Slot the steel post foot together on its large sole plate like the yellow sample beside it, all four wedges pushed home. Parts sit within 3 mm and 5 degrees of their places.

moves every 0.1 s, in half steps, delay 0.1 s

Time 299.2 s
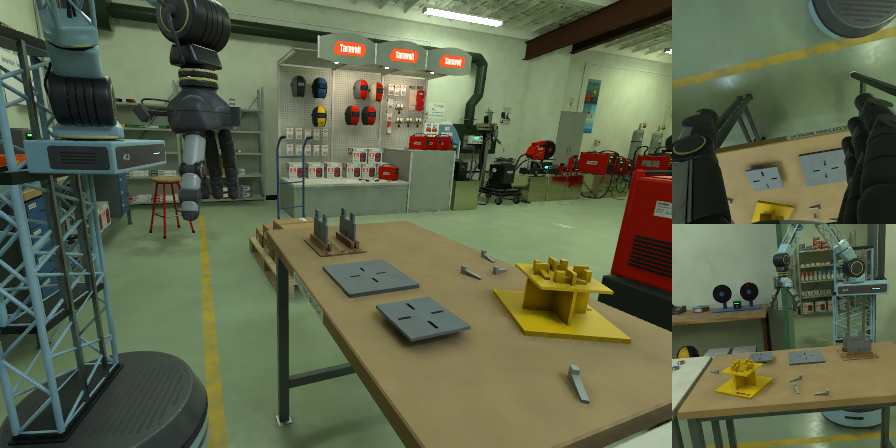C514 R443525405501600501492499600152t500408676i530590678m500590678r470590678e366377441

hold
B501500497
B504500488
B507500474
R500500498 B511500461
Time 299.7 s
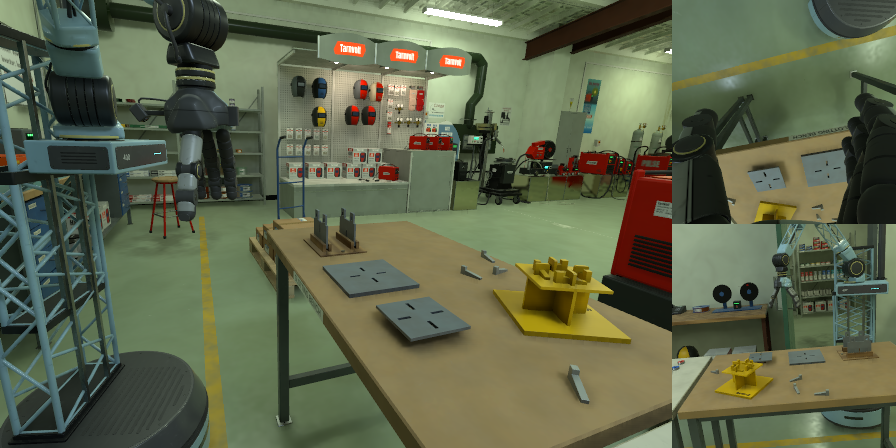C514 R441525401501600500495500600152t500408676i530590678m500590678r470590678e366377440

B514499450
R498500498 B517499441
B519499433
R498500498 B521499428
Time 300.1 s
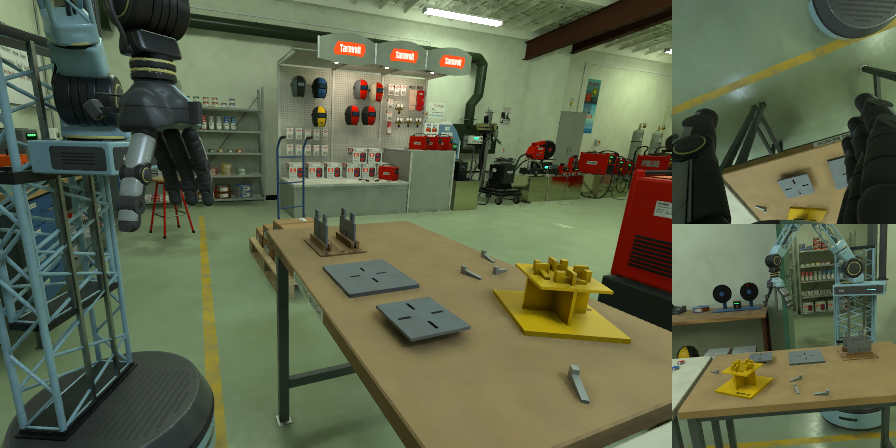C514 R431525384501600500509500600152t500408676i530590678m500590678r470590678e363377435

B521498424
B522498423
B521498426
B520499431
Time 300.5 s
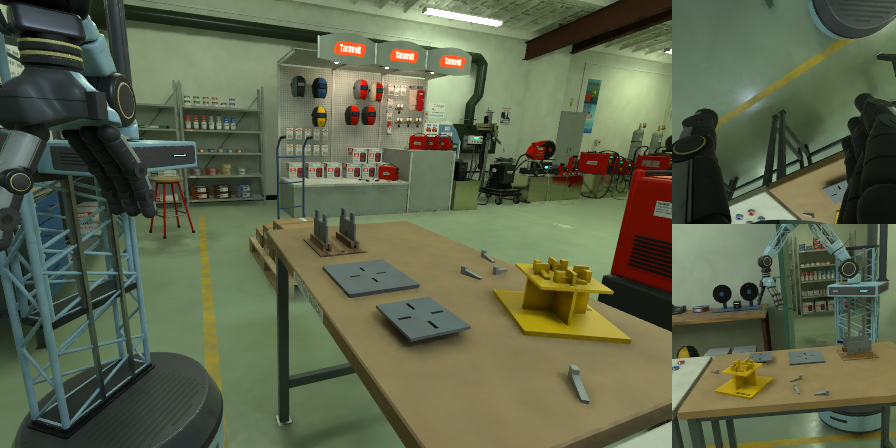C514 R411525362501600500530499595152t500408676i530590678m500590678r470590678e356377426

B518499436
B516499443
B513499453
R502500502 B510499466
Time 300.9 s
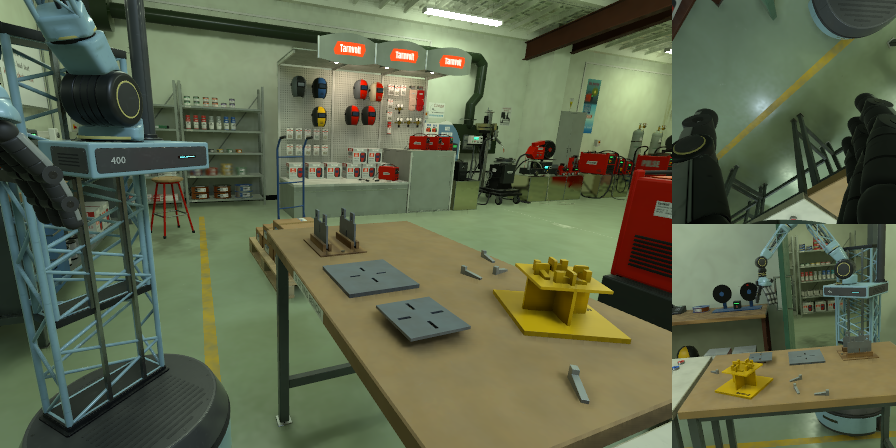C514 R393525347501600500546499589152t500408676i530590678m500590678r470590678e349377420

B506500479
B504500492
R502498502 B509500501
B522500506
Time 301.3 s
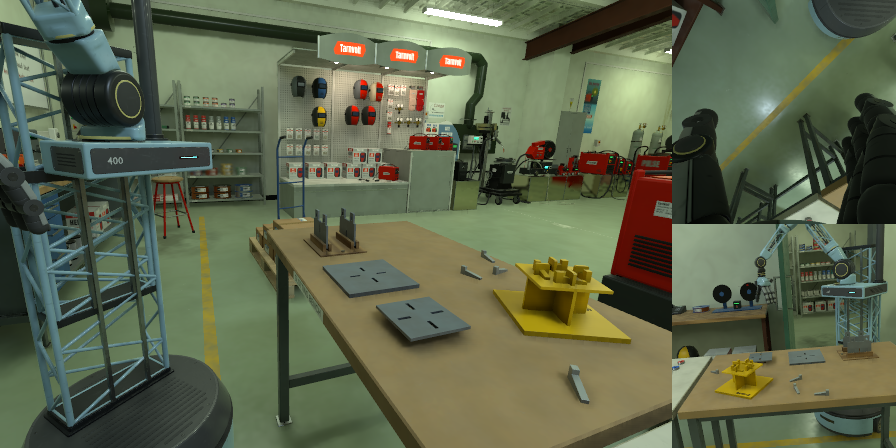C514 R387525344501600500551499586152t500408676i530590678m500590678r470590678e346377418

B537500510
B550500514
B558501517
B562501518
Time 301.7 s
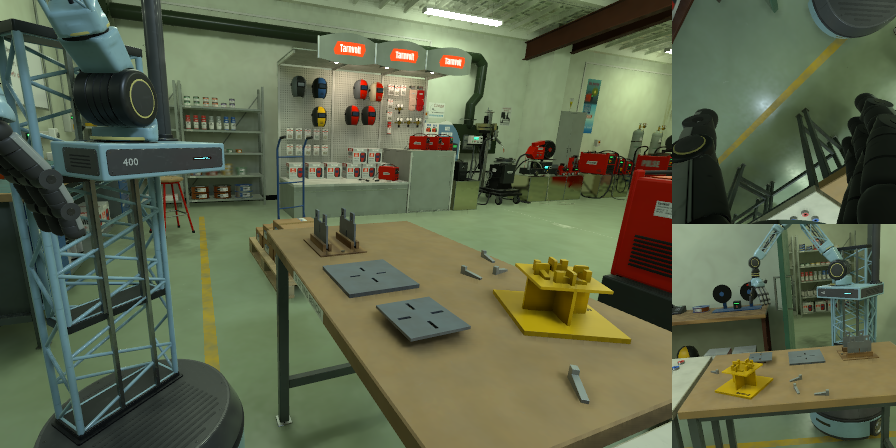C514 R405525337501600500548499588152t500408676i530590678m500590678r470590678e359377411

B562501517
B559501514
R500500500 B551501513
B539500510
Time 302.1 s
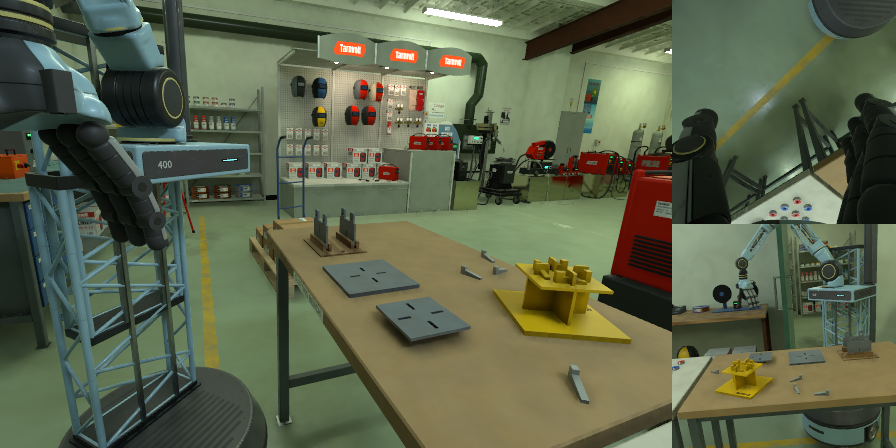C514 R435525328501600500544499590152t500408676i530590678m500590678r470590678e385377400

B524500506
hold
hold
hold
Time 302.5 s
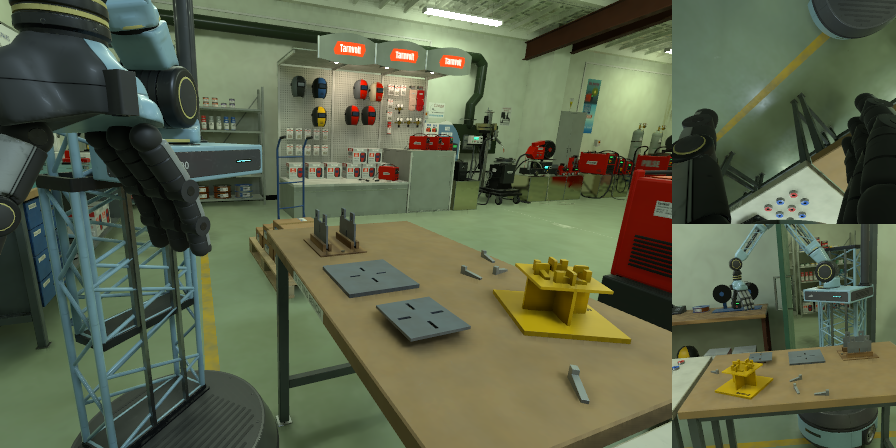C514 R445525325500600500543499591152t500408676i530590678m500590678r470590678e397377395

hold
hold
hold
hold
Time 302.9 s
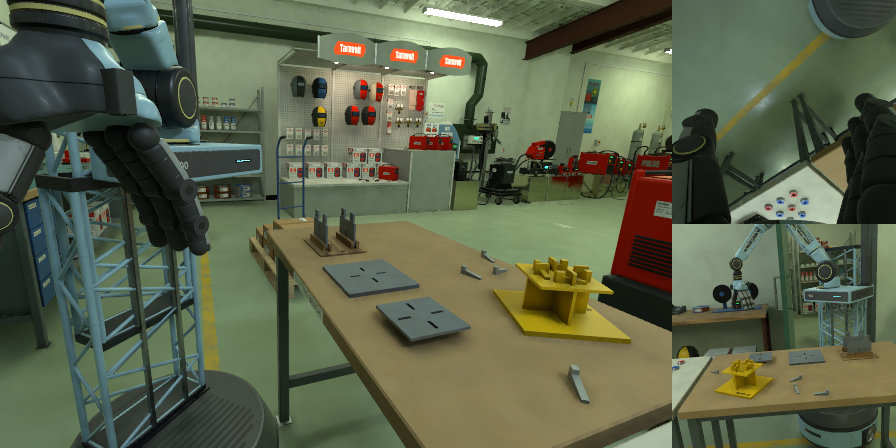C514 R445525325501600500543499590152t500408676i530590678m500590678r470590678e397377396

Ri500504499r500504499
Ri500514494r500514494
Ri500522488r500522488
Ri500520488r500520488
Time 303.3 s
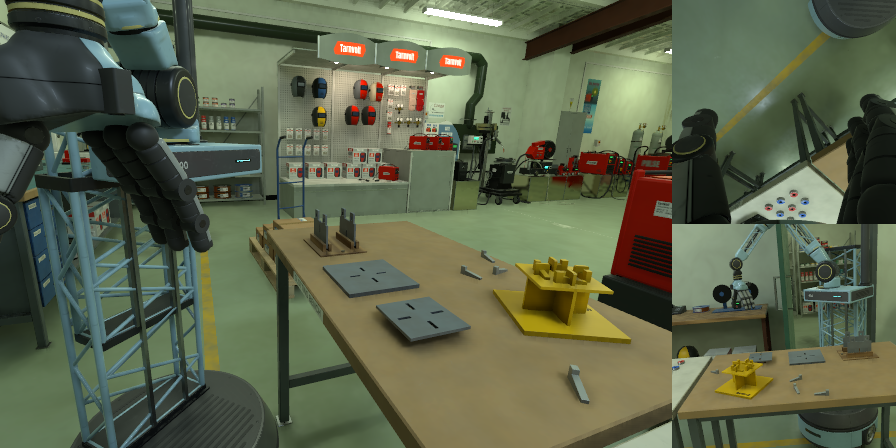C514 R444525325501600500543499590152t500408676i530599675m500590678r470599675e397377396

Ri500516489r500516489
Ri500514489r500514489
R502500500i500511491r500511491
Ri500507494r500507494
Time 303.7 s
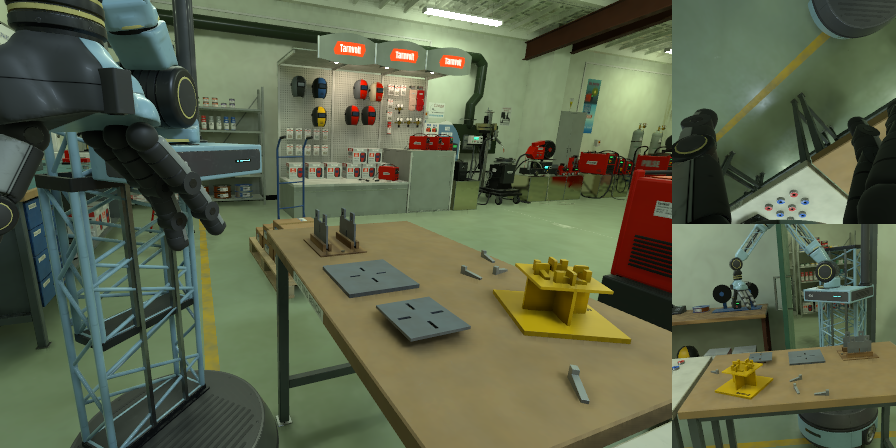C514 R444525325501600500543499590152t500407676i530620661m500590678r470620661e397377396

Rt500501500
R502500508t500504500m500496500
R508500520500498500500t500507500m500493500
R521502542500494500500t500508500m500490500
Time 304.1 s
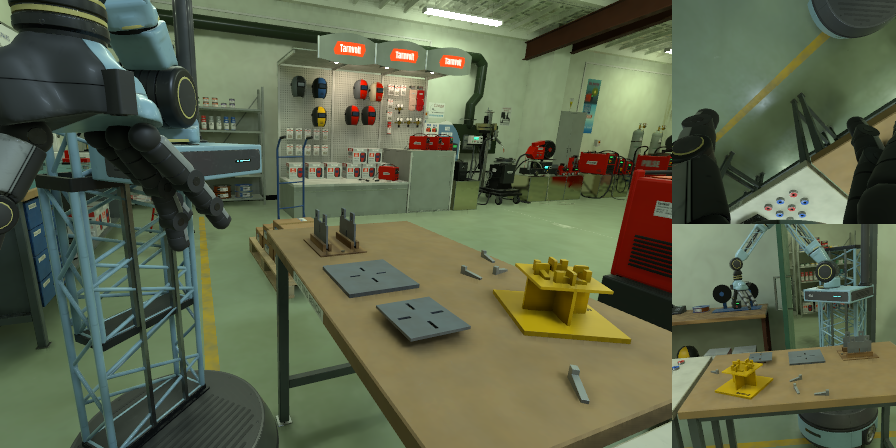C514 R445525326501600500543499590152t500410676i530625657m500588679r470625657e397377396

R531504565500492500500t500505501i500498502m500493502r500498502
R542506585500490500500t500498500i500500501m500501500r500500501
R546504597500488500500t500500499m500500499
R550506603500488500500t500503499
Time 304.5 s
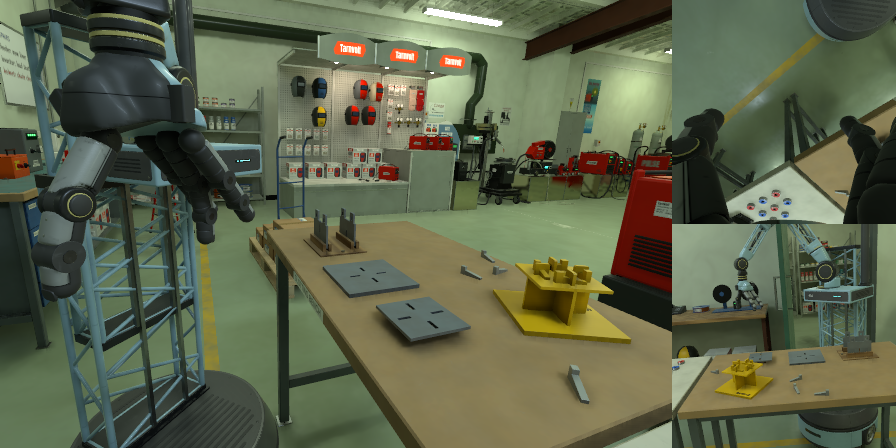C514 R452526340501600500537500593144t500414677i530625657m500581679r470625657e400373401

R550506603500488500500m500498499
R550508603502488500500t500512502i500499501m500483503r500499501
R550506603502488500500t500499500i500500499m500499500r500500499
R550508603502488500500t500499499i500502498m500503499r500502498
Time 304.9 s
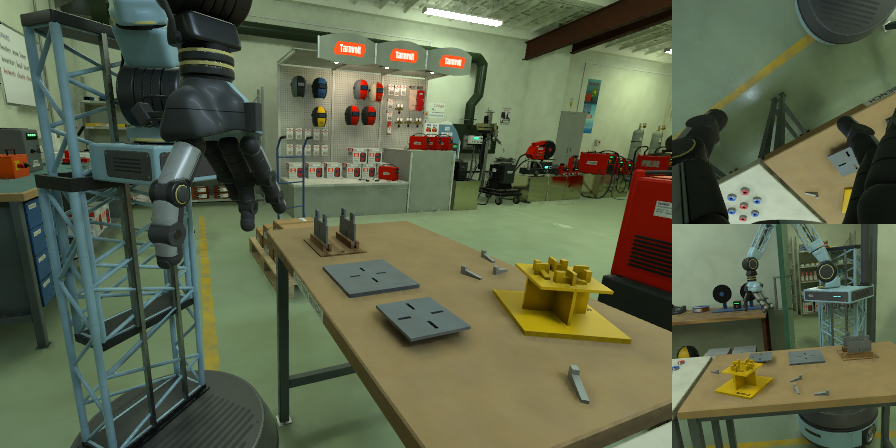C514 R462527361500600500529500596128t500421677i530623659m500573680r470623659e406369409

R550506603502488500500t500497499
R550508603502488500500i500505496r500505496
R550506601500488498500
R550508601500488498500i500502498r500502498
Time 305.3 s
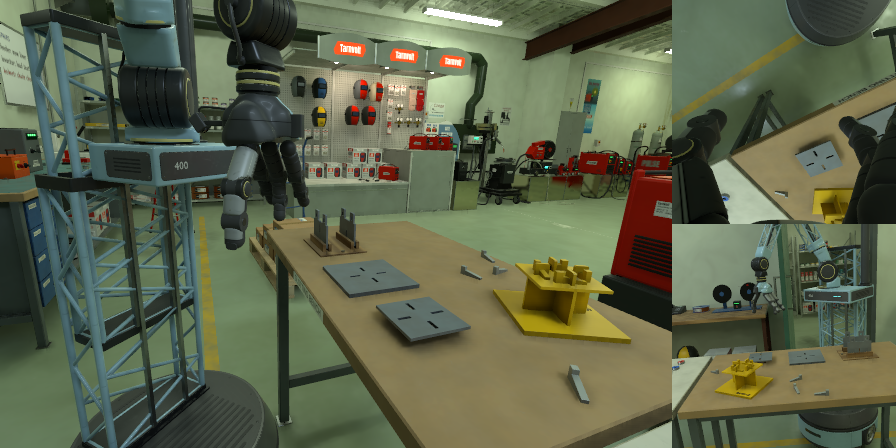C514 R472529382500600500521500598137t500419676i530624658m500579678r470624658e413366416

R550508603502488500500
R550508601502486500500
R550506601502486500500
R548506601502488500500
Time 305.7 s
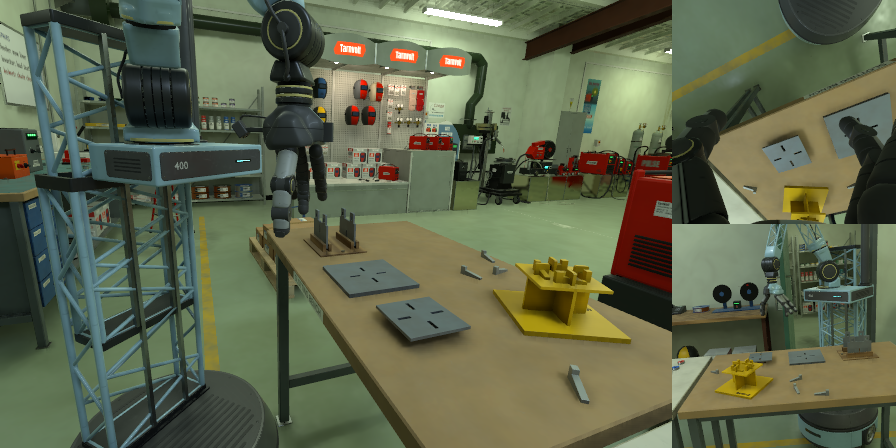C514 R483531403500600499512501599137t500418676i530625657m500579678r470625657e421365423

R550508601502488500500
R552508601502488498500
R552508603502488498500
R550506603500488500500
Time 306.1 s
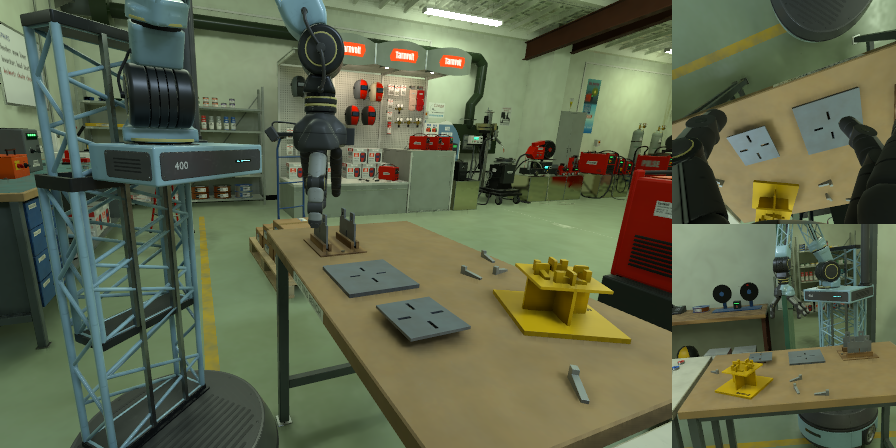C514 R493532425500600500503500600137t500418676i530625657m500579678r470625657e429365428

R550508601500488500500
R550508601502488500500
R546508603502488498500
R538508605502486498500
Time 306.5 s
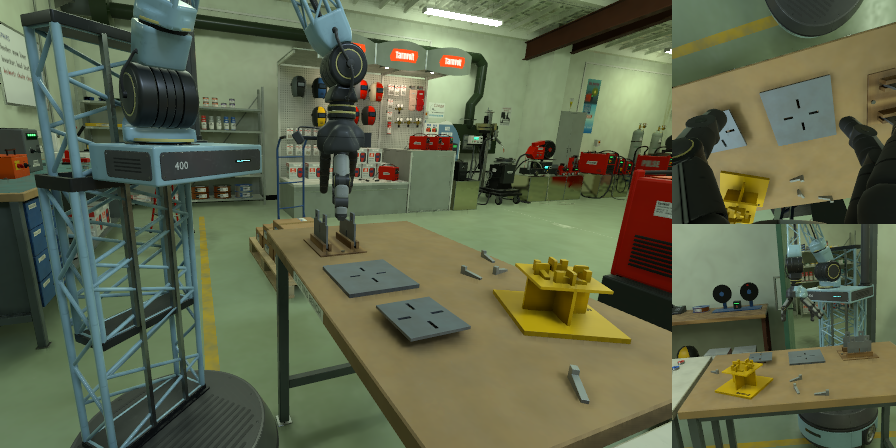C514 R503534446500600500495500600137t500418676i530625657m500579678r470625657e440367433

R530508609502486500500
R518508610502486500500
R507508612500486500500
R489508612500486500500
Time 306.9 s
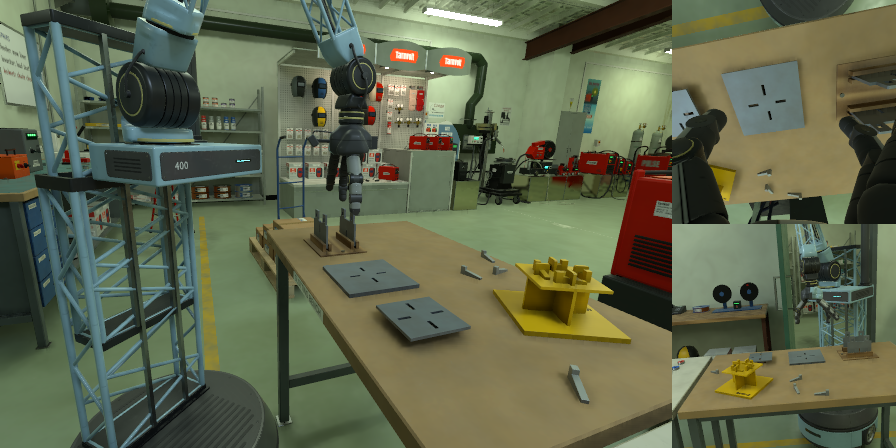C514 R508535468500600500485500599137t500418676i530625657m500579678r470625657e450369441

R476508611502486500500
R464508605502488500500
R456506603502488500500
R450506603502488500500
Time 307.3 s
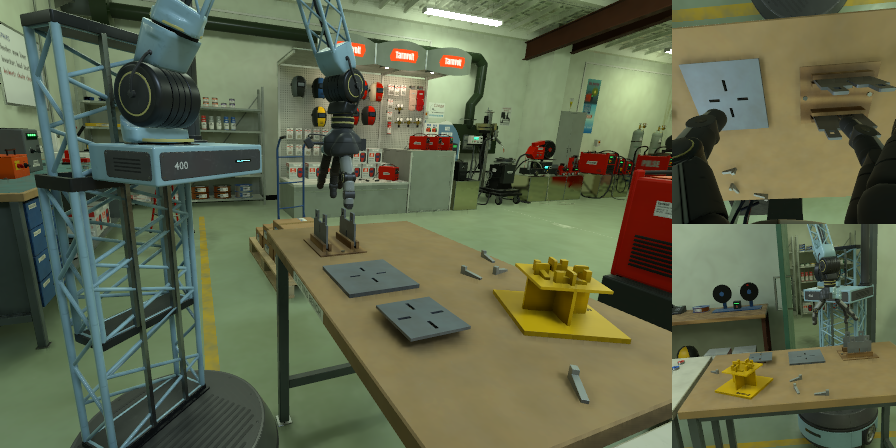C514 R503537491500600499477501597137t500418676i530625657m500579678r470625657e455370452

R446508601502488500500
R450510593502488500500
R456512585502488500500
R469518559
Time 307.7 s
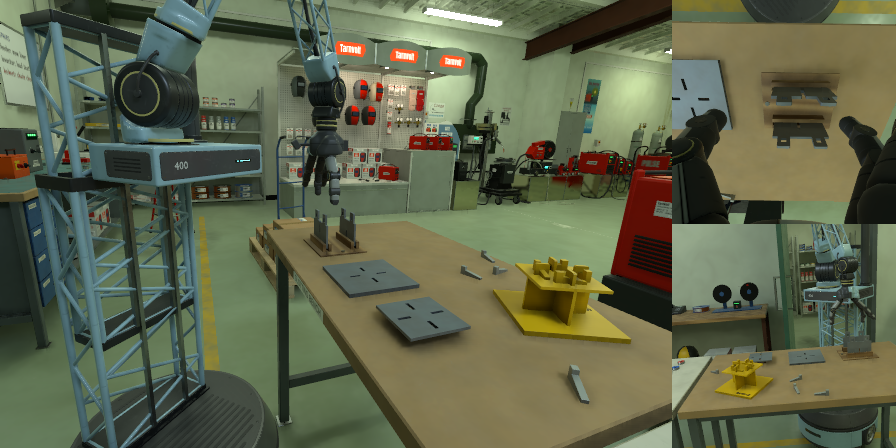C514 R493539511500600500468500595137t500418676i530625657m500579678r470625657e456369464

R483524528500496500500
R494518508
R498508502
hold
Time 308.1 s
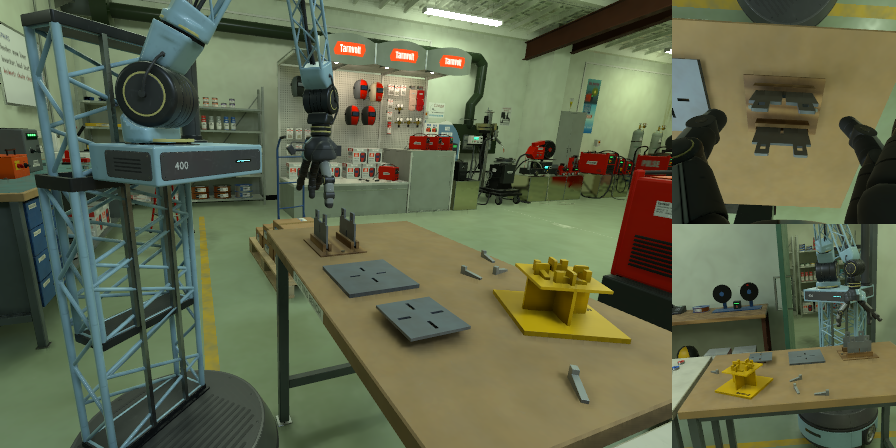C514 R489543517500600499466501594138t500418676i530625657m500579678r470625657e459371471

hold
hold
hold
R500510500
R502520500
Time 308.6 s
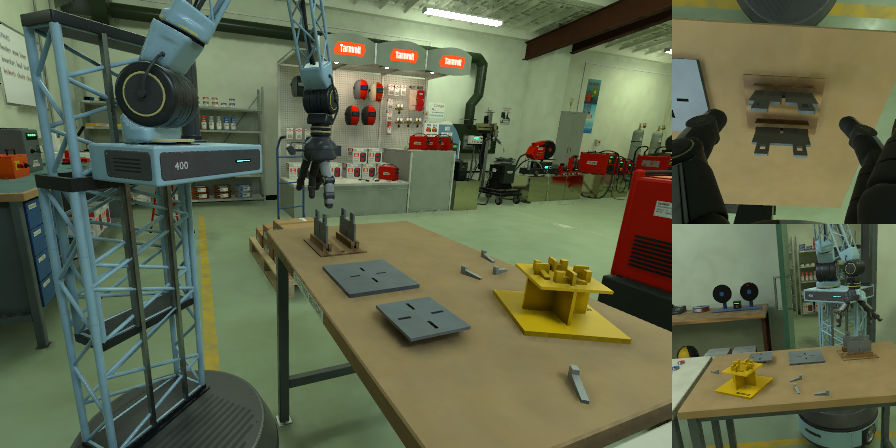C514 R489543517500600500466500594138t500418676i530625657m500579678r470625657e460372472

R504534500
R504542502
R502548502502500502500
R502550502
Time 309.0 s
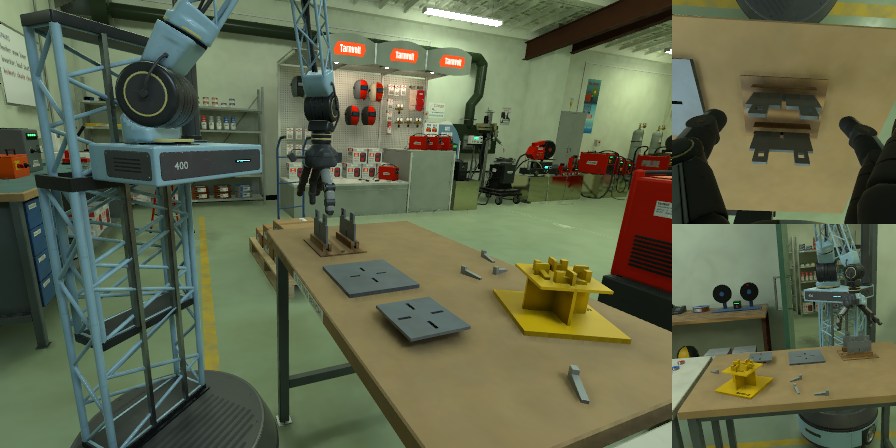C514 R490549517500600500466500594138t500418676i530625657m500579678r470625657e465375475

R502550500
R502546502t500502500m500498500
R502536502t500506500m500494500
R500526498t500509500m500491500
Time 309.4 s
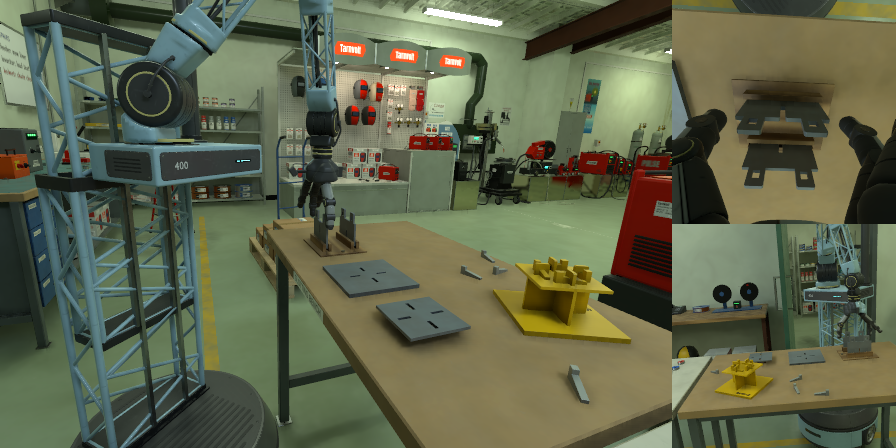C514 R491560518499600500466499594135t500419676i530625657m500578678r470625657e474382483

R500514498t500510500m500490500
Rt500508500m500489500
Rt500506500m500494500
Rt500498501m500494501
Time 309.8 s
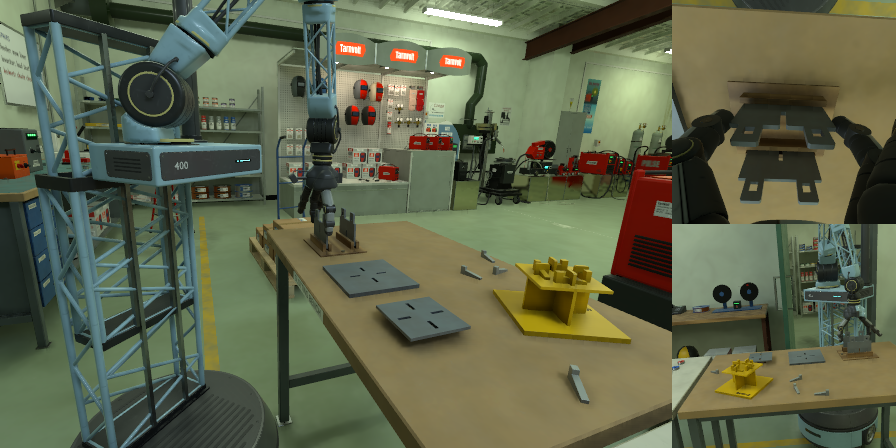C514 R491563517499600500466500594117t500428676i530625657m500568678r470625657e475384486

Rt500507502i500495504m500481501r500495504
Rt500517503i500493506m500467500r500493506
R500498500t500522502i500493506m500465499r500493506
R500488500t500525501i500492506m500463497r500492506
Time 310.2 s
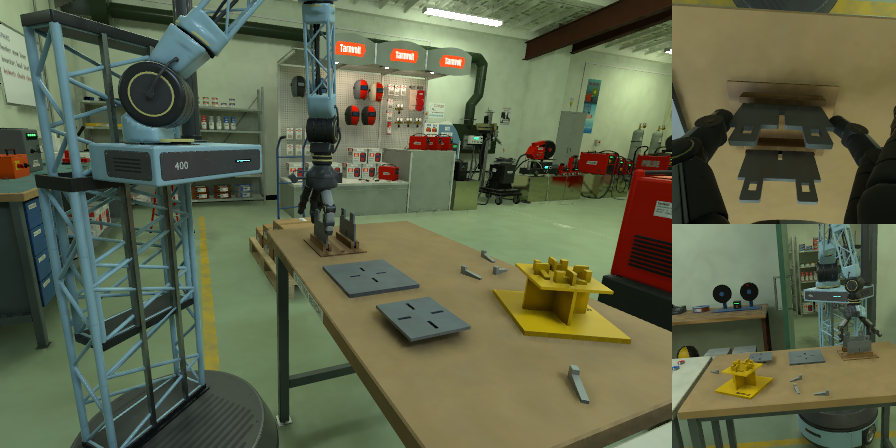C514 R491563517500600500466500594115t500427677i530621660m500565678r470621660e475383486

R500474498t500526500i500492506r500492506
R502446492i500492506r500492506
R508430482t500524501i500492505m500463497r500492505
R525444451i500492505r500492505
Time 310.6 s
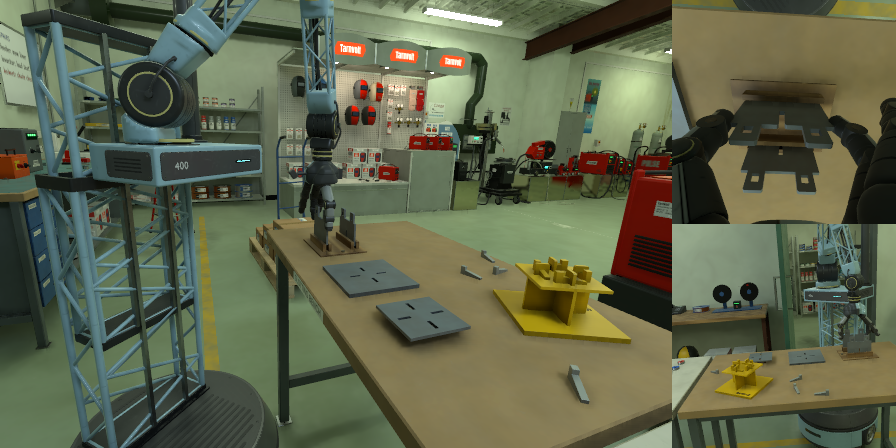C514 R491558517500600500466500594113t500428676i530612667m500565678r470612667e472380481

R542476419i500492505r500492504
R552498401t500524501i500492504r500492504
R554502397
R552502399r500493503
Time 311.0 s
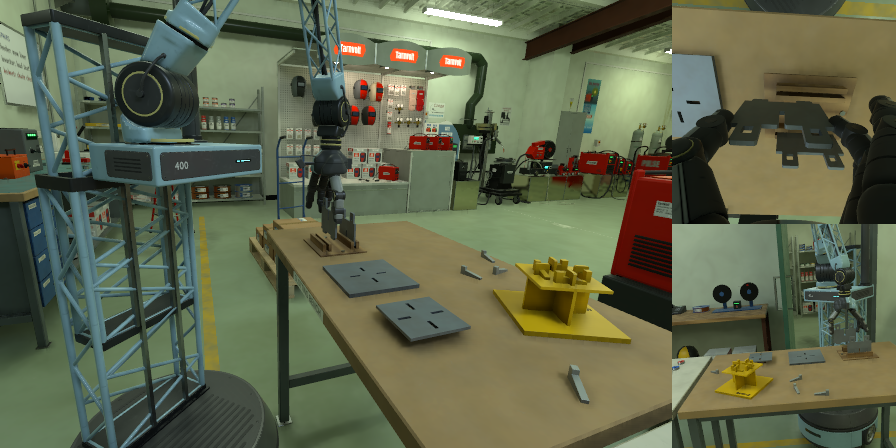C514 R498551503499600501466499594113t500428676i530602673m500565678r470602673e469377464

R550502399i500496502
R550502399
R552500399e498516422
R552502399e498518424
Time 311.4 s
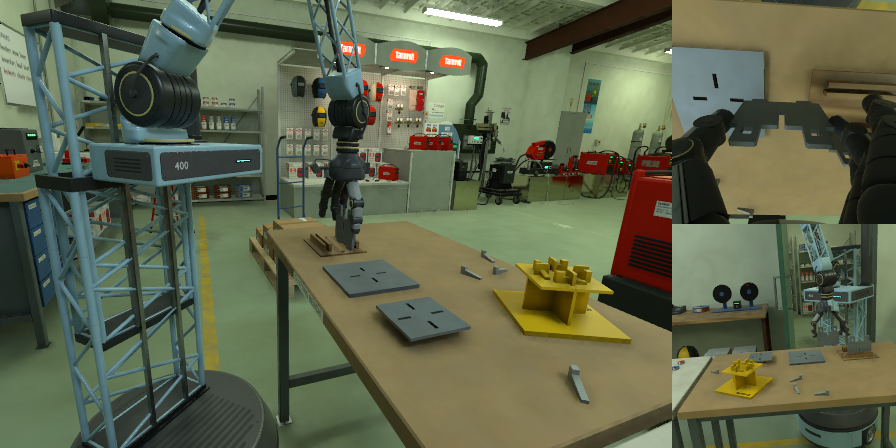C514 R509552482499600501466499594113t500428676i530597676m500564678r470595676e470380447

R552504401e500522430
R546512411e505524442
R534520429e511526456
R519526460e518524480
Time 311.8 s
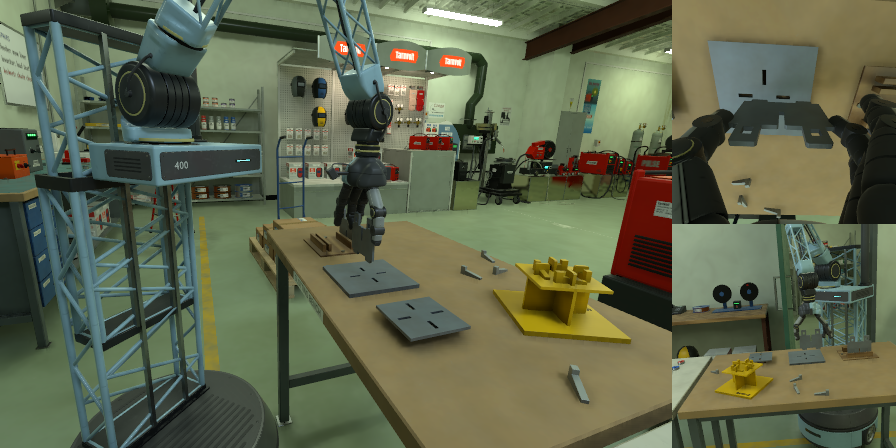C514 R519554462499600501466499594113t500428676i530595676m500564678r470595676e470384431

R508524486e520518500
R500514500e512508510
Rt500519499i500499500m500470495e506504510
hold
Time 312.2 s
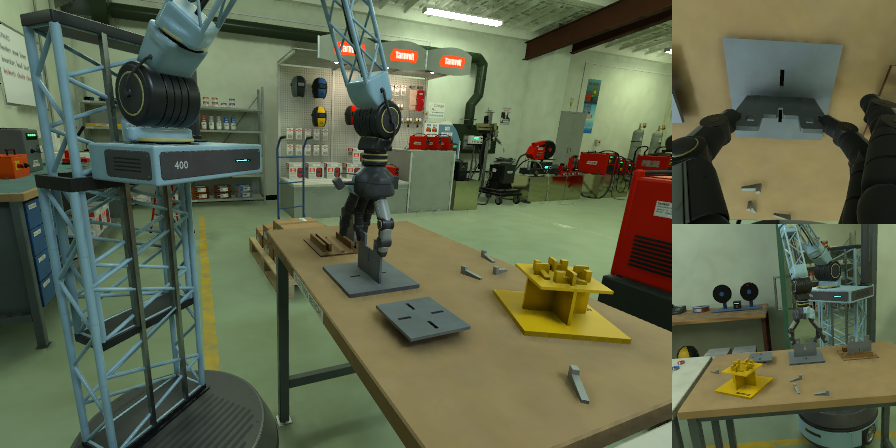C514 R522558457499600501466499594092t500437677i530595676m500552678r470595676e473388428

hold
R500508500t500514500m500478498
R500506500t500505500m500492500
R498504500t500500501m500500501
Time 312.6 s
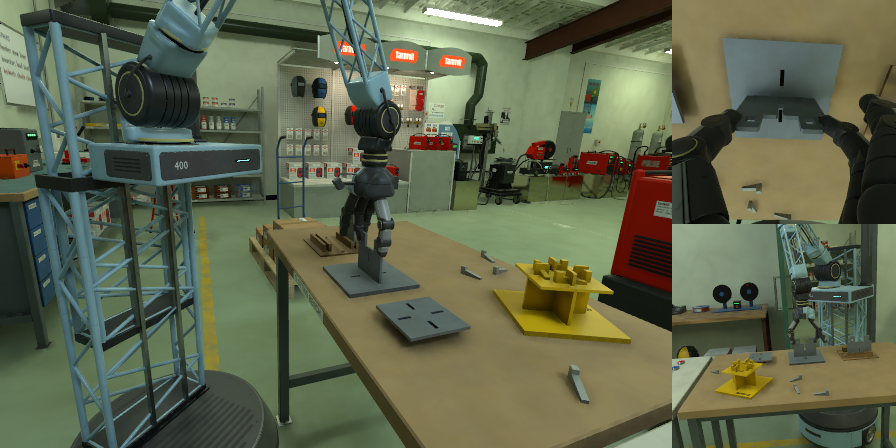C514 R522558457499600501466499594092t500437677i530594676m500552678r470595676e473388428

R498502502t500499500m500501500
hold
Rt500499500m500501500
Rt500497501m500502500
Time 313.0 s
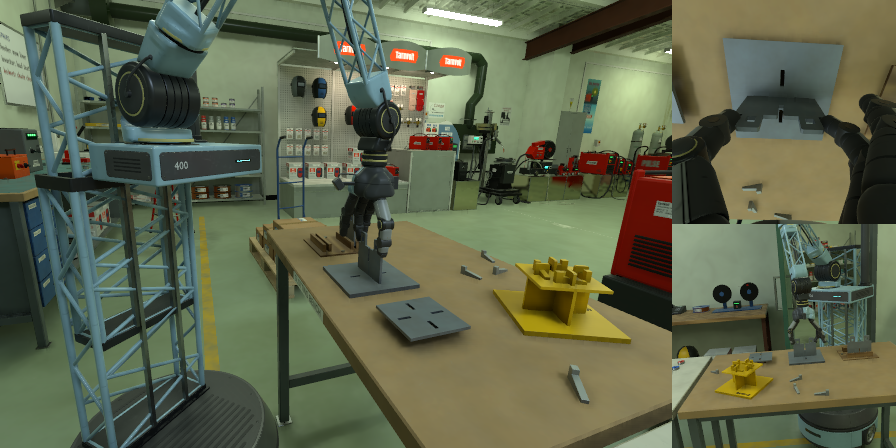C514 R522558457500600501466499594096t500435677i530594676m500554678r470595676e473388428

R500500500t500490501i500510495m500509500r500510495
Rt500480500i500517491m500515500r500516491
Rt500477498i500517491m500519500r500517490
Rt500486499i500516489m500515500r500515490
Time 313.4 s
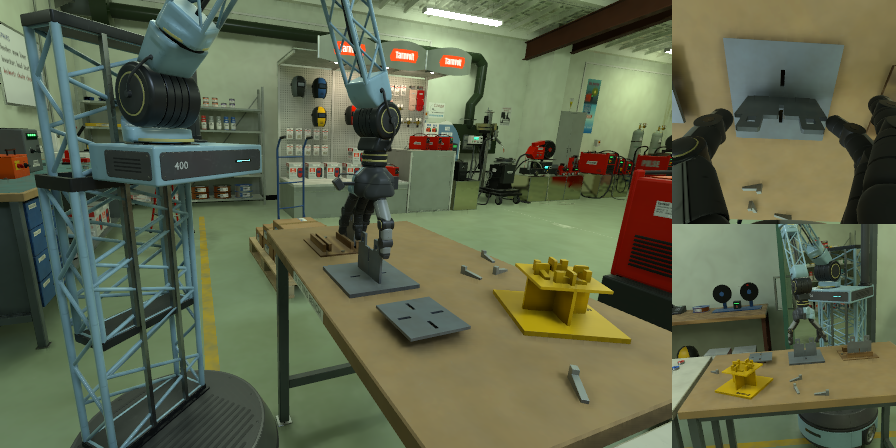C514 R522558457500600500466499594128t500417677i530609669m500569679r470609668e473388429

Rt500494499i500514489r500512492
R500494500t500500499i500511491r500509494
R500482500r500507494
R498466508t500502499
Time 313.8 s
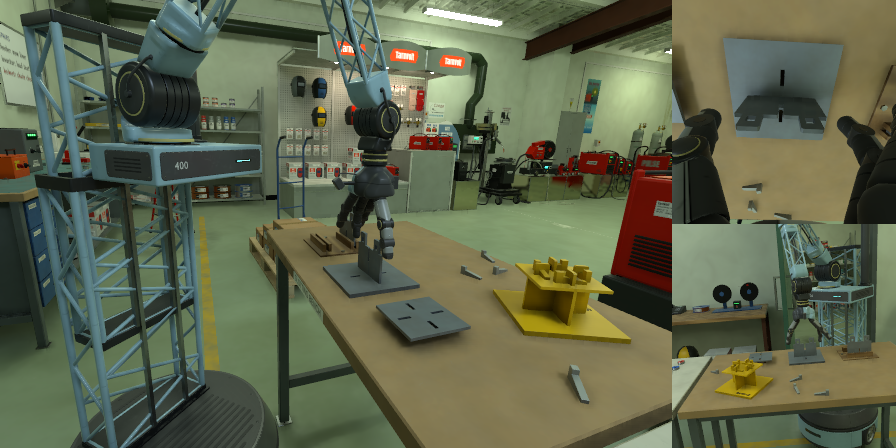C514 R522557457500600500466499594142t500412676i530622659m500577679r470622660e473388429

R495450526t500502500i500502499r500502498
R491448554t500504500m500503500
R488464584498500500500m500499500
R486484606t500504500m500502500r500505496
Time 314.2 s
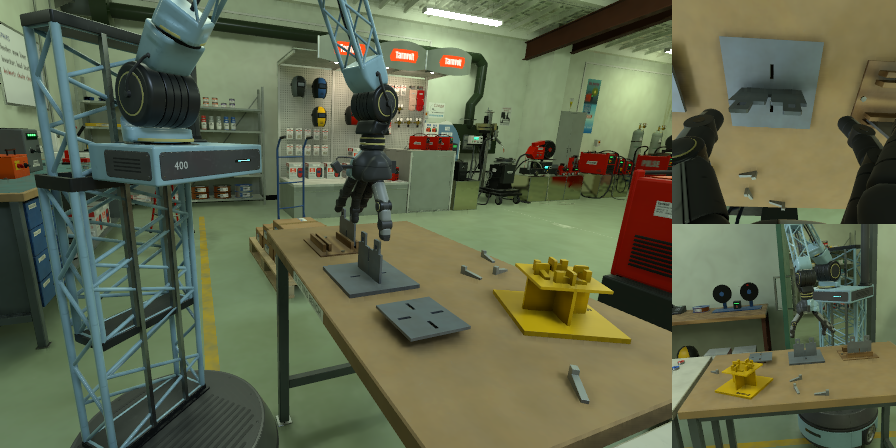C514 R521548464500600500466500594140t500415676i530625657m500578679r470621660e467382431

R487492614
R485494612500500500500r500502498
R483494612
R483494614500500500500
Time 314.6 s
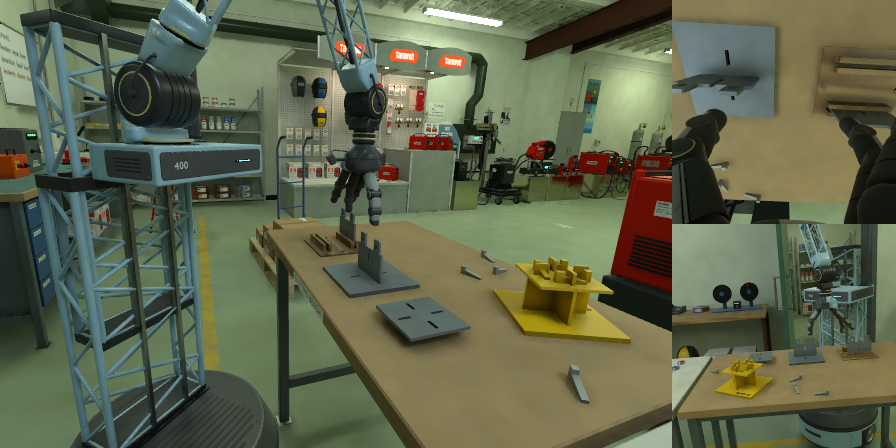C514 R518546487500600499466501594138t500418676i530625657m500580678r470625657e469380446

R485492614
R484494610
R486500608500500498500
R486514598
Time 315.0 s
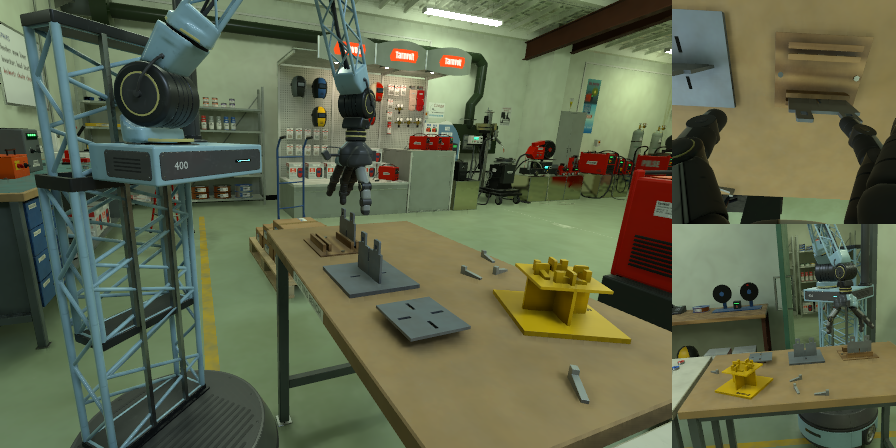C514 R514545511500600499466501594138t500419676i530625657m500580678r470624657e472380460

R488538576
R493550546
R498546520
R498528506
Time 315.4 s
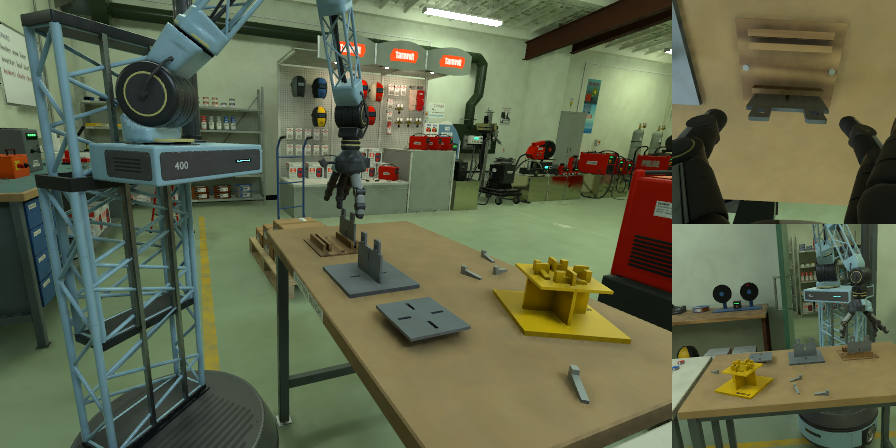C514 R512553525500600498466502594138t500419676i530625657m500580678r470625657e478384473

hold
hold
hold
hold
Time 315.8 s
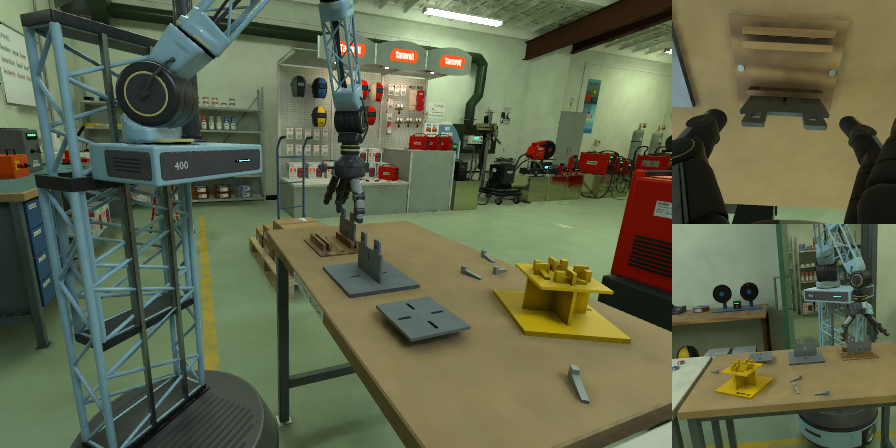C514 R512555525501600499466502594138t500419676i530625657m500580678r470625657e480386476

R500508500500500502500e510508492
R498516502502500502500e516514494
R498526502
R498532502t500501500m500499500
R498530500t500505500m500496500
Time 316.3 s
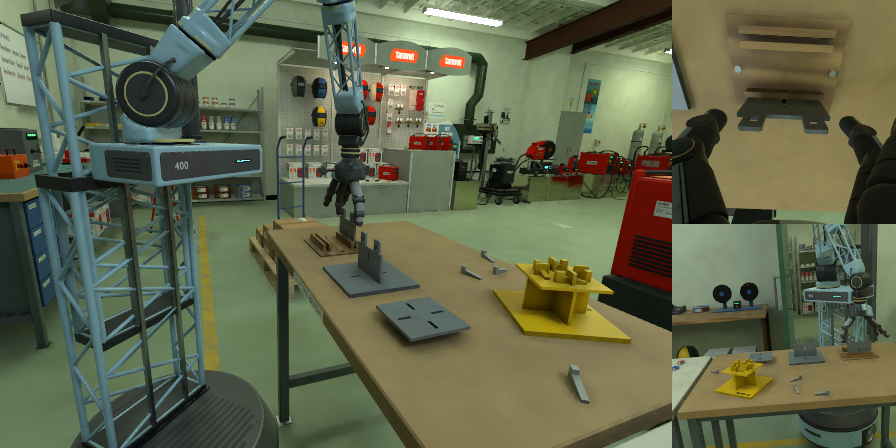C514 R512558525500600499466500594138t500419676i530625657m500580678r470624657e483389475

R500522498t500508500m500492500
R500510498t500510500m500490500
Rt500508500m500490500
R500500500t500506500m500489500
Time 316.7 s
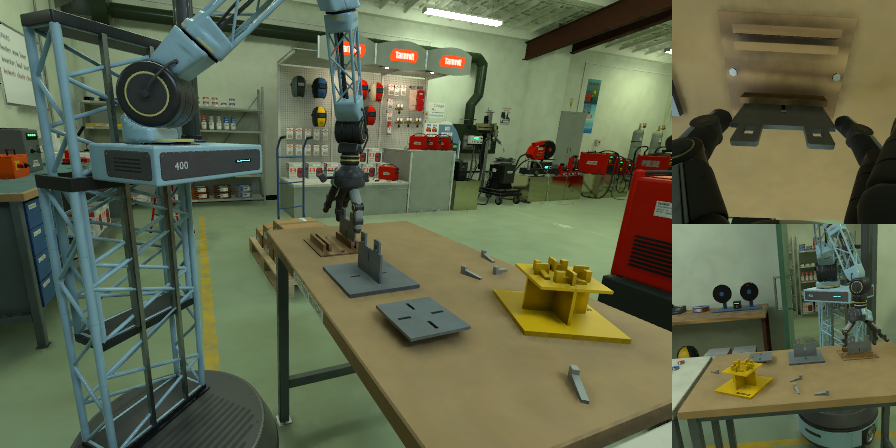C514 R512563525500600499466500594123t500426676i530625657m500572678r470625657e485392478

Rt500496500m500498500
Rt500505502i500496503m500486502r500495504
Rt500515503i500493506m500473501r500493506
Rt500521502i500493506m500466499r500493506
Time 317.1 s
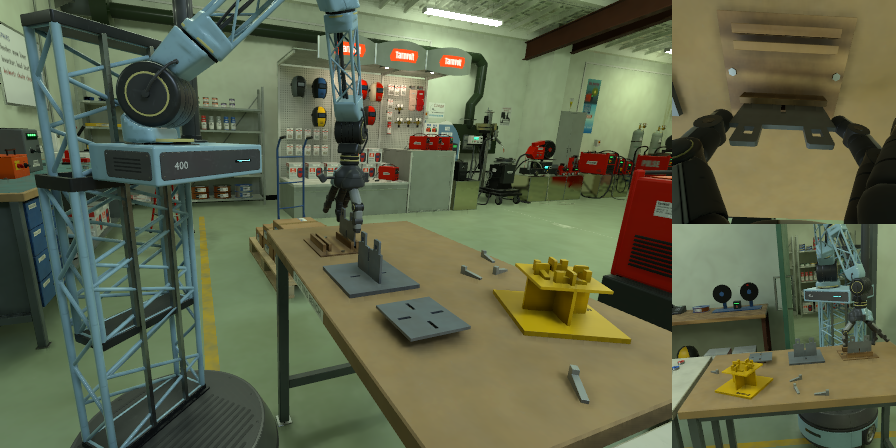C514 R512563525500600499466501594117t500426677i530624658m500567678r470624658e485391478

Ri500492506r500492506
R500494500t500524500i500492506m500463497r500492506
R500482500i500492506r500492506
R500458500i500492505r500492505
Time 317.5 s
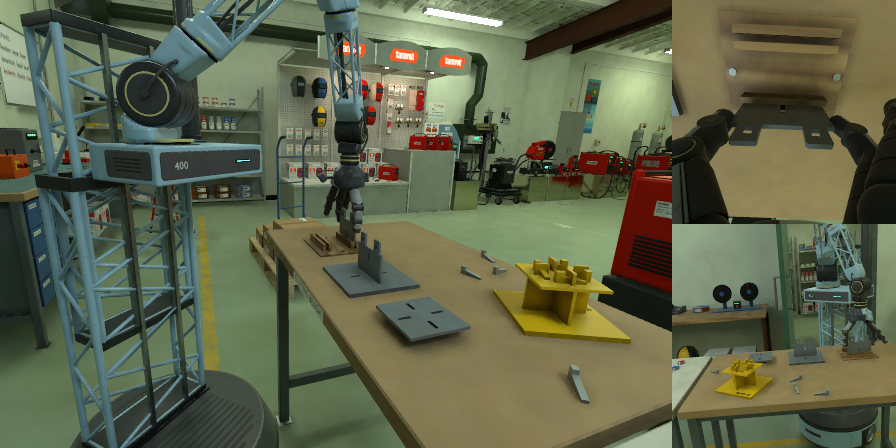C514 R512563525500600499466501594114t500428677i530614665m500565679r470614666e485391478

R500428498500502500500i500492505r500492505
R504408480500514500500i500493504r500493504
R507406452500532502500i500492504r500493504
R512426420500550502500
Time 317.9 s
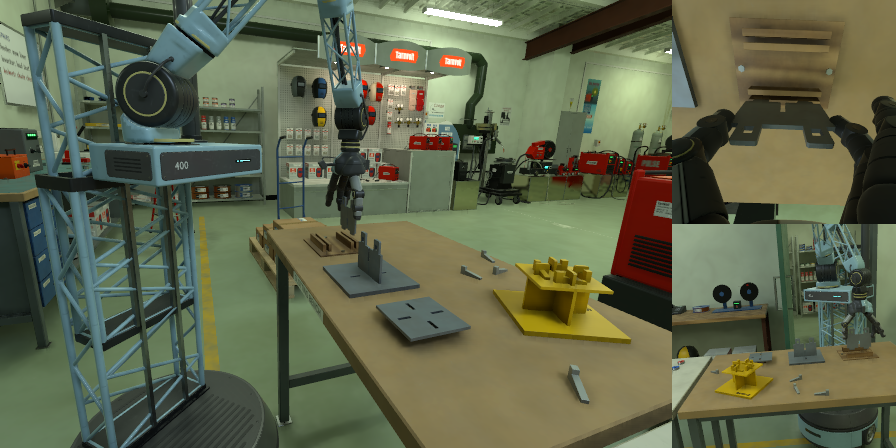C514 R512550524500600499469501595113t500429677i530605671m500565679r470605672e478384472

R516452400500564500500i500494503r500495502
R517470388500572500500i500494503
R517476386500574500500r500497501
R517478384500574500500i500497501r500496501
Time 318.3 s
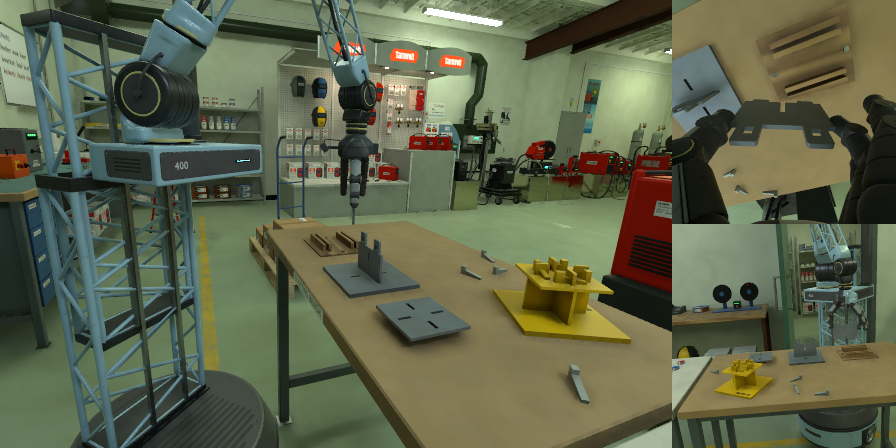C514 R515539505500600500511500599113t500429676i530597675m500565679r470598675e466375461

R517478386500574500500
R517478388498574500500
R517476386498574500500
R518482390498574500500
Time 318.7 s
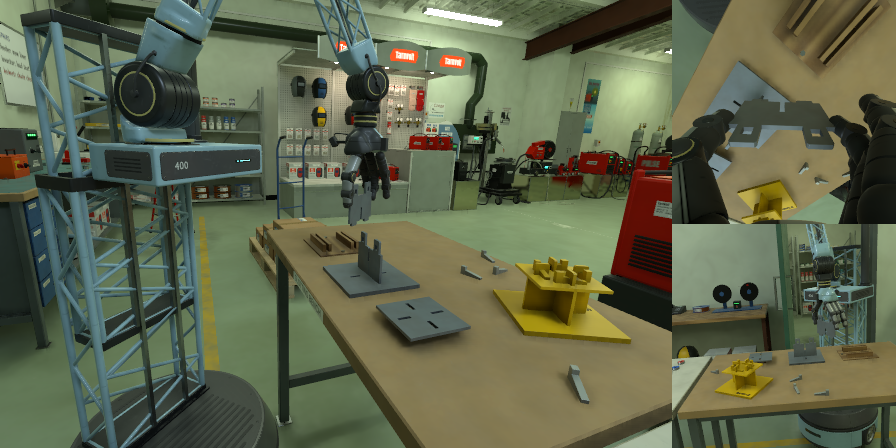C514 R519535482500600501560500580113t500428676i530594676m500565679r470594676e458371454

R518490392498570500500
R514514412498558500500
R509540440500538500500
R503552470500520500500
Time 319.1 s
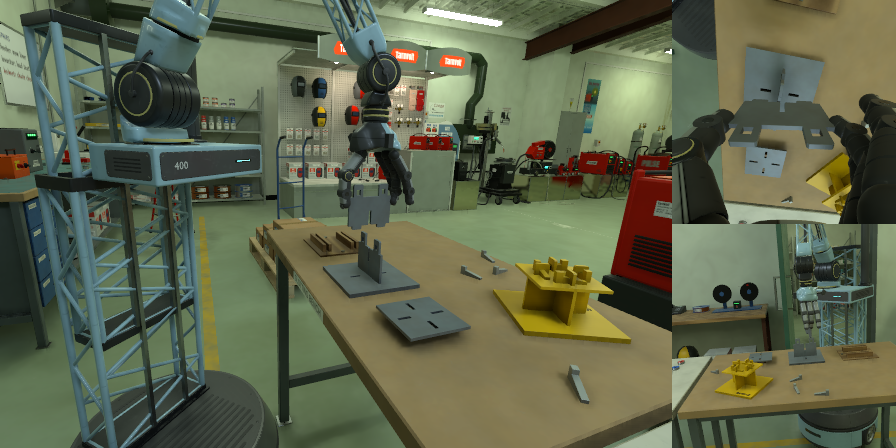C514 R522534460500600501591500542113t500428676i530594676m500565679r470594676e456371450

R502544488
R500526500498500500500
R498510502
hold
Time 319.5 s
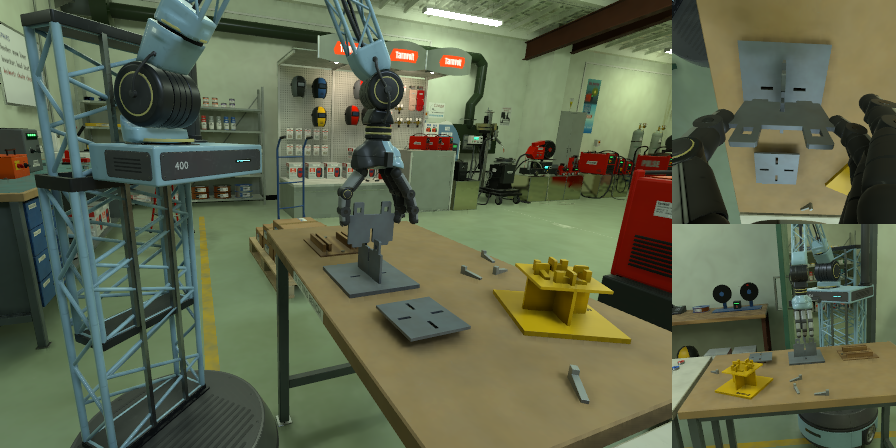C514 R523544456499600501594500534113t500428676i530594676m500565679r470594676e464375448

hold
R498502500500500498500
R498510500500500496500
R498518500
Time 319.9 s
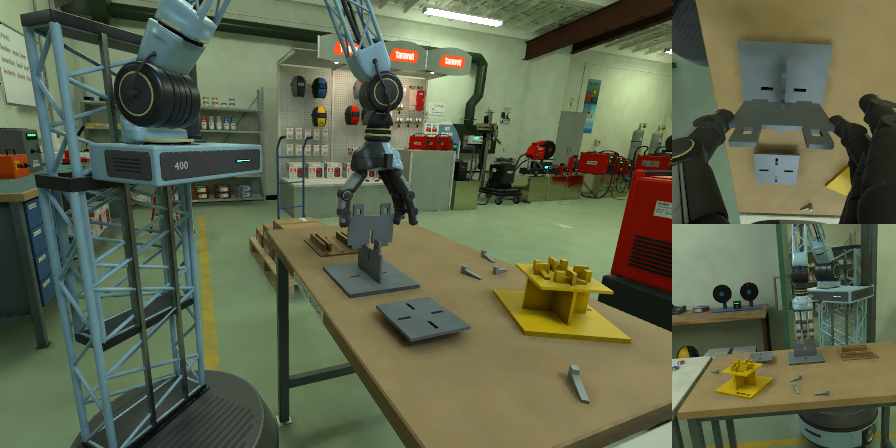C514 R523544456500600501594500534114t500428676i530594676m500565679r470594676e464376448

R498524500
R498532500
R498538500
R500540502
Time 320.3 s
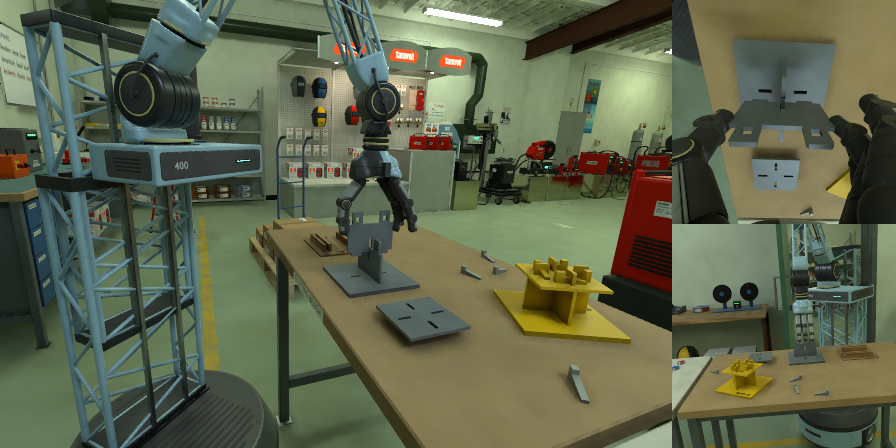C514 R523550456501600500594499534114t500428676i530594676m500565679r470594676e468378448

R500540500
R500534500
R498524500
R498512500
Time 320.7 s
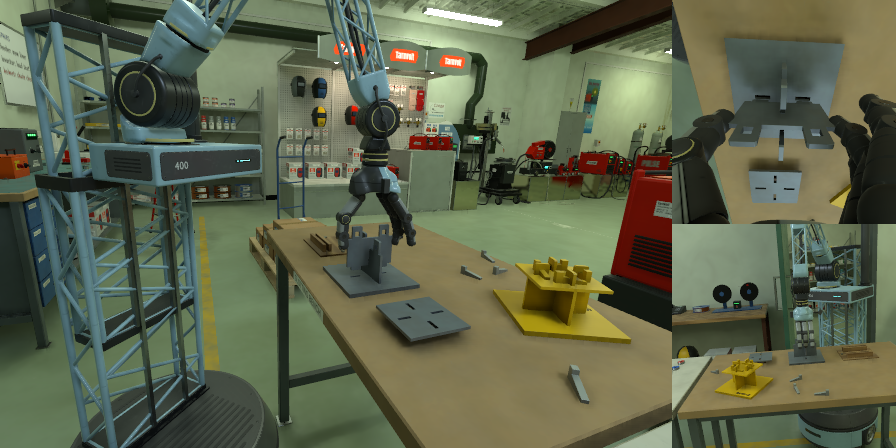C514 R523559456501600501594499534114t500428676i530594676m500565679r470594676e475384449

hold
hold
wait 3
R500500498
R500504498502498502500
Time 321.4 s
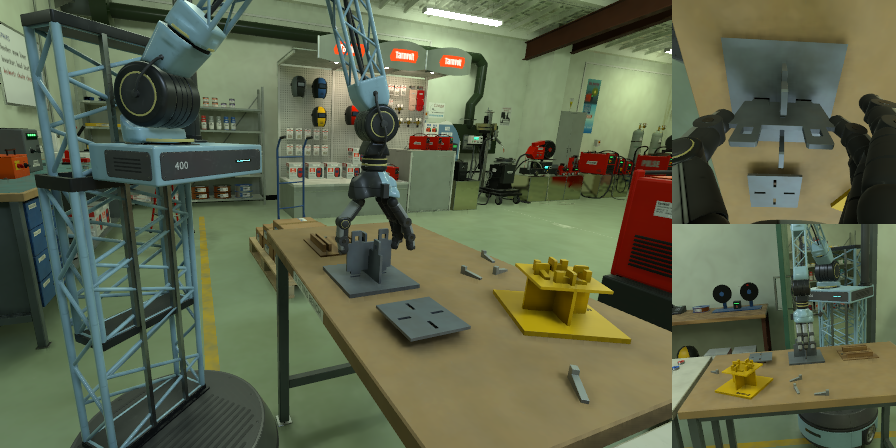C514 R523561456501600500594499534114t500428676i530594676m500565679r470594676e477385449

R500506498
R500508498
R500508500
R500508502
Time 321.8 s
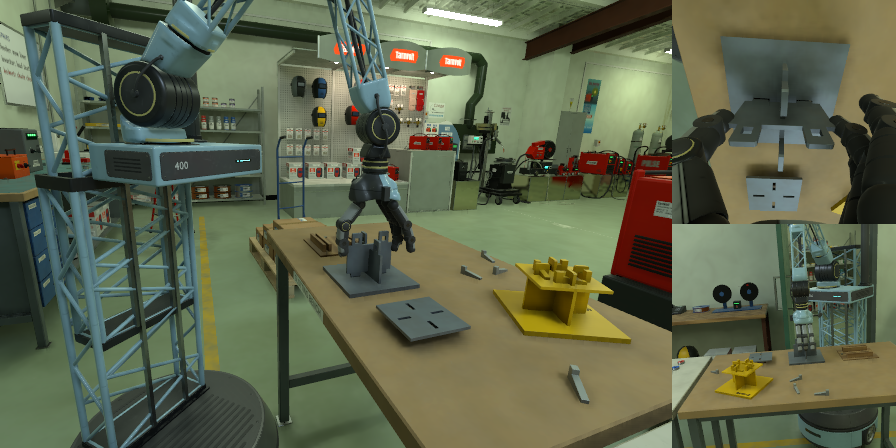C514 R523562456500600501594499535114t500428676i530594676m500565679r470594676e479387448

R500508500
R500506500
R500502500
hold
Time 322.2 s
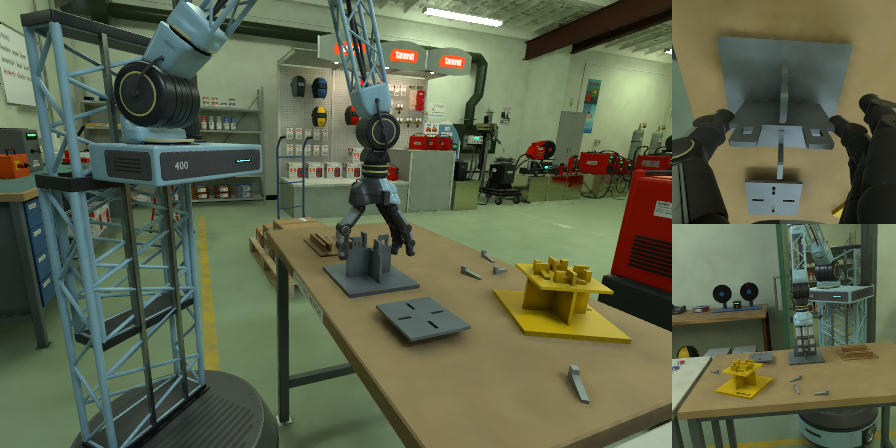C514 R523564456500600501594499535114t500428676i530594676m500565679r470594676e480388448

hold
R500502500t500516502m500467498
Rt500508503i500499500m500481502r500499501
Rt500496503i500498501m500499503r500498501
Rt500482500i500497502m500520501r500497502
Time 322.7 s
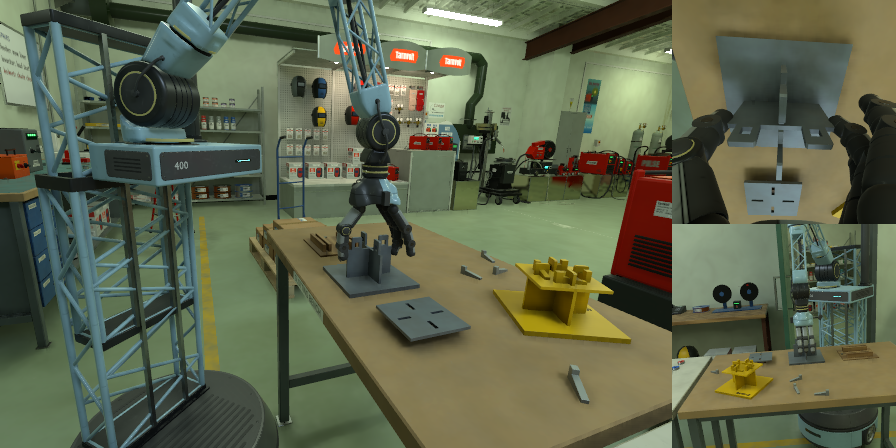C514 R523564456500600501594499535115t500426677i530594676m500564679r470594676e480388448

Rt500485500m500525499
Rt500490499i500498501m500521497r500498501
Rt500495498
Rt500496498
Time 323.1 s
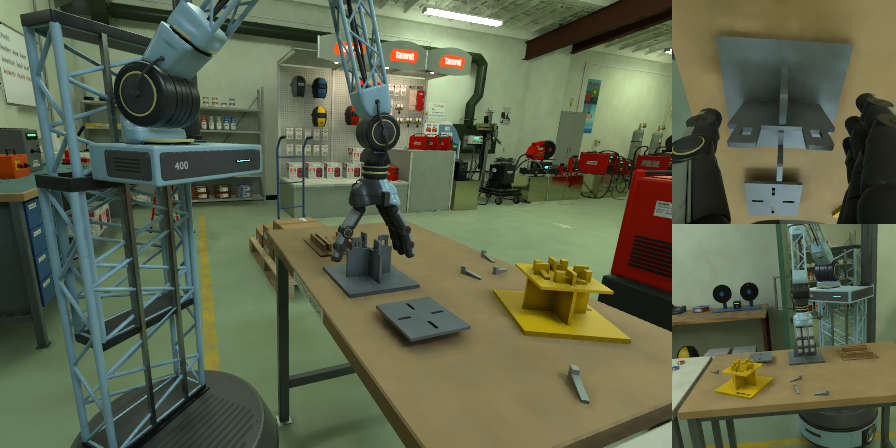C514 R523565456500600501594499535152t500411677i530591678m500588679r470591678e480388448

Rt500496499
R498492500t500502499i500496500m500497499r500496500
R498482500t500505500i500495500m500496500r500495500
R502466488i500496500m500496500r500495500
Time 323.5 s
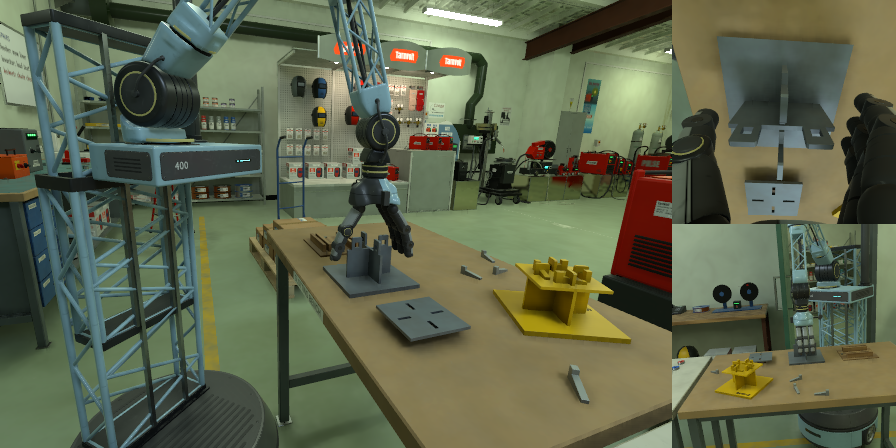C514 R523564456500600501594499535152t500410676i530588678m500587678r470588678e480388448

R509452470t500504500i500496500m500495500r500495500
R517460444t500503500i500496500r500495500
R526486417t500503500i500496500m500496500r500497500
R530510399500502500500t500504501i500499500m500499500r500498500
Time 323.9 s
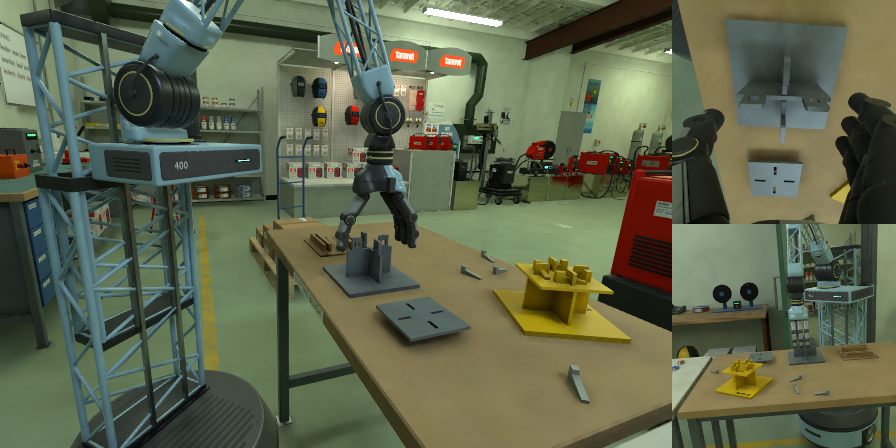C514 R525556448501600501594499535143t500416676i530582679m500582678r470581678e473383444

R534518393t500499500r500500499
R532516395t500499500r500499500
R532516395t500508502i500495501m500495501r500496501
R532518393498500500500t500501499i500500499m500500499r500501500
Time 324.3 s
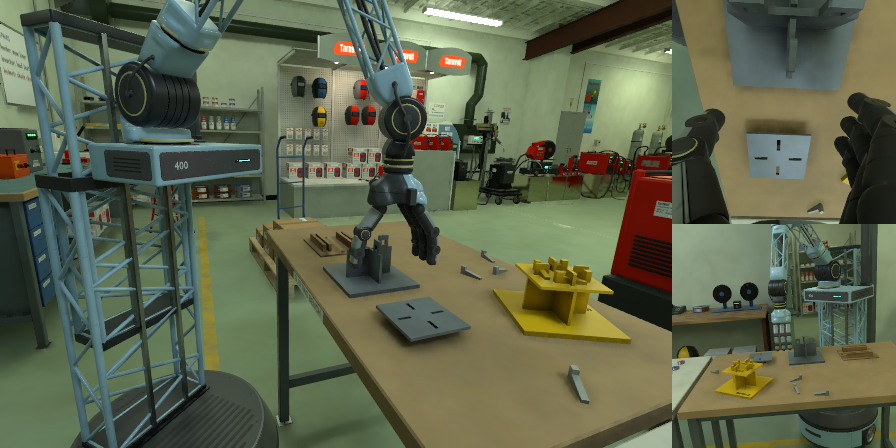C514 R532559427500600502594499534141t500416677i530582679m500581678r470580678e474388430

R532518393t500503500i500499500m500499500r500499500
R530518399t500497498i500501499m500502499r500502499
R526520409498500500500t500498499
R519522434r500502500
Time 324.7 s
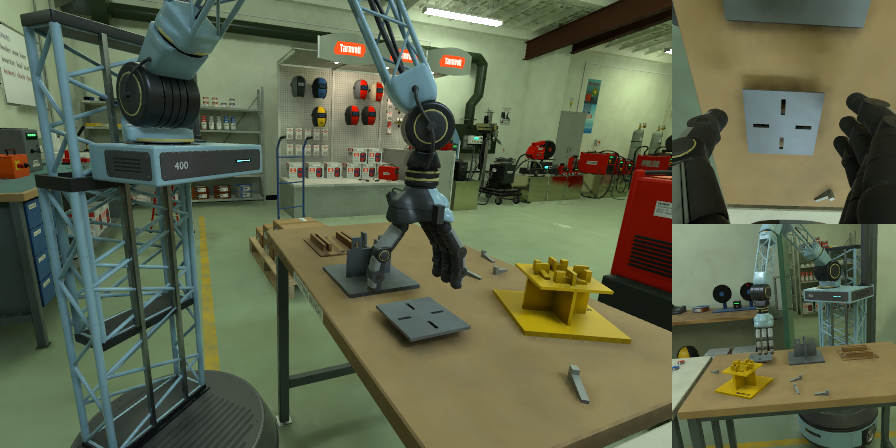C514 R538563406500600501594500534138t500419676i530580678m500580678r470579678e475396416

R509526466
R504520488
hold
hold
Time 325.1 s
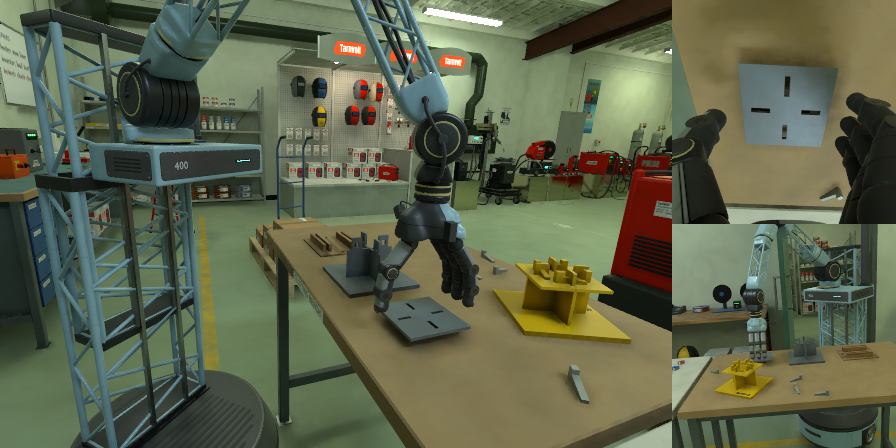C514 R540567399500600501594500534139t500418676i530580678m500580678r470581678e477402411

R500498502
hold
hold
R500508500
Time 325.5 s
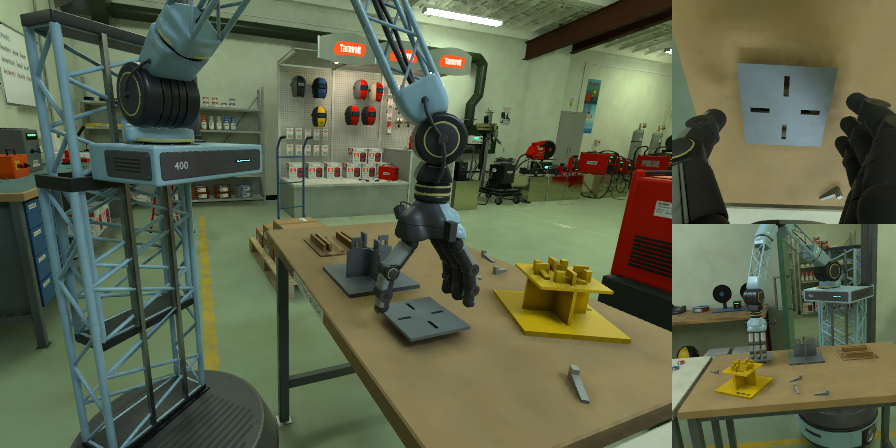C514 R540567399500600500594500534139t500418676i530580678m500580678r470581678e477402411

R502516500
R502530500
R502538500t500502500i500498500m500498500r500498500
R500534500t500506500i500494500m500494500r500495500
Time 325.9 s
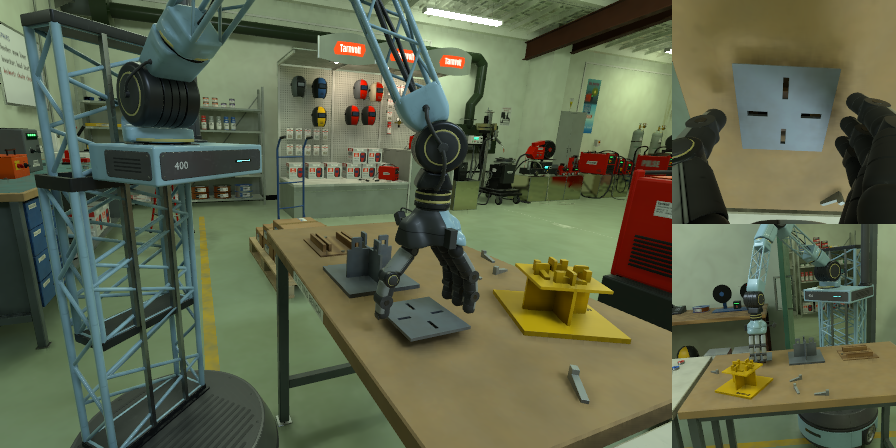C514 R541572399500600500594500534139t500418676i530580678m500580678r470581678e479404411

R500524500t500509500i500491500m500491500r500492500
Rt500510500i500490500m500490500r500490500
Rt500508500i500490500m500489500r500490500
Rt500504500i500499500m500499500r500489500
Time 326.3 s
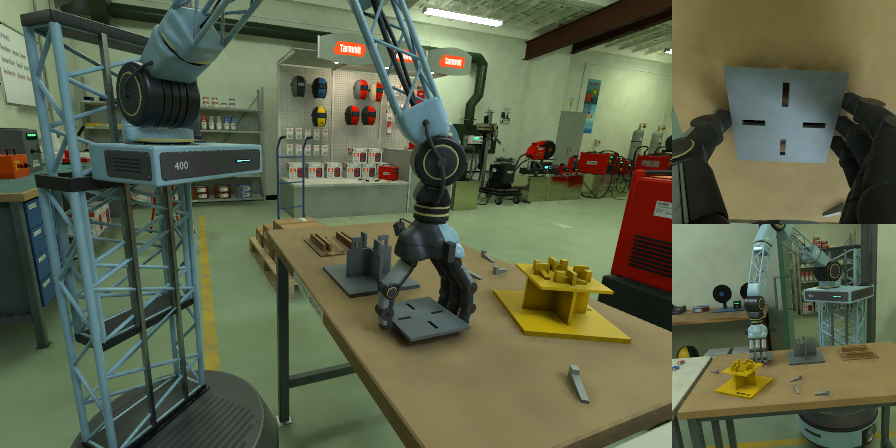C514 R541576399500600500594500534121t500427676i530571678m500571678r470572678e482408410

Rt500500502i500497501m500497501r500499501
Rt500513503i500492501m500492501r500495501
Rt500525503i500486502m500486502r500489502
Rt500528501i500485501m500485501r500487501
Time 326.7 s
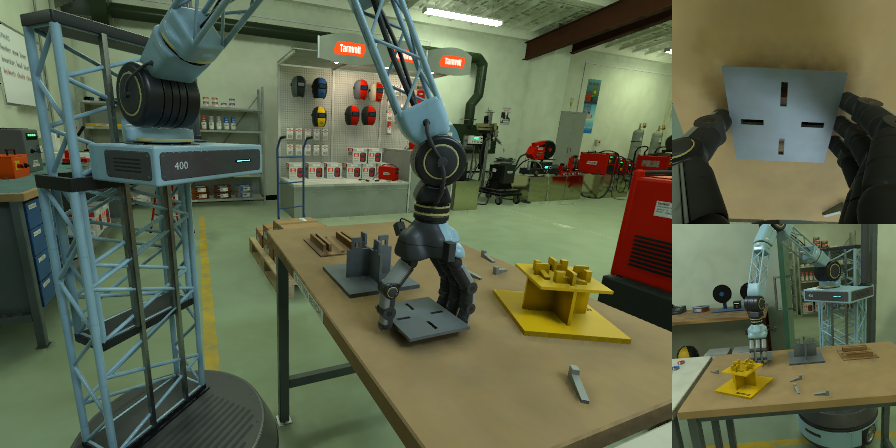C514 R541576399500600500594500534119t500427677i530569678m500569678r470569679e482407410

R500488500t500530500i500482501m500482501r500484501
R500474500t500530500
R498444504
R494420514e456446511
R489402536
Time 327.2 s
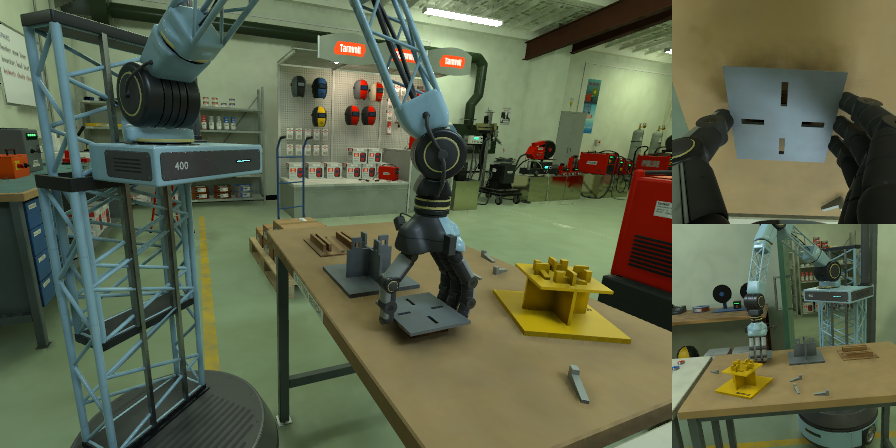C514 R540569399500600500594500534118t500427677i530568678m500569678r470569679e477401412

R481408560
R476426585
R470448599
R466462603
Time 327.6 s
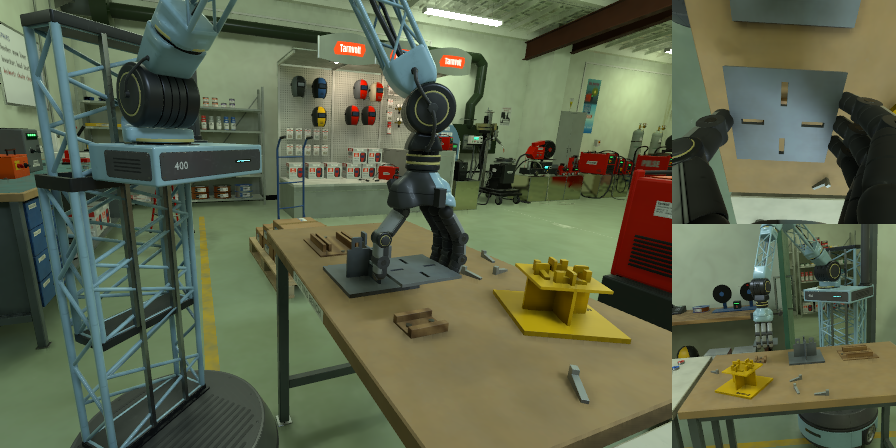C514 R537554410501600500594499534118t500427677i530568678m500569678r470569679e470390419

R466466603
R466466605
R468466605
R468468605
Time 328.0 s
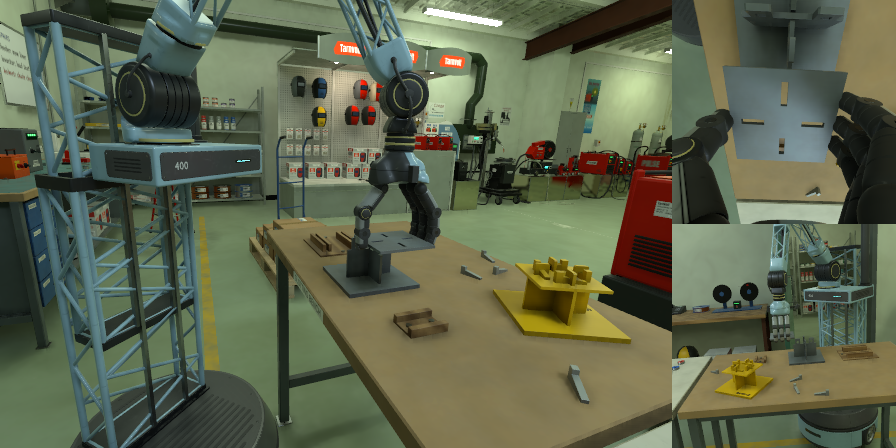C514 R530547431500600500594500534118t500427677i530568678m500569678r470569679e466381433

R468472601
R472498585
R479524562
R489536532
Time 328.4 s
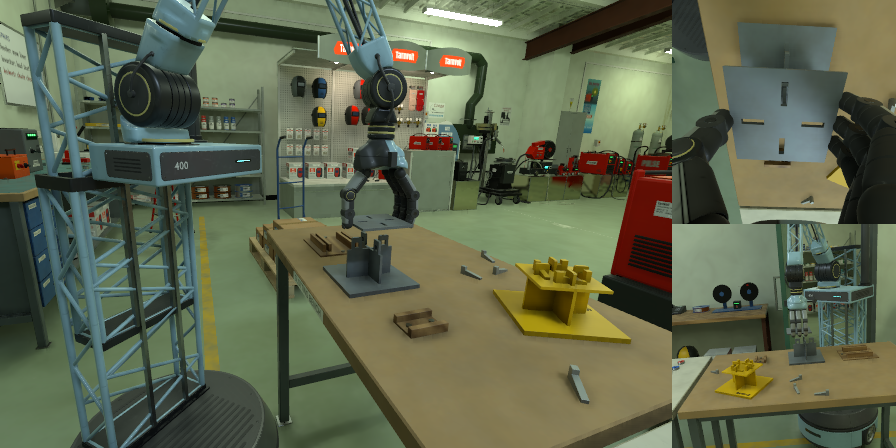C514 R523544453500600500594500534118t500427677i530568678m500569678r470569679e465376446

R498528510
R500514500502500500500
hold
hold
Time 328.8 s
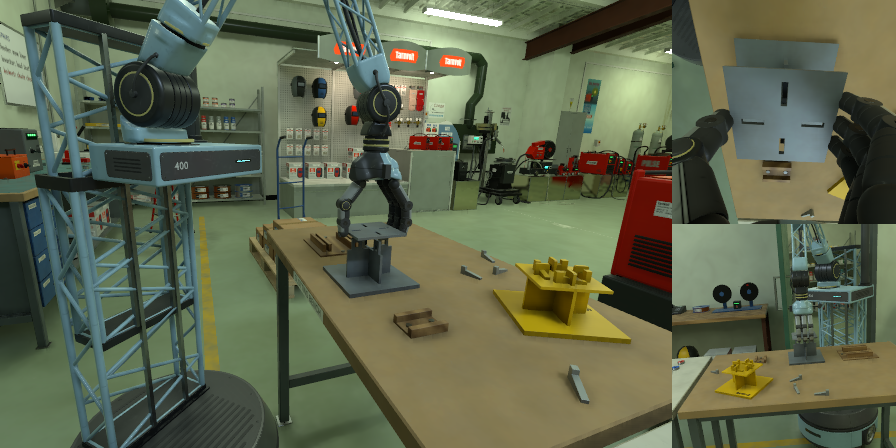C514 R522550456500600500594500534118t500427677i530568678m500569678r470569679e468379447

hold
hold
hold
R498498502
R498500504
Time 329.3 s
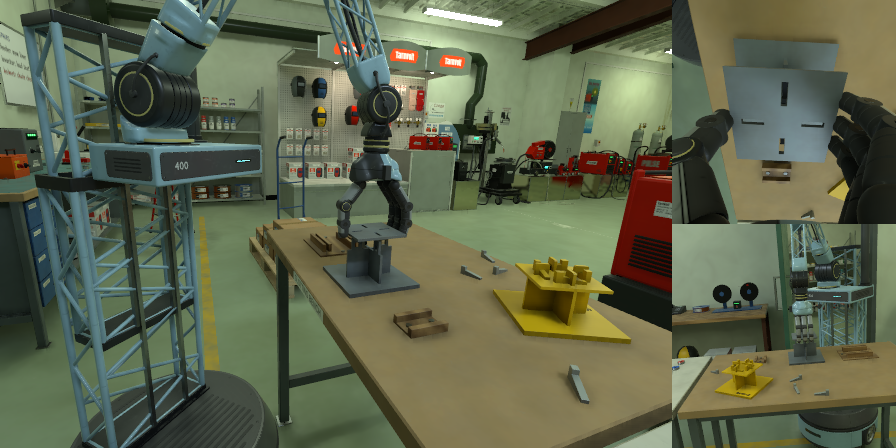C514 R523550456500600501594500534118t500427677i530568678m500569678r470569679e468379446

R500504502498498502500
R500506500
R500506500
R500506500
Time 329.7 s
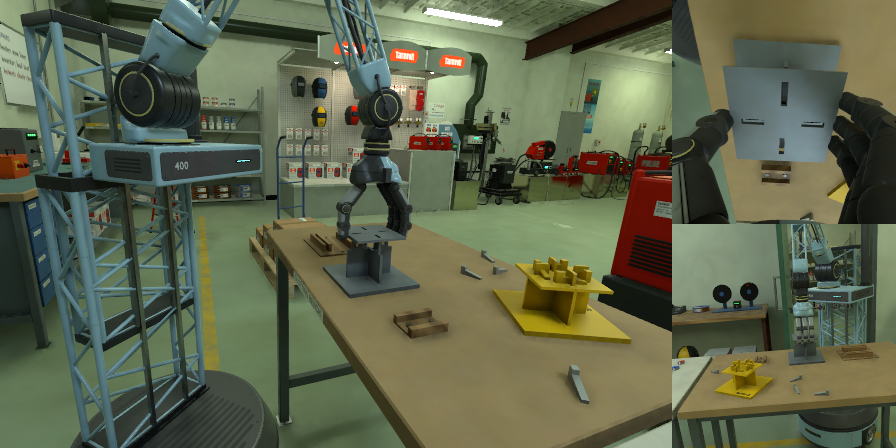C514 R522552456499600500594501535118t500427677i530568678m500569678r470569679e470380447

R500506500
R500508500
R500508500
R498508500
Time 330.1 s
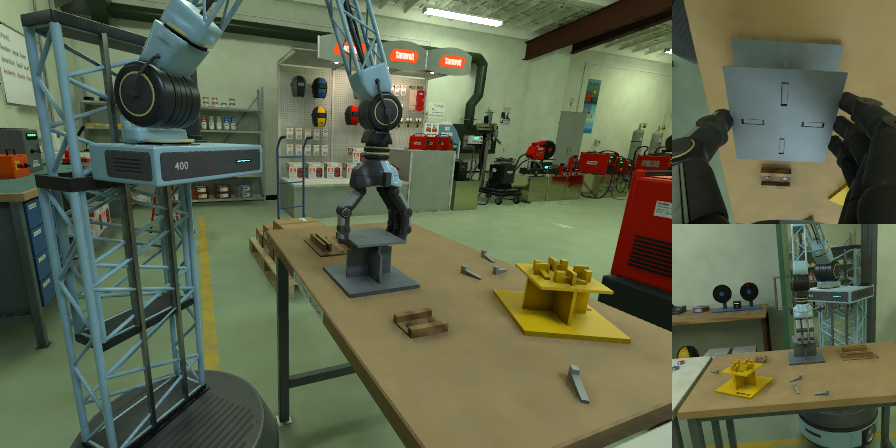C514 R522554456499600500594501535118t500427677i530568678m500569678r470569679e472381447

R500506500
R500506500
R500506500
R498508500
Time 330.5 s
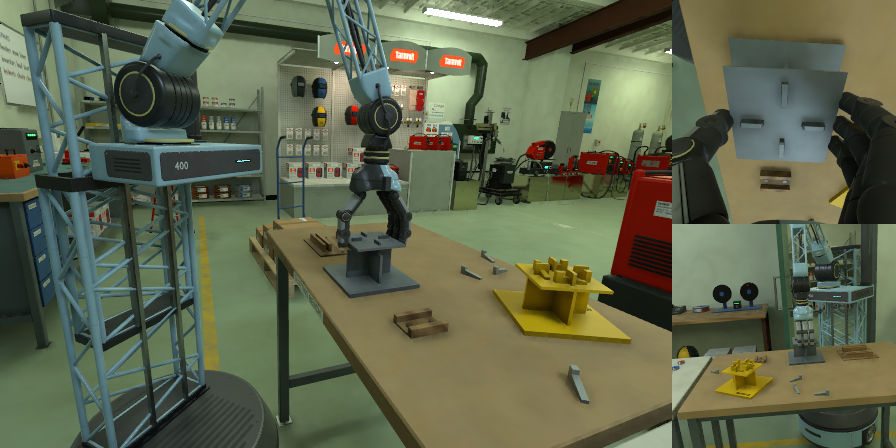C514 R523557456499600500594501535118t500427677i530568678m500569678r470569679e474383448

R498508500
R498508500
R500506500
R500506500
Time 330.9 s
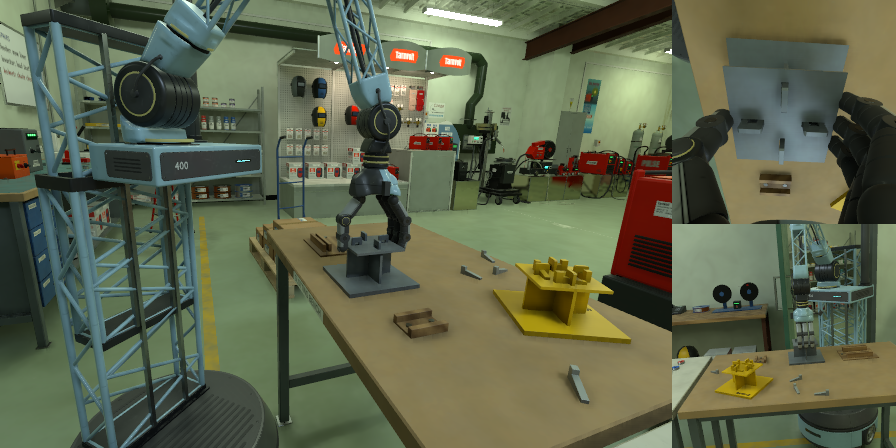C514 R522559456499600500594501535118t500427677i530568678m500569678r470569679e476384448

R500504500
hold
hold
R498502500500500500500t500521500i500489502m500484501r500490502
Rt500510503i500504501m500494503r500505501
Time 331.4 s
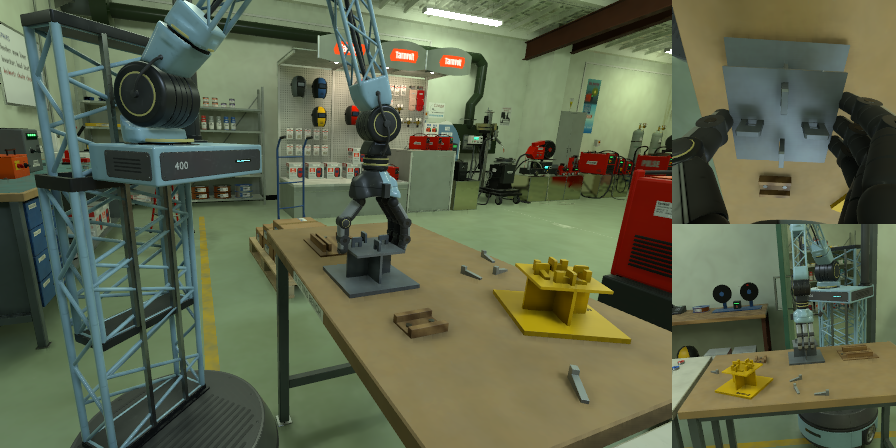C514 R523560456499600500594501535118t500427677i530568678m500568678r470569679e477385448

Rt500493503i500524497m500505503r500526496
Rt500483500i500546485m500518500r500541489
Rt500483499i500544482m500515500r500547479
Rt500489498i500527486m500513498r500528484
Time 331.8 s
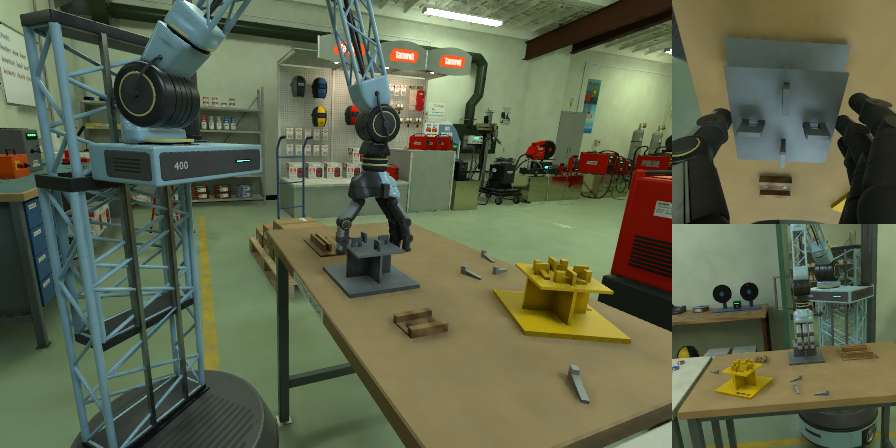C514 R522561456499600500594500535132t500421679i530592676m500576680r470593676e477385448

Ri500512492m500507498r500513490
Rt500496499i500508494m500504499r500506494
hold
R500496500t500502499m500496500
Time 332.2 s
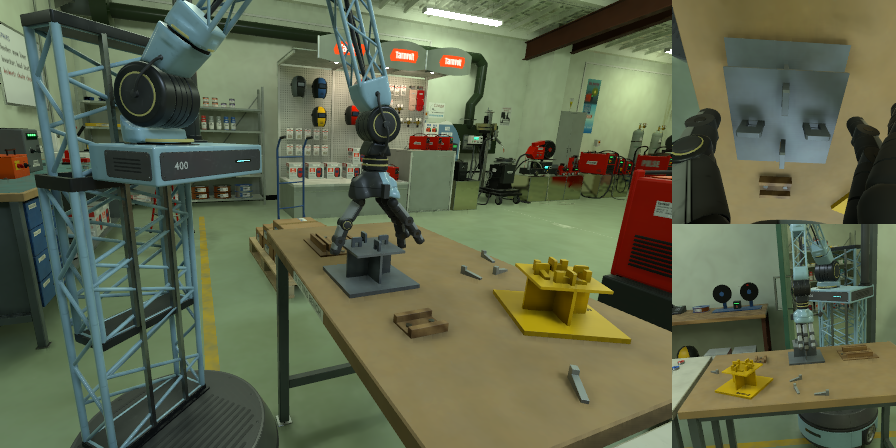C514 R522561456499600500594501535152t500410677i530622660m500590678r470622659e477385448

R500490500t500507499m500492500
R502480498t500510500m500490500
R502468496t500510499m500490499
R508462486500502500500t500510500m500490500
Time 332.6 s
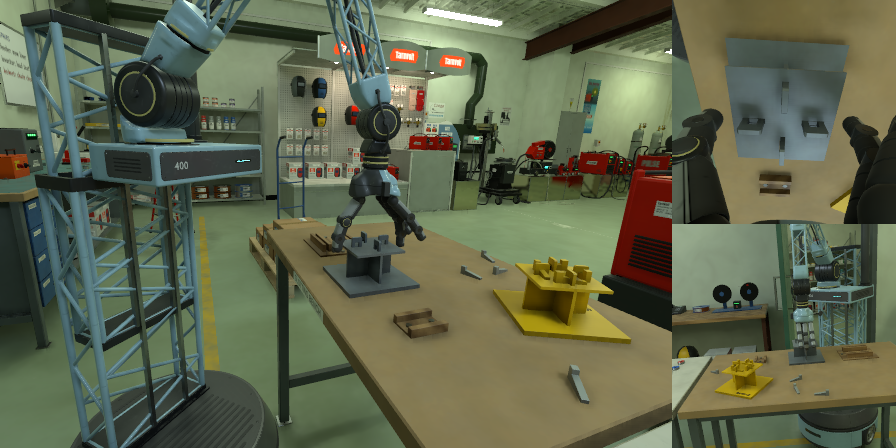C514 R523558456499600500594501535141t500417676i530625657m500581678r470624657e474383448

R517462472502506498500t500508500m500490500
R531472455504510498500t500506500m500489500
R539488441504512498500t500506500m500489500
R543500435504514498500t500506500m500489500
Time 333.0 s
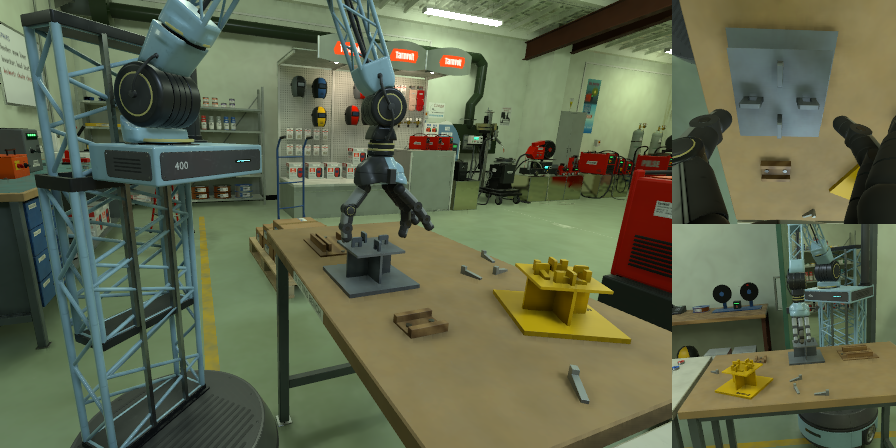C514 R526551451501600501595499531121t500425676i530625657m500569678r470624657e470381443

R543504435504514498500t500507499m500489500
R543504435504514498500t500508499m500488500
R543506435504512498500t500508499m500488500
R545504435504512496500t500509500m500488500
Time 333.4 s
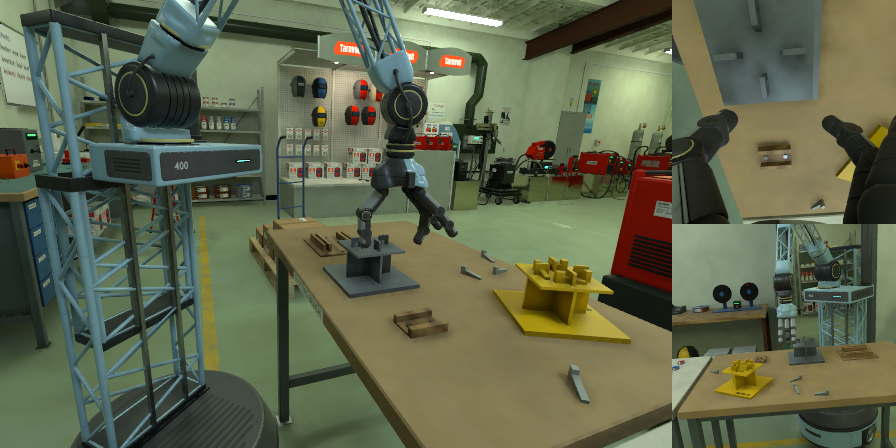C514 R535552438502600504598498522099t500433676i530625657m500556678r470624657e472385433

R545504435504512496500t500509500m500489500
R545504435502514496500t500510500m500489500
R545506435502514498500t500510500m500488500
R545504437504514498500t500509500m500488500
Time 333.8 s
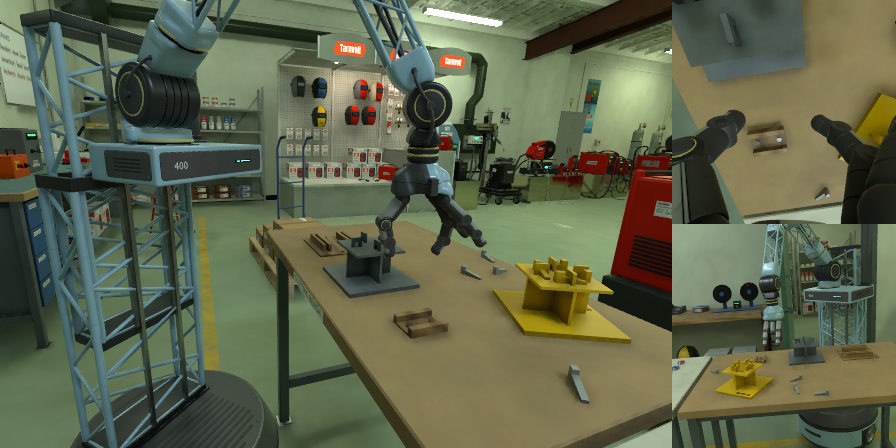C514 R544553425504600506599495513076t500443676i530625657m500542678r470624657e473390424

R543504435504512496500t500510500m500488500
R543504435504512496500t500511500m500488500
R543504435504512498500t500512500m500495500
R545504435504514498500t500512500m500495500
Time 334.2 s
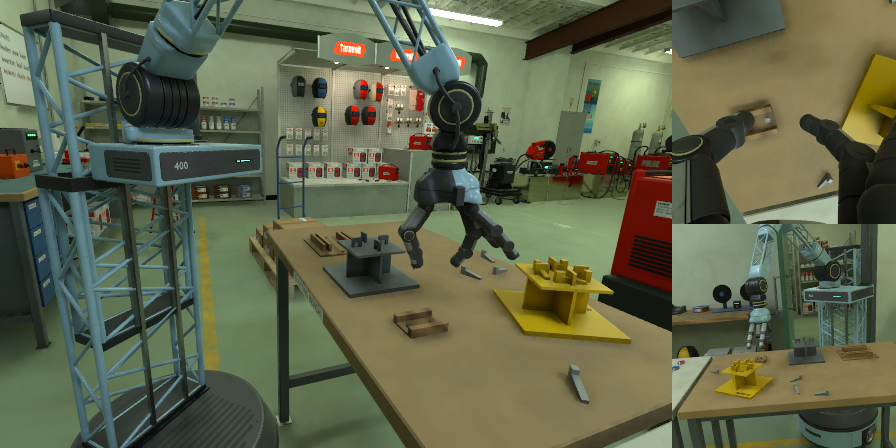C514 R554554410506599509600494503048t500455676i530625657m500526678r470624657e476398414

R543504433504514498500t500512500
R543504435504514498500t500512500
R545504435504512498500
R545506435504512496500t500506498i500499501m500489496r500499501
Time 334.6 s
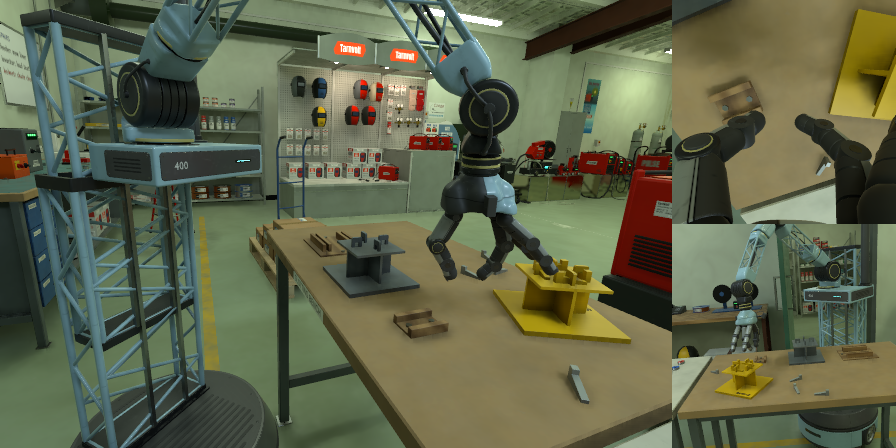C514 R562554398508599512600493494033t500467676i530625657m500523678r470624657e477404408

R545504435504512496500t500501500i500500499m500499500r500501500
R543504435504514498500t500503500
R545504437504514498500t500504499i500500499m500497499r500499501
R545506437504514498500t500513496i500499501m500483493r500495505
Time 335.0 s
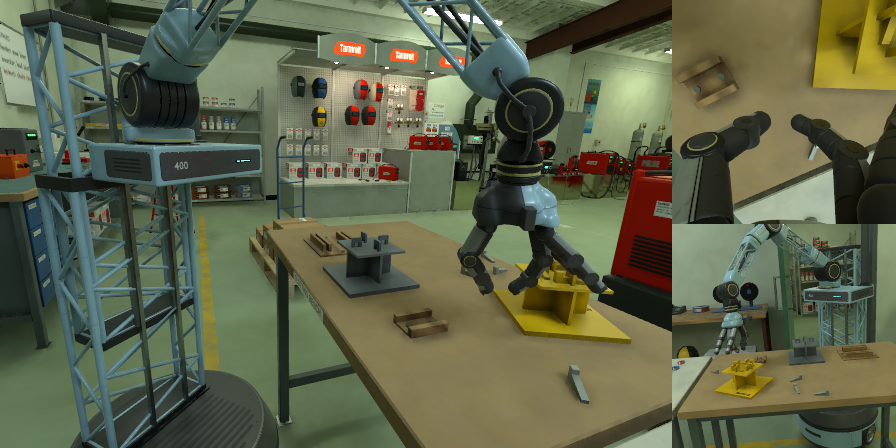C514 R571555385510598514599492485025t500472675i530622660m500520678r470626656e480413402

R543504435504512498500t500501501i500505496m500503501r500499500
R543508435504512498500t500499502i500503497m500508503r500501499
R543512439504512498500t500496502i500505496
R537522445504512498500i500505496
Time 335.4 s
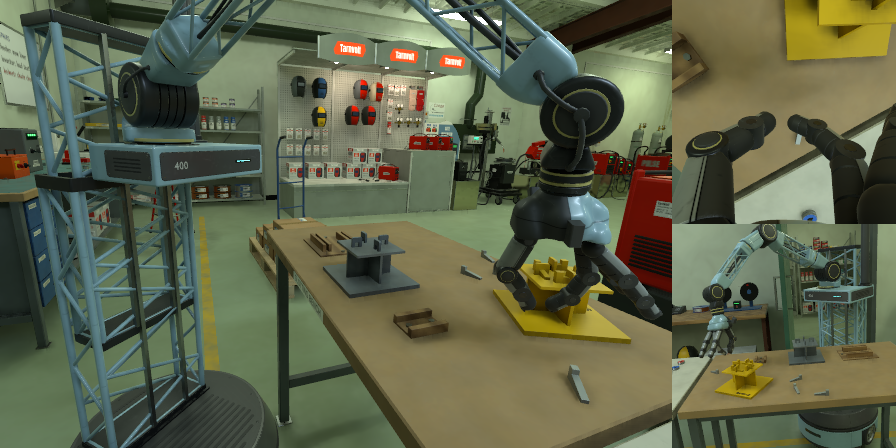C514 R580556372512598517597492476017t500477675i530621660m500518677r470623658e483423396

R531532455502510498500i500505496
R521542470
R514544484500504500500
R506536494
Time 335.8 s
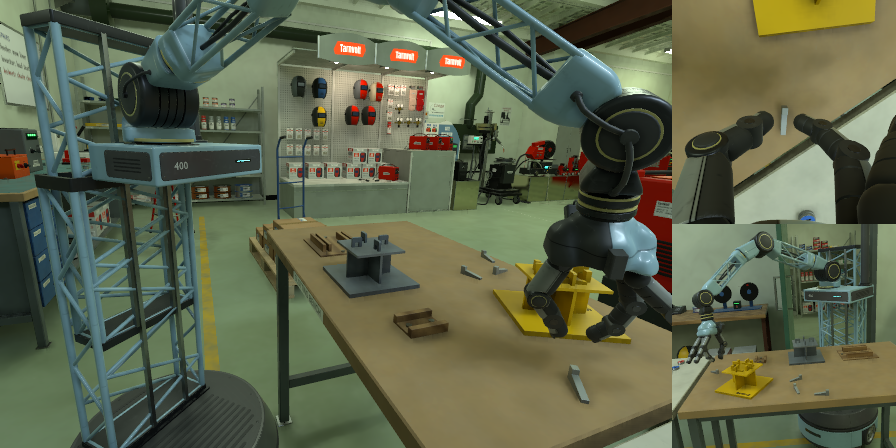C514 R587563362513597518595493469023t500475676i530624658m500522678r470625657e488438392

R502524498
R500512500i500502498
hold
hold
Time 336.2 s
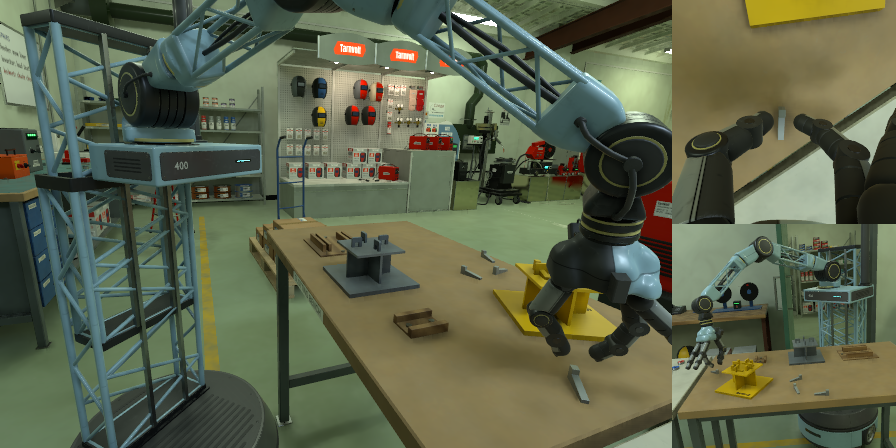C514 R588568361513597518594493468023t500475676i530623658m500522678r470624657e489441391

hold
R500506500
R500516500e498514490
R500530500500498500500e500524488
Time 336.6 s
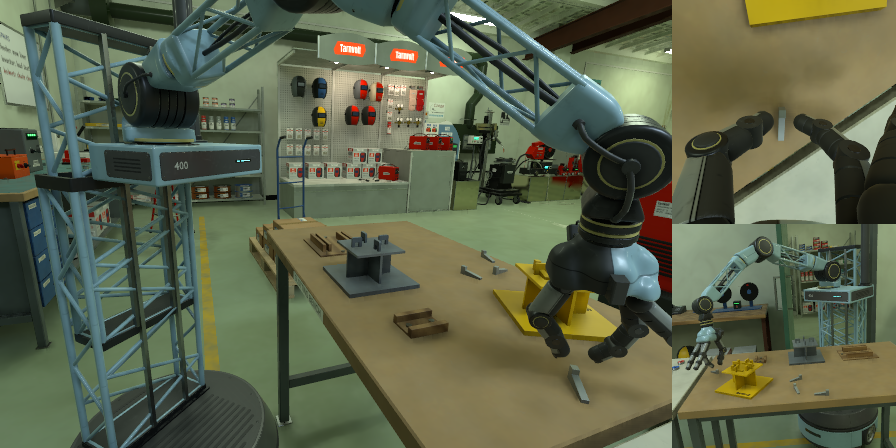C514 R588569361514597518594493468023t500475676i530623659m500522678r470624657e489441391

R500536498t500501500i500502498m500498500e504526492
R500532500t500505500m500495500
R500522502m500495500
Rt500505500m500495500
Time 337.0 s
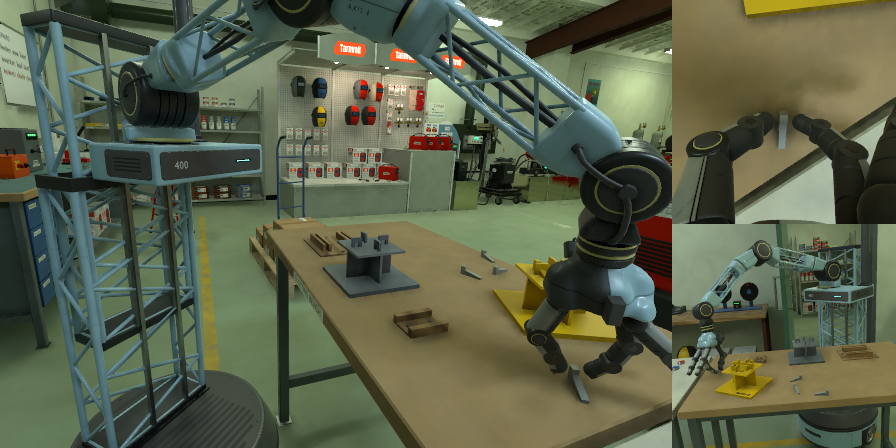C514 R588575361513597518595493469018t500478676i530622659m500519678r470624657e489446390

R500502500t500505500m500495500
Rt500505500m500495500
Rt500505500m500494500
Rt500502500m500494500
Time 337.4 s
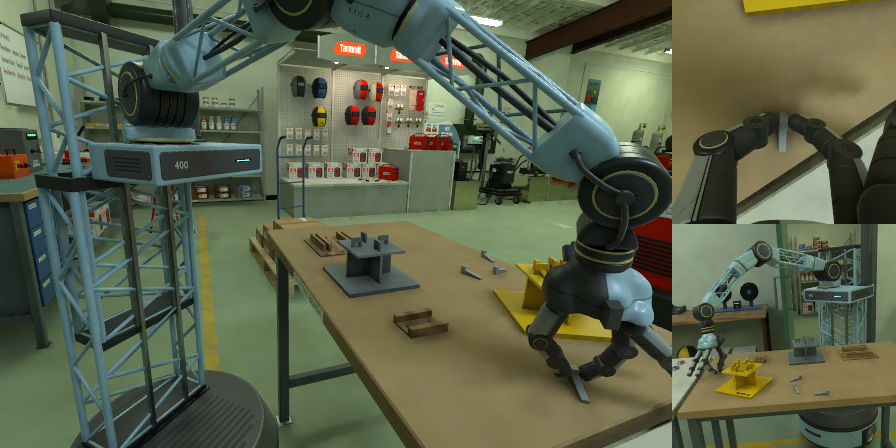C514 R588576361513597518595493469008t500483676i530622659m500514679r470624657e490447390

Rt500504498i500502498m500492496r500498501
R500498500t500509496i500498502m500484492r500493506
R500488500t500514494i500494505m500479489r500493506
R498470500t500514494i500492506r500492506
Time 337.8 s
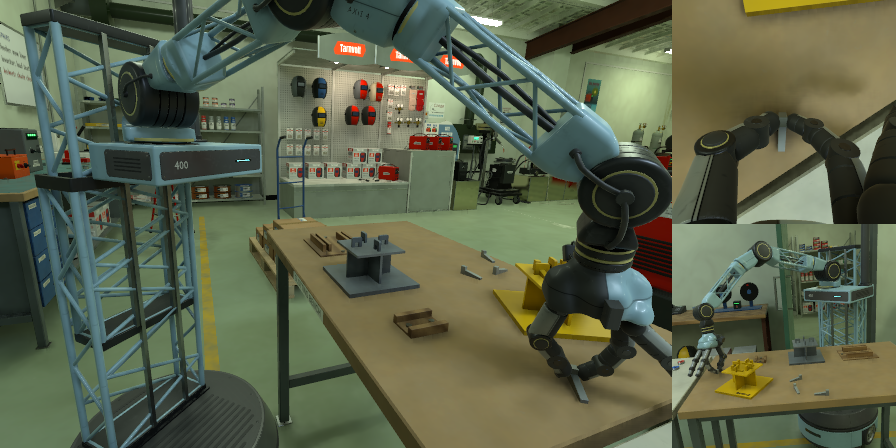C514 R588576361513597518595493469005t500484676i530620661m500512678r470621660e490447390

R494444506500496500500t500514494i500492506m500479490r500492506
R484424516498488500500i500494504r500492506
R467418537494472500500i500498501r500492505
R449426555492456500500r500492505
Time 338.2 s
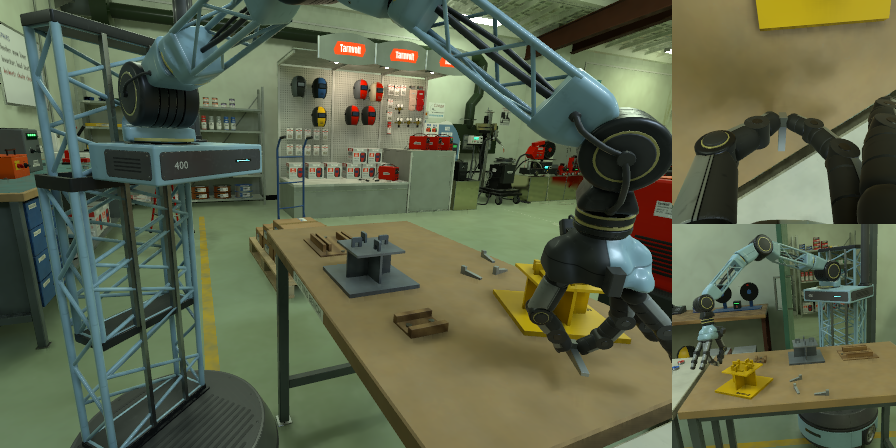C514 R586564364513598517596492474004t500484675i530607671m500512678r470611667e487438391

R434448572492444502500i500502498r500492505
R426468580492438504500r500492505
R422480584492434504500r500492504
R422482586492434506500
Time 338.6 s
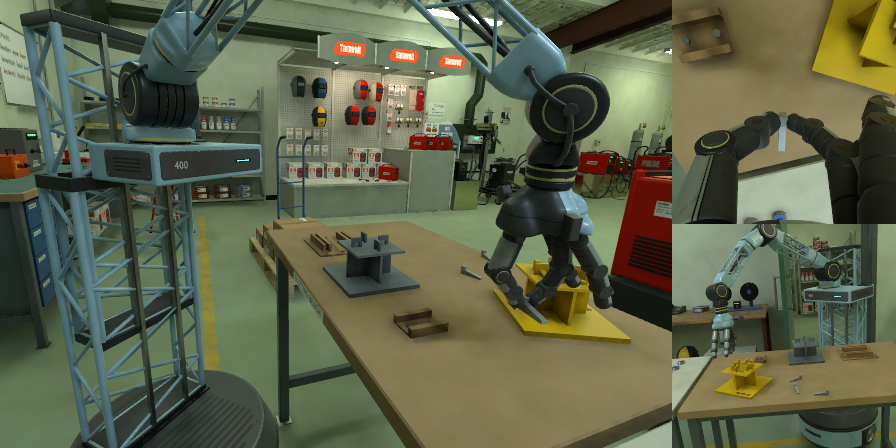C514 R572555378506599514599492514004t500484675i530602674m500512678r470601673e480419395

R422484586494434506500
R422484588496434506500r500497501
R422484586498432508500
R422482586498432508500
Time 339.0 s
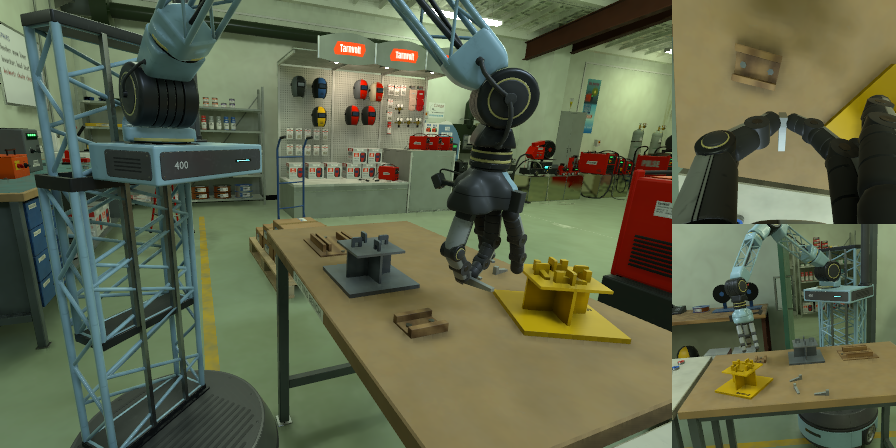C514 R556551395498599510582496558004t500484675i530602674m500512678r470596676e473406401

R424484586500434508500
R422484586500434510500
R422484584502434510500
R424484586504434510500e476472517
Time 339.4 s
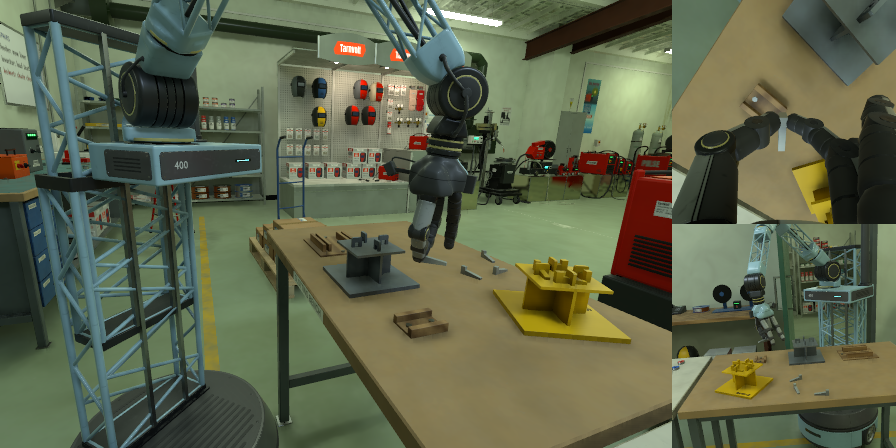C514 R540548413489599506546500589004t500484675i530602674m500512678r470595676e468396406

R424484586506434512500e478476514
R422484586506434512500e482478516
R424484586508436512500
R426488582508438512500
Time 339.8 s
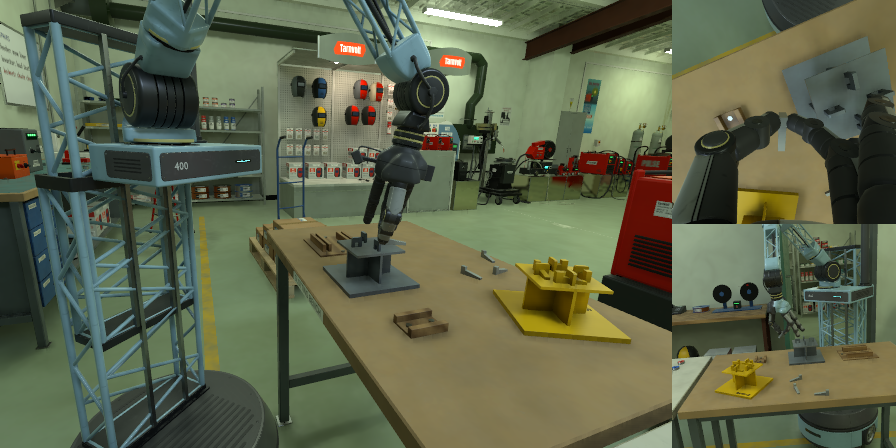C514 R524545430481598501501499600004t500484675i530602674m500512678r470595676e463390411

R439512565508448512500
R455536549506462510500
R477544527504480506500
R492534510
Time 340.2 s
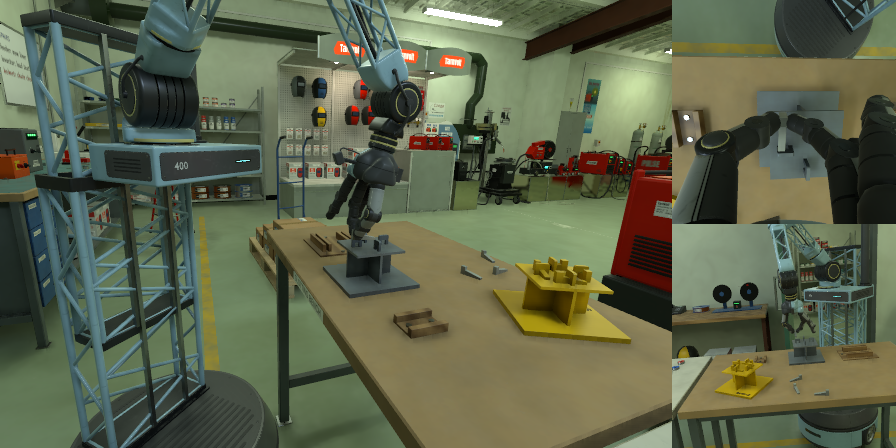C514 R512548442474597498468493595004t500484675i530602674m500512678r470595676e465389413

R498518502
hold
hold
hold
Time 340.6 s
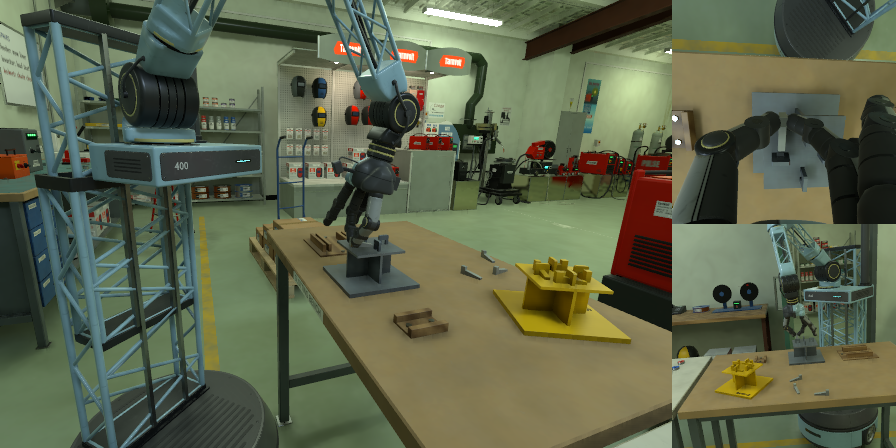C514 R512552443474597498467493594004t500484675i530602674m500512678r470595676e468392413

R500500500
R502504500502500500500
R502506502502502500500
R506508502
R508508502
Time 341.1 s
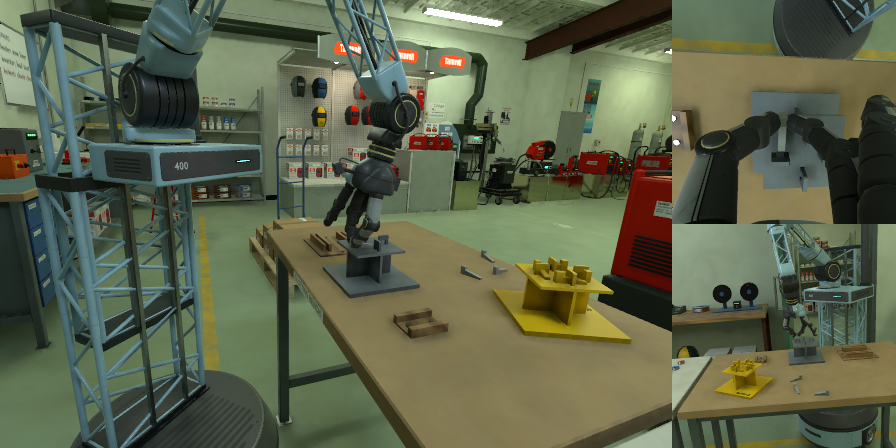C514 R512553443474597499468492594004t500484675i530602674m500512678r470595676e468393412

R510506504
R510502504
R510500504
R510500504
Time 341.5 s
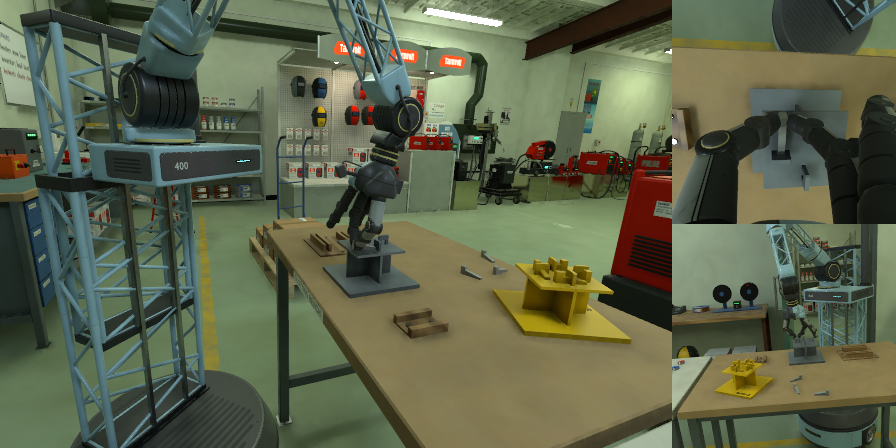C514 R514554444474597500468492595004t500484675i530602674m500512678r470595676e470394412

R510500504
R510500504
R510500504
R512502504
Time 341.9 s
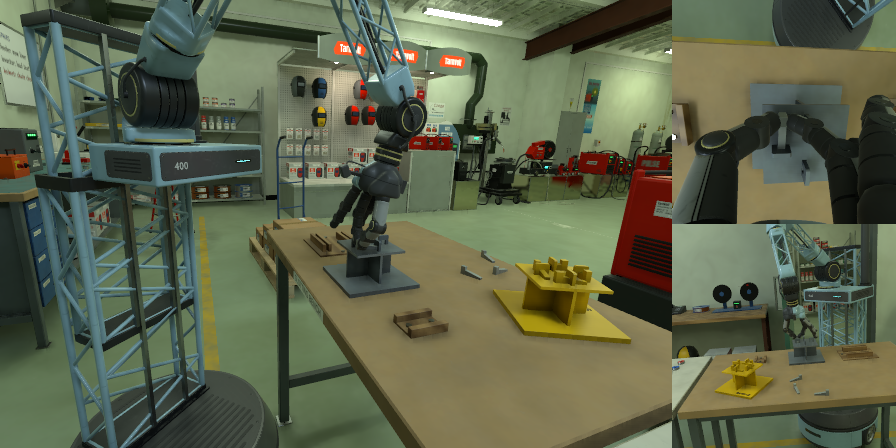C514 R516554444474597499468492595004t500484675i530602674m500512678r470595676e471395412

R512502504
R512502504
R510502504502500498500
R508502504502500496500
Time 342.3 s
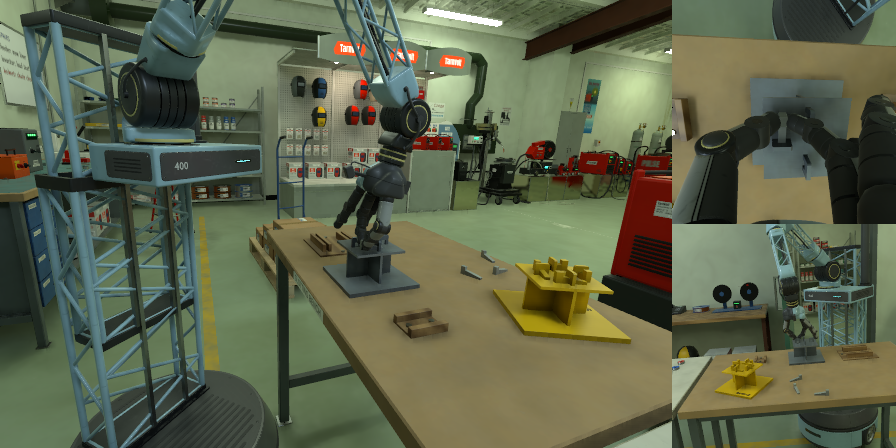C514 R518554445474597500468492595004t500484675i530602674m500512678r470595676e473396412

R508502504502500494500
R508502504502500492500
R508502502502500492500
R506502502502500494500
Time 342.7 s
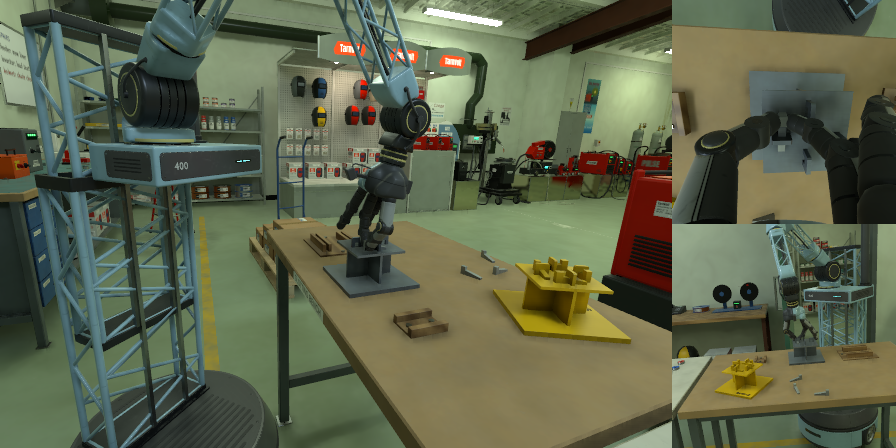C514 R520555446478597501468492594004t500484675i530602674m500512678r470595676e472396412

hold
hold
hold
Rt500511496i500505497m500484493
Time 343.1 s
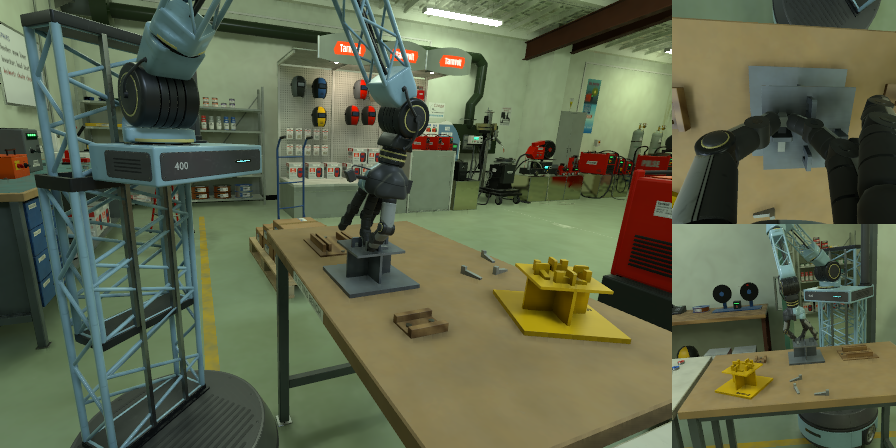C514 R521555446480598502468492594004t500484675i530602674m500512678r470595676e472396412

R500498500t500504499i500502499m500495498
Rt500499500i500501500m500501500
R500500500
Rt500499500
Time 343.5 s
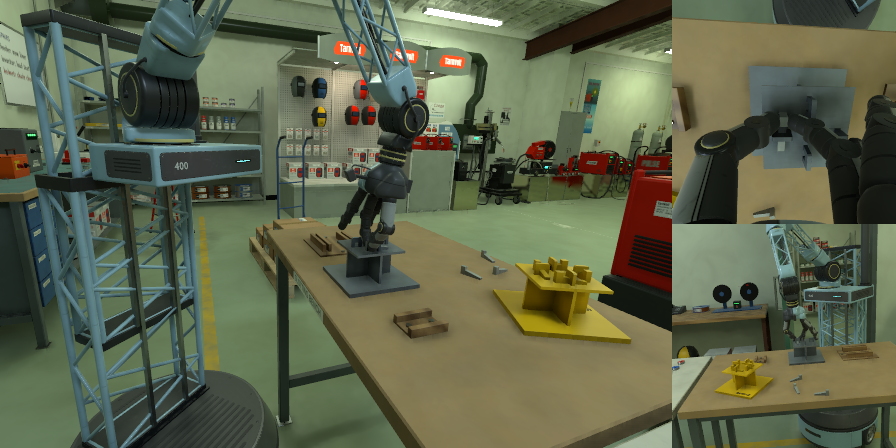C514 R521555446480598502468492594007t500483676i530603674m500514678r470595676e472396412

Ri500498501m500500499
Rt500497500i500503499m500504500r500505497
Rt500496500m500505500
Ri500503498m500505500r500505498
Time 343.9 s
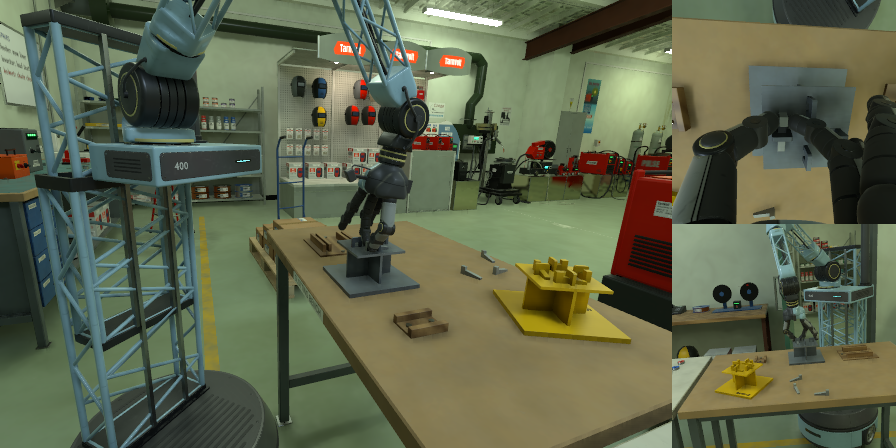C514 R521555446480598502468492594010t500481676i530604673m500515678r470597675e472396412

R500496500t500499500i500502499
R498484502t500501499m500504500
R504466502i500503498
R516446504500498500500t500501500i500507496m500501500r500505497
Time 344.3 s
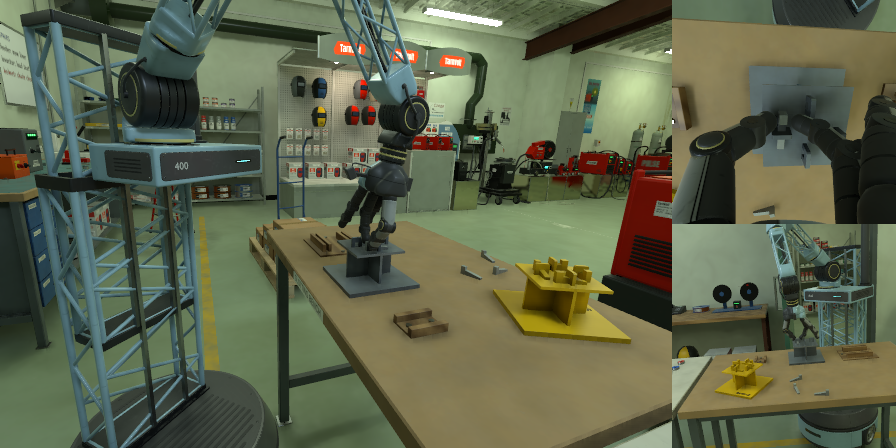C514 R521553446480598502468492594016t500480675i530604673m500519678r470601673e471395412

R540450507500496500500t500496500i500508495m500503500r500514491
R574478516500494500500i500513490r500516490
R599508524500494502500i500510493r500514490
R609524526500492502500i500510492r500511492
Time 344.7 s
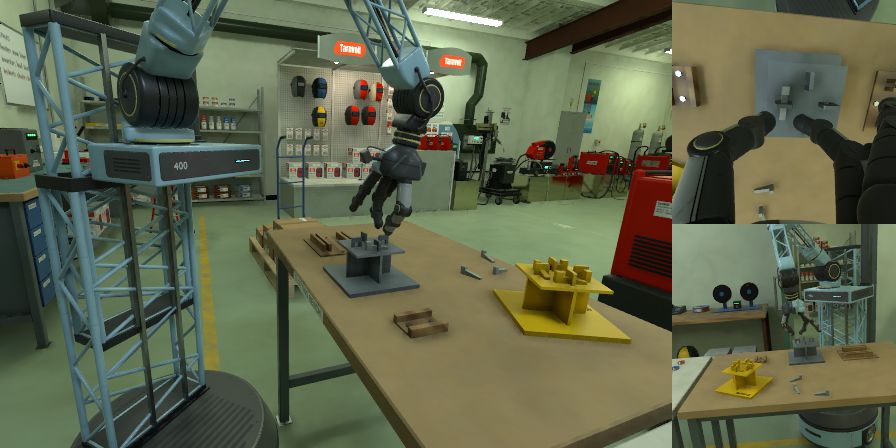C514 R531545449480598501465492593021t500477675i530614666m500522678r470615665e470393414

R607526526498492500500i500509493r500508494
R605526526498492500500
R607526526498492500500e568570518
R607526526500492498500r500501499
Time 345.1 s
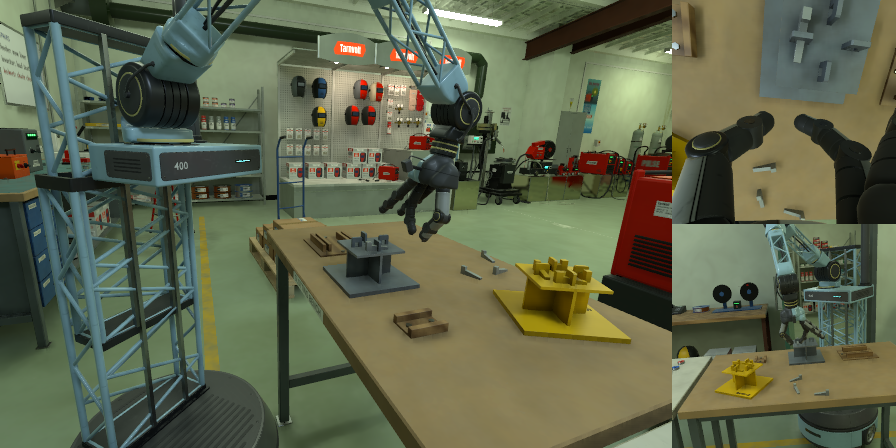C514 R556551455478598500459491591023t500476675i530623659m500522678r470623658e489411418

R607526524500492498500i500502498
R607526526498490498500
R607526528498490498500
R607526528498492498500i500503497
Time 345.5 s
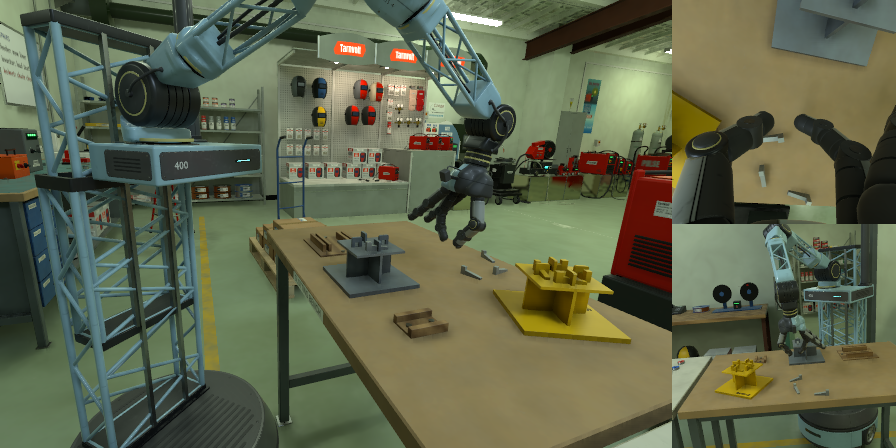C514 R575556459478598498454491589023t500476675i530622659m500522678r470623658e499423422

R607526524498492498500
R607526524498492498500
R603526524498492498500
R591526522498492498500
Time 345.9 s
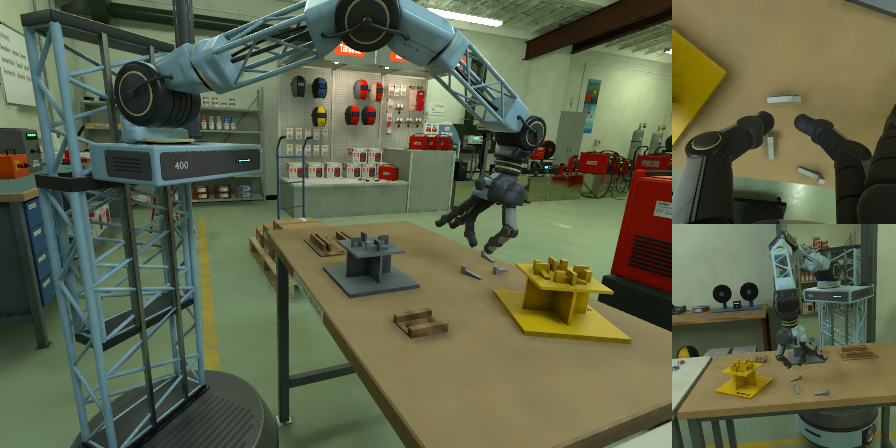C514 R596561464477597497450491586023t500476675i530622659m500522678r470623658e511441433

R568528516
R540530509r500502498
R516522502
R504510500
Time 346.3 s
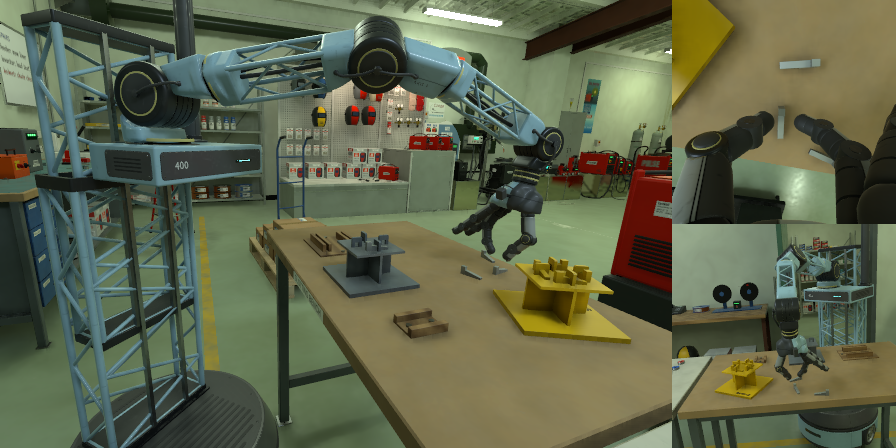C514 R608567467478597496447491585023t500476675i530622659m500522678r470623658e518458445

R500502500500498498500
hold
hold
R498508500
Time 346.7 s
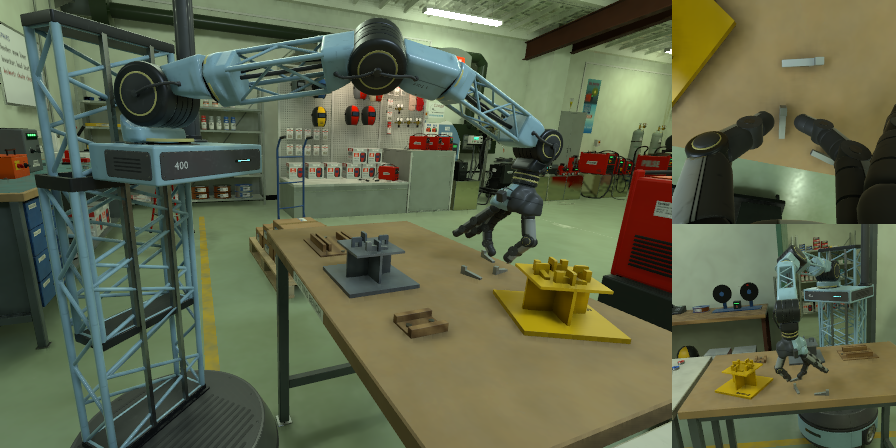C514 R609567467478598496447492584023t500476675i530622659m500522678r470623659e518459445

R496516502
R494530500
R496536500i500502498m500499500r500502498
R498534500t500504500m500496500
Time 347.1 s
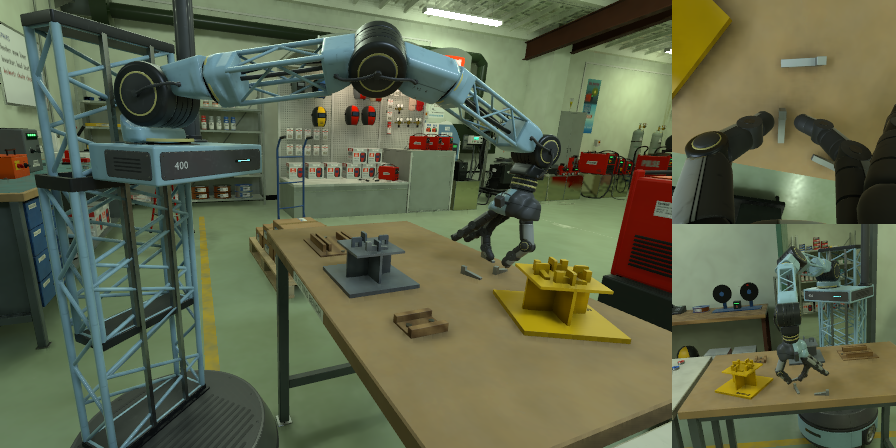C514 R608572467478598496447492584023t500476675i530622659m500522678r470623659e519460445

R500524500
Ri500503497m500496500
R498504500t500504500m500496500
R500500500m500496501
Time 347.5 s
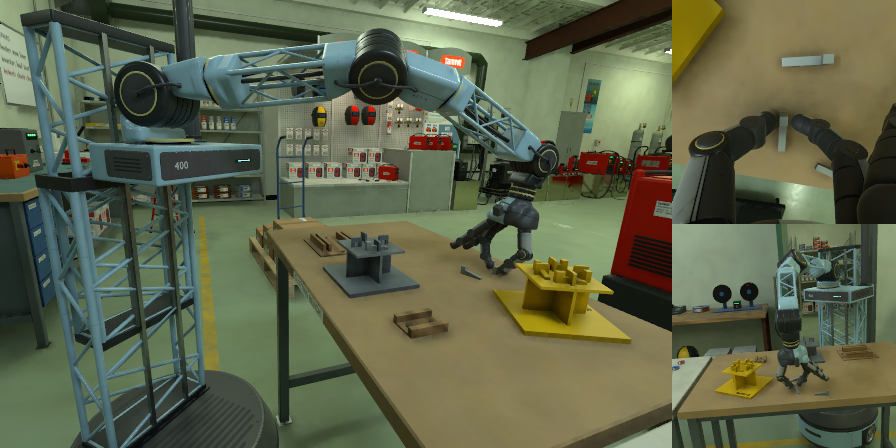C514 R608576467479598496447492584015t500480675i530621660m500518678r470622659e519463445

Rt500504500m500496500
Rt500504501m500495500
Rm500495500
Rt500499500m500499499
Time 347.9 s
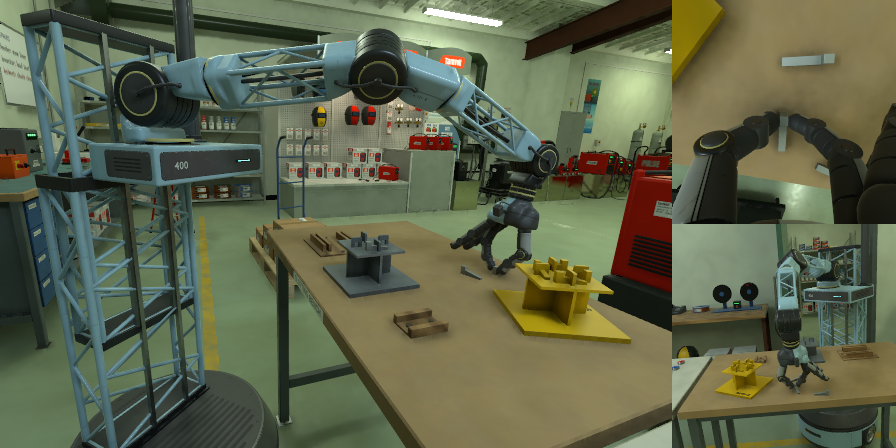C514 R608576467479598496447492584008t500483676i530621661m500514678r470622659e519463446

Rt500504498i500502498m500491496r500501499
R500498500t500510495i500498501m500483492r500497502
R498486500t500514494i500495504m500479491r500493505
R496472500500502500500i500494505m500481491r500492506e496482490
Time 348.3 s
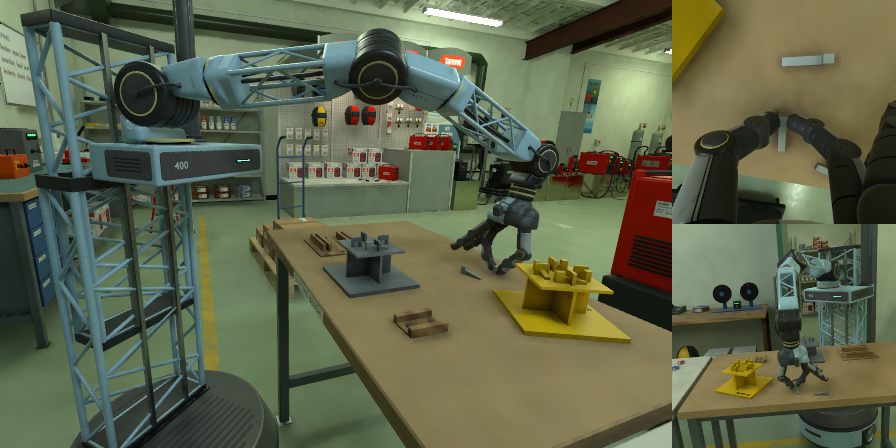C514 R608576467479598496447492584005t500484675i530617664m500512677r470618663e519463445

R480450498500510498500t500514494i500495503m500480491r500495504e487450470
R460438497500522498500i500496502r500498501
R436442495500534494500i500497502
R418460498500542494500i500492505
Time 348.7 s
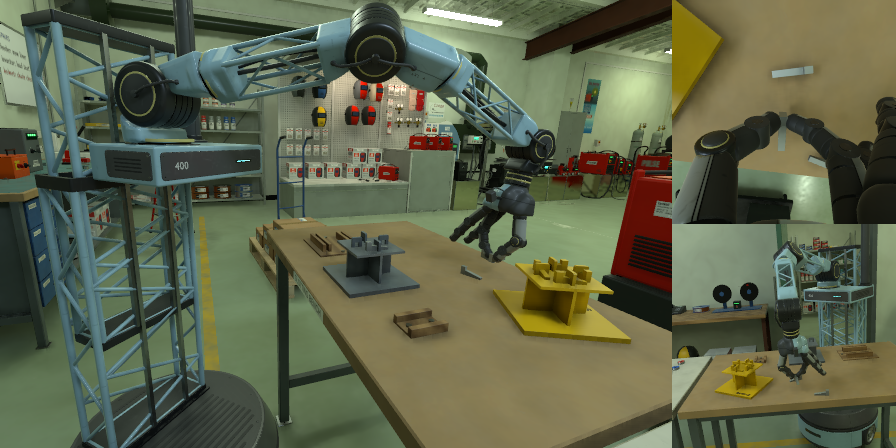C514 R603566467480598497455493589004t500484675i530609669m500512677r470607671e516454440

R404470498500548494500i500492505r500502498
R394468498502554496500i500495503
R386466497502558496500i500497501
R386466497502558498500
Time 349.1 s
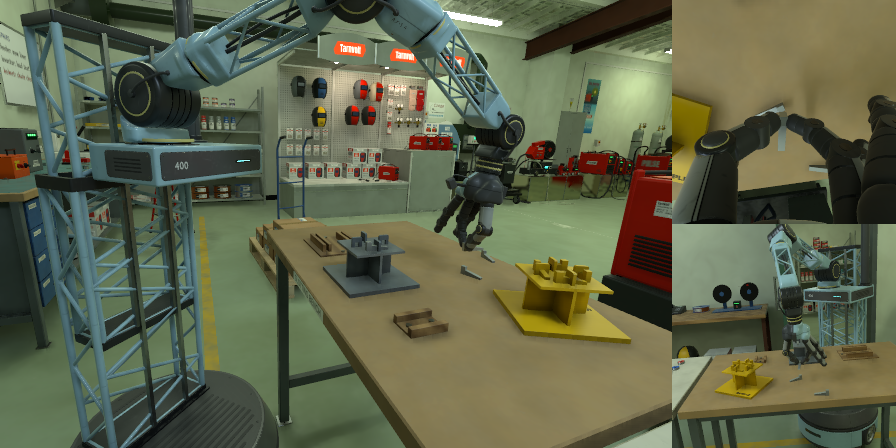C514 R583560467484599503489495599004t500484675i530603673m500512677r470602674e506430431

R386466499504558498500i500497501
R386466499504560500500i500496502
R384466495504560500500i500495502
R386466497504558502500
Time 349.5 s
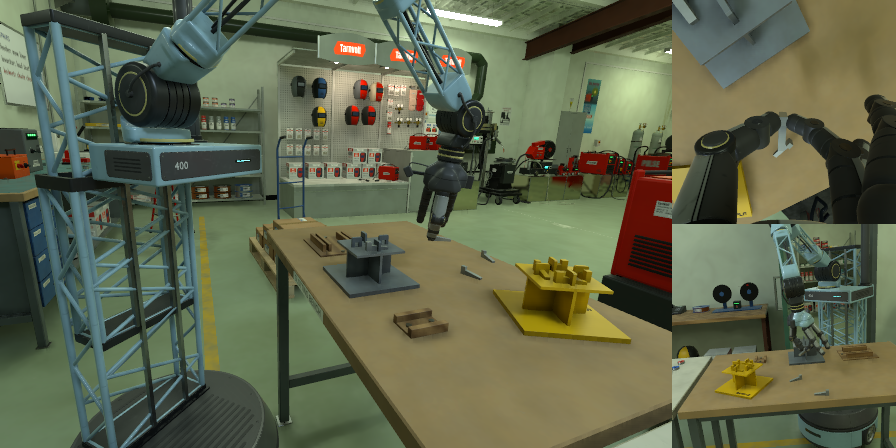C514 R560553467489599510530494595004t500484675i530599675m500512677r470602674e491408426

R386468499506558502500
R388468499506558504500
R386468499508558504500
R388466499508558506500
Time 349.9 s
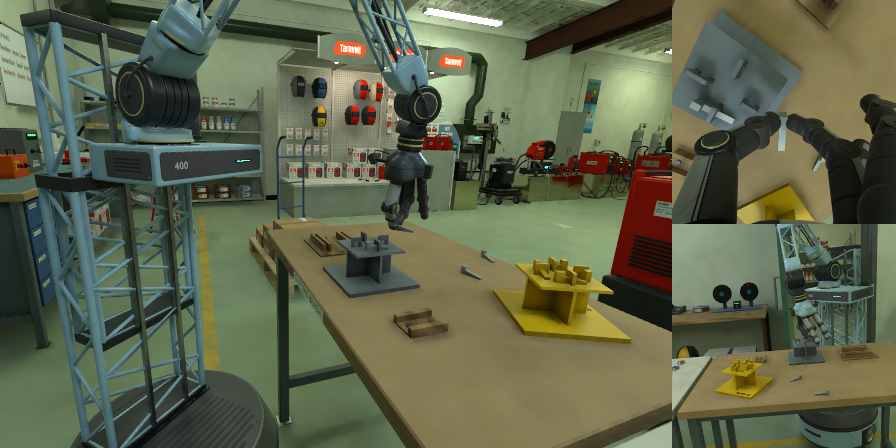C514 R537547467494598516566491575004t500484675i530595676m500512677r470602674e475391427

R388472499508558506500
R392482498508556508500
R410506500508546508500
R438536499506530506500
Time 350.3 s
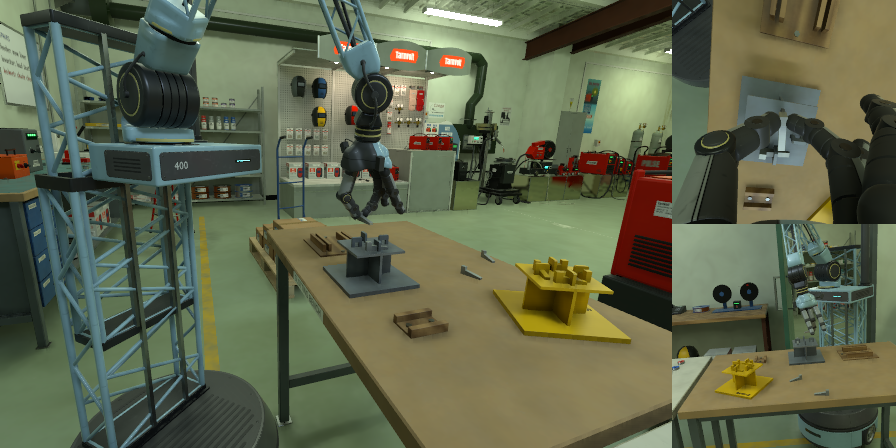C514 R513542467500597524592491539004t500484675i530595676m500512677r470602674e457377428

R468552499504516504500
R488546500
R498526500
R500510500
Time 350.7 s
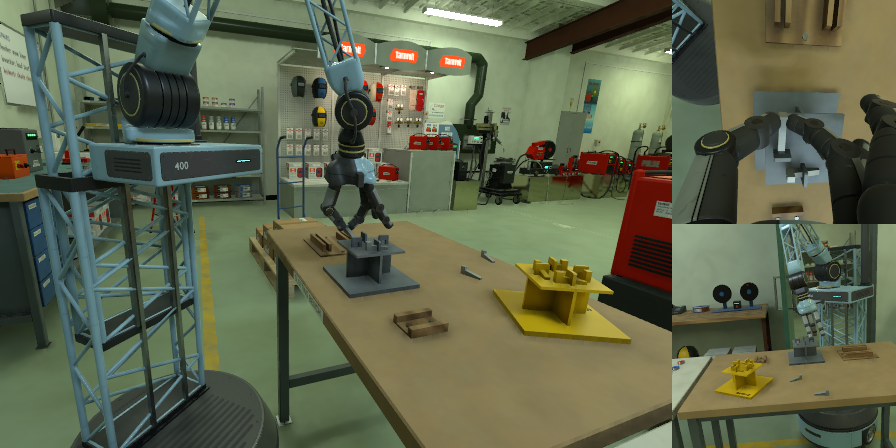C514 R508551466500597526594492532004t500484675i530595676m500512677r470602674e462381425

hold
R500500500
hold
R500502500
R502504498
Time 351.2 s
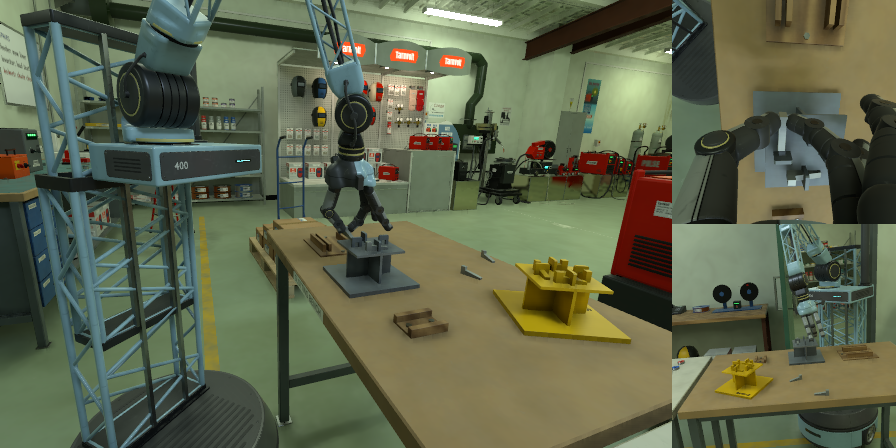C514 R508552466500597526594492532004t500484675i530595676m500512677r470602674e462381425

R504506496
R506508494502500502500
R504506494
R504504490
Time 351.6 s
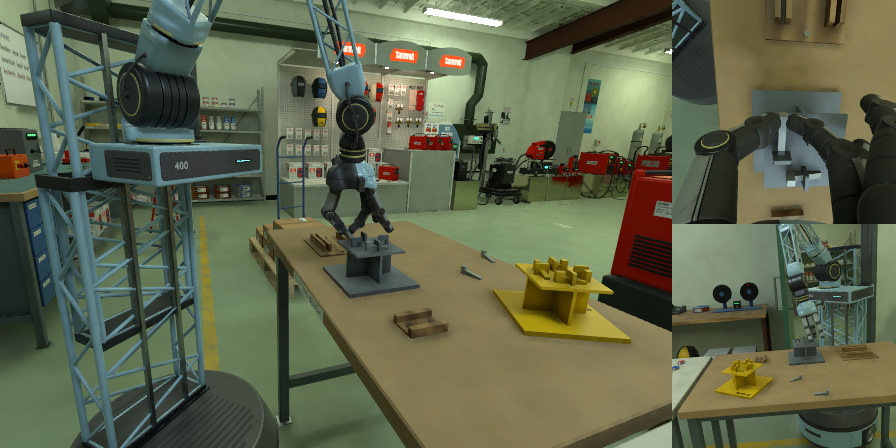C514 R509553466499596526594492533004t500484675i530595676m500512677r470602674e464383423

R502502490
R504500490
R504500488
R504500488
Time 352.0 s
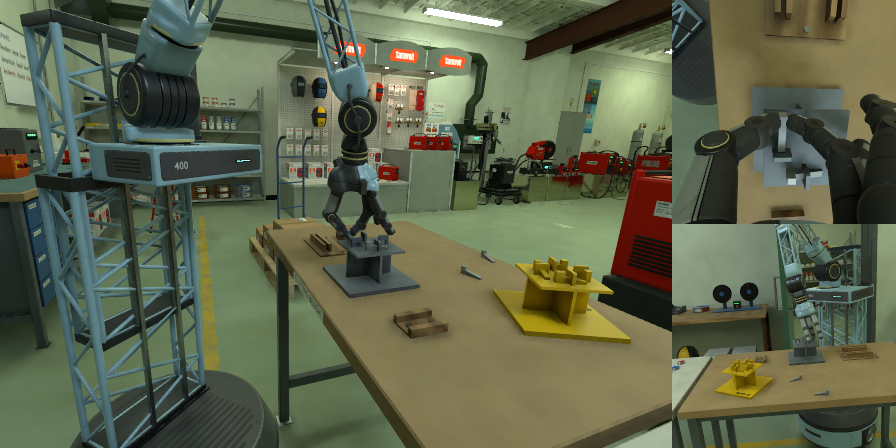C514 R510554464499596526594492532004t500484675i530595676m500512677r470602674e464384422

R504502488
R504502490i500499500m500481491r500506496
R504500490
R504500490498500500500
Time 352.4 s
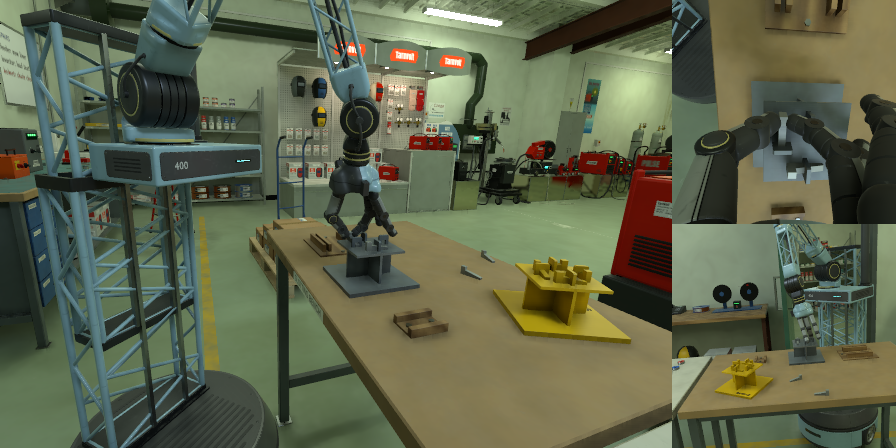C514 R511554462499596526594492533004t500484675i530595676m500512677r470602674e464384421

R504502488
R504502490496500498500
R504502490496500498500
R502502492494498496500
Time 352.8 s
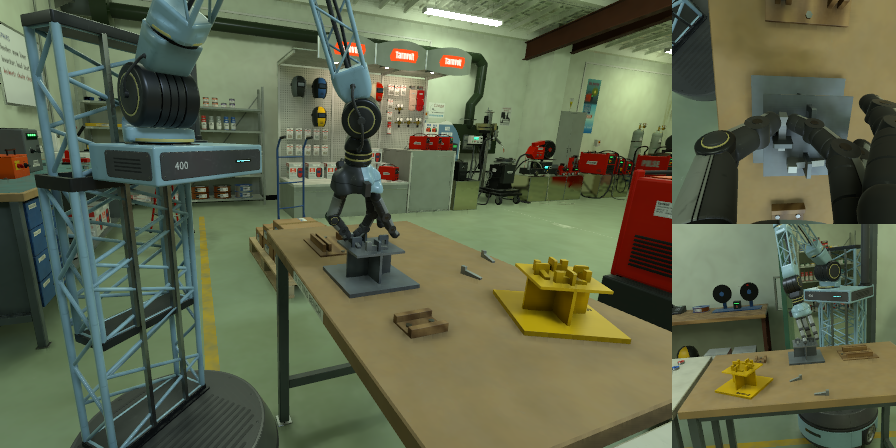C514 R512554459499597525594493533004t500484675i530594676m500512677r470603674e464384421

R504502492494498498500
R502502492494500498500
R502500496494500498500
R500500498
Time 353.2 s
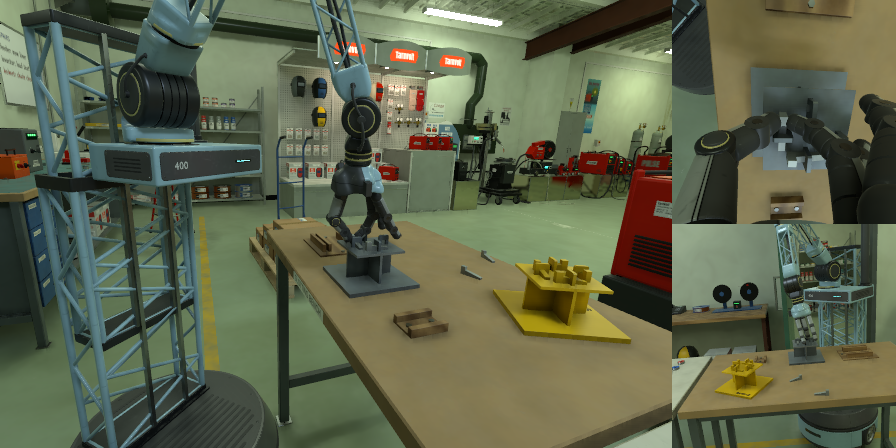C514 R512555457500598521594492533004t500485675i530594676m500512677r470603674e465383424

hold
hold
Rt500507497m500490496r500503498
Rt500500501m500499500r500501500
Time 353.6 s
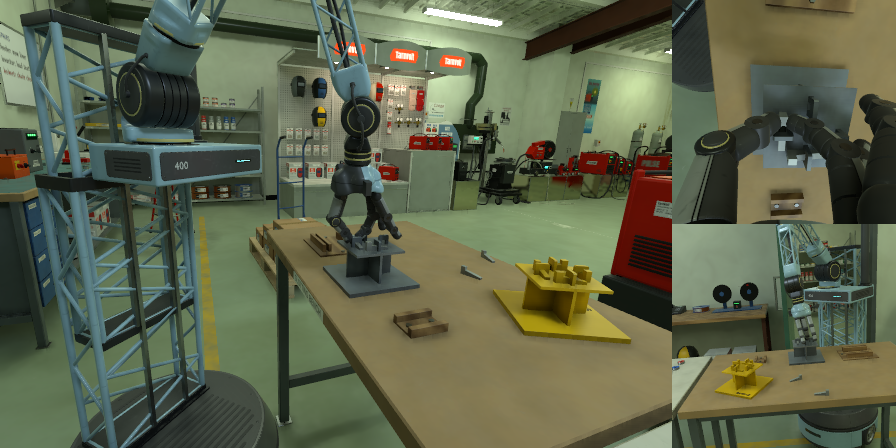C514 R512555457501598520594492534004t500485675i530594676m500512677r470603674e465383426

Rt500499500m500501500
hold
Rt500499499m500500499
Rt500499499i500502499m500501499
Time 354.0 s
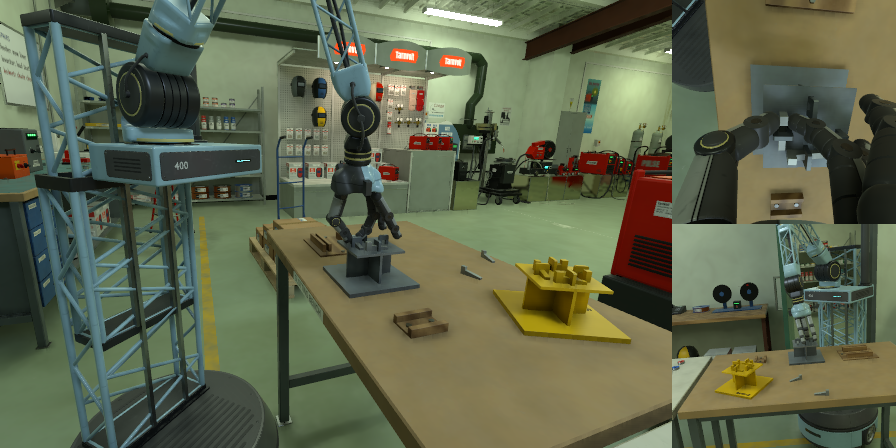C514 R512555457501598520594492534008t500483675i530594676m500514678r470603673e465383426

Rt500497500i500506498m500503500r500503498
Rt500497500m500504500
Ri500508496m500502500r500506496
R500490500t500499500i500511494m500502500r500509494
R500474500
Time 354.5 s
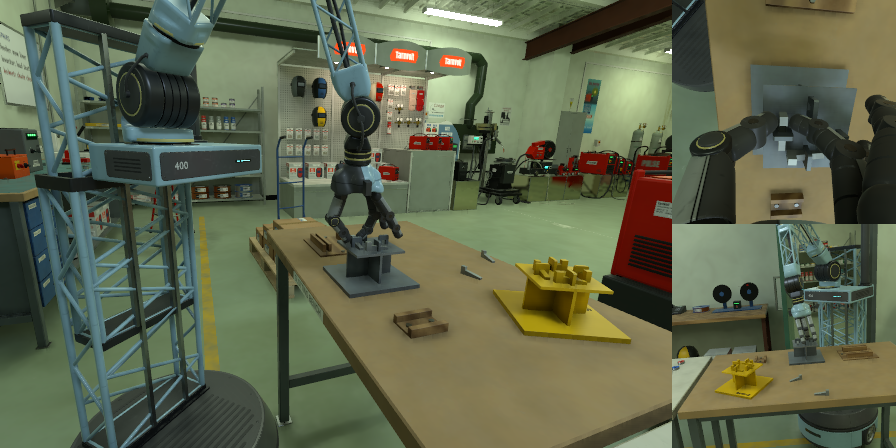C514 R512555457501598520594492534014t500480675i530601673m500517677r470606671e465383426

R508448502i500510494r500508494
R520434502t500497500i500511492m500503500r500508493
R554450505502494500500t500496501i500511491m500504501r500509493
R586480508502490502500i500509492r500508494e530522489
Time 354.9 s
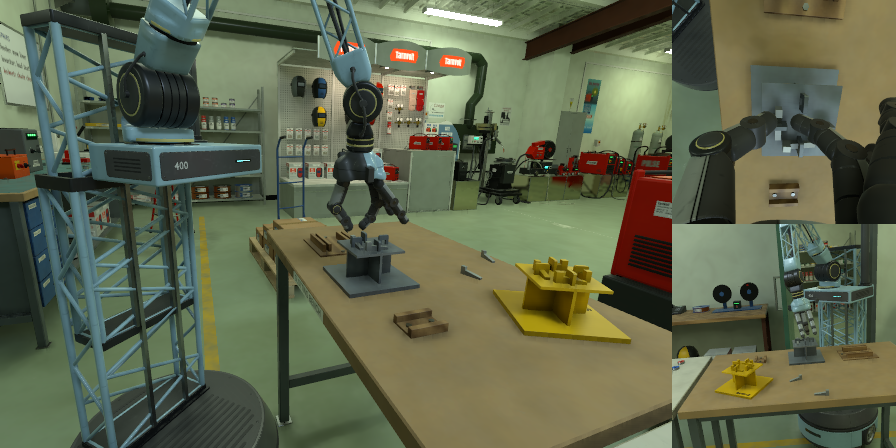C514 R514546457501598520594492534016t500479675i530614666m500518678r470616664e458378428

R610510512502488502500i500506495r500505496e564548485
R610526512500488502500i500504497r500502498e576558488
R606530512500488500500t500499500m500501500e576562492
R608530512500488500500i500501499
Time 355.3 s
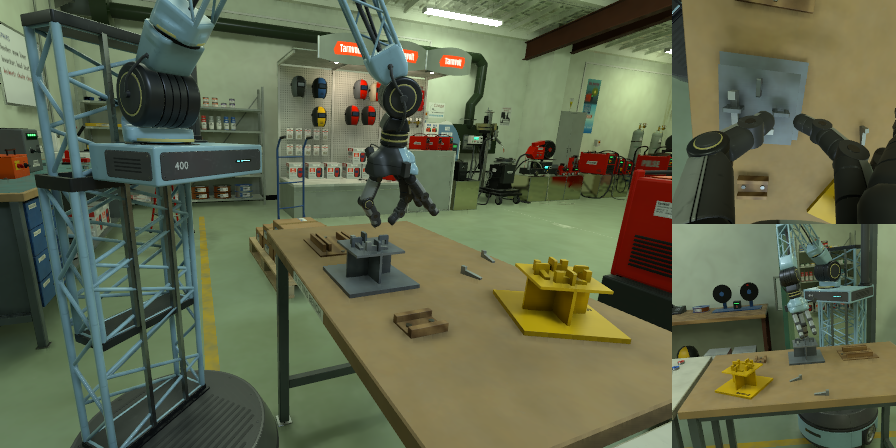C514 R534545460498598521591493541022t500476676i530624658m500522678r470623658e468385426

R610532512502488498500r500503497
R608532512502488498500r500504496
R608530512500488498500
R608530514500488498500
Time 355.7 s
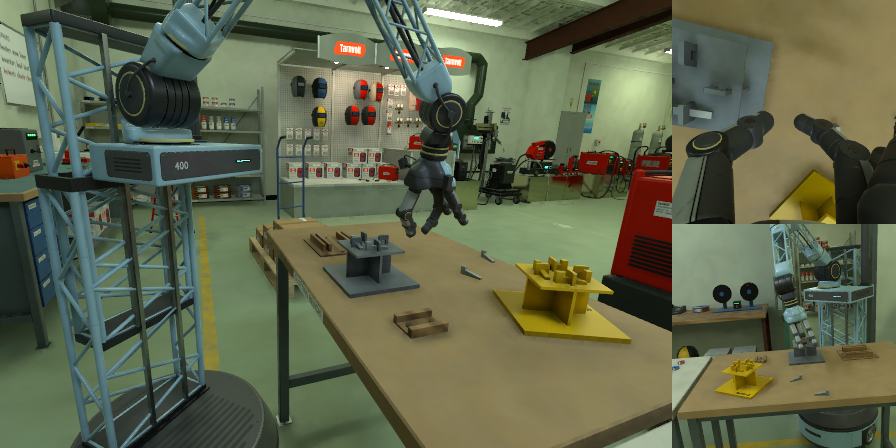C514 R556552462496598522587493549023t500476676i530624657m500522678r470622660e483399425

R608532514500488498500
R604534512502488500500r500505496
R588542508502490500500
R566552507500492498500r500503497
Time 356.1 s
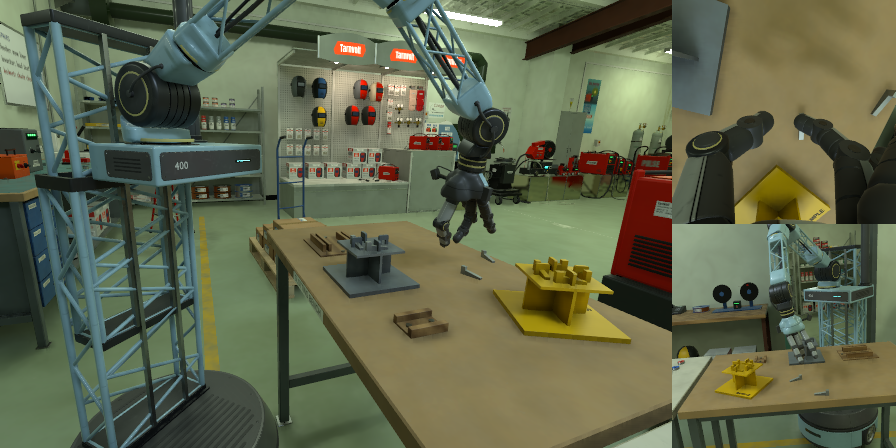C514 R578558465493597522582493556023t500476676i530624657m500522678r470622659e497416427

R536548505
R514534502r500499501
R500516500
hold
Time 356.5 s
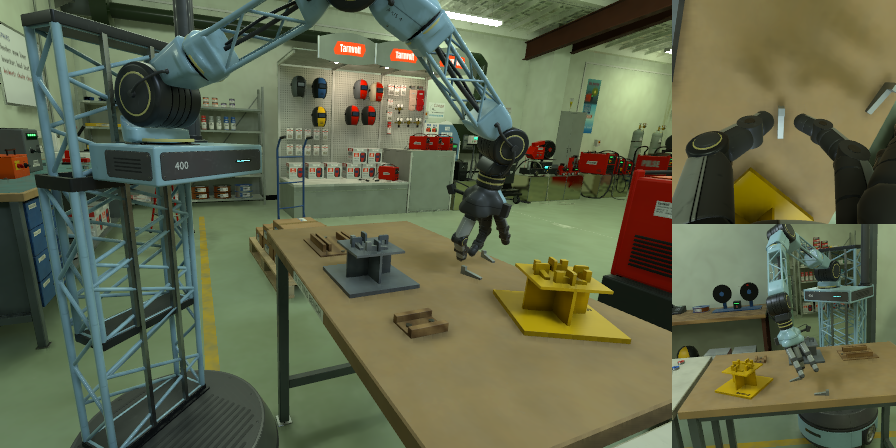C514 R587567466492597522580493559023t500476676i530624657m500522678r470625656e504428429

R498500500
hold
hold
R500506500
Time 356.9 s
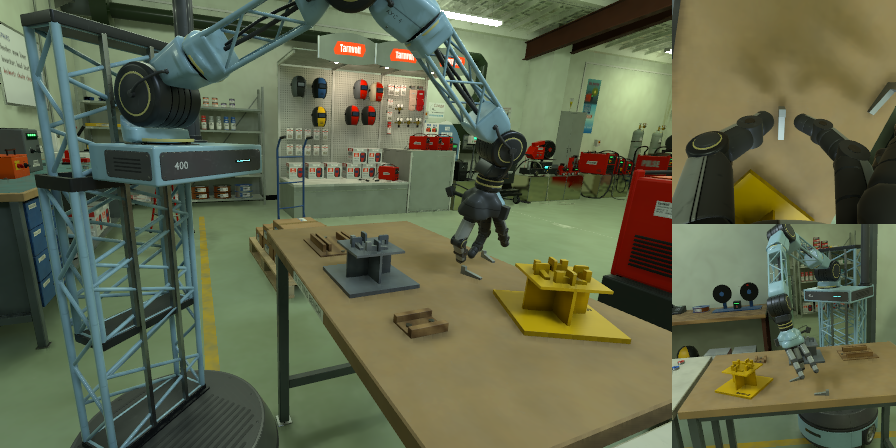C514 R587568466493597522580493559023t500476676i530624657m500522678r470624657e504428429

R498514502
R498528502
R498536502502498500500t500502500m500497500
R500534500t500505500m500494500
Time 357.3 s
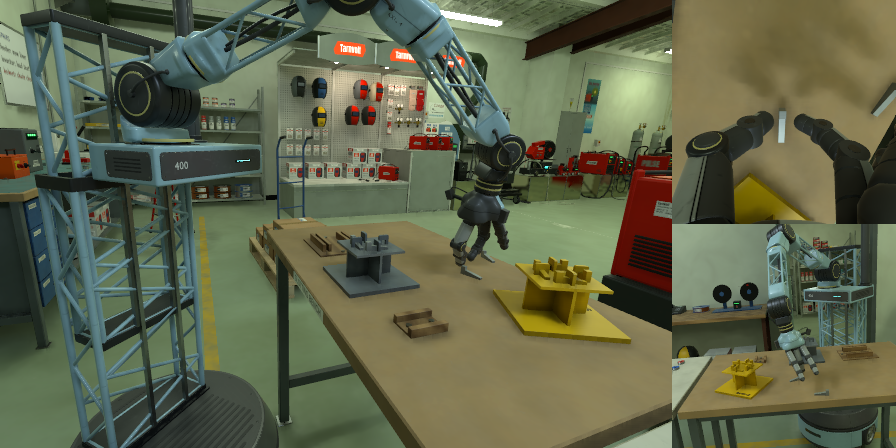C514 R587571466493597522580492559023t500476676i530624657m500522678r470624657e505429429

R500524500t500505500
R500510500t500505500m500494500
Rt500505500m500494500
Rt500505500m500494500
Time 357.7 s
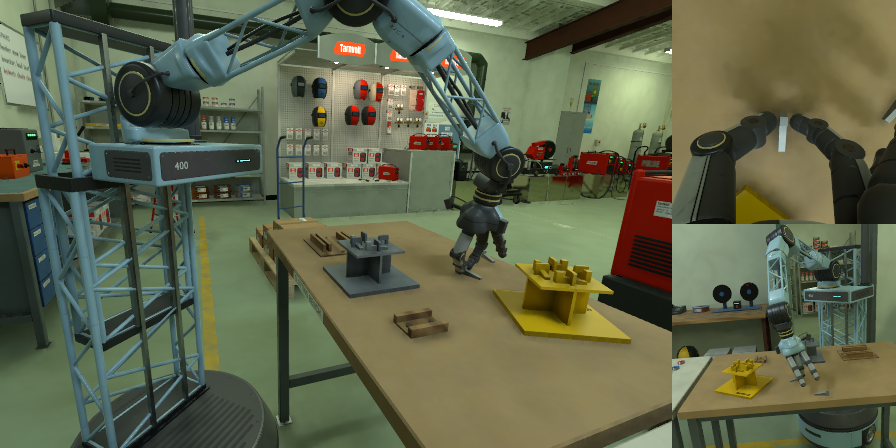C514 R586576466493597522580492560013t500480676i530624657m500517678r470624657e507433429

Rt500505500m500494500
Rt500503499m500495498
Rt500507497i500496504m500487494r500496503
R500498500t500512494i500493506m500480490r500493506
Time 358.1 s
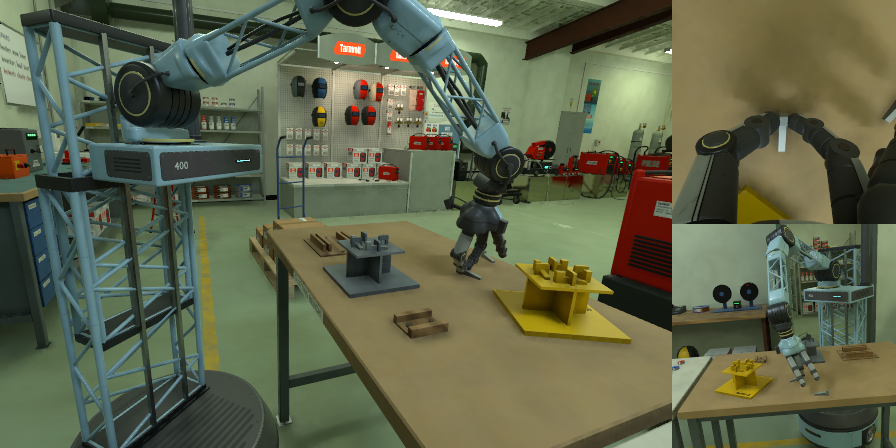C514 R587576466493597522580492560007t500483677i530624657m500513679r470624657e506433428

R500488500t500514493i500493506m500478489r500493506
R496474500500504500500t500515493i500492506m500478489r500492506
R478458500496522500500t500514494i500492506r500492506
R458448503494540500500i500492506r500492506
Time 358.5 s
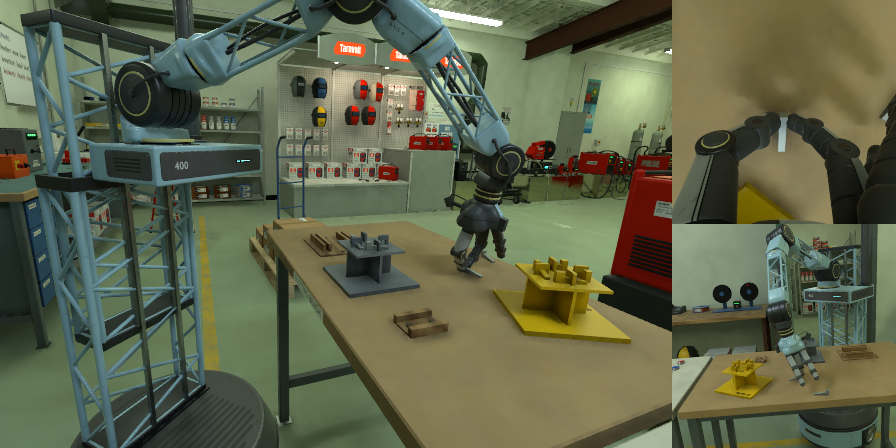C514 R586574466493597522580492559004t500485675i530617663m500512678r470617664e506431428

R438444505492558500500i500492505r500492505
R426450504492570500500i500492505r500492505
R422452502492574500500i500492505r500494504
R422452504494574500500i500492505r500493504
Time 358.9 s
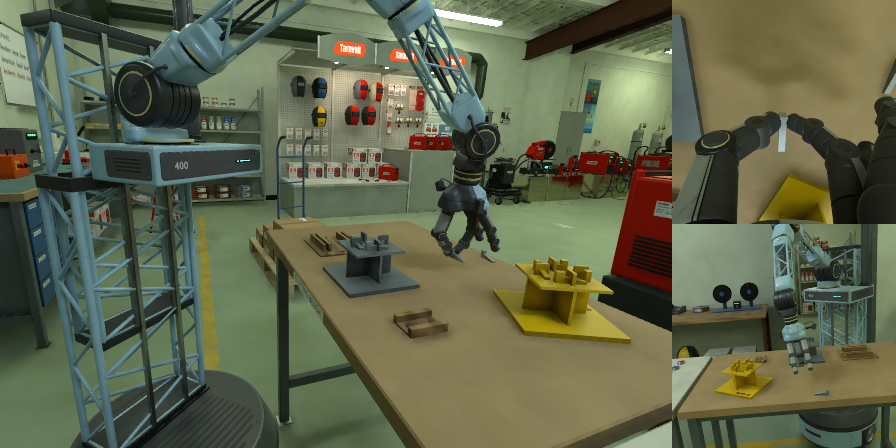C514 R575564467501598519597494525004t500485675i530607670m500512678r470606671e497412435

R424452506496576498500
R422454506496576498500r500498501
R422454506498576498500r500498501
R424454506500574496500
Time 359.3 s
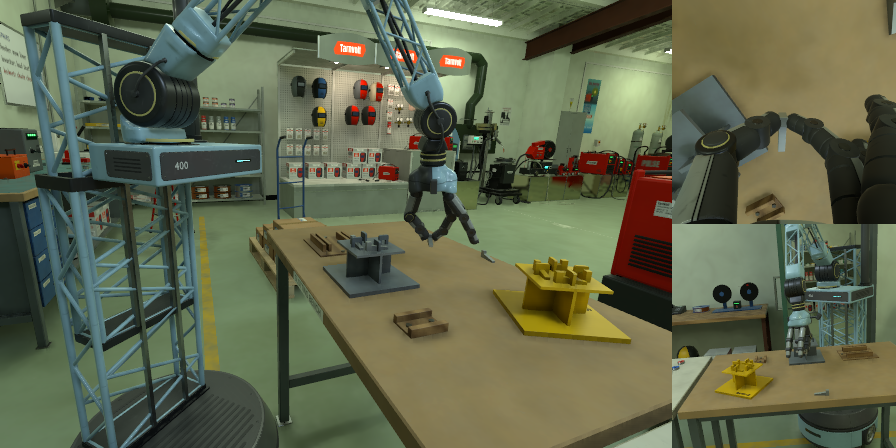C514 R560554467511599512596493472004t500485675i530600675m500512678r470600674e485392449

R424456506504574494500
R422456506504574492500
R424462506506574492500
R430476508506568492500
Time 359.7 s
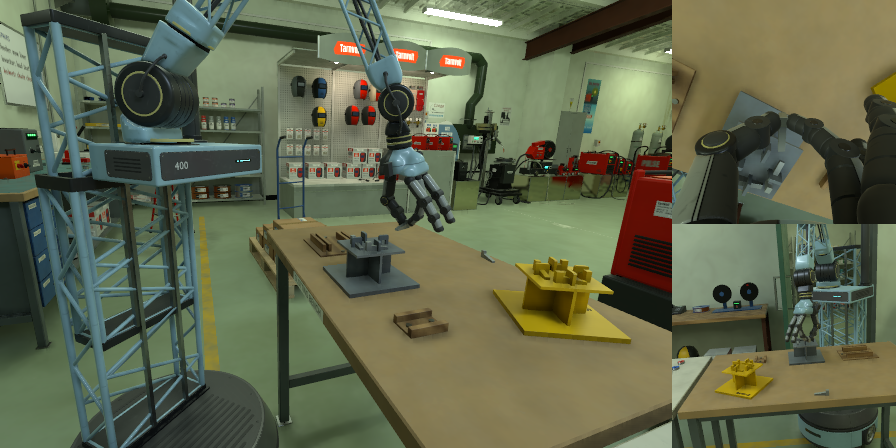C514 R542544468521598505562490422004t500485675i530599675m500512678r470599675e467376466

R446512505506552494500
R466544503504532496500
R484552498502516500500
R494538500
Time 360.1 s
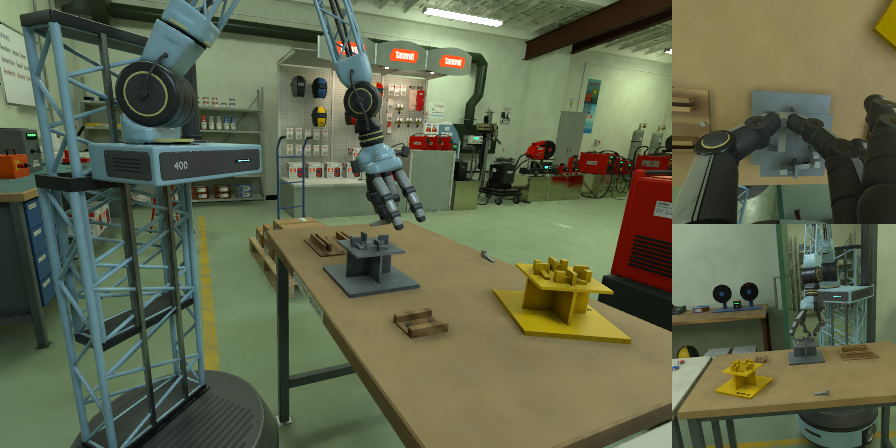C514 R533546469527596501535492407004t500485675i530599675m500512678r470599675e466375470

R498516502
hold
R502500500
hold
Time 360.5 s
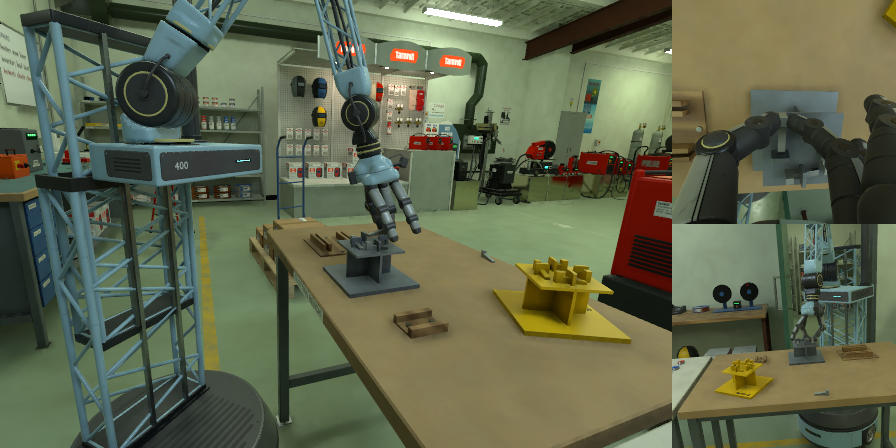C514 R532552469526597501532492406004t500485675i530599675m500512678r470599675e470378469

hold
hold
R498502500500500498500
R498506500
R496508502500500498500
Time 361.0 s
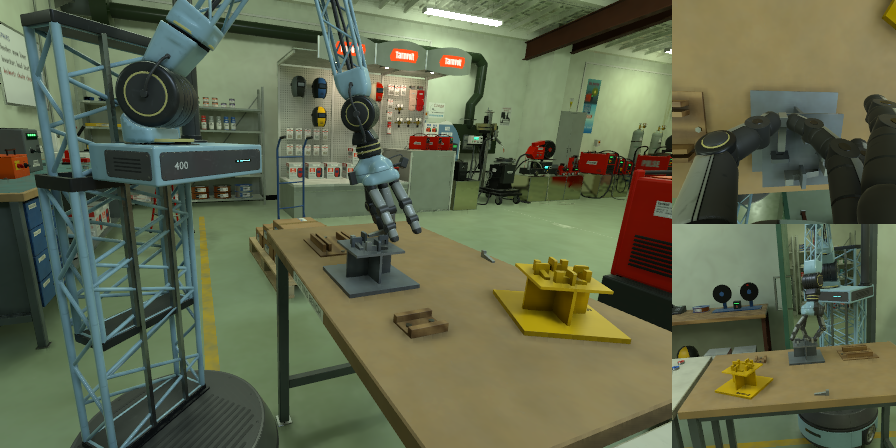C514 R532552469527596501532492406004t500485675i530599675m500512678r470599675e470378469

R496508500500500498500
R494508500
R490506496
R488504496
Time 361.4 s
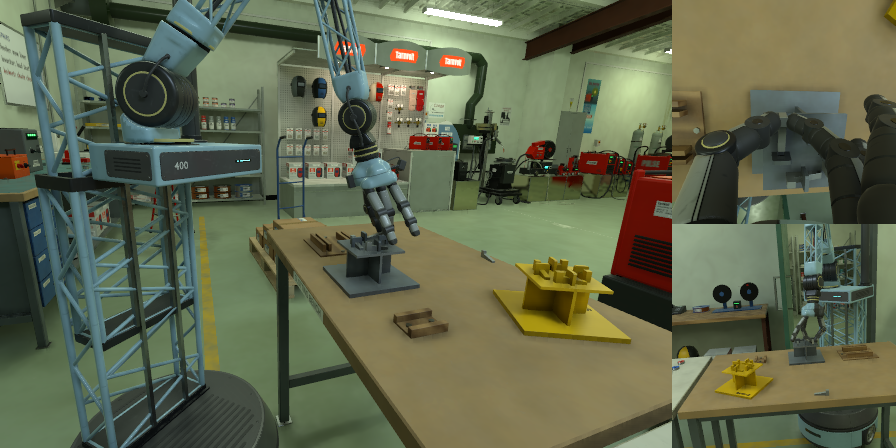C514 R532554469528596501532491406004t500485675i530599675m500512678r470599675e471379468

R488500496
R488500496
R490500496
R488500496
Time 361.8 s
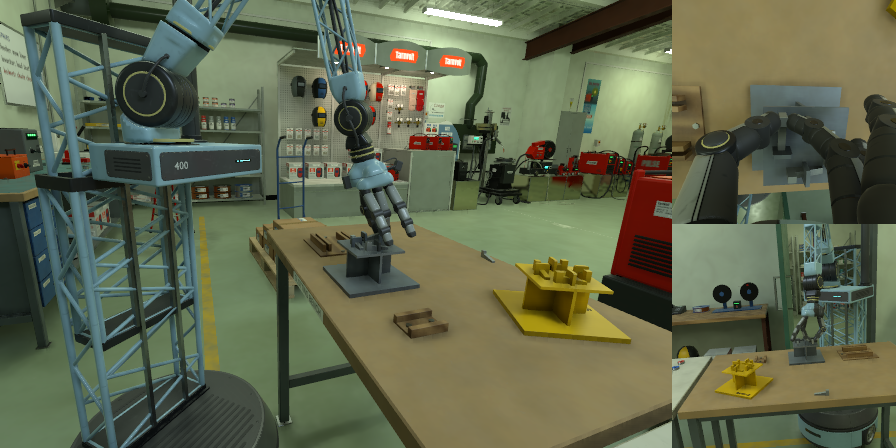C514 R529554469528596501532491406004t500485675i530599675m500512678r470599675e471378466

R488500494
R488502494
R490502494
R490502496
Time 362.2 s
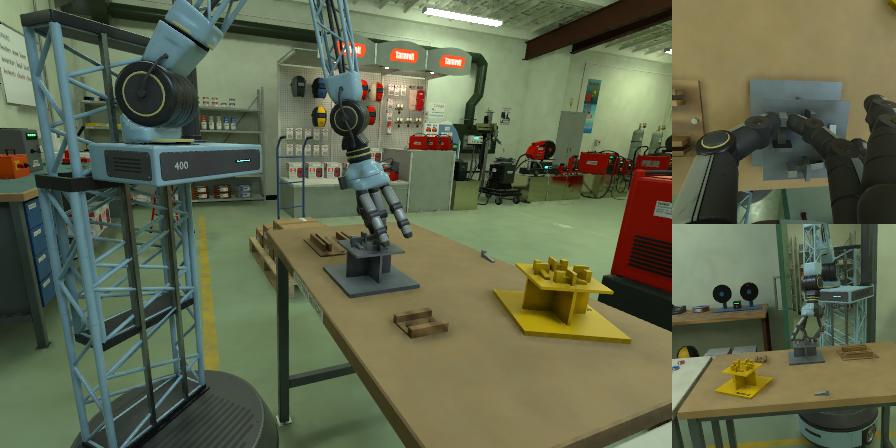C514 R527554468528596501532491406004t500485675i530599675m500512678r470599675e470378465

R490500498498500502500
R490502498498500504500
R490502498498500506500
R492502494498500508500
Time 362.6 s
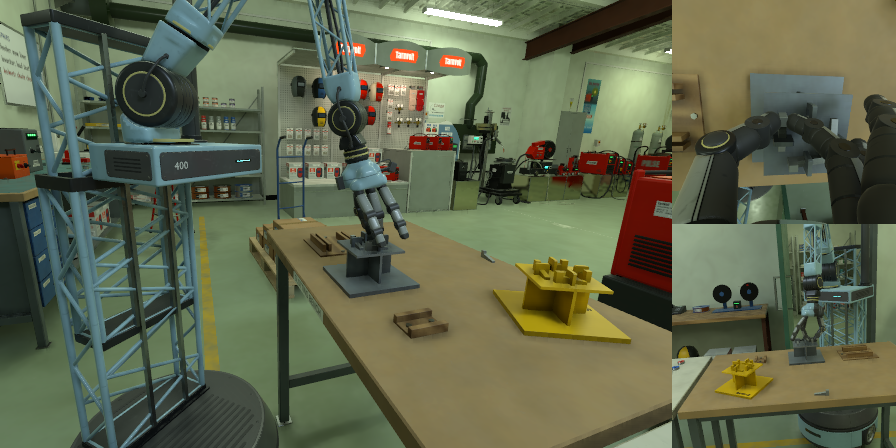C514 R525555467526597500532491406004t500485675i530599675m500512678r470599675e470378466

R492502496498500506500
R494502498498500504500
hold
hold
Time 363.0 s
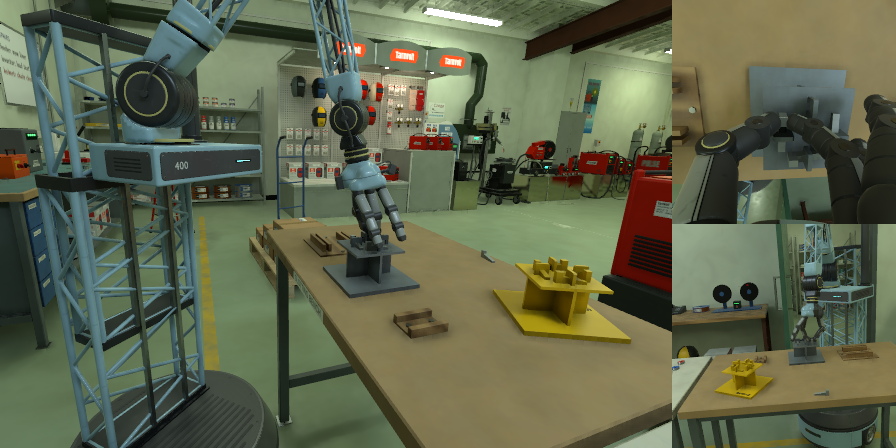C514 R523555466522597499533491406004t500485675i530599675m500512678r470599675e470378469

hold
Rt500510496m500482492r500499500
Rt500503499m500494498
Rt500499500m500501500r500501500
Rr500501500
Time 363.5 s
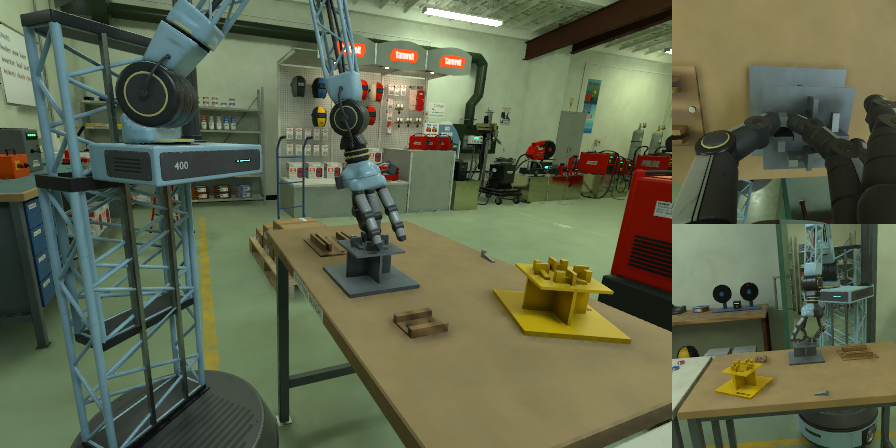C514 R523555466522598499533491406006t500483676i530599675m500513679r470599675e470378469

Rt500499500
Rm500500499
Rt500497500m500502500
Rt500496499m500504499
Rm500503500
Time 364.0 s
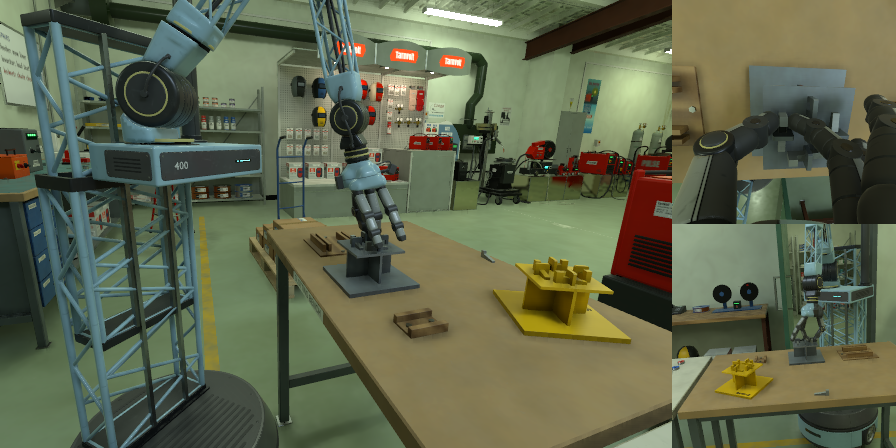C514 R523555466522598499533491406009t500482676i530599675m500514678r470599675e470378469

Rt500499500i500510494m500503500r500510494
R500494500i500515491r500514491
R500482500i500515490r500514491
R510470504498496502500t500496500i500512491m500505500r500514490
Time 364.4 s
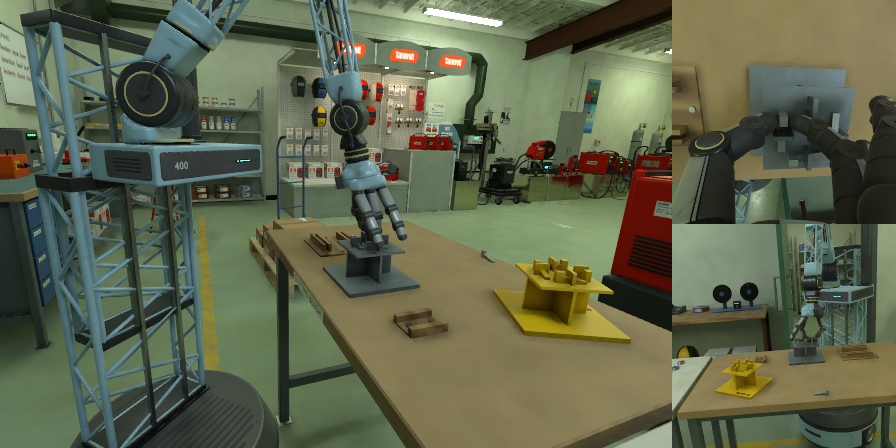C514 R523555466522598499533491406015t500479675i530607670m500518678r470607671e470378469

R530464511498486502500r500512490
R561474523498474504500r500509492
R589496530500462506500i500506495
R603514536500456506500
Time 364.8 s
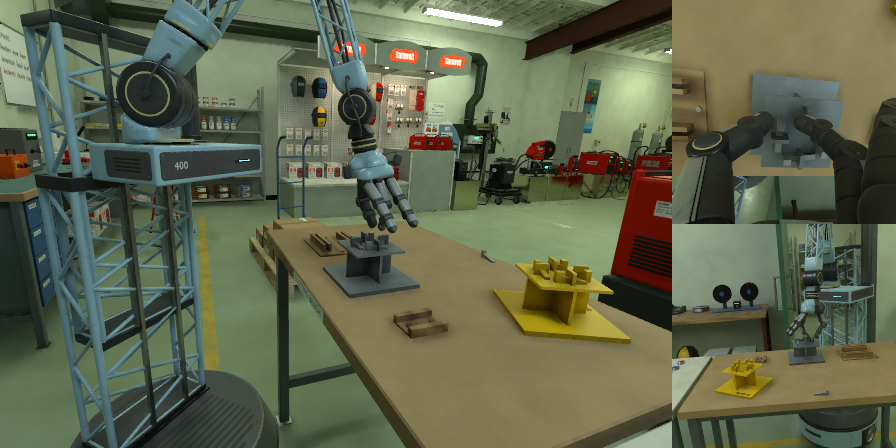C514 R529549469521598500541491409023t500476675i530614666m500522678r470621660e467376473

R607522538500454504500r500502499
R607520538500454504500i500506495
R607520538500452504500
R609522538502452502500e563560467
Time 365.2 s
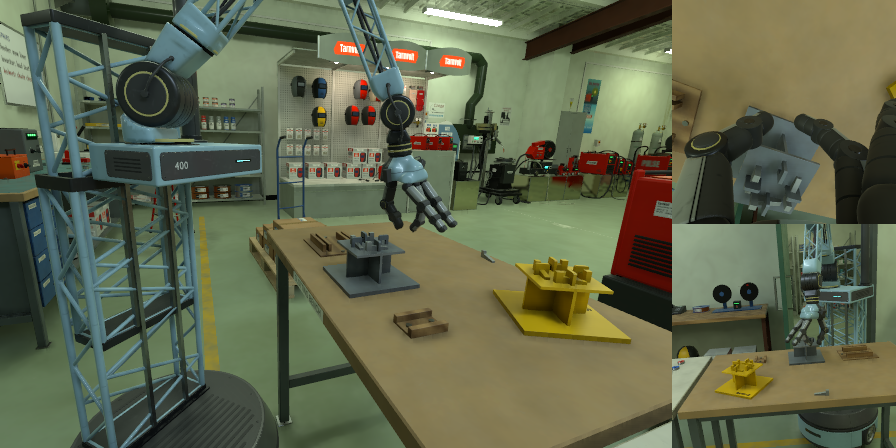C514 R550552477516599505568493427024t500475675i530616665m500523678r470625656e479385471

R609522540504454500500i500505496e563564463
R607520538504454500500i500505496e561568467
R607520540504454500500i500505496e561574471
R607522540504454498500i500505496
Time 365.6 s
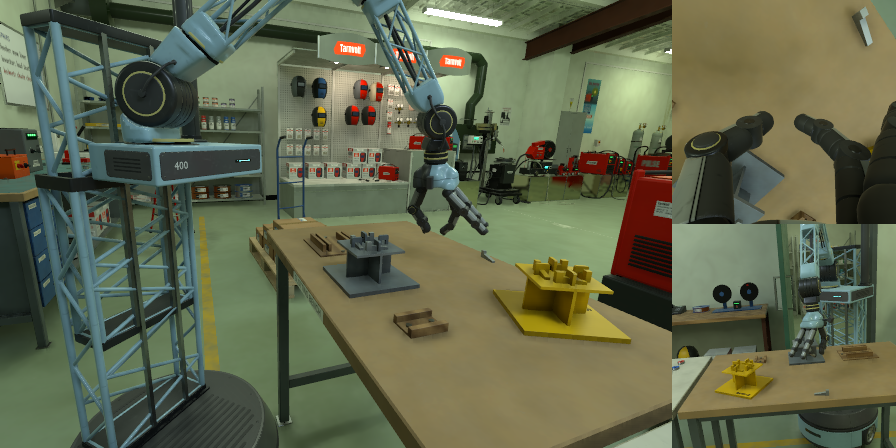C514 R572556485511599511589495454024t500475675i530620661m500523678r470625657e492398465

R609520538504454498500
R607520538504454498500
R607520540506454496500i500502498
R601522538506456496500
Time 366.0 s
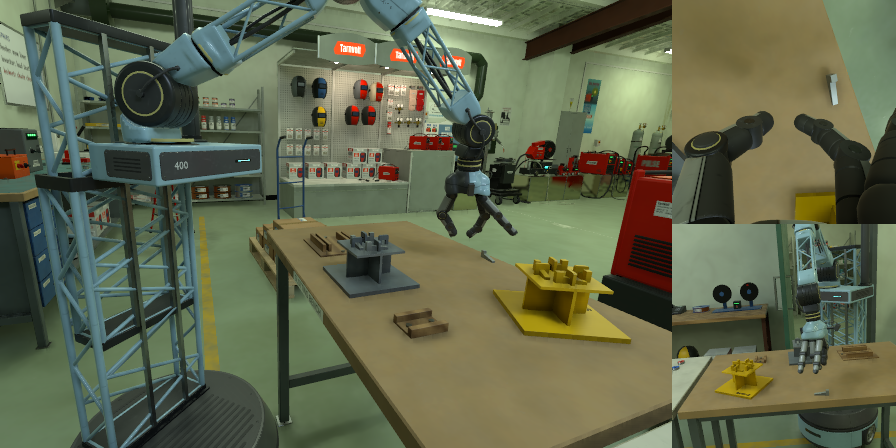C514 R597561494506598517599496490024t500475675i530623659m500523678r470625657e508422461

R593524534506460496500
R571526526506470496500
R538528515504484496500
R512522504
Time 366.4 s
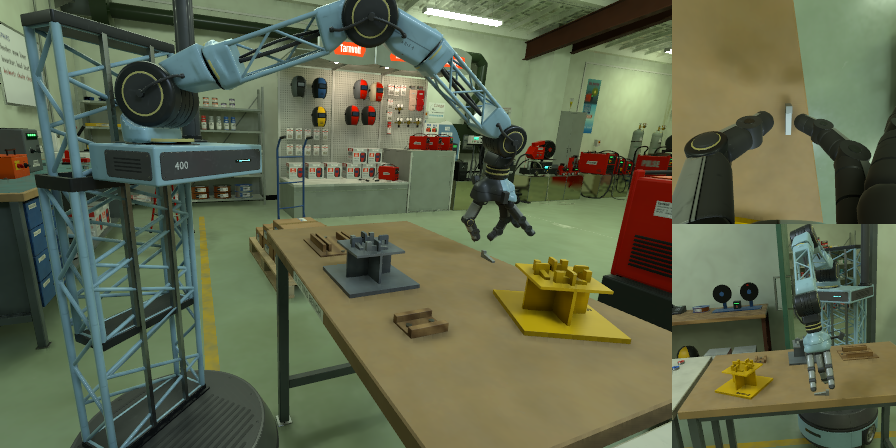C514 R612565500502598521599495514024t500475675i530623659m500523678r470625657e515438461

hold
hold
R500500500
hold
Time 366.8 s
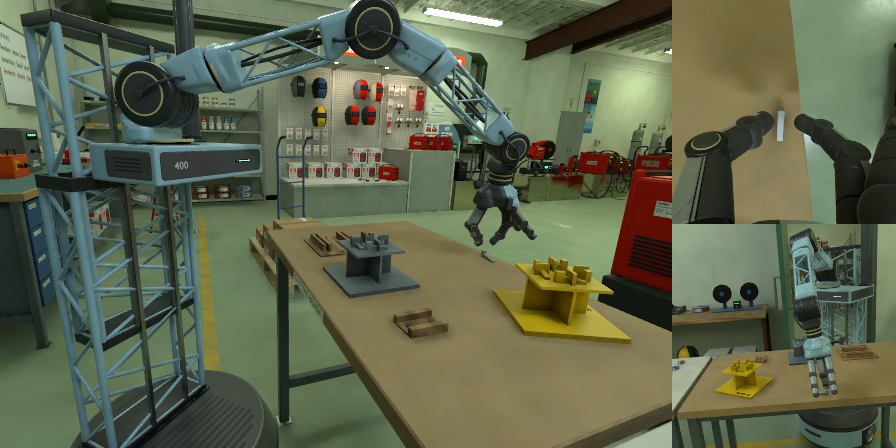C514 R614568500503597522598493516024t500475675i530623659m500523678r470625657e516441461

R500504500
R498510498
R498522496
R498534496502500500500
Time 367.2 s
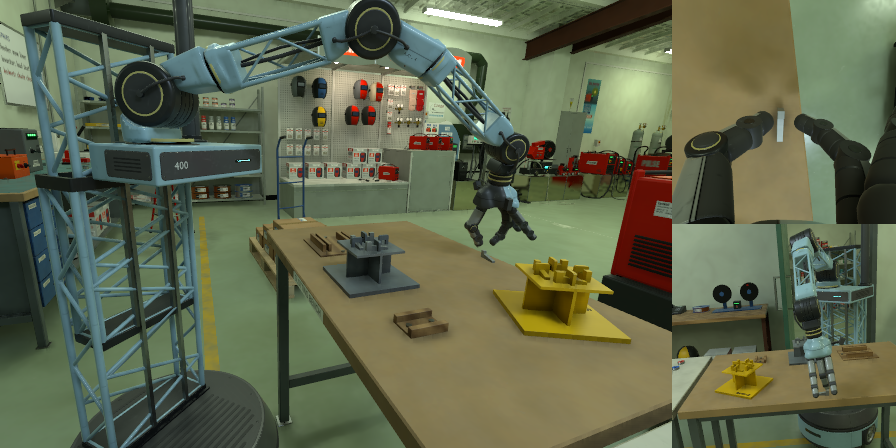C514 R614569500503597522598493516024t500475675i530623659m500523678r470625657e516441461

R498538498t500502500i500502498m500496500
R498528500t500504500m500495500
R498516500m500495500
Rt500504501m500495500
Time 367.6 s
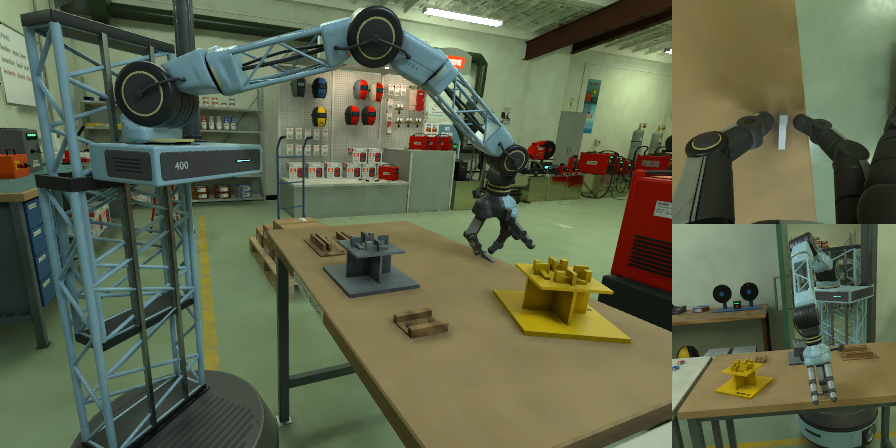C514 R614576500503597523599493516018t500478675i530622659m500519678r470625657e517446460

Rt500504501m500495500
Rt500504500m500495500
R500500500t500505500m500495500
Rt500506500m500495500
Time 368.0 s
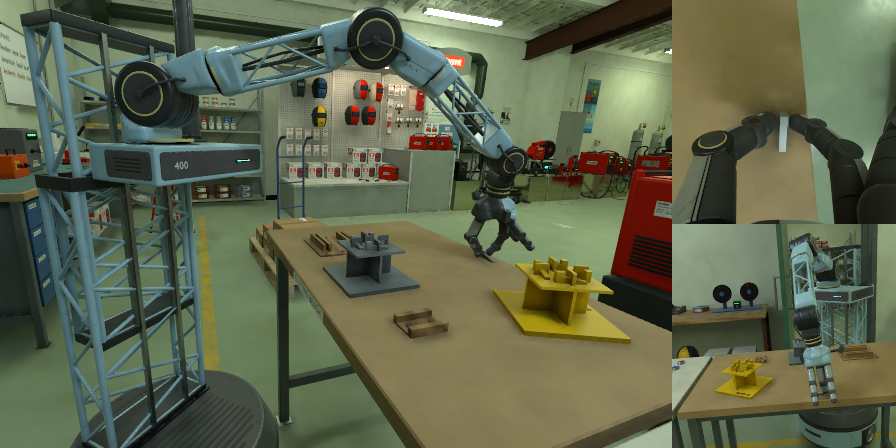C514 R614576500503597523598493516010t500481676i530622659m500514678r470625657e517446460

Rt500501499m500498499
R500494500t500506497i500501499m500490495r500498502
R500484500t500510495i500497503m500482491r500494505
R490468492498510502500t500514494i500493506m500478490r500491507
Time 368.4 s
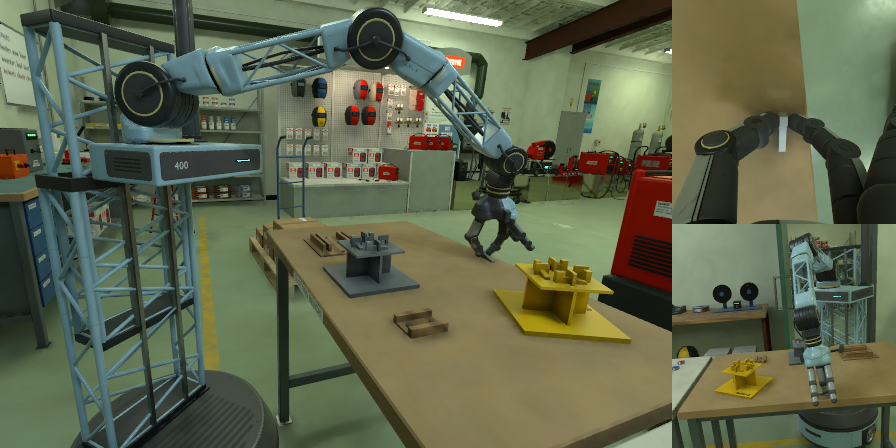C514 R614576500503597523598493516006t500483676i530621660m500512678r470624658e517445460

R472460481496528506500i500491507m500479490r500492507
R453458469494548510500i500491506r500492506
R439464459492564512500i500493505r500492506
R433470453490572512500i500494504r500492505
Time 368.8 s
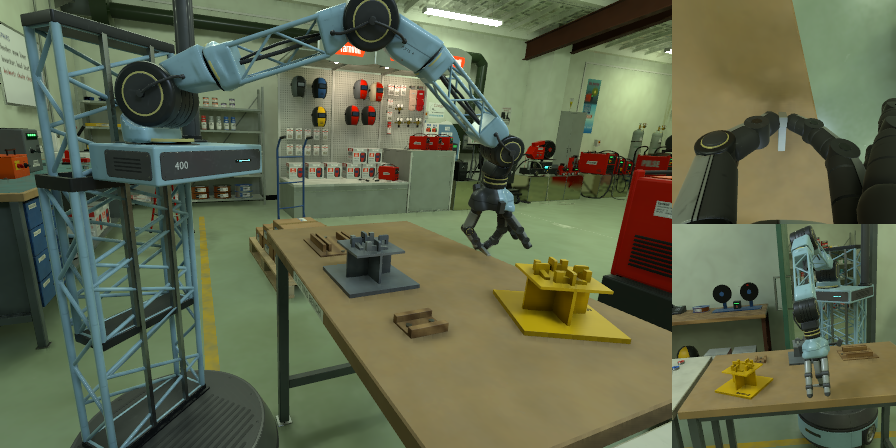C514 R609569497504598520600497498004t500484675i530612667m500511677r470615665e514435461

R429474454490574512500i500492505r500492505
R429474454490574510500i500495503r500493504
R429474454490574508500i500496502r500492504
R431472454490574508500i500497502r500494503
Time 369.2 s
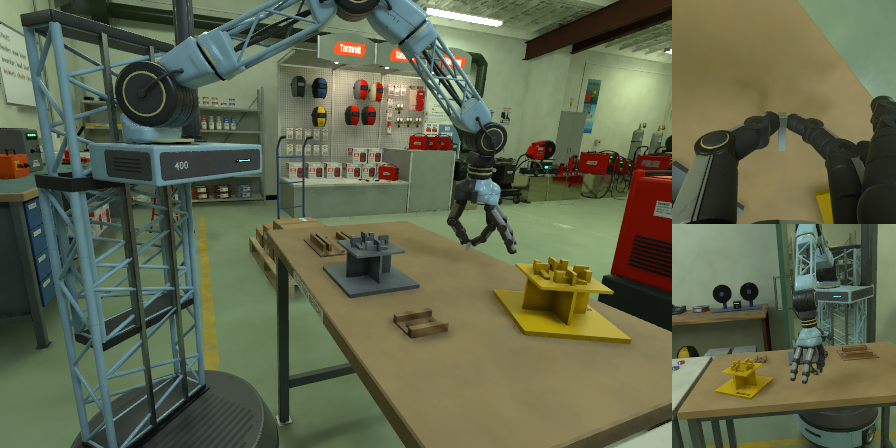C514 R595564487504599512586503448004t500484675i530604672m500511677r470605671e506419467

R431474454490574506500i500497502r500494503
R431474454490574504500i500497501r500494503
R429474454488574502500i500499500
R429472456488574502500
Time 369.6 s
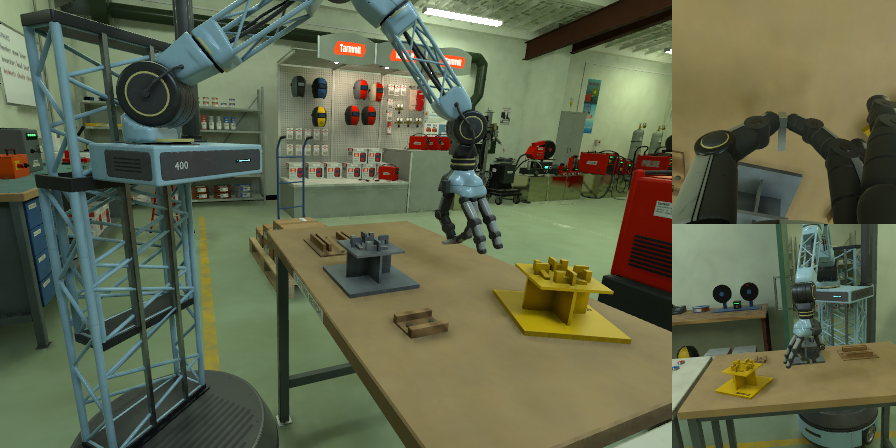C514 R579558476504600503541501409004t500484675i530600674m500511677r470597676e496403478

R431474456488574500500i500497501
R431474456490574498500
R431476454490574496500
R431474454488574496500i500496501
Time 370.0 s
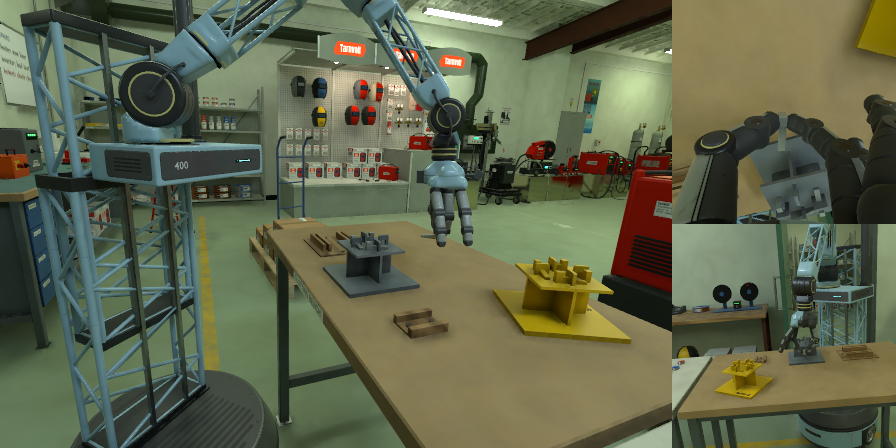C514 R565553466504600494489494401004t500484675i530598675m500511677r470595676e487395488

R431476456488572494500
R431474458488572492500
R431476456488574490500
R431474456488574488500
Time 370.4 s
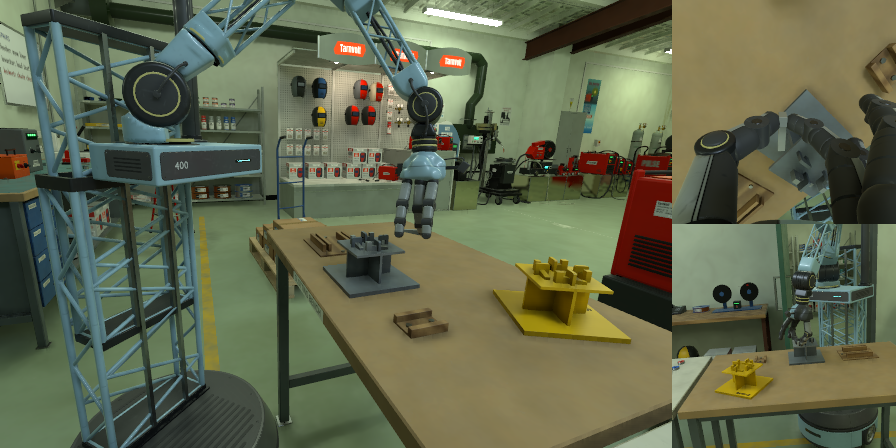C514 R552549458504599486446490416004t500484675i530594676m500511677r470595676e481391496

R431476456488572488500e465492555
R437492459488564488500e479502548
R451520467490550490500e503520542
R470538479494532494500
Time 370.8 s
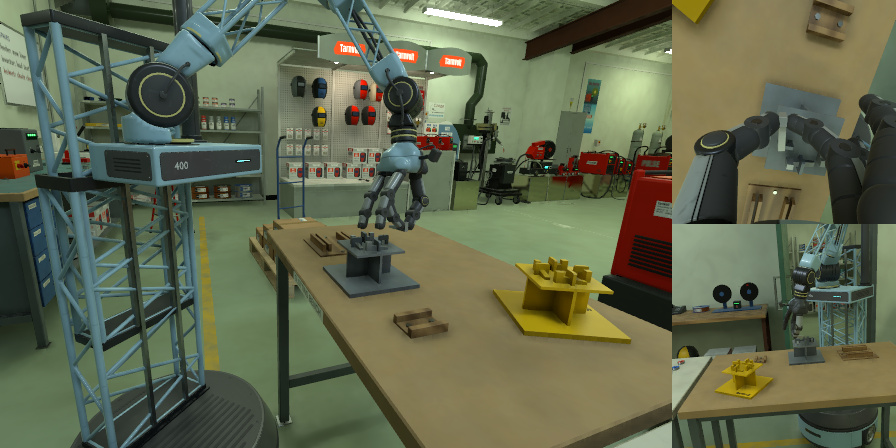C514 R539545448503597477412492454004t500484675i530594676m500511677r470595676e474389506

R486540492496516498500
R496526496498504500500
hold
hold
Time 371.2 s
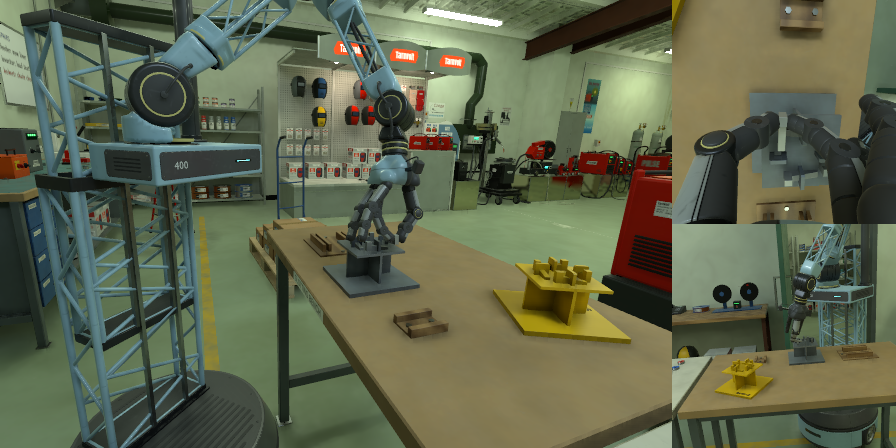C514 R534552446502597474405493469004t500484675i530594676m500511677r470595676e478394510

hold
R500500502
R502504504
R502506504502500498500
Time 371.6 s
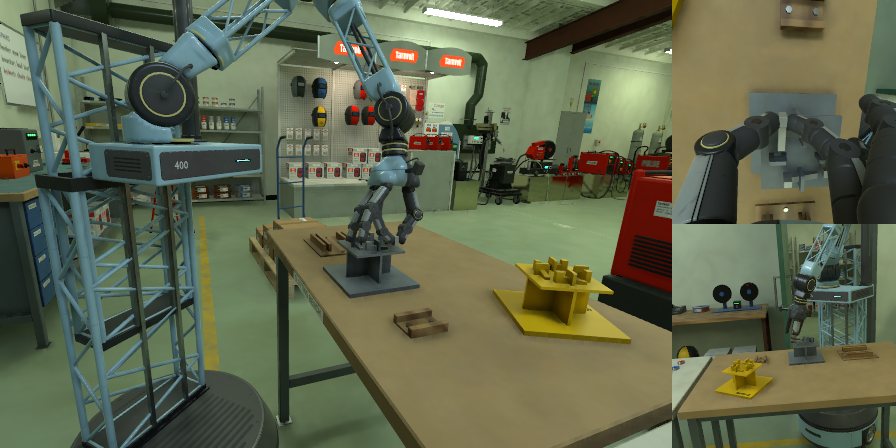C514 R535552446502597474406493468004t500484675i530594676m500511677r470595676e478394510

R502508504504498498500
R502508504504498498500
R500506504
R498506510
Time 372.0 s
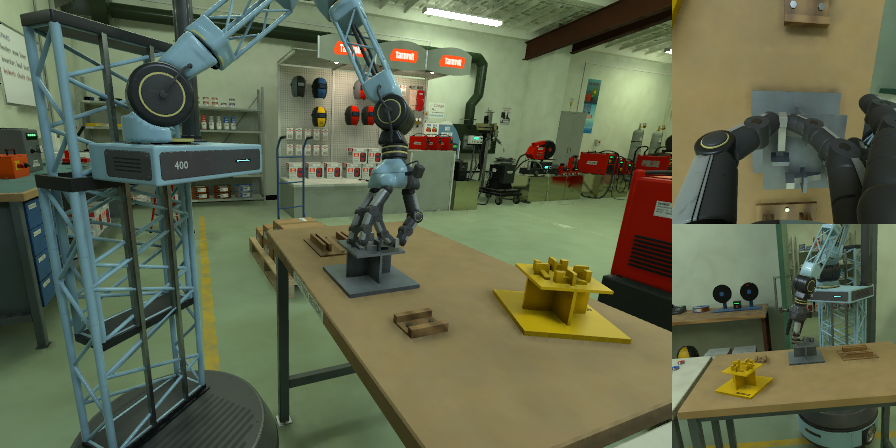C514 R535554446503597476406495467004t500484675i530594676m500511677r470595676e479394508

R496504510
R496502510
R496500510
R496500510
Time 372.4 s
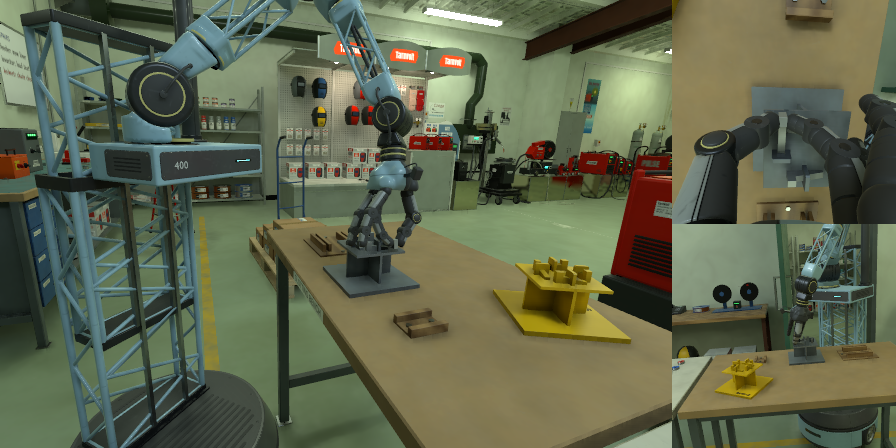C514 R535555448503597476406495467004t500484675i530594676m500511677r470595676e479394508

R496500510
R496500510
R494500510
R494502510502500500500
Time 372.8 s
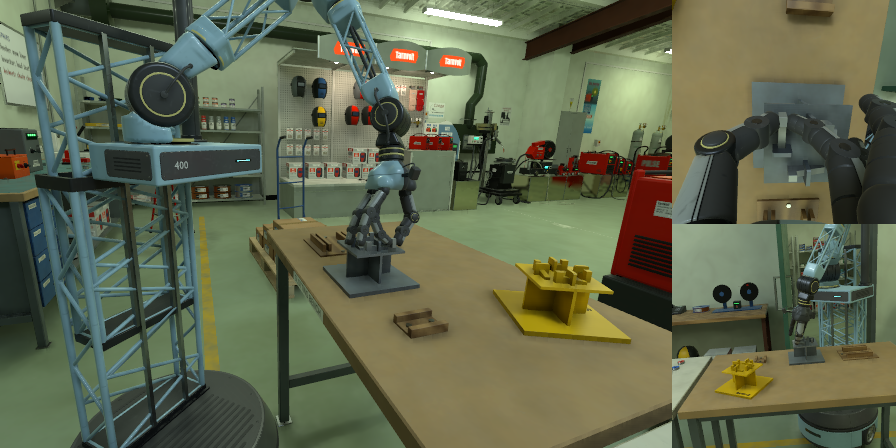C514 R534555451503597476406495467004t500484675i530594676m500511677r470595676e478394510

R496502510
R496502510
R496500512502500500500
R496502510504500502500
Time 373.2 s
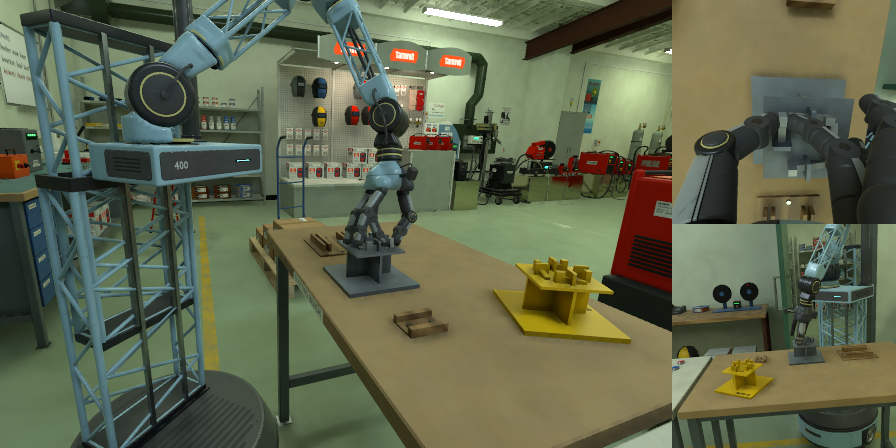C514 R533555453503597477406495467004t500484675i530594676m500511677r470595676e477394510

R498502506506500502500
R498504508506500502500
R496502508506500502500
R496502506506500502500
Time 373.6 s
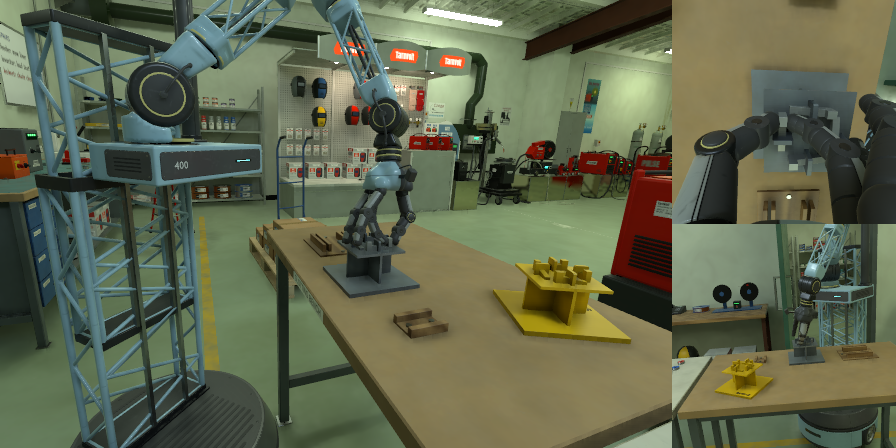C514 R533556455502598480406495467004t500484675i530594676m500511677r470595676e478393508

hold
hold
hold
Rt500507497m500490496
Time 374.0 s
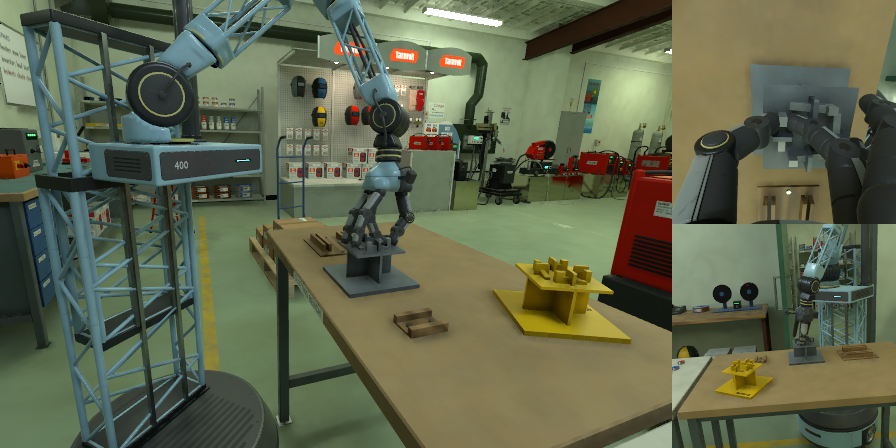C514 R532556456501598482406495466004t500484675i530594676m500511677r470595676e478392506

Rt500500499m500499500
R498500500t500499500m500501500
hold
Rt500499500m500501499
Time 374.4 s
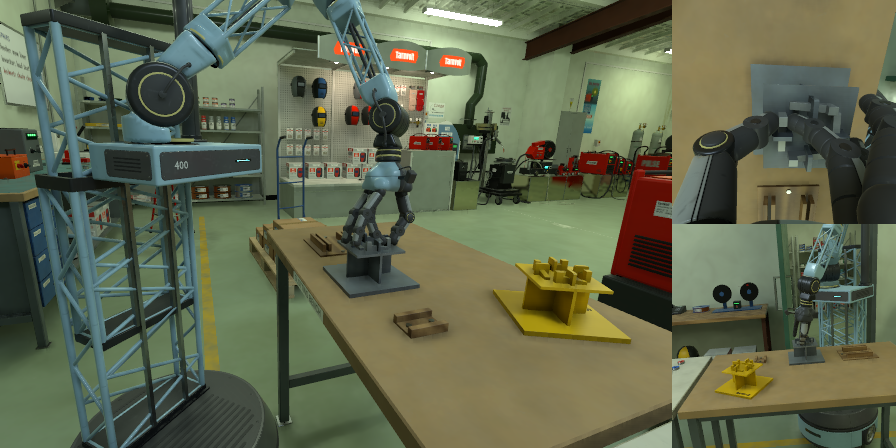C514 R532556456501598482406495466007t500482675i530594676m500513678r470595676e478392506

Rt500499500i500502499m500501500r500502499
Rt500497500i500504498m500504500r500504498
Rt500496500m500504500
R500498500t500497500m500505500
R500490498t500499500
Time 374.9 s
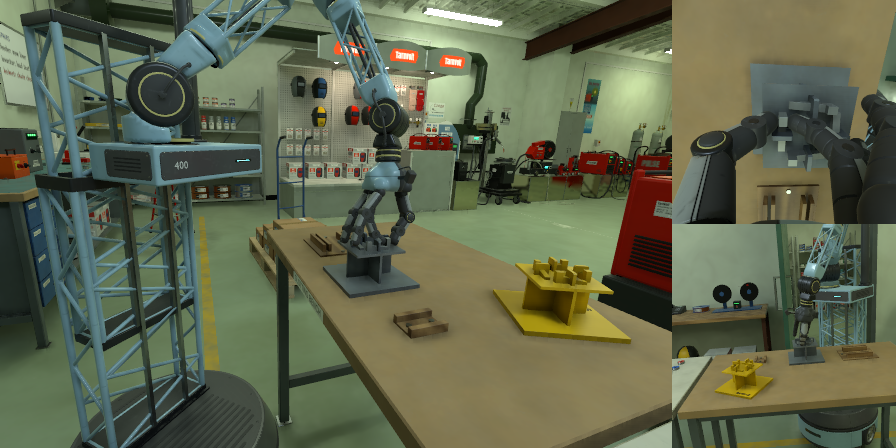C514 R532556456501598482406495466012t500480676i530597675m500515677r470598675e478392506

R500476498t500501500
R496450500502500500500t500502500
R492426502504500500500t500498500i500510495m500503500r500510495
R480408502510500502500t500494500i500514492m500506500r500516490
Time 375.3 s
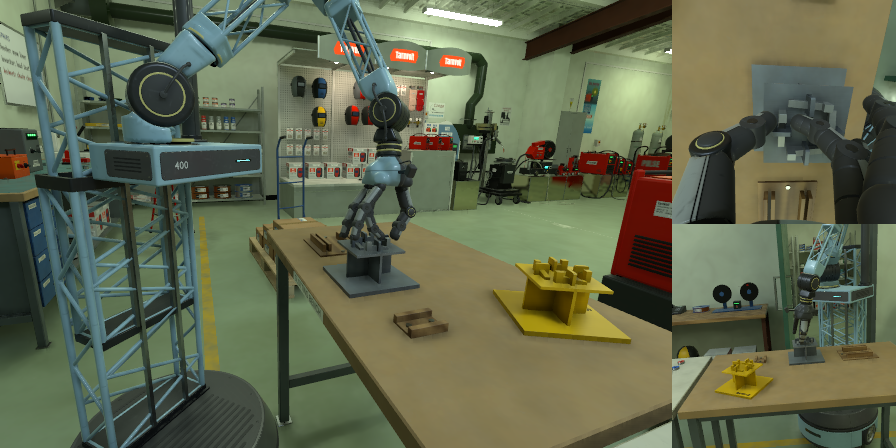C514 R532551456501598483406495466016t500479676i530598674m500518677r470599675e474389506

R468404505516500502500t500490500i500519488m500509500r500516490
R462410505520502502500t500489500m500511500r500514490
R462422505522502502500t500488500i500509494m500512500r500511491
R472444505516500502500t500488500i500506496m500512500r500507494
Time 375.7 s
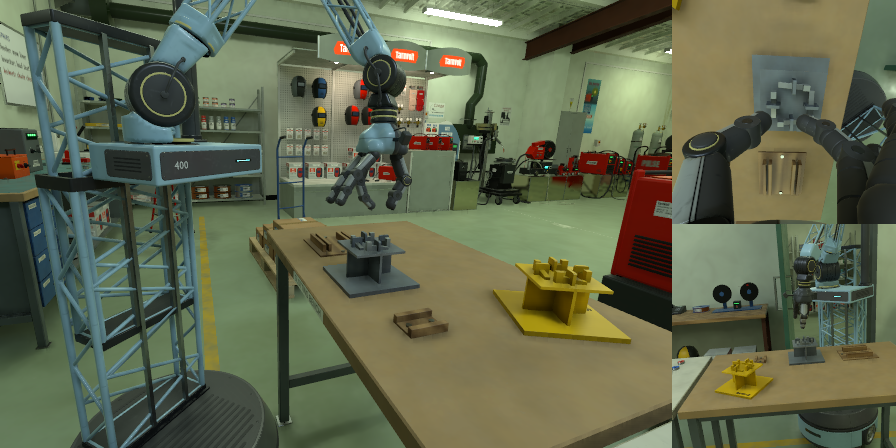C514 R526532457501600492406499466032t500471676i530616663m500527678r470617664e459375498

R482466502510500502500t500487500i500505496m500512500r500505496
R492484502t500488500i500505496m500511500
Rt500491500
R500500498
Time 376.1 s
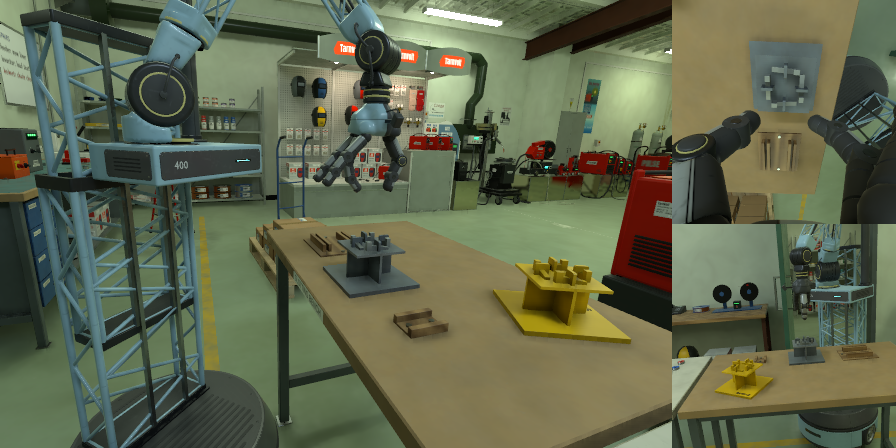C514 R522524458501600500406501467060t500458676i530623658m500541678r470625657e451369492

Rr500501499
hold
hold
Rr500502498
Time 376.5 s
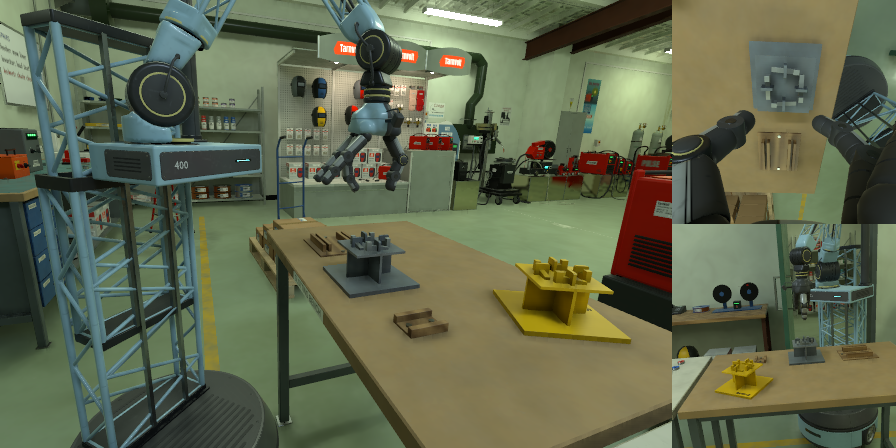C514 R522524458501600500406501467069t500453676i530625656m500545678r470623658e451369492

hold
hold
hold
hold
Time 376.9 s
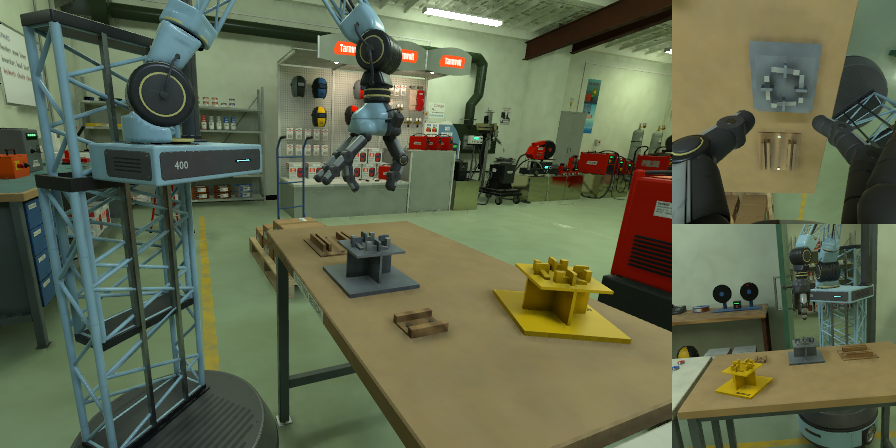C514 R522524458501600500406501467069t500453676i530625656m500545678r470623659e451369492

hold
hold
hold
hold
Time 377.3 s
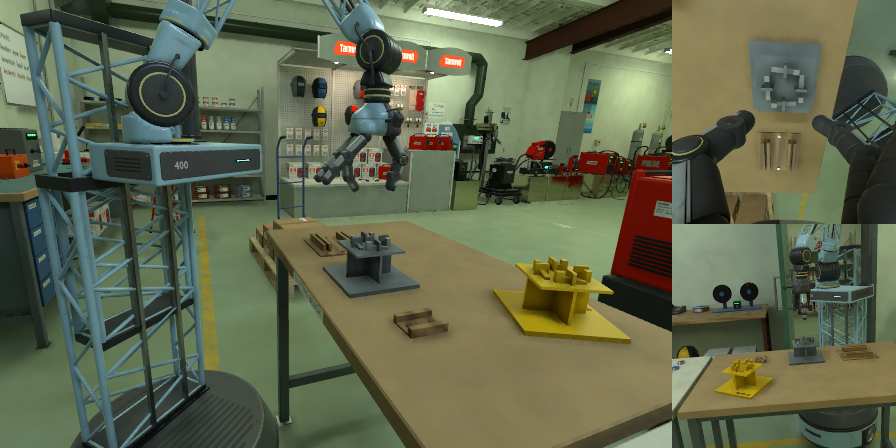C514 R522524458501600500406501467069t500453676i530625656m500545678r470623659e451369492

done
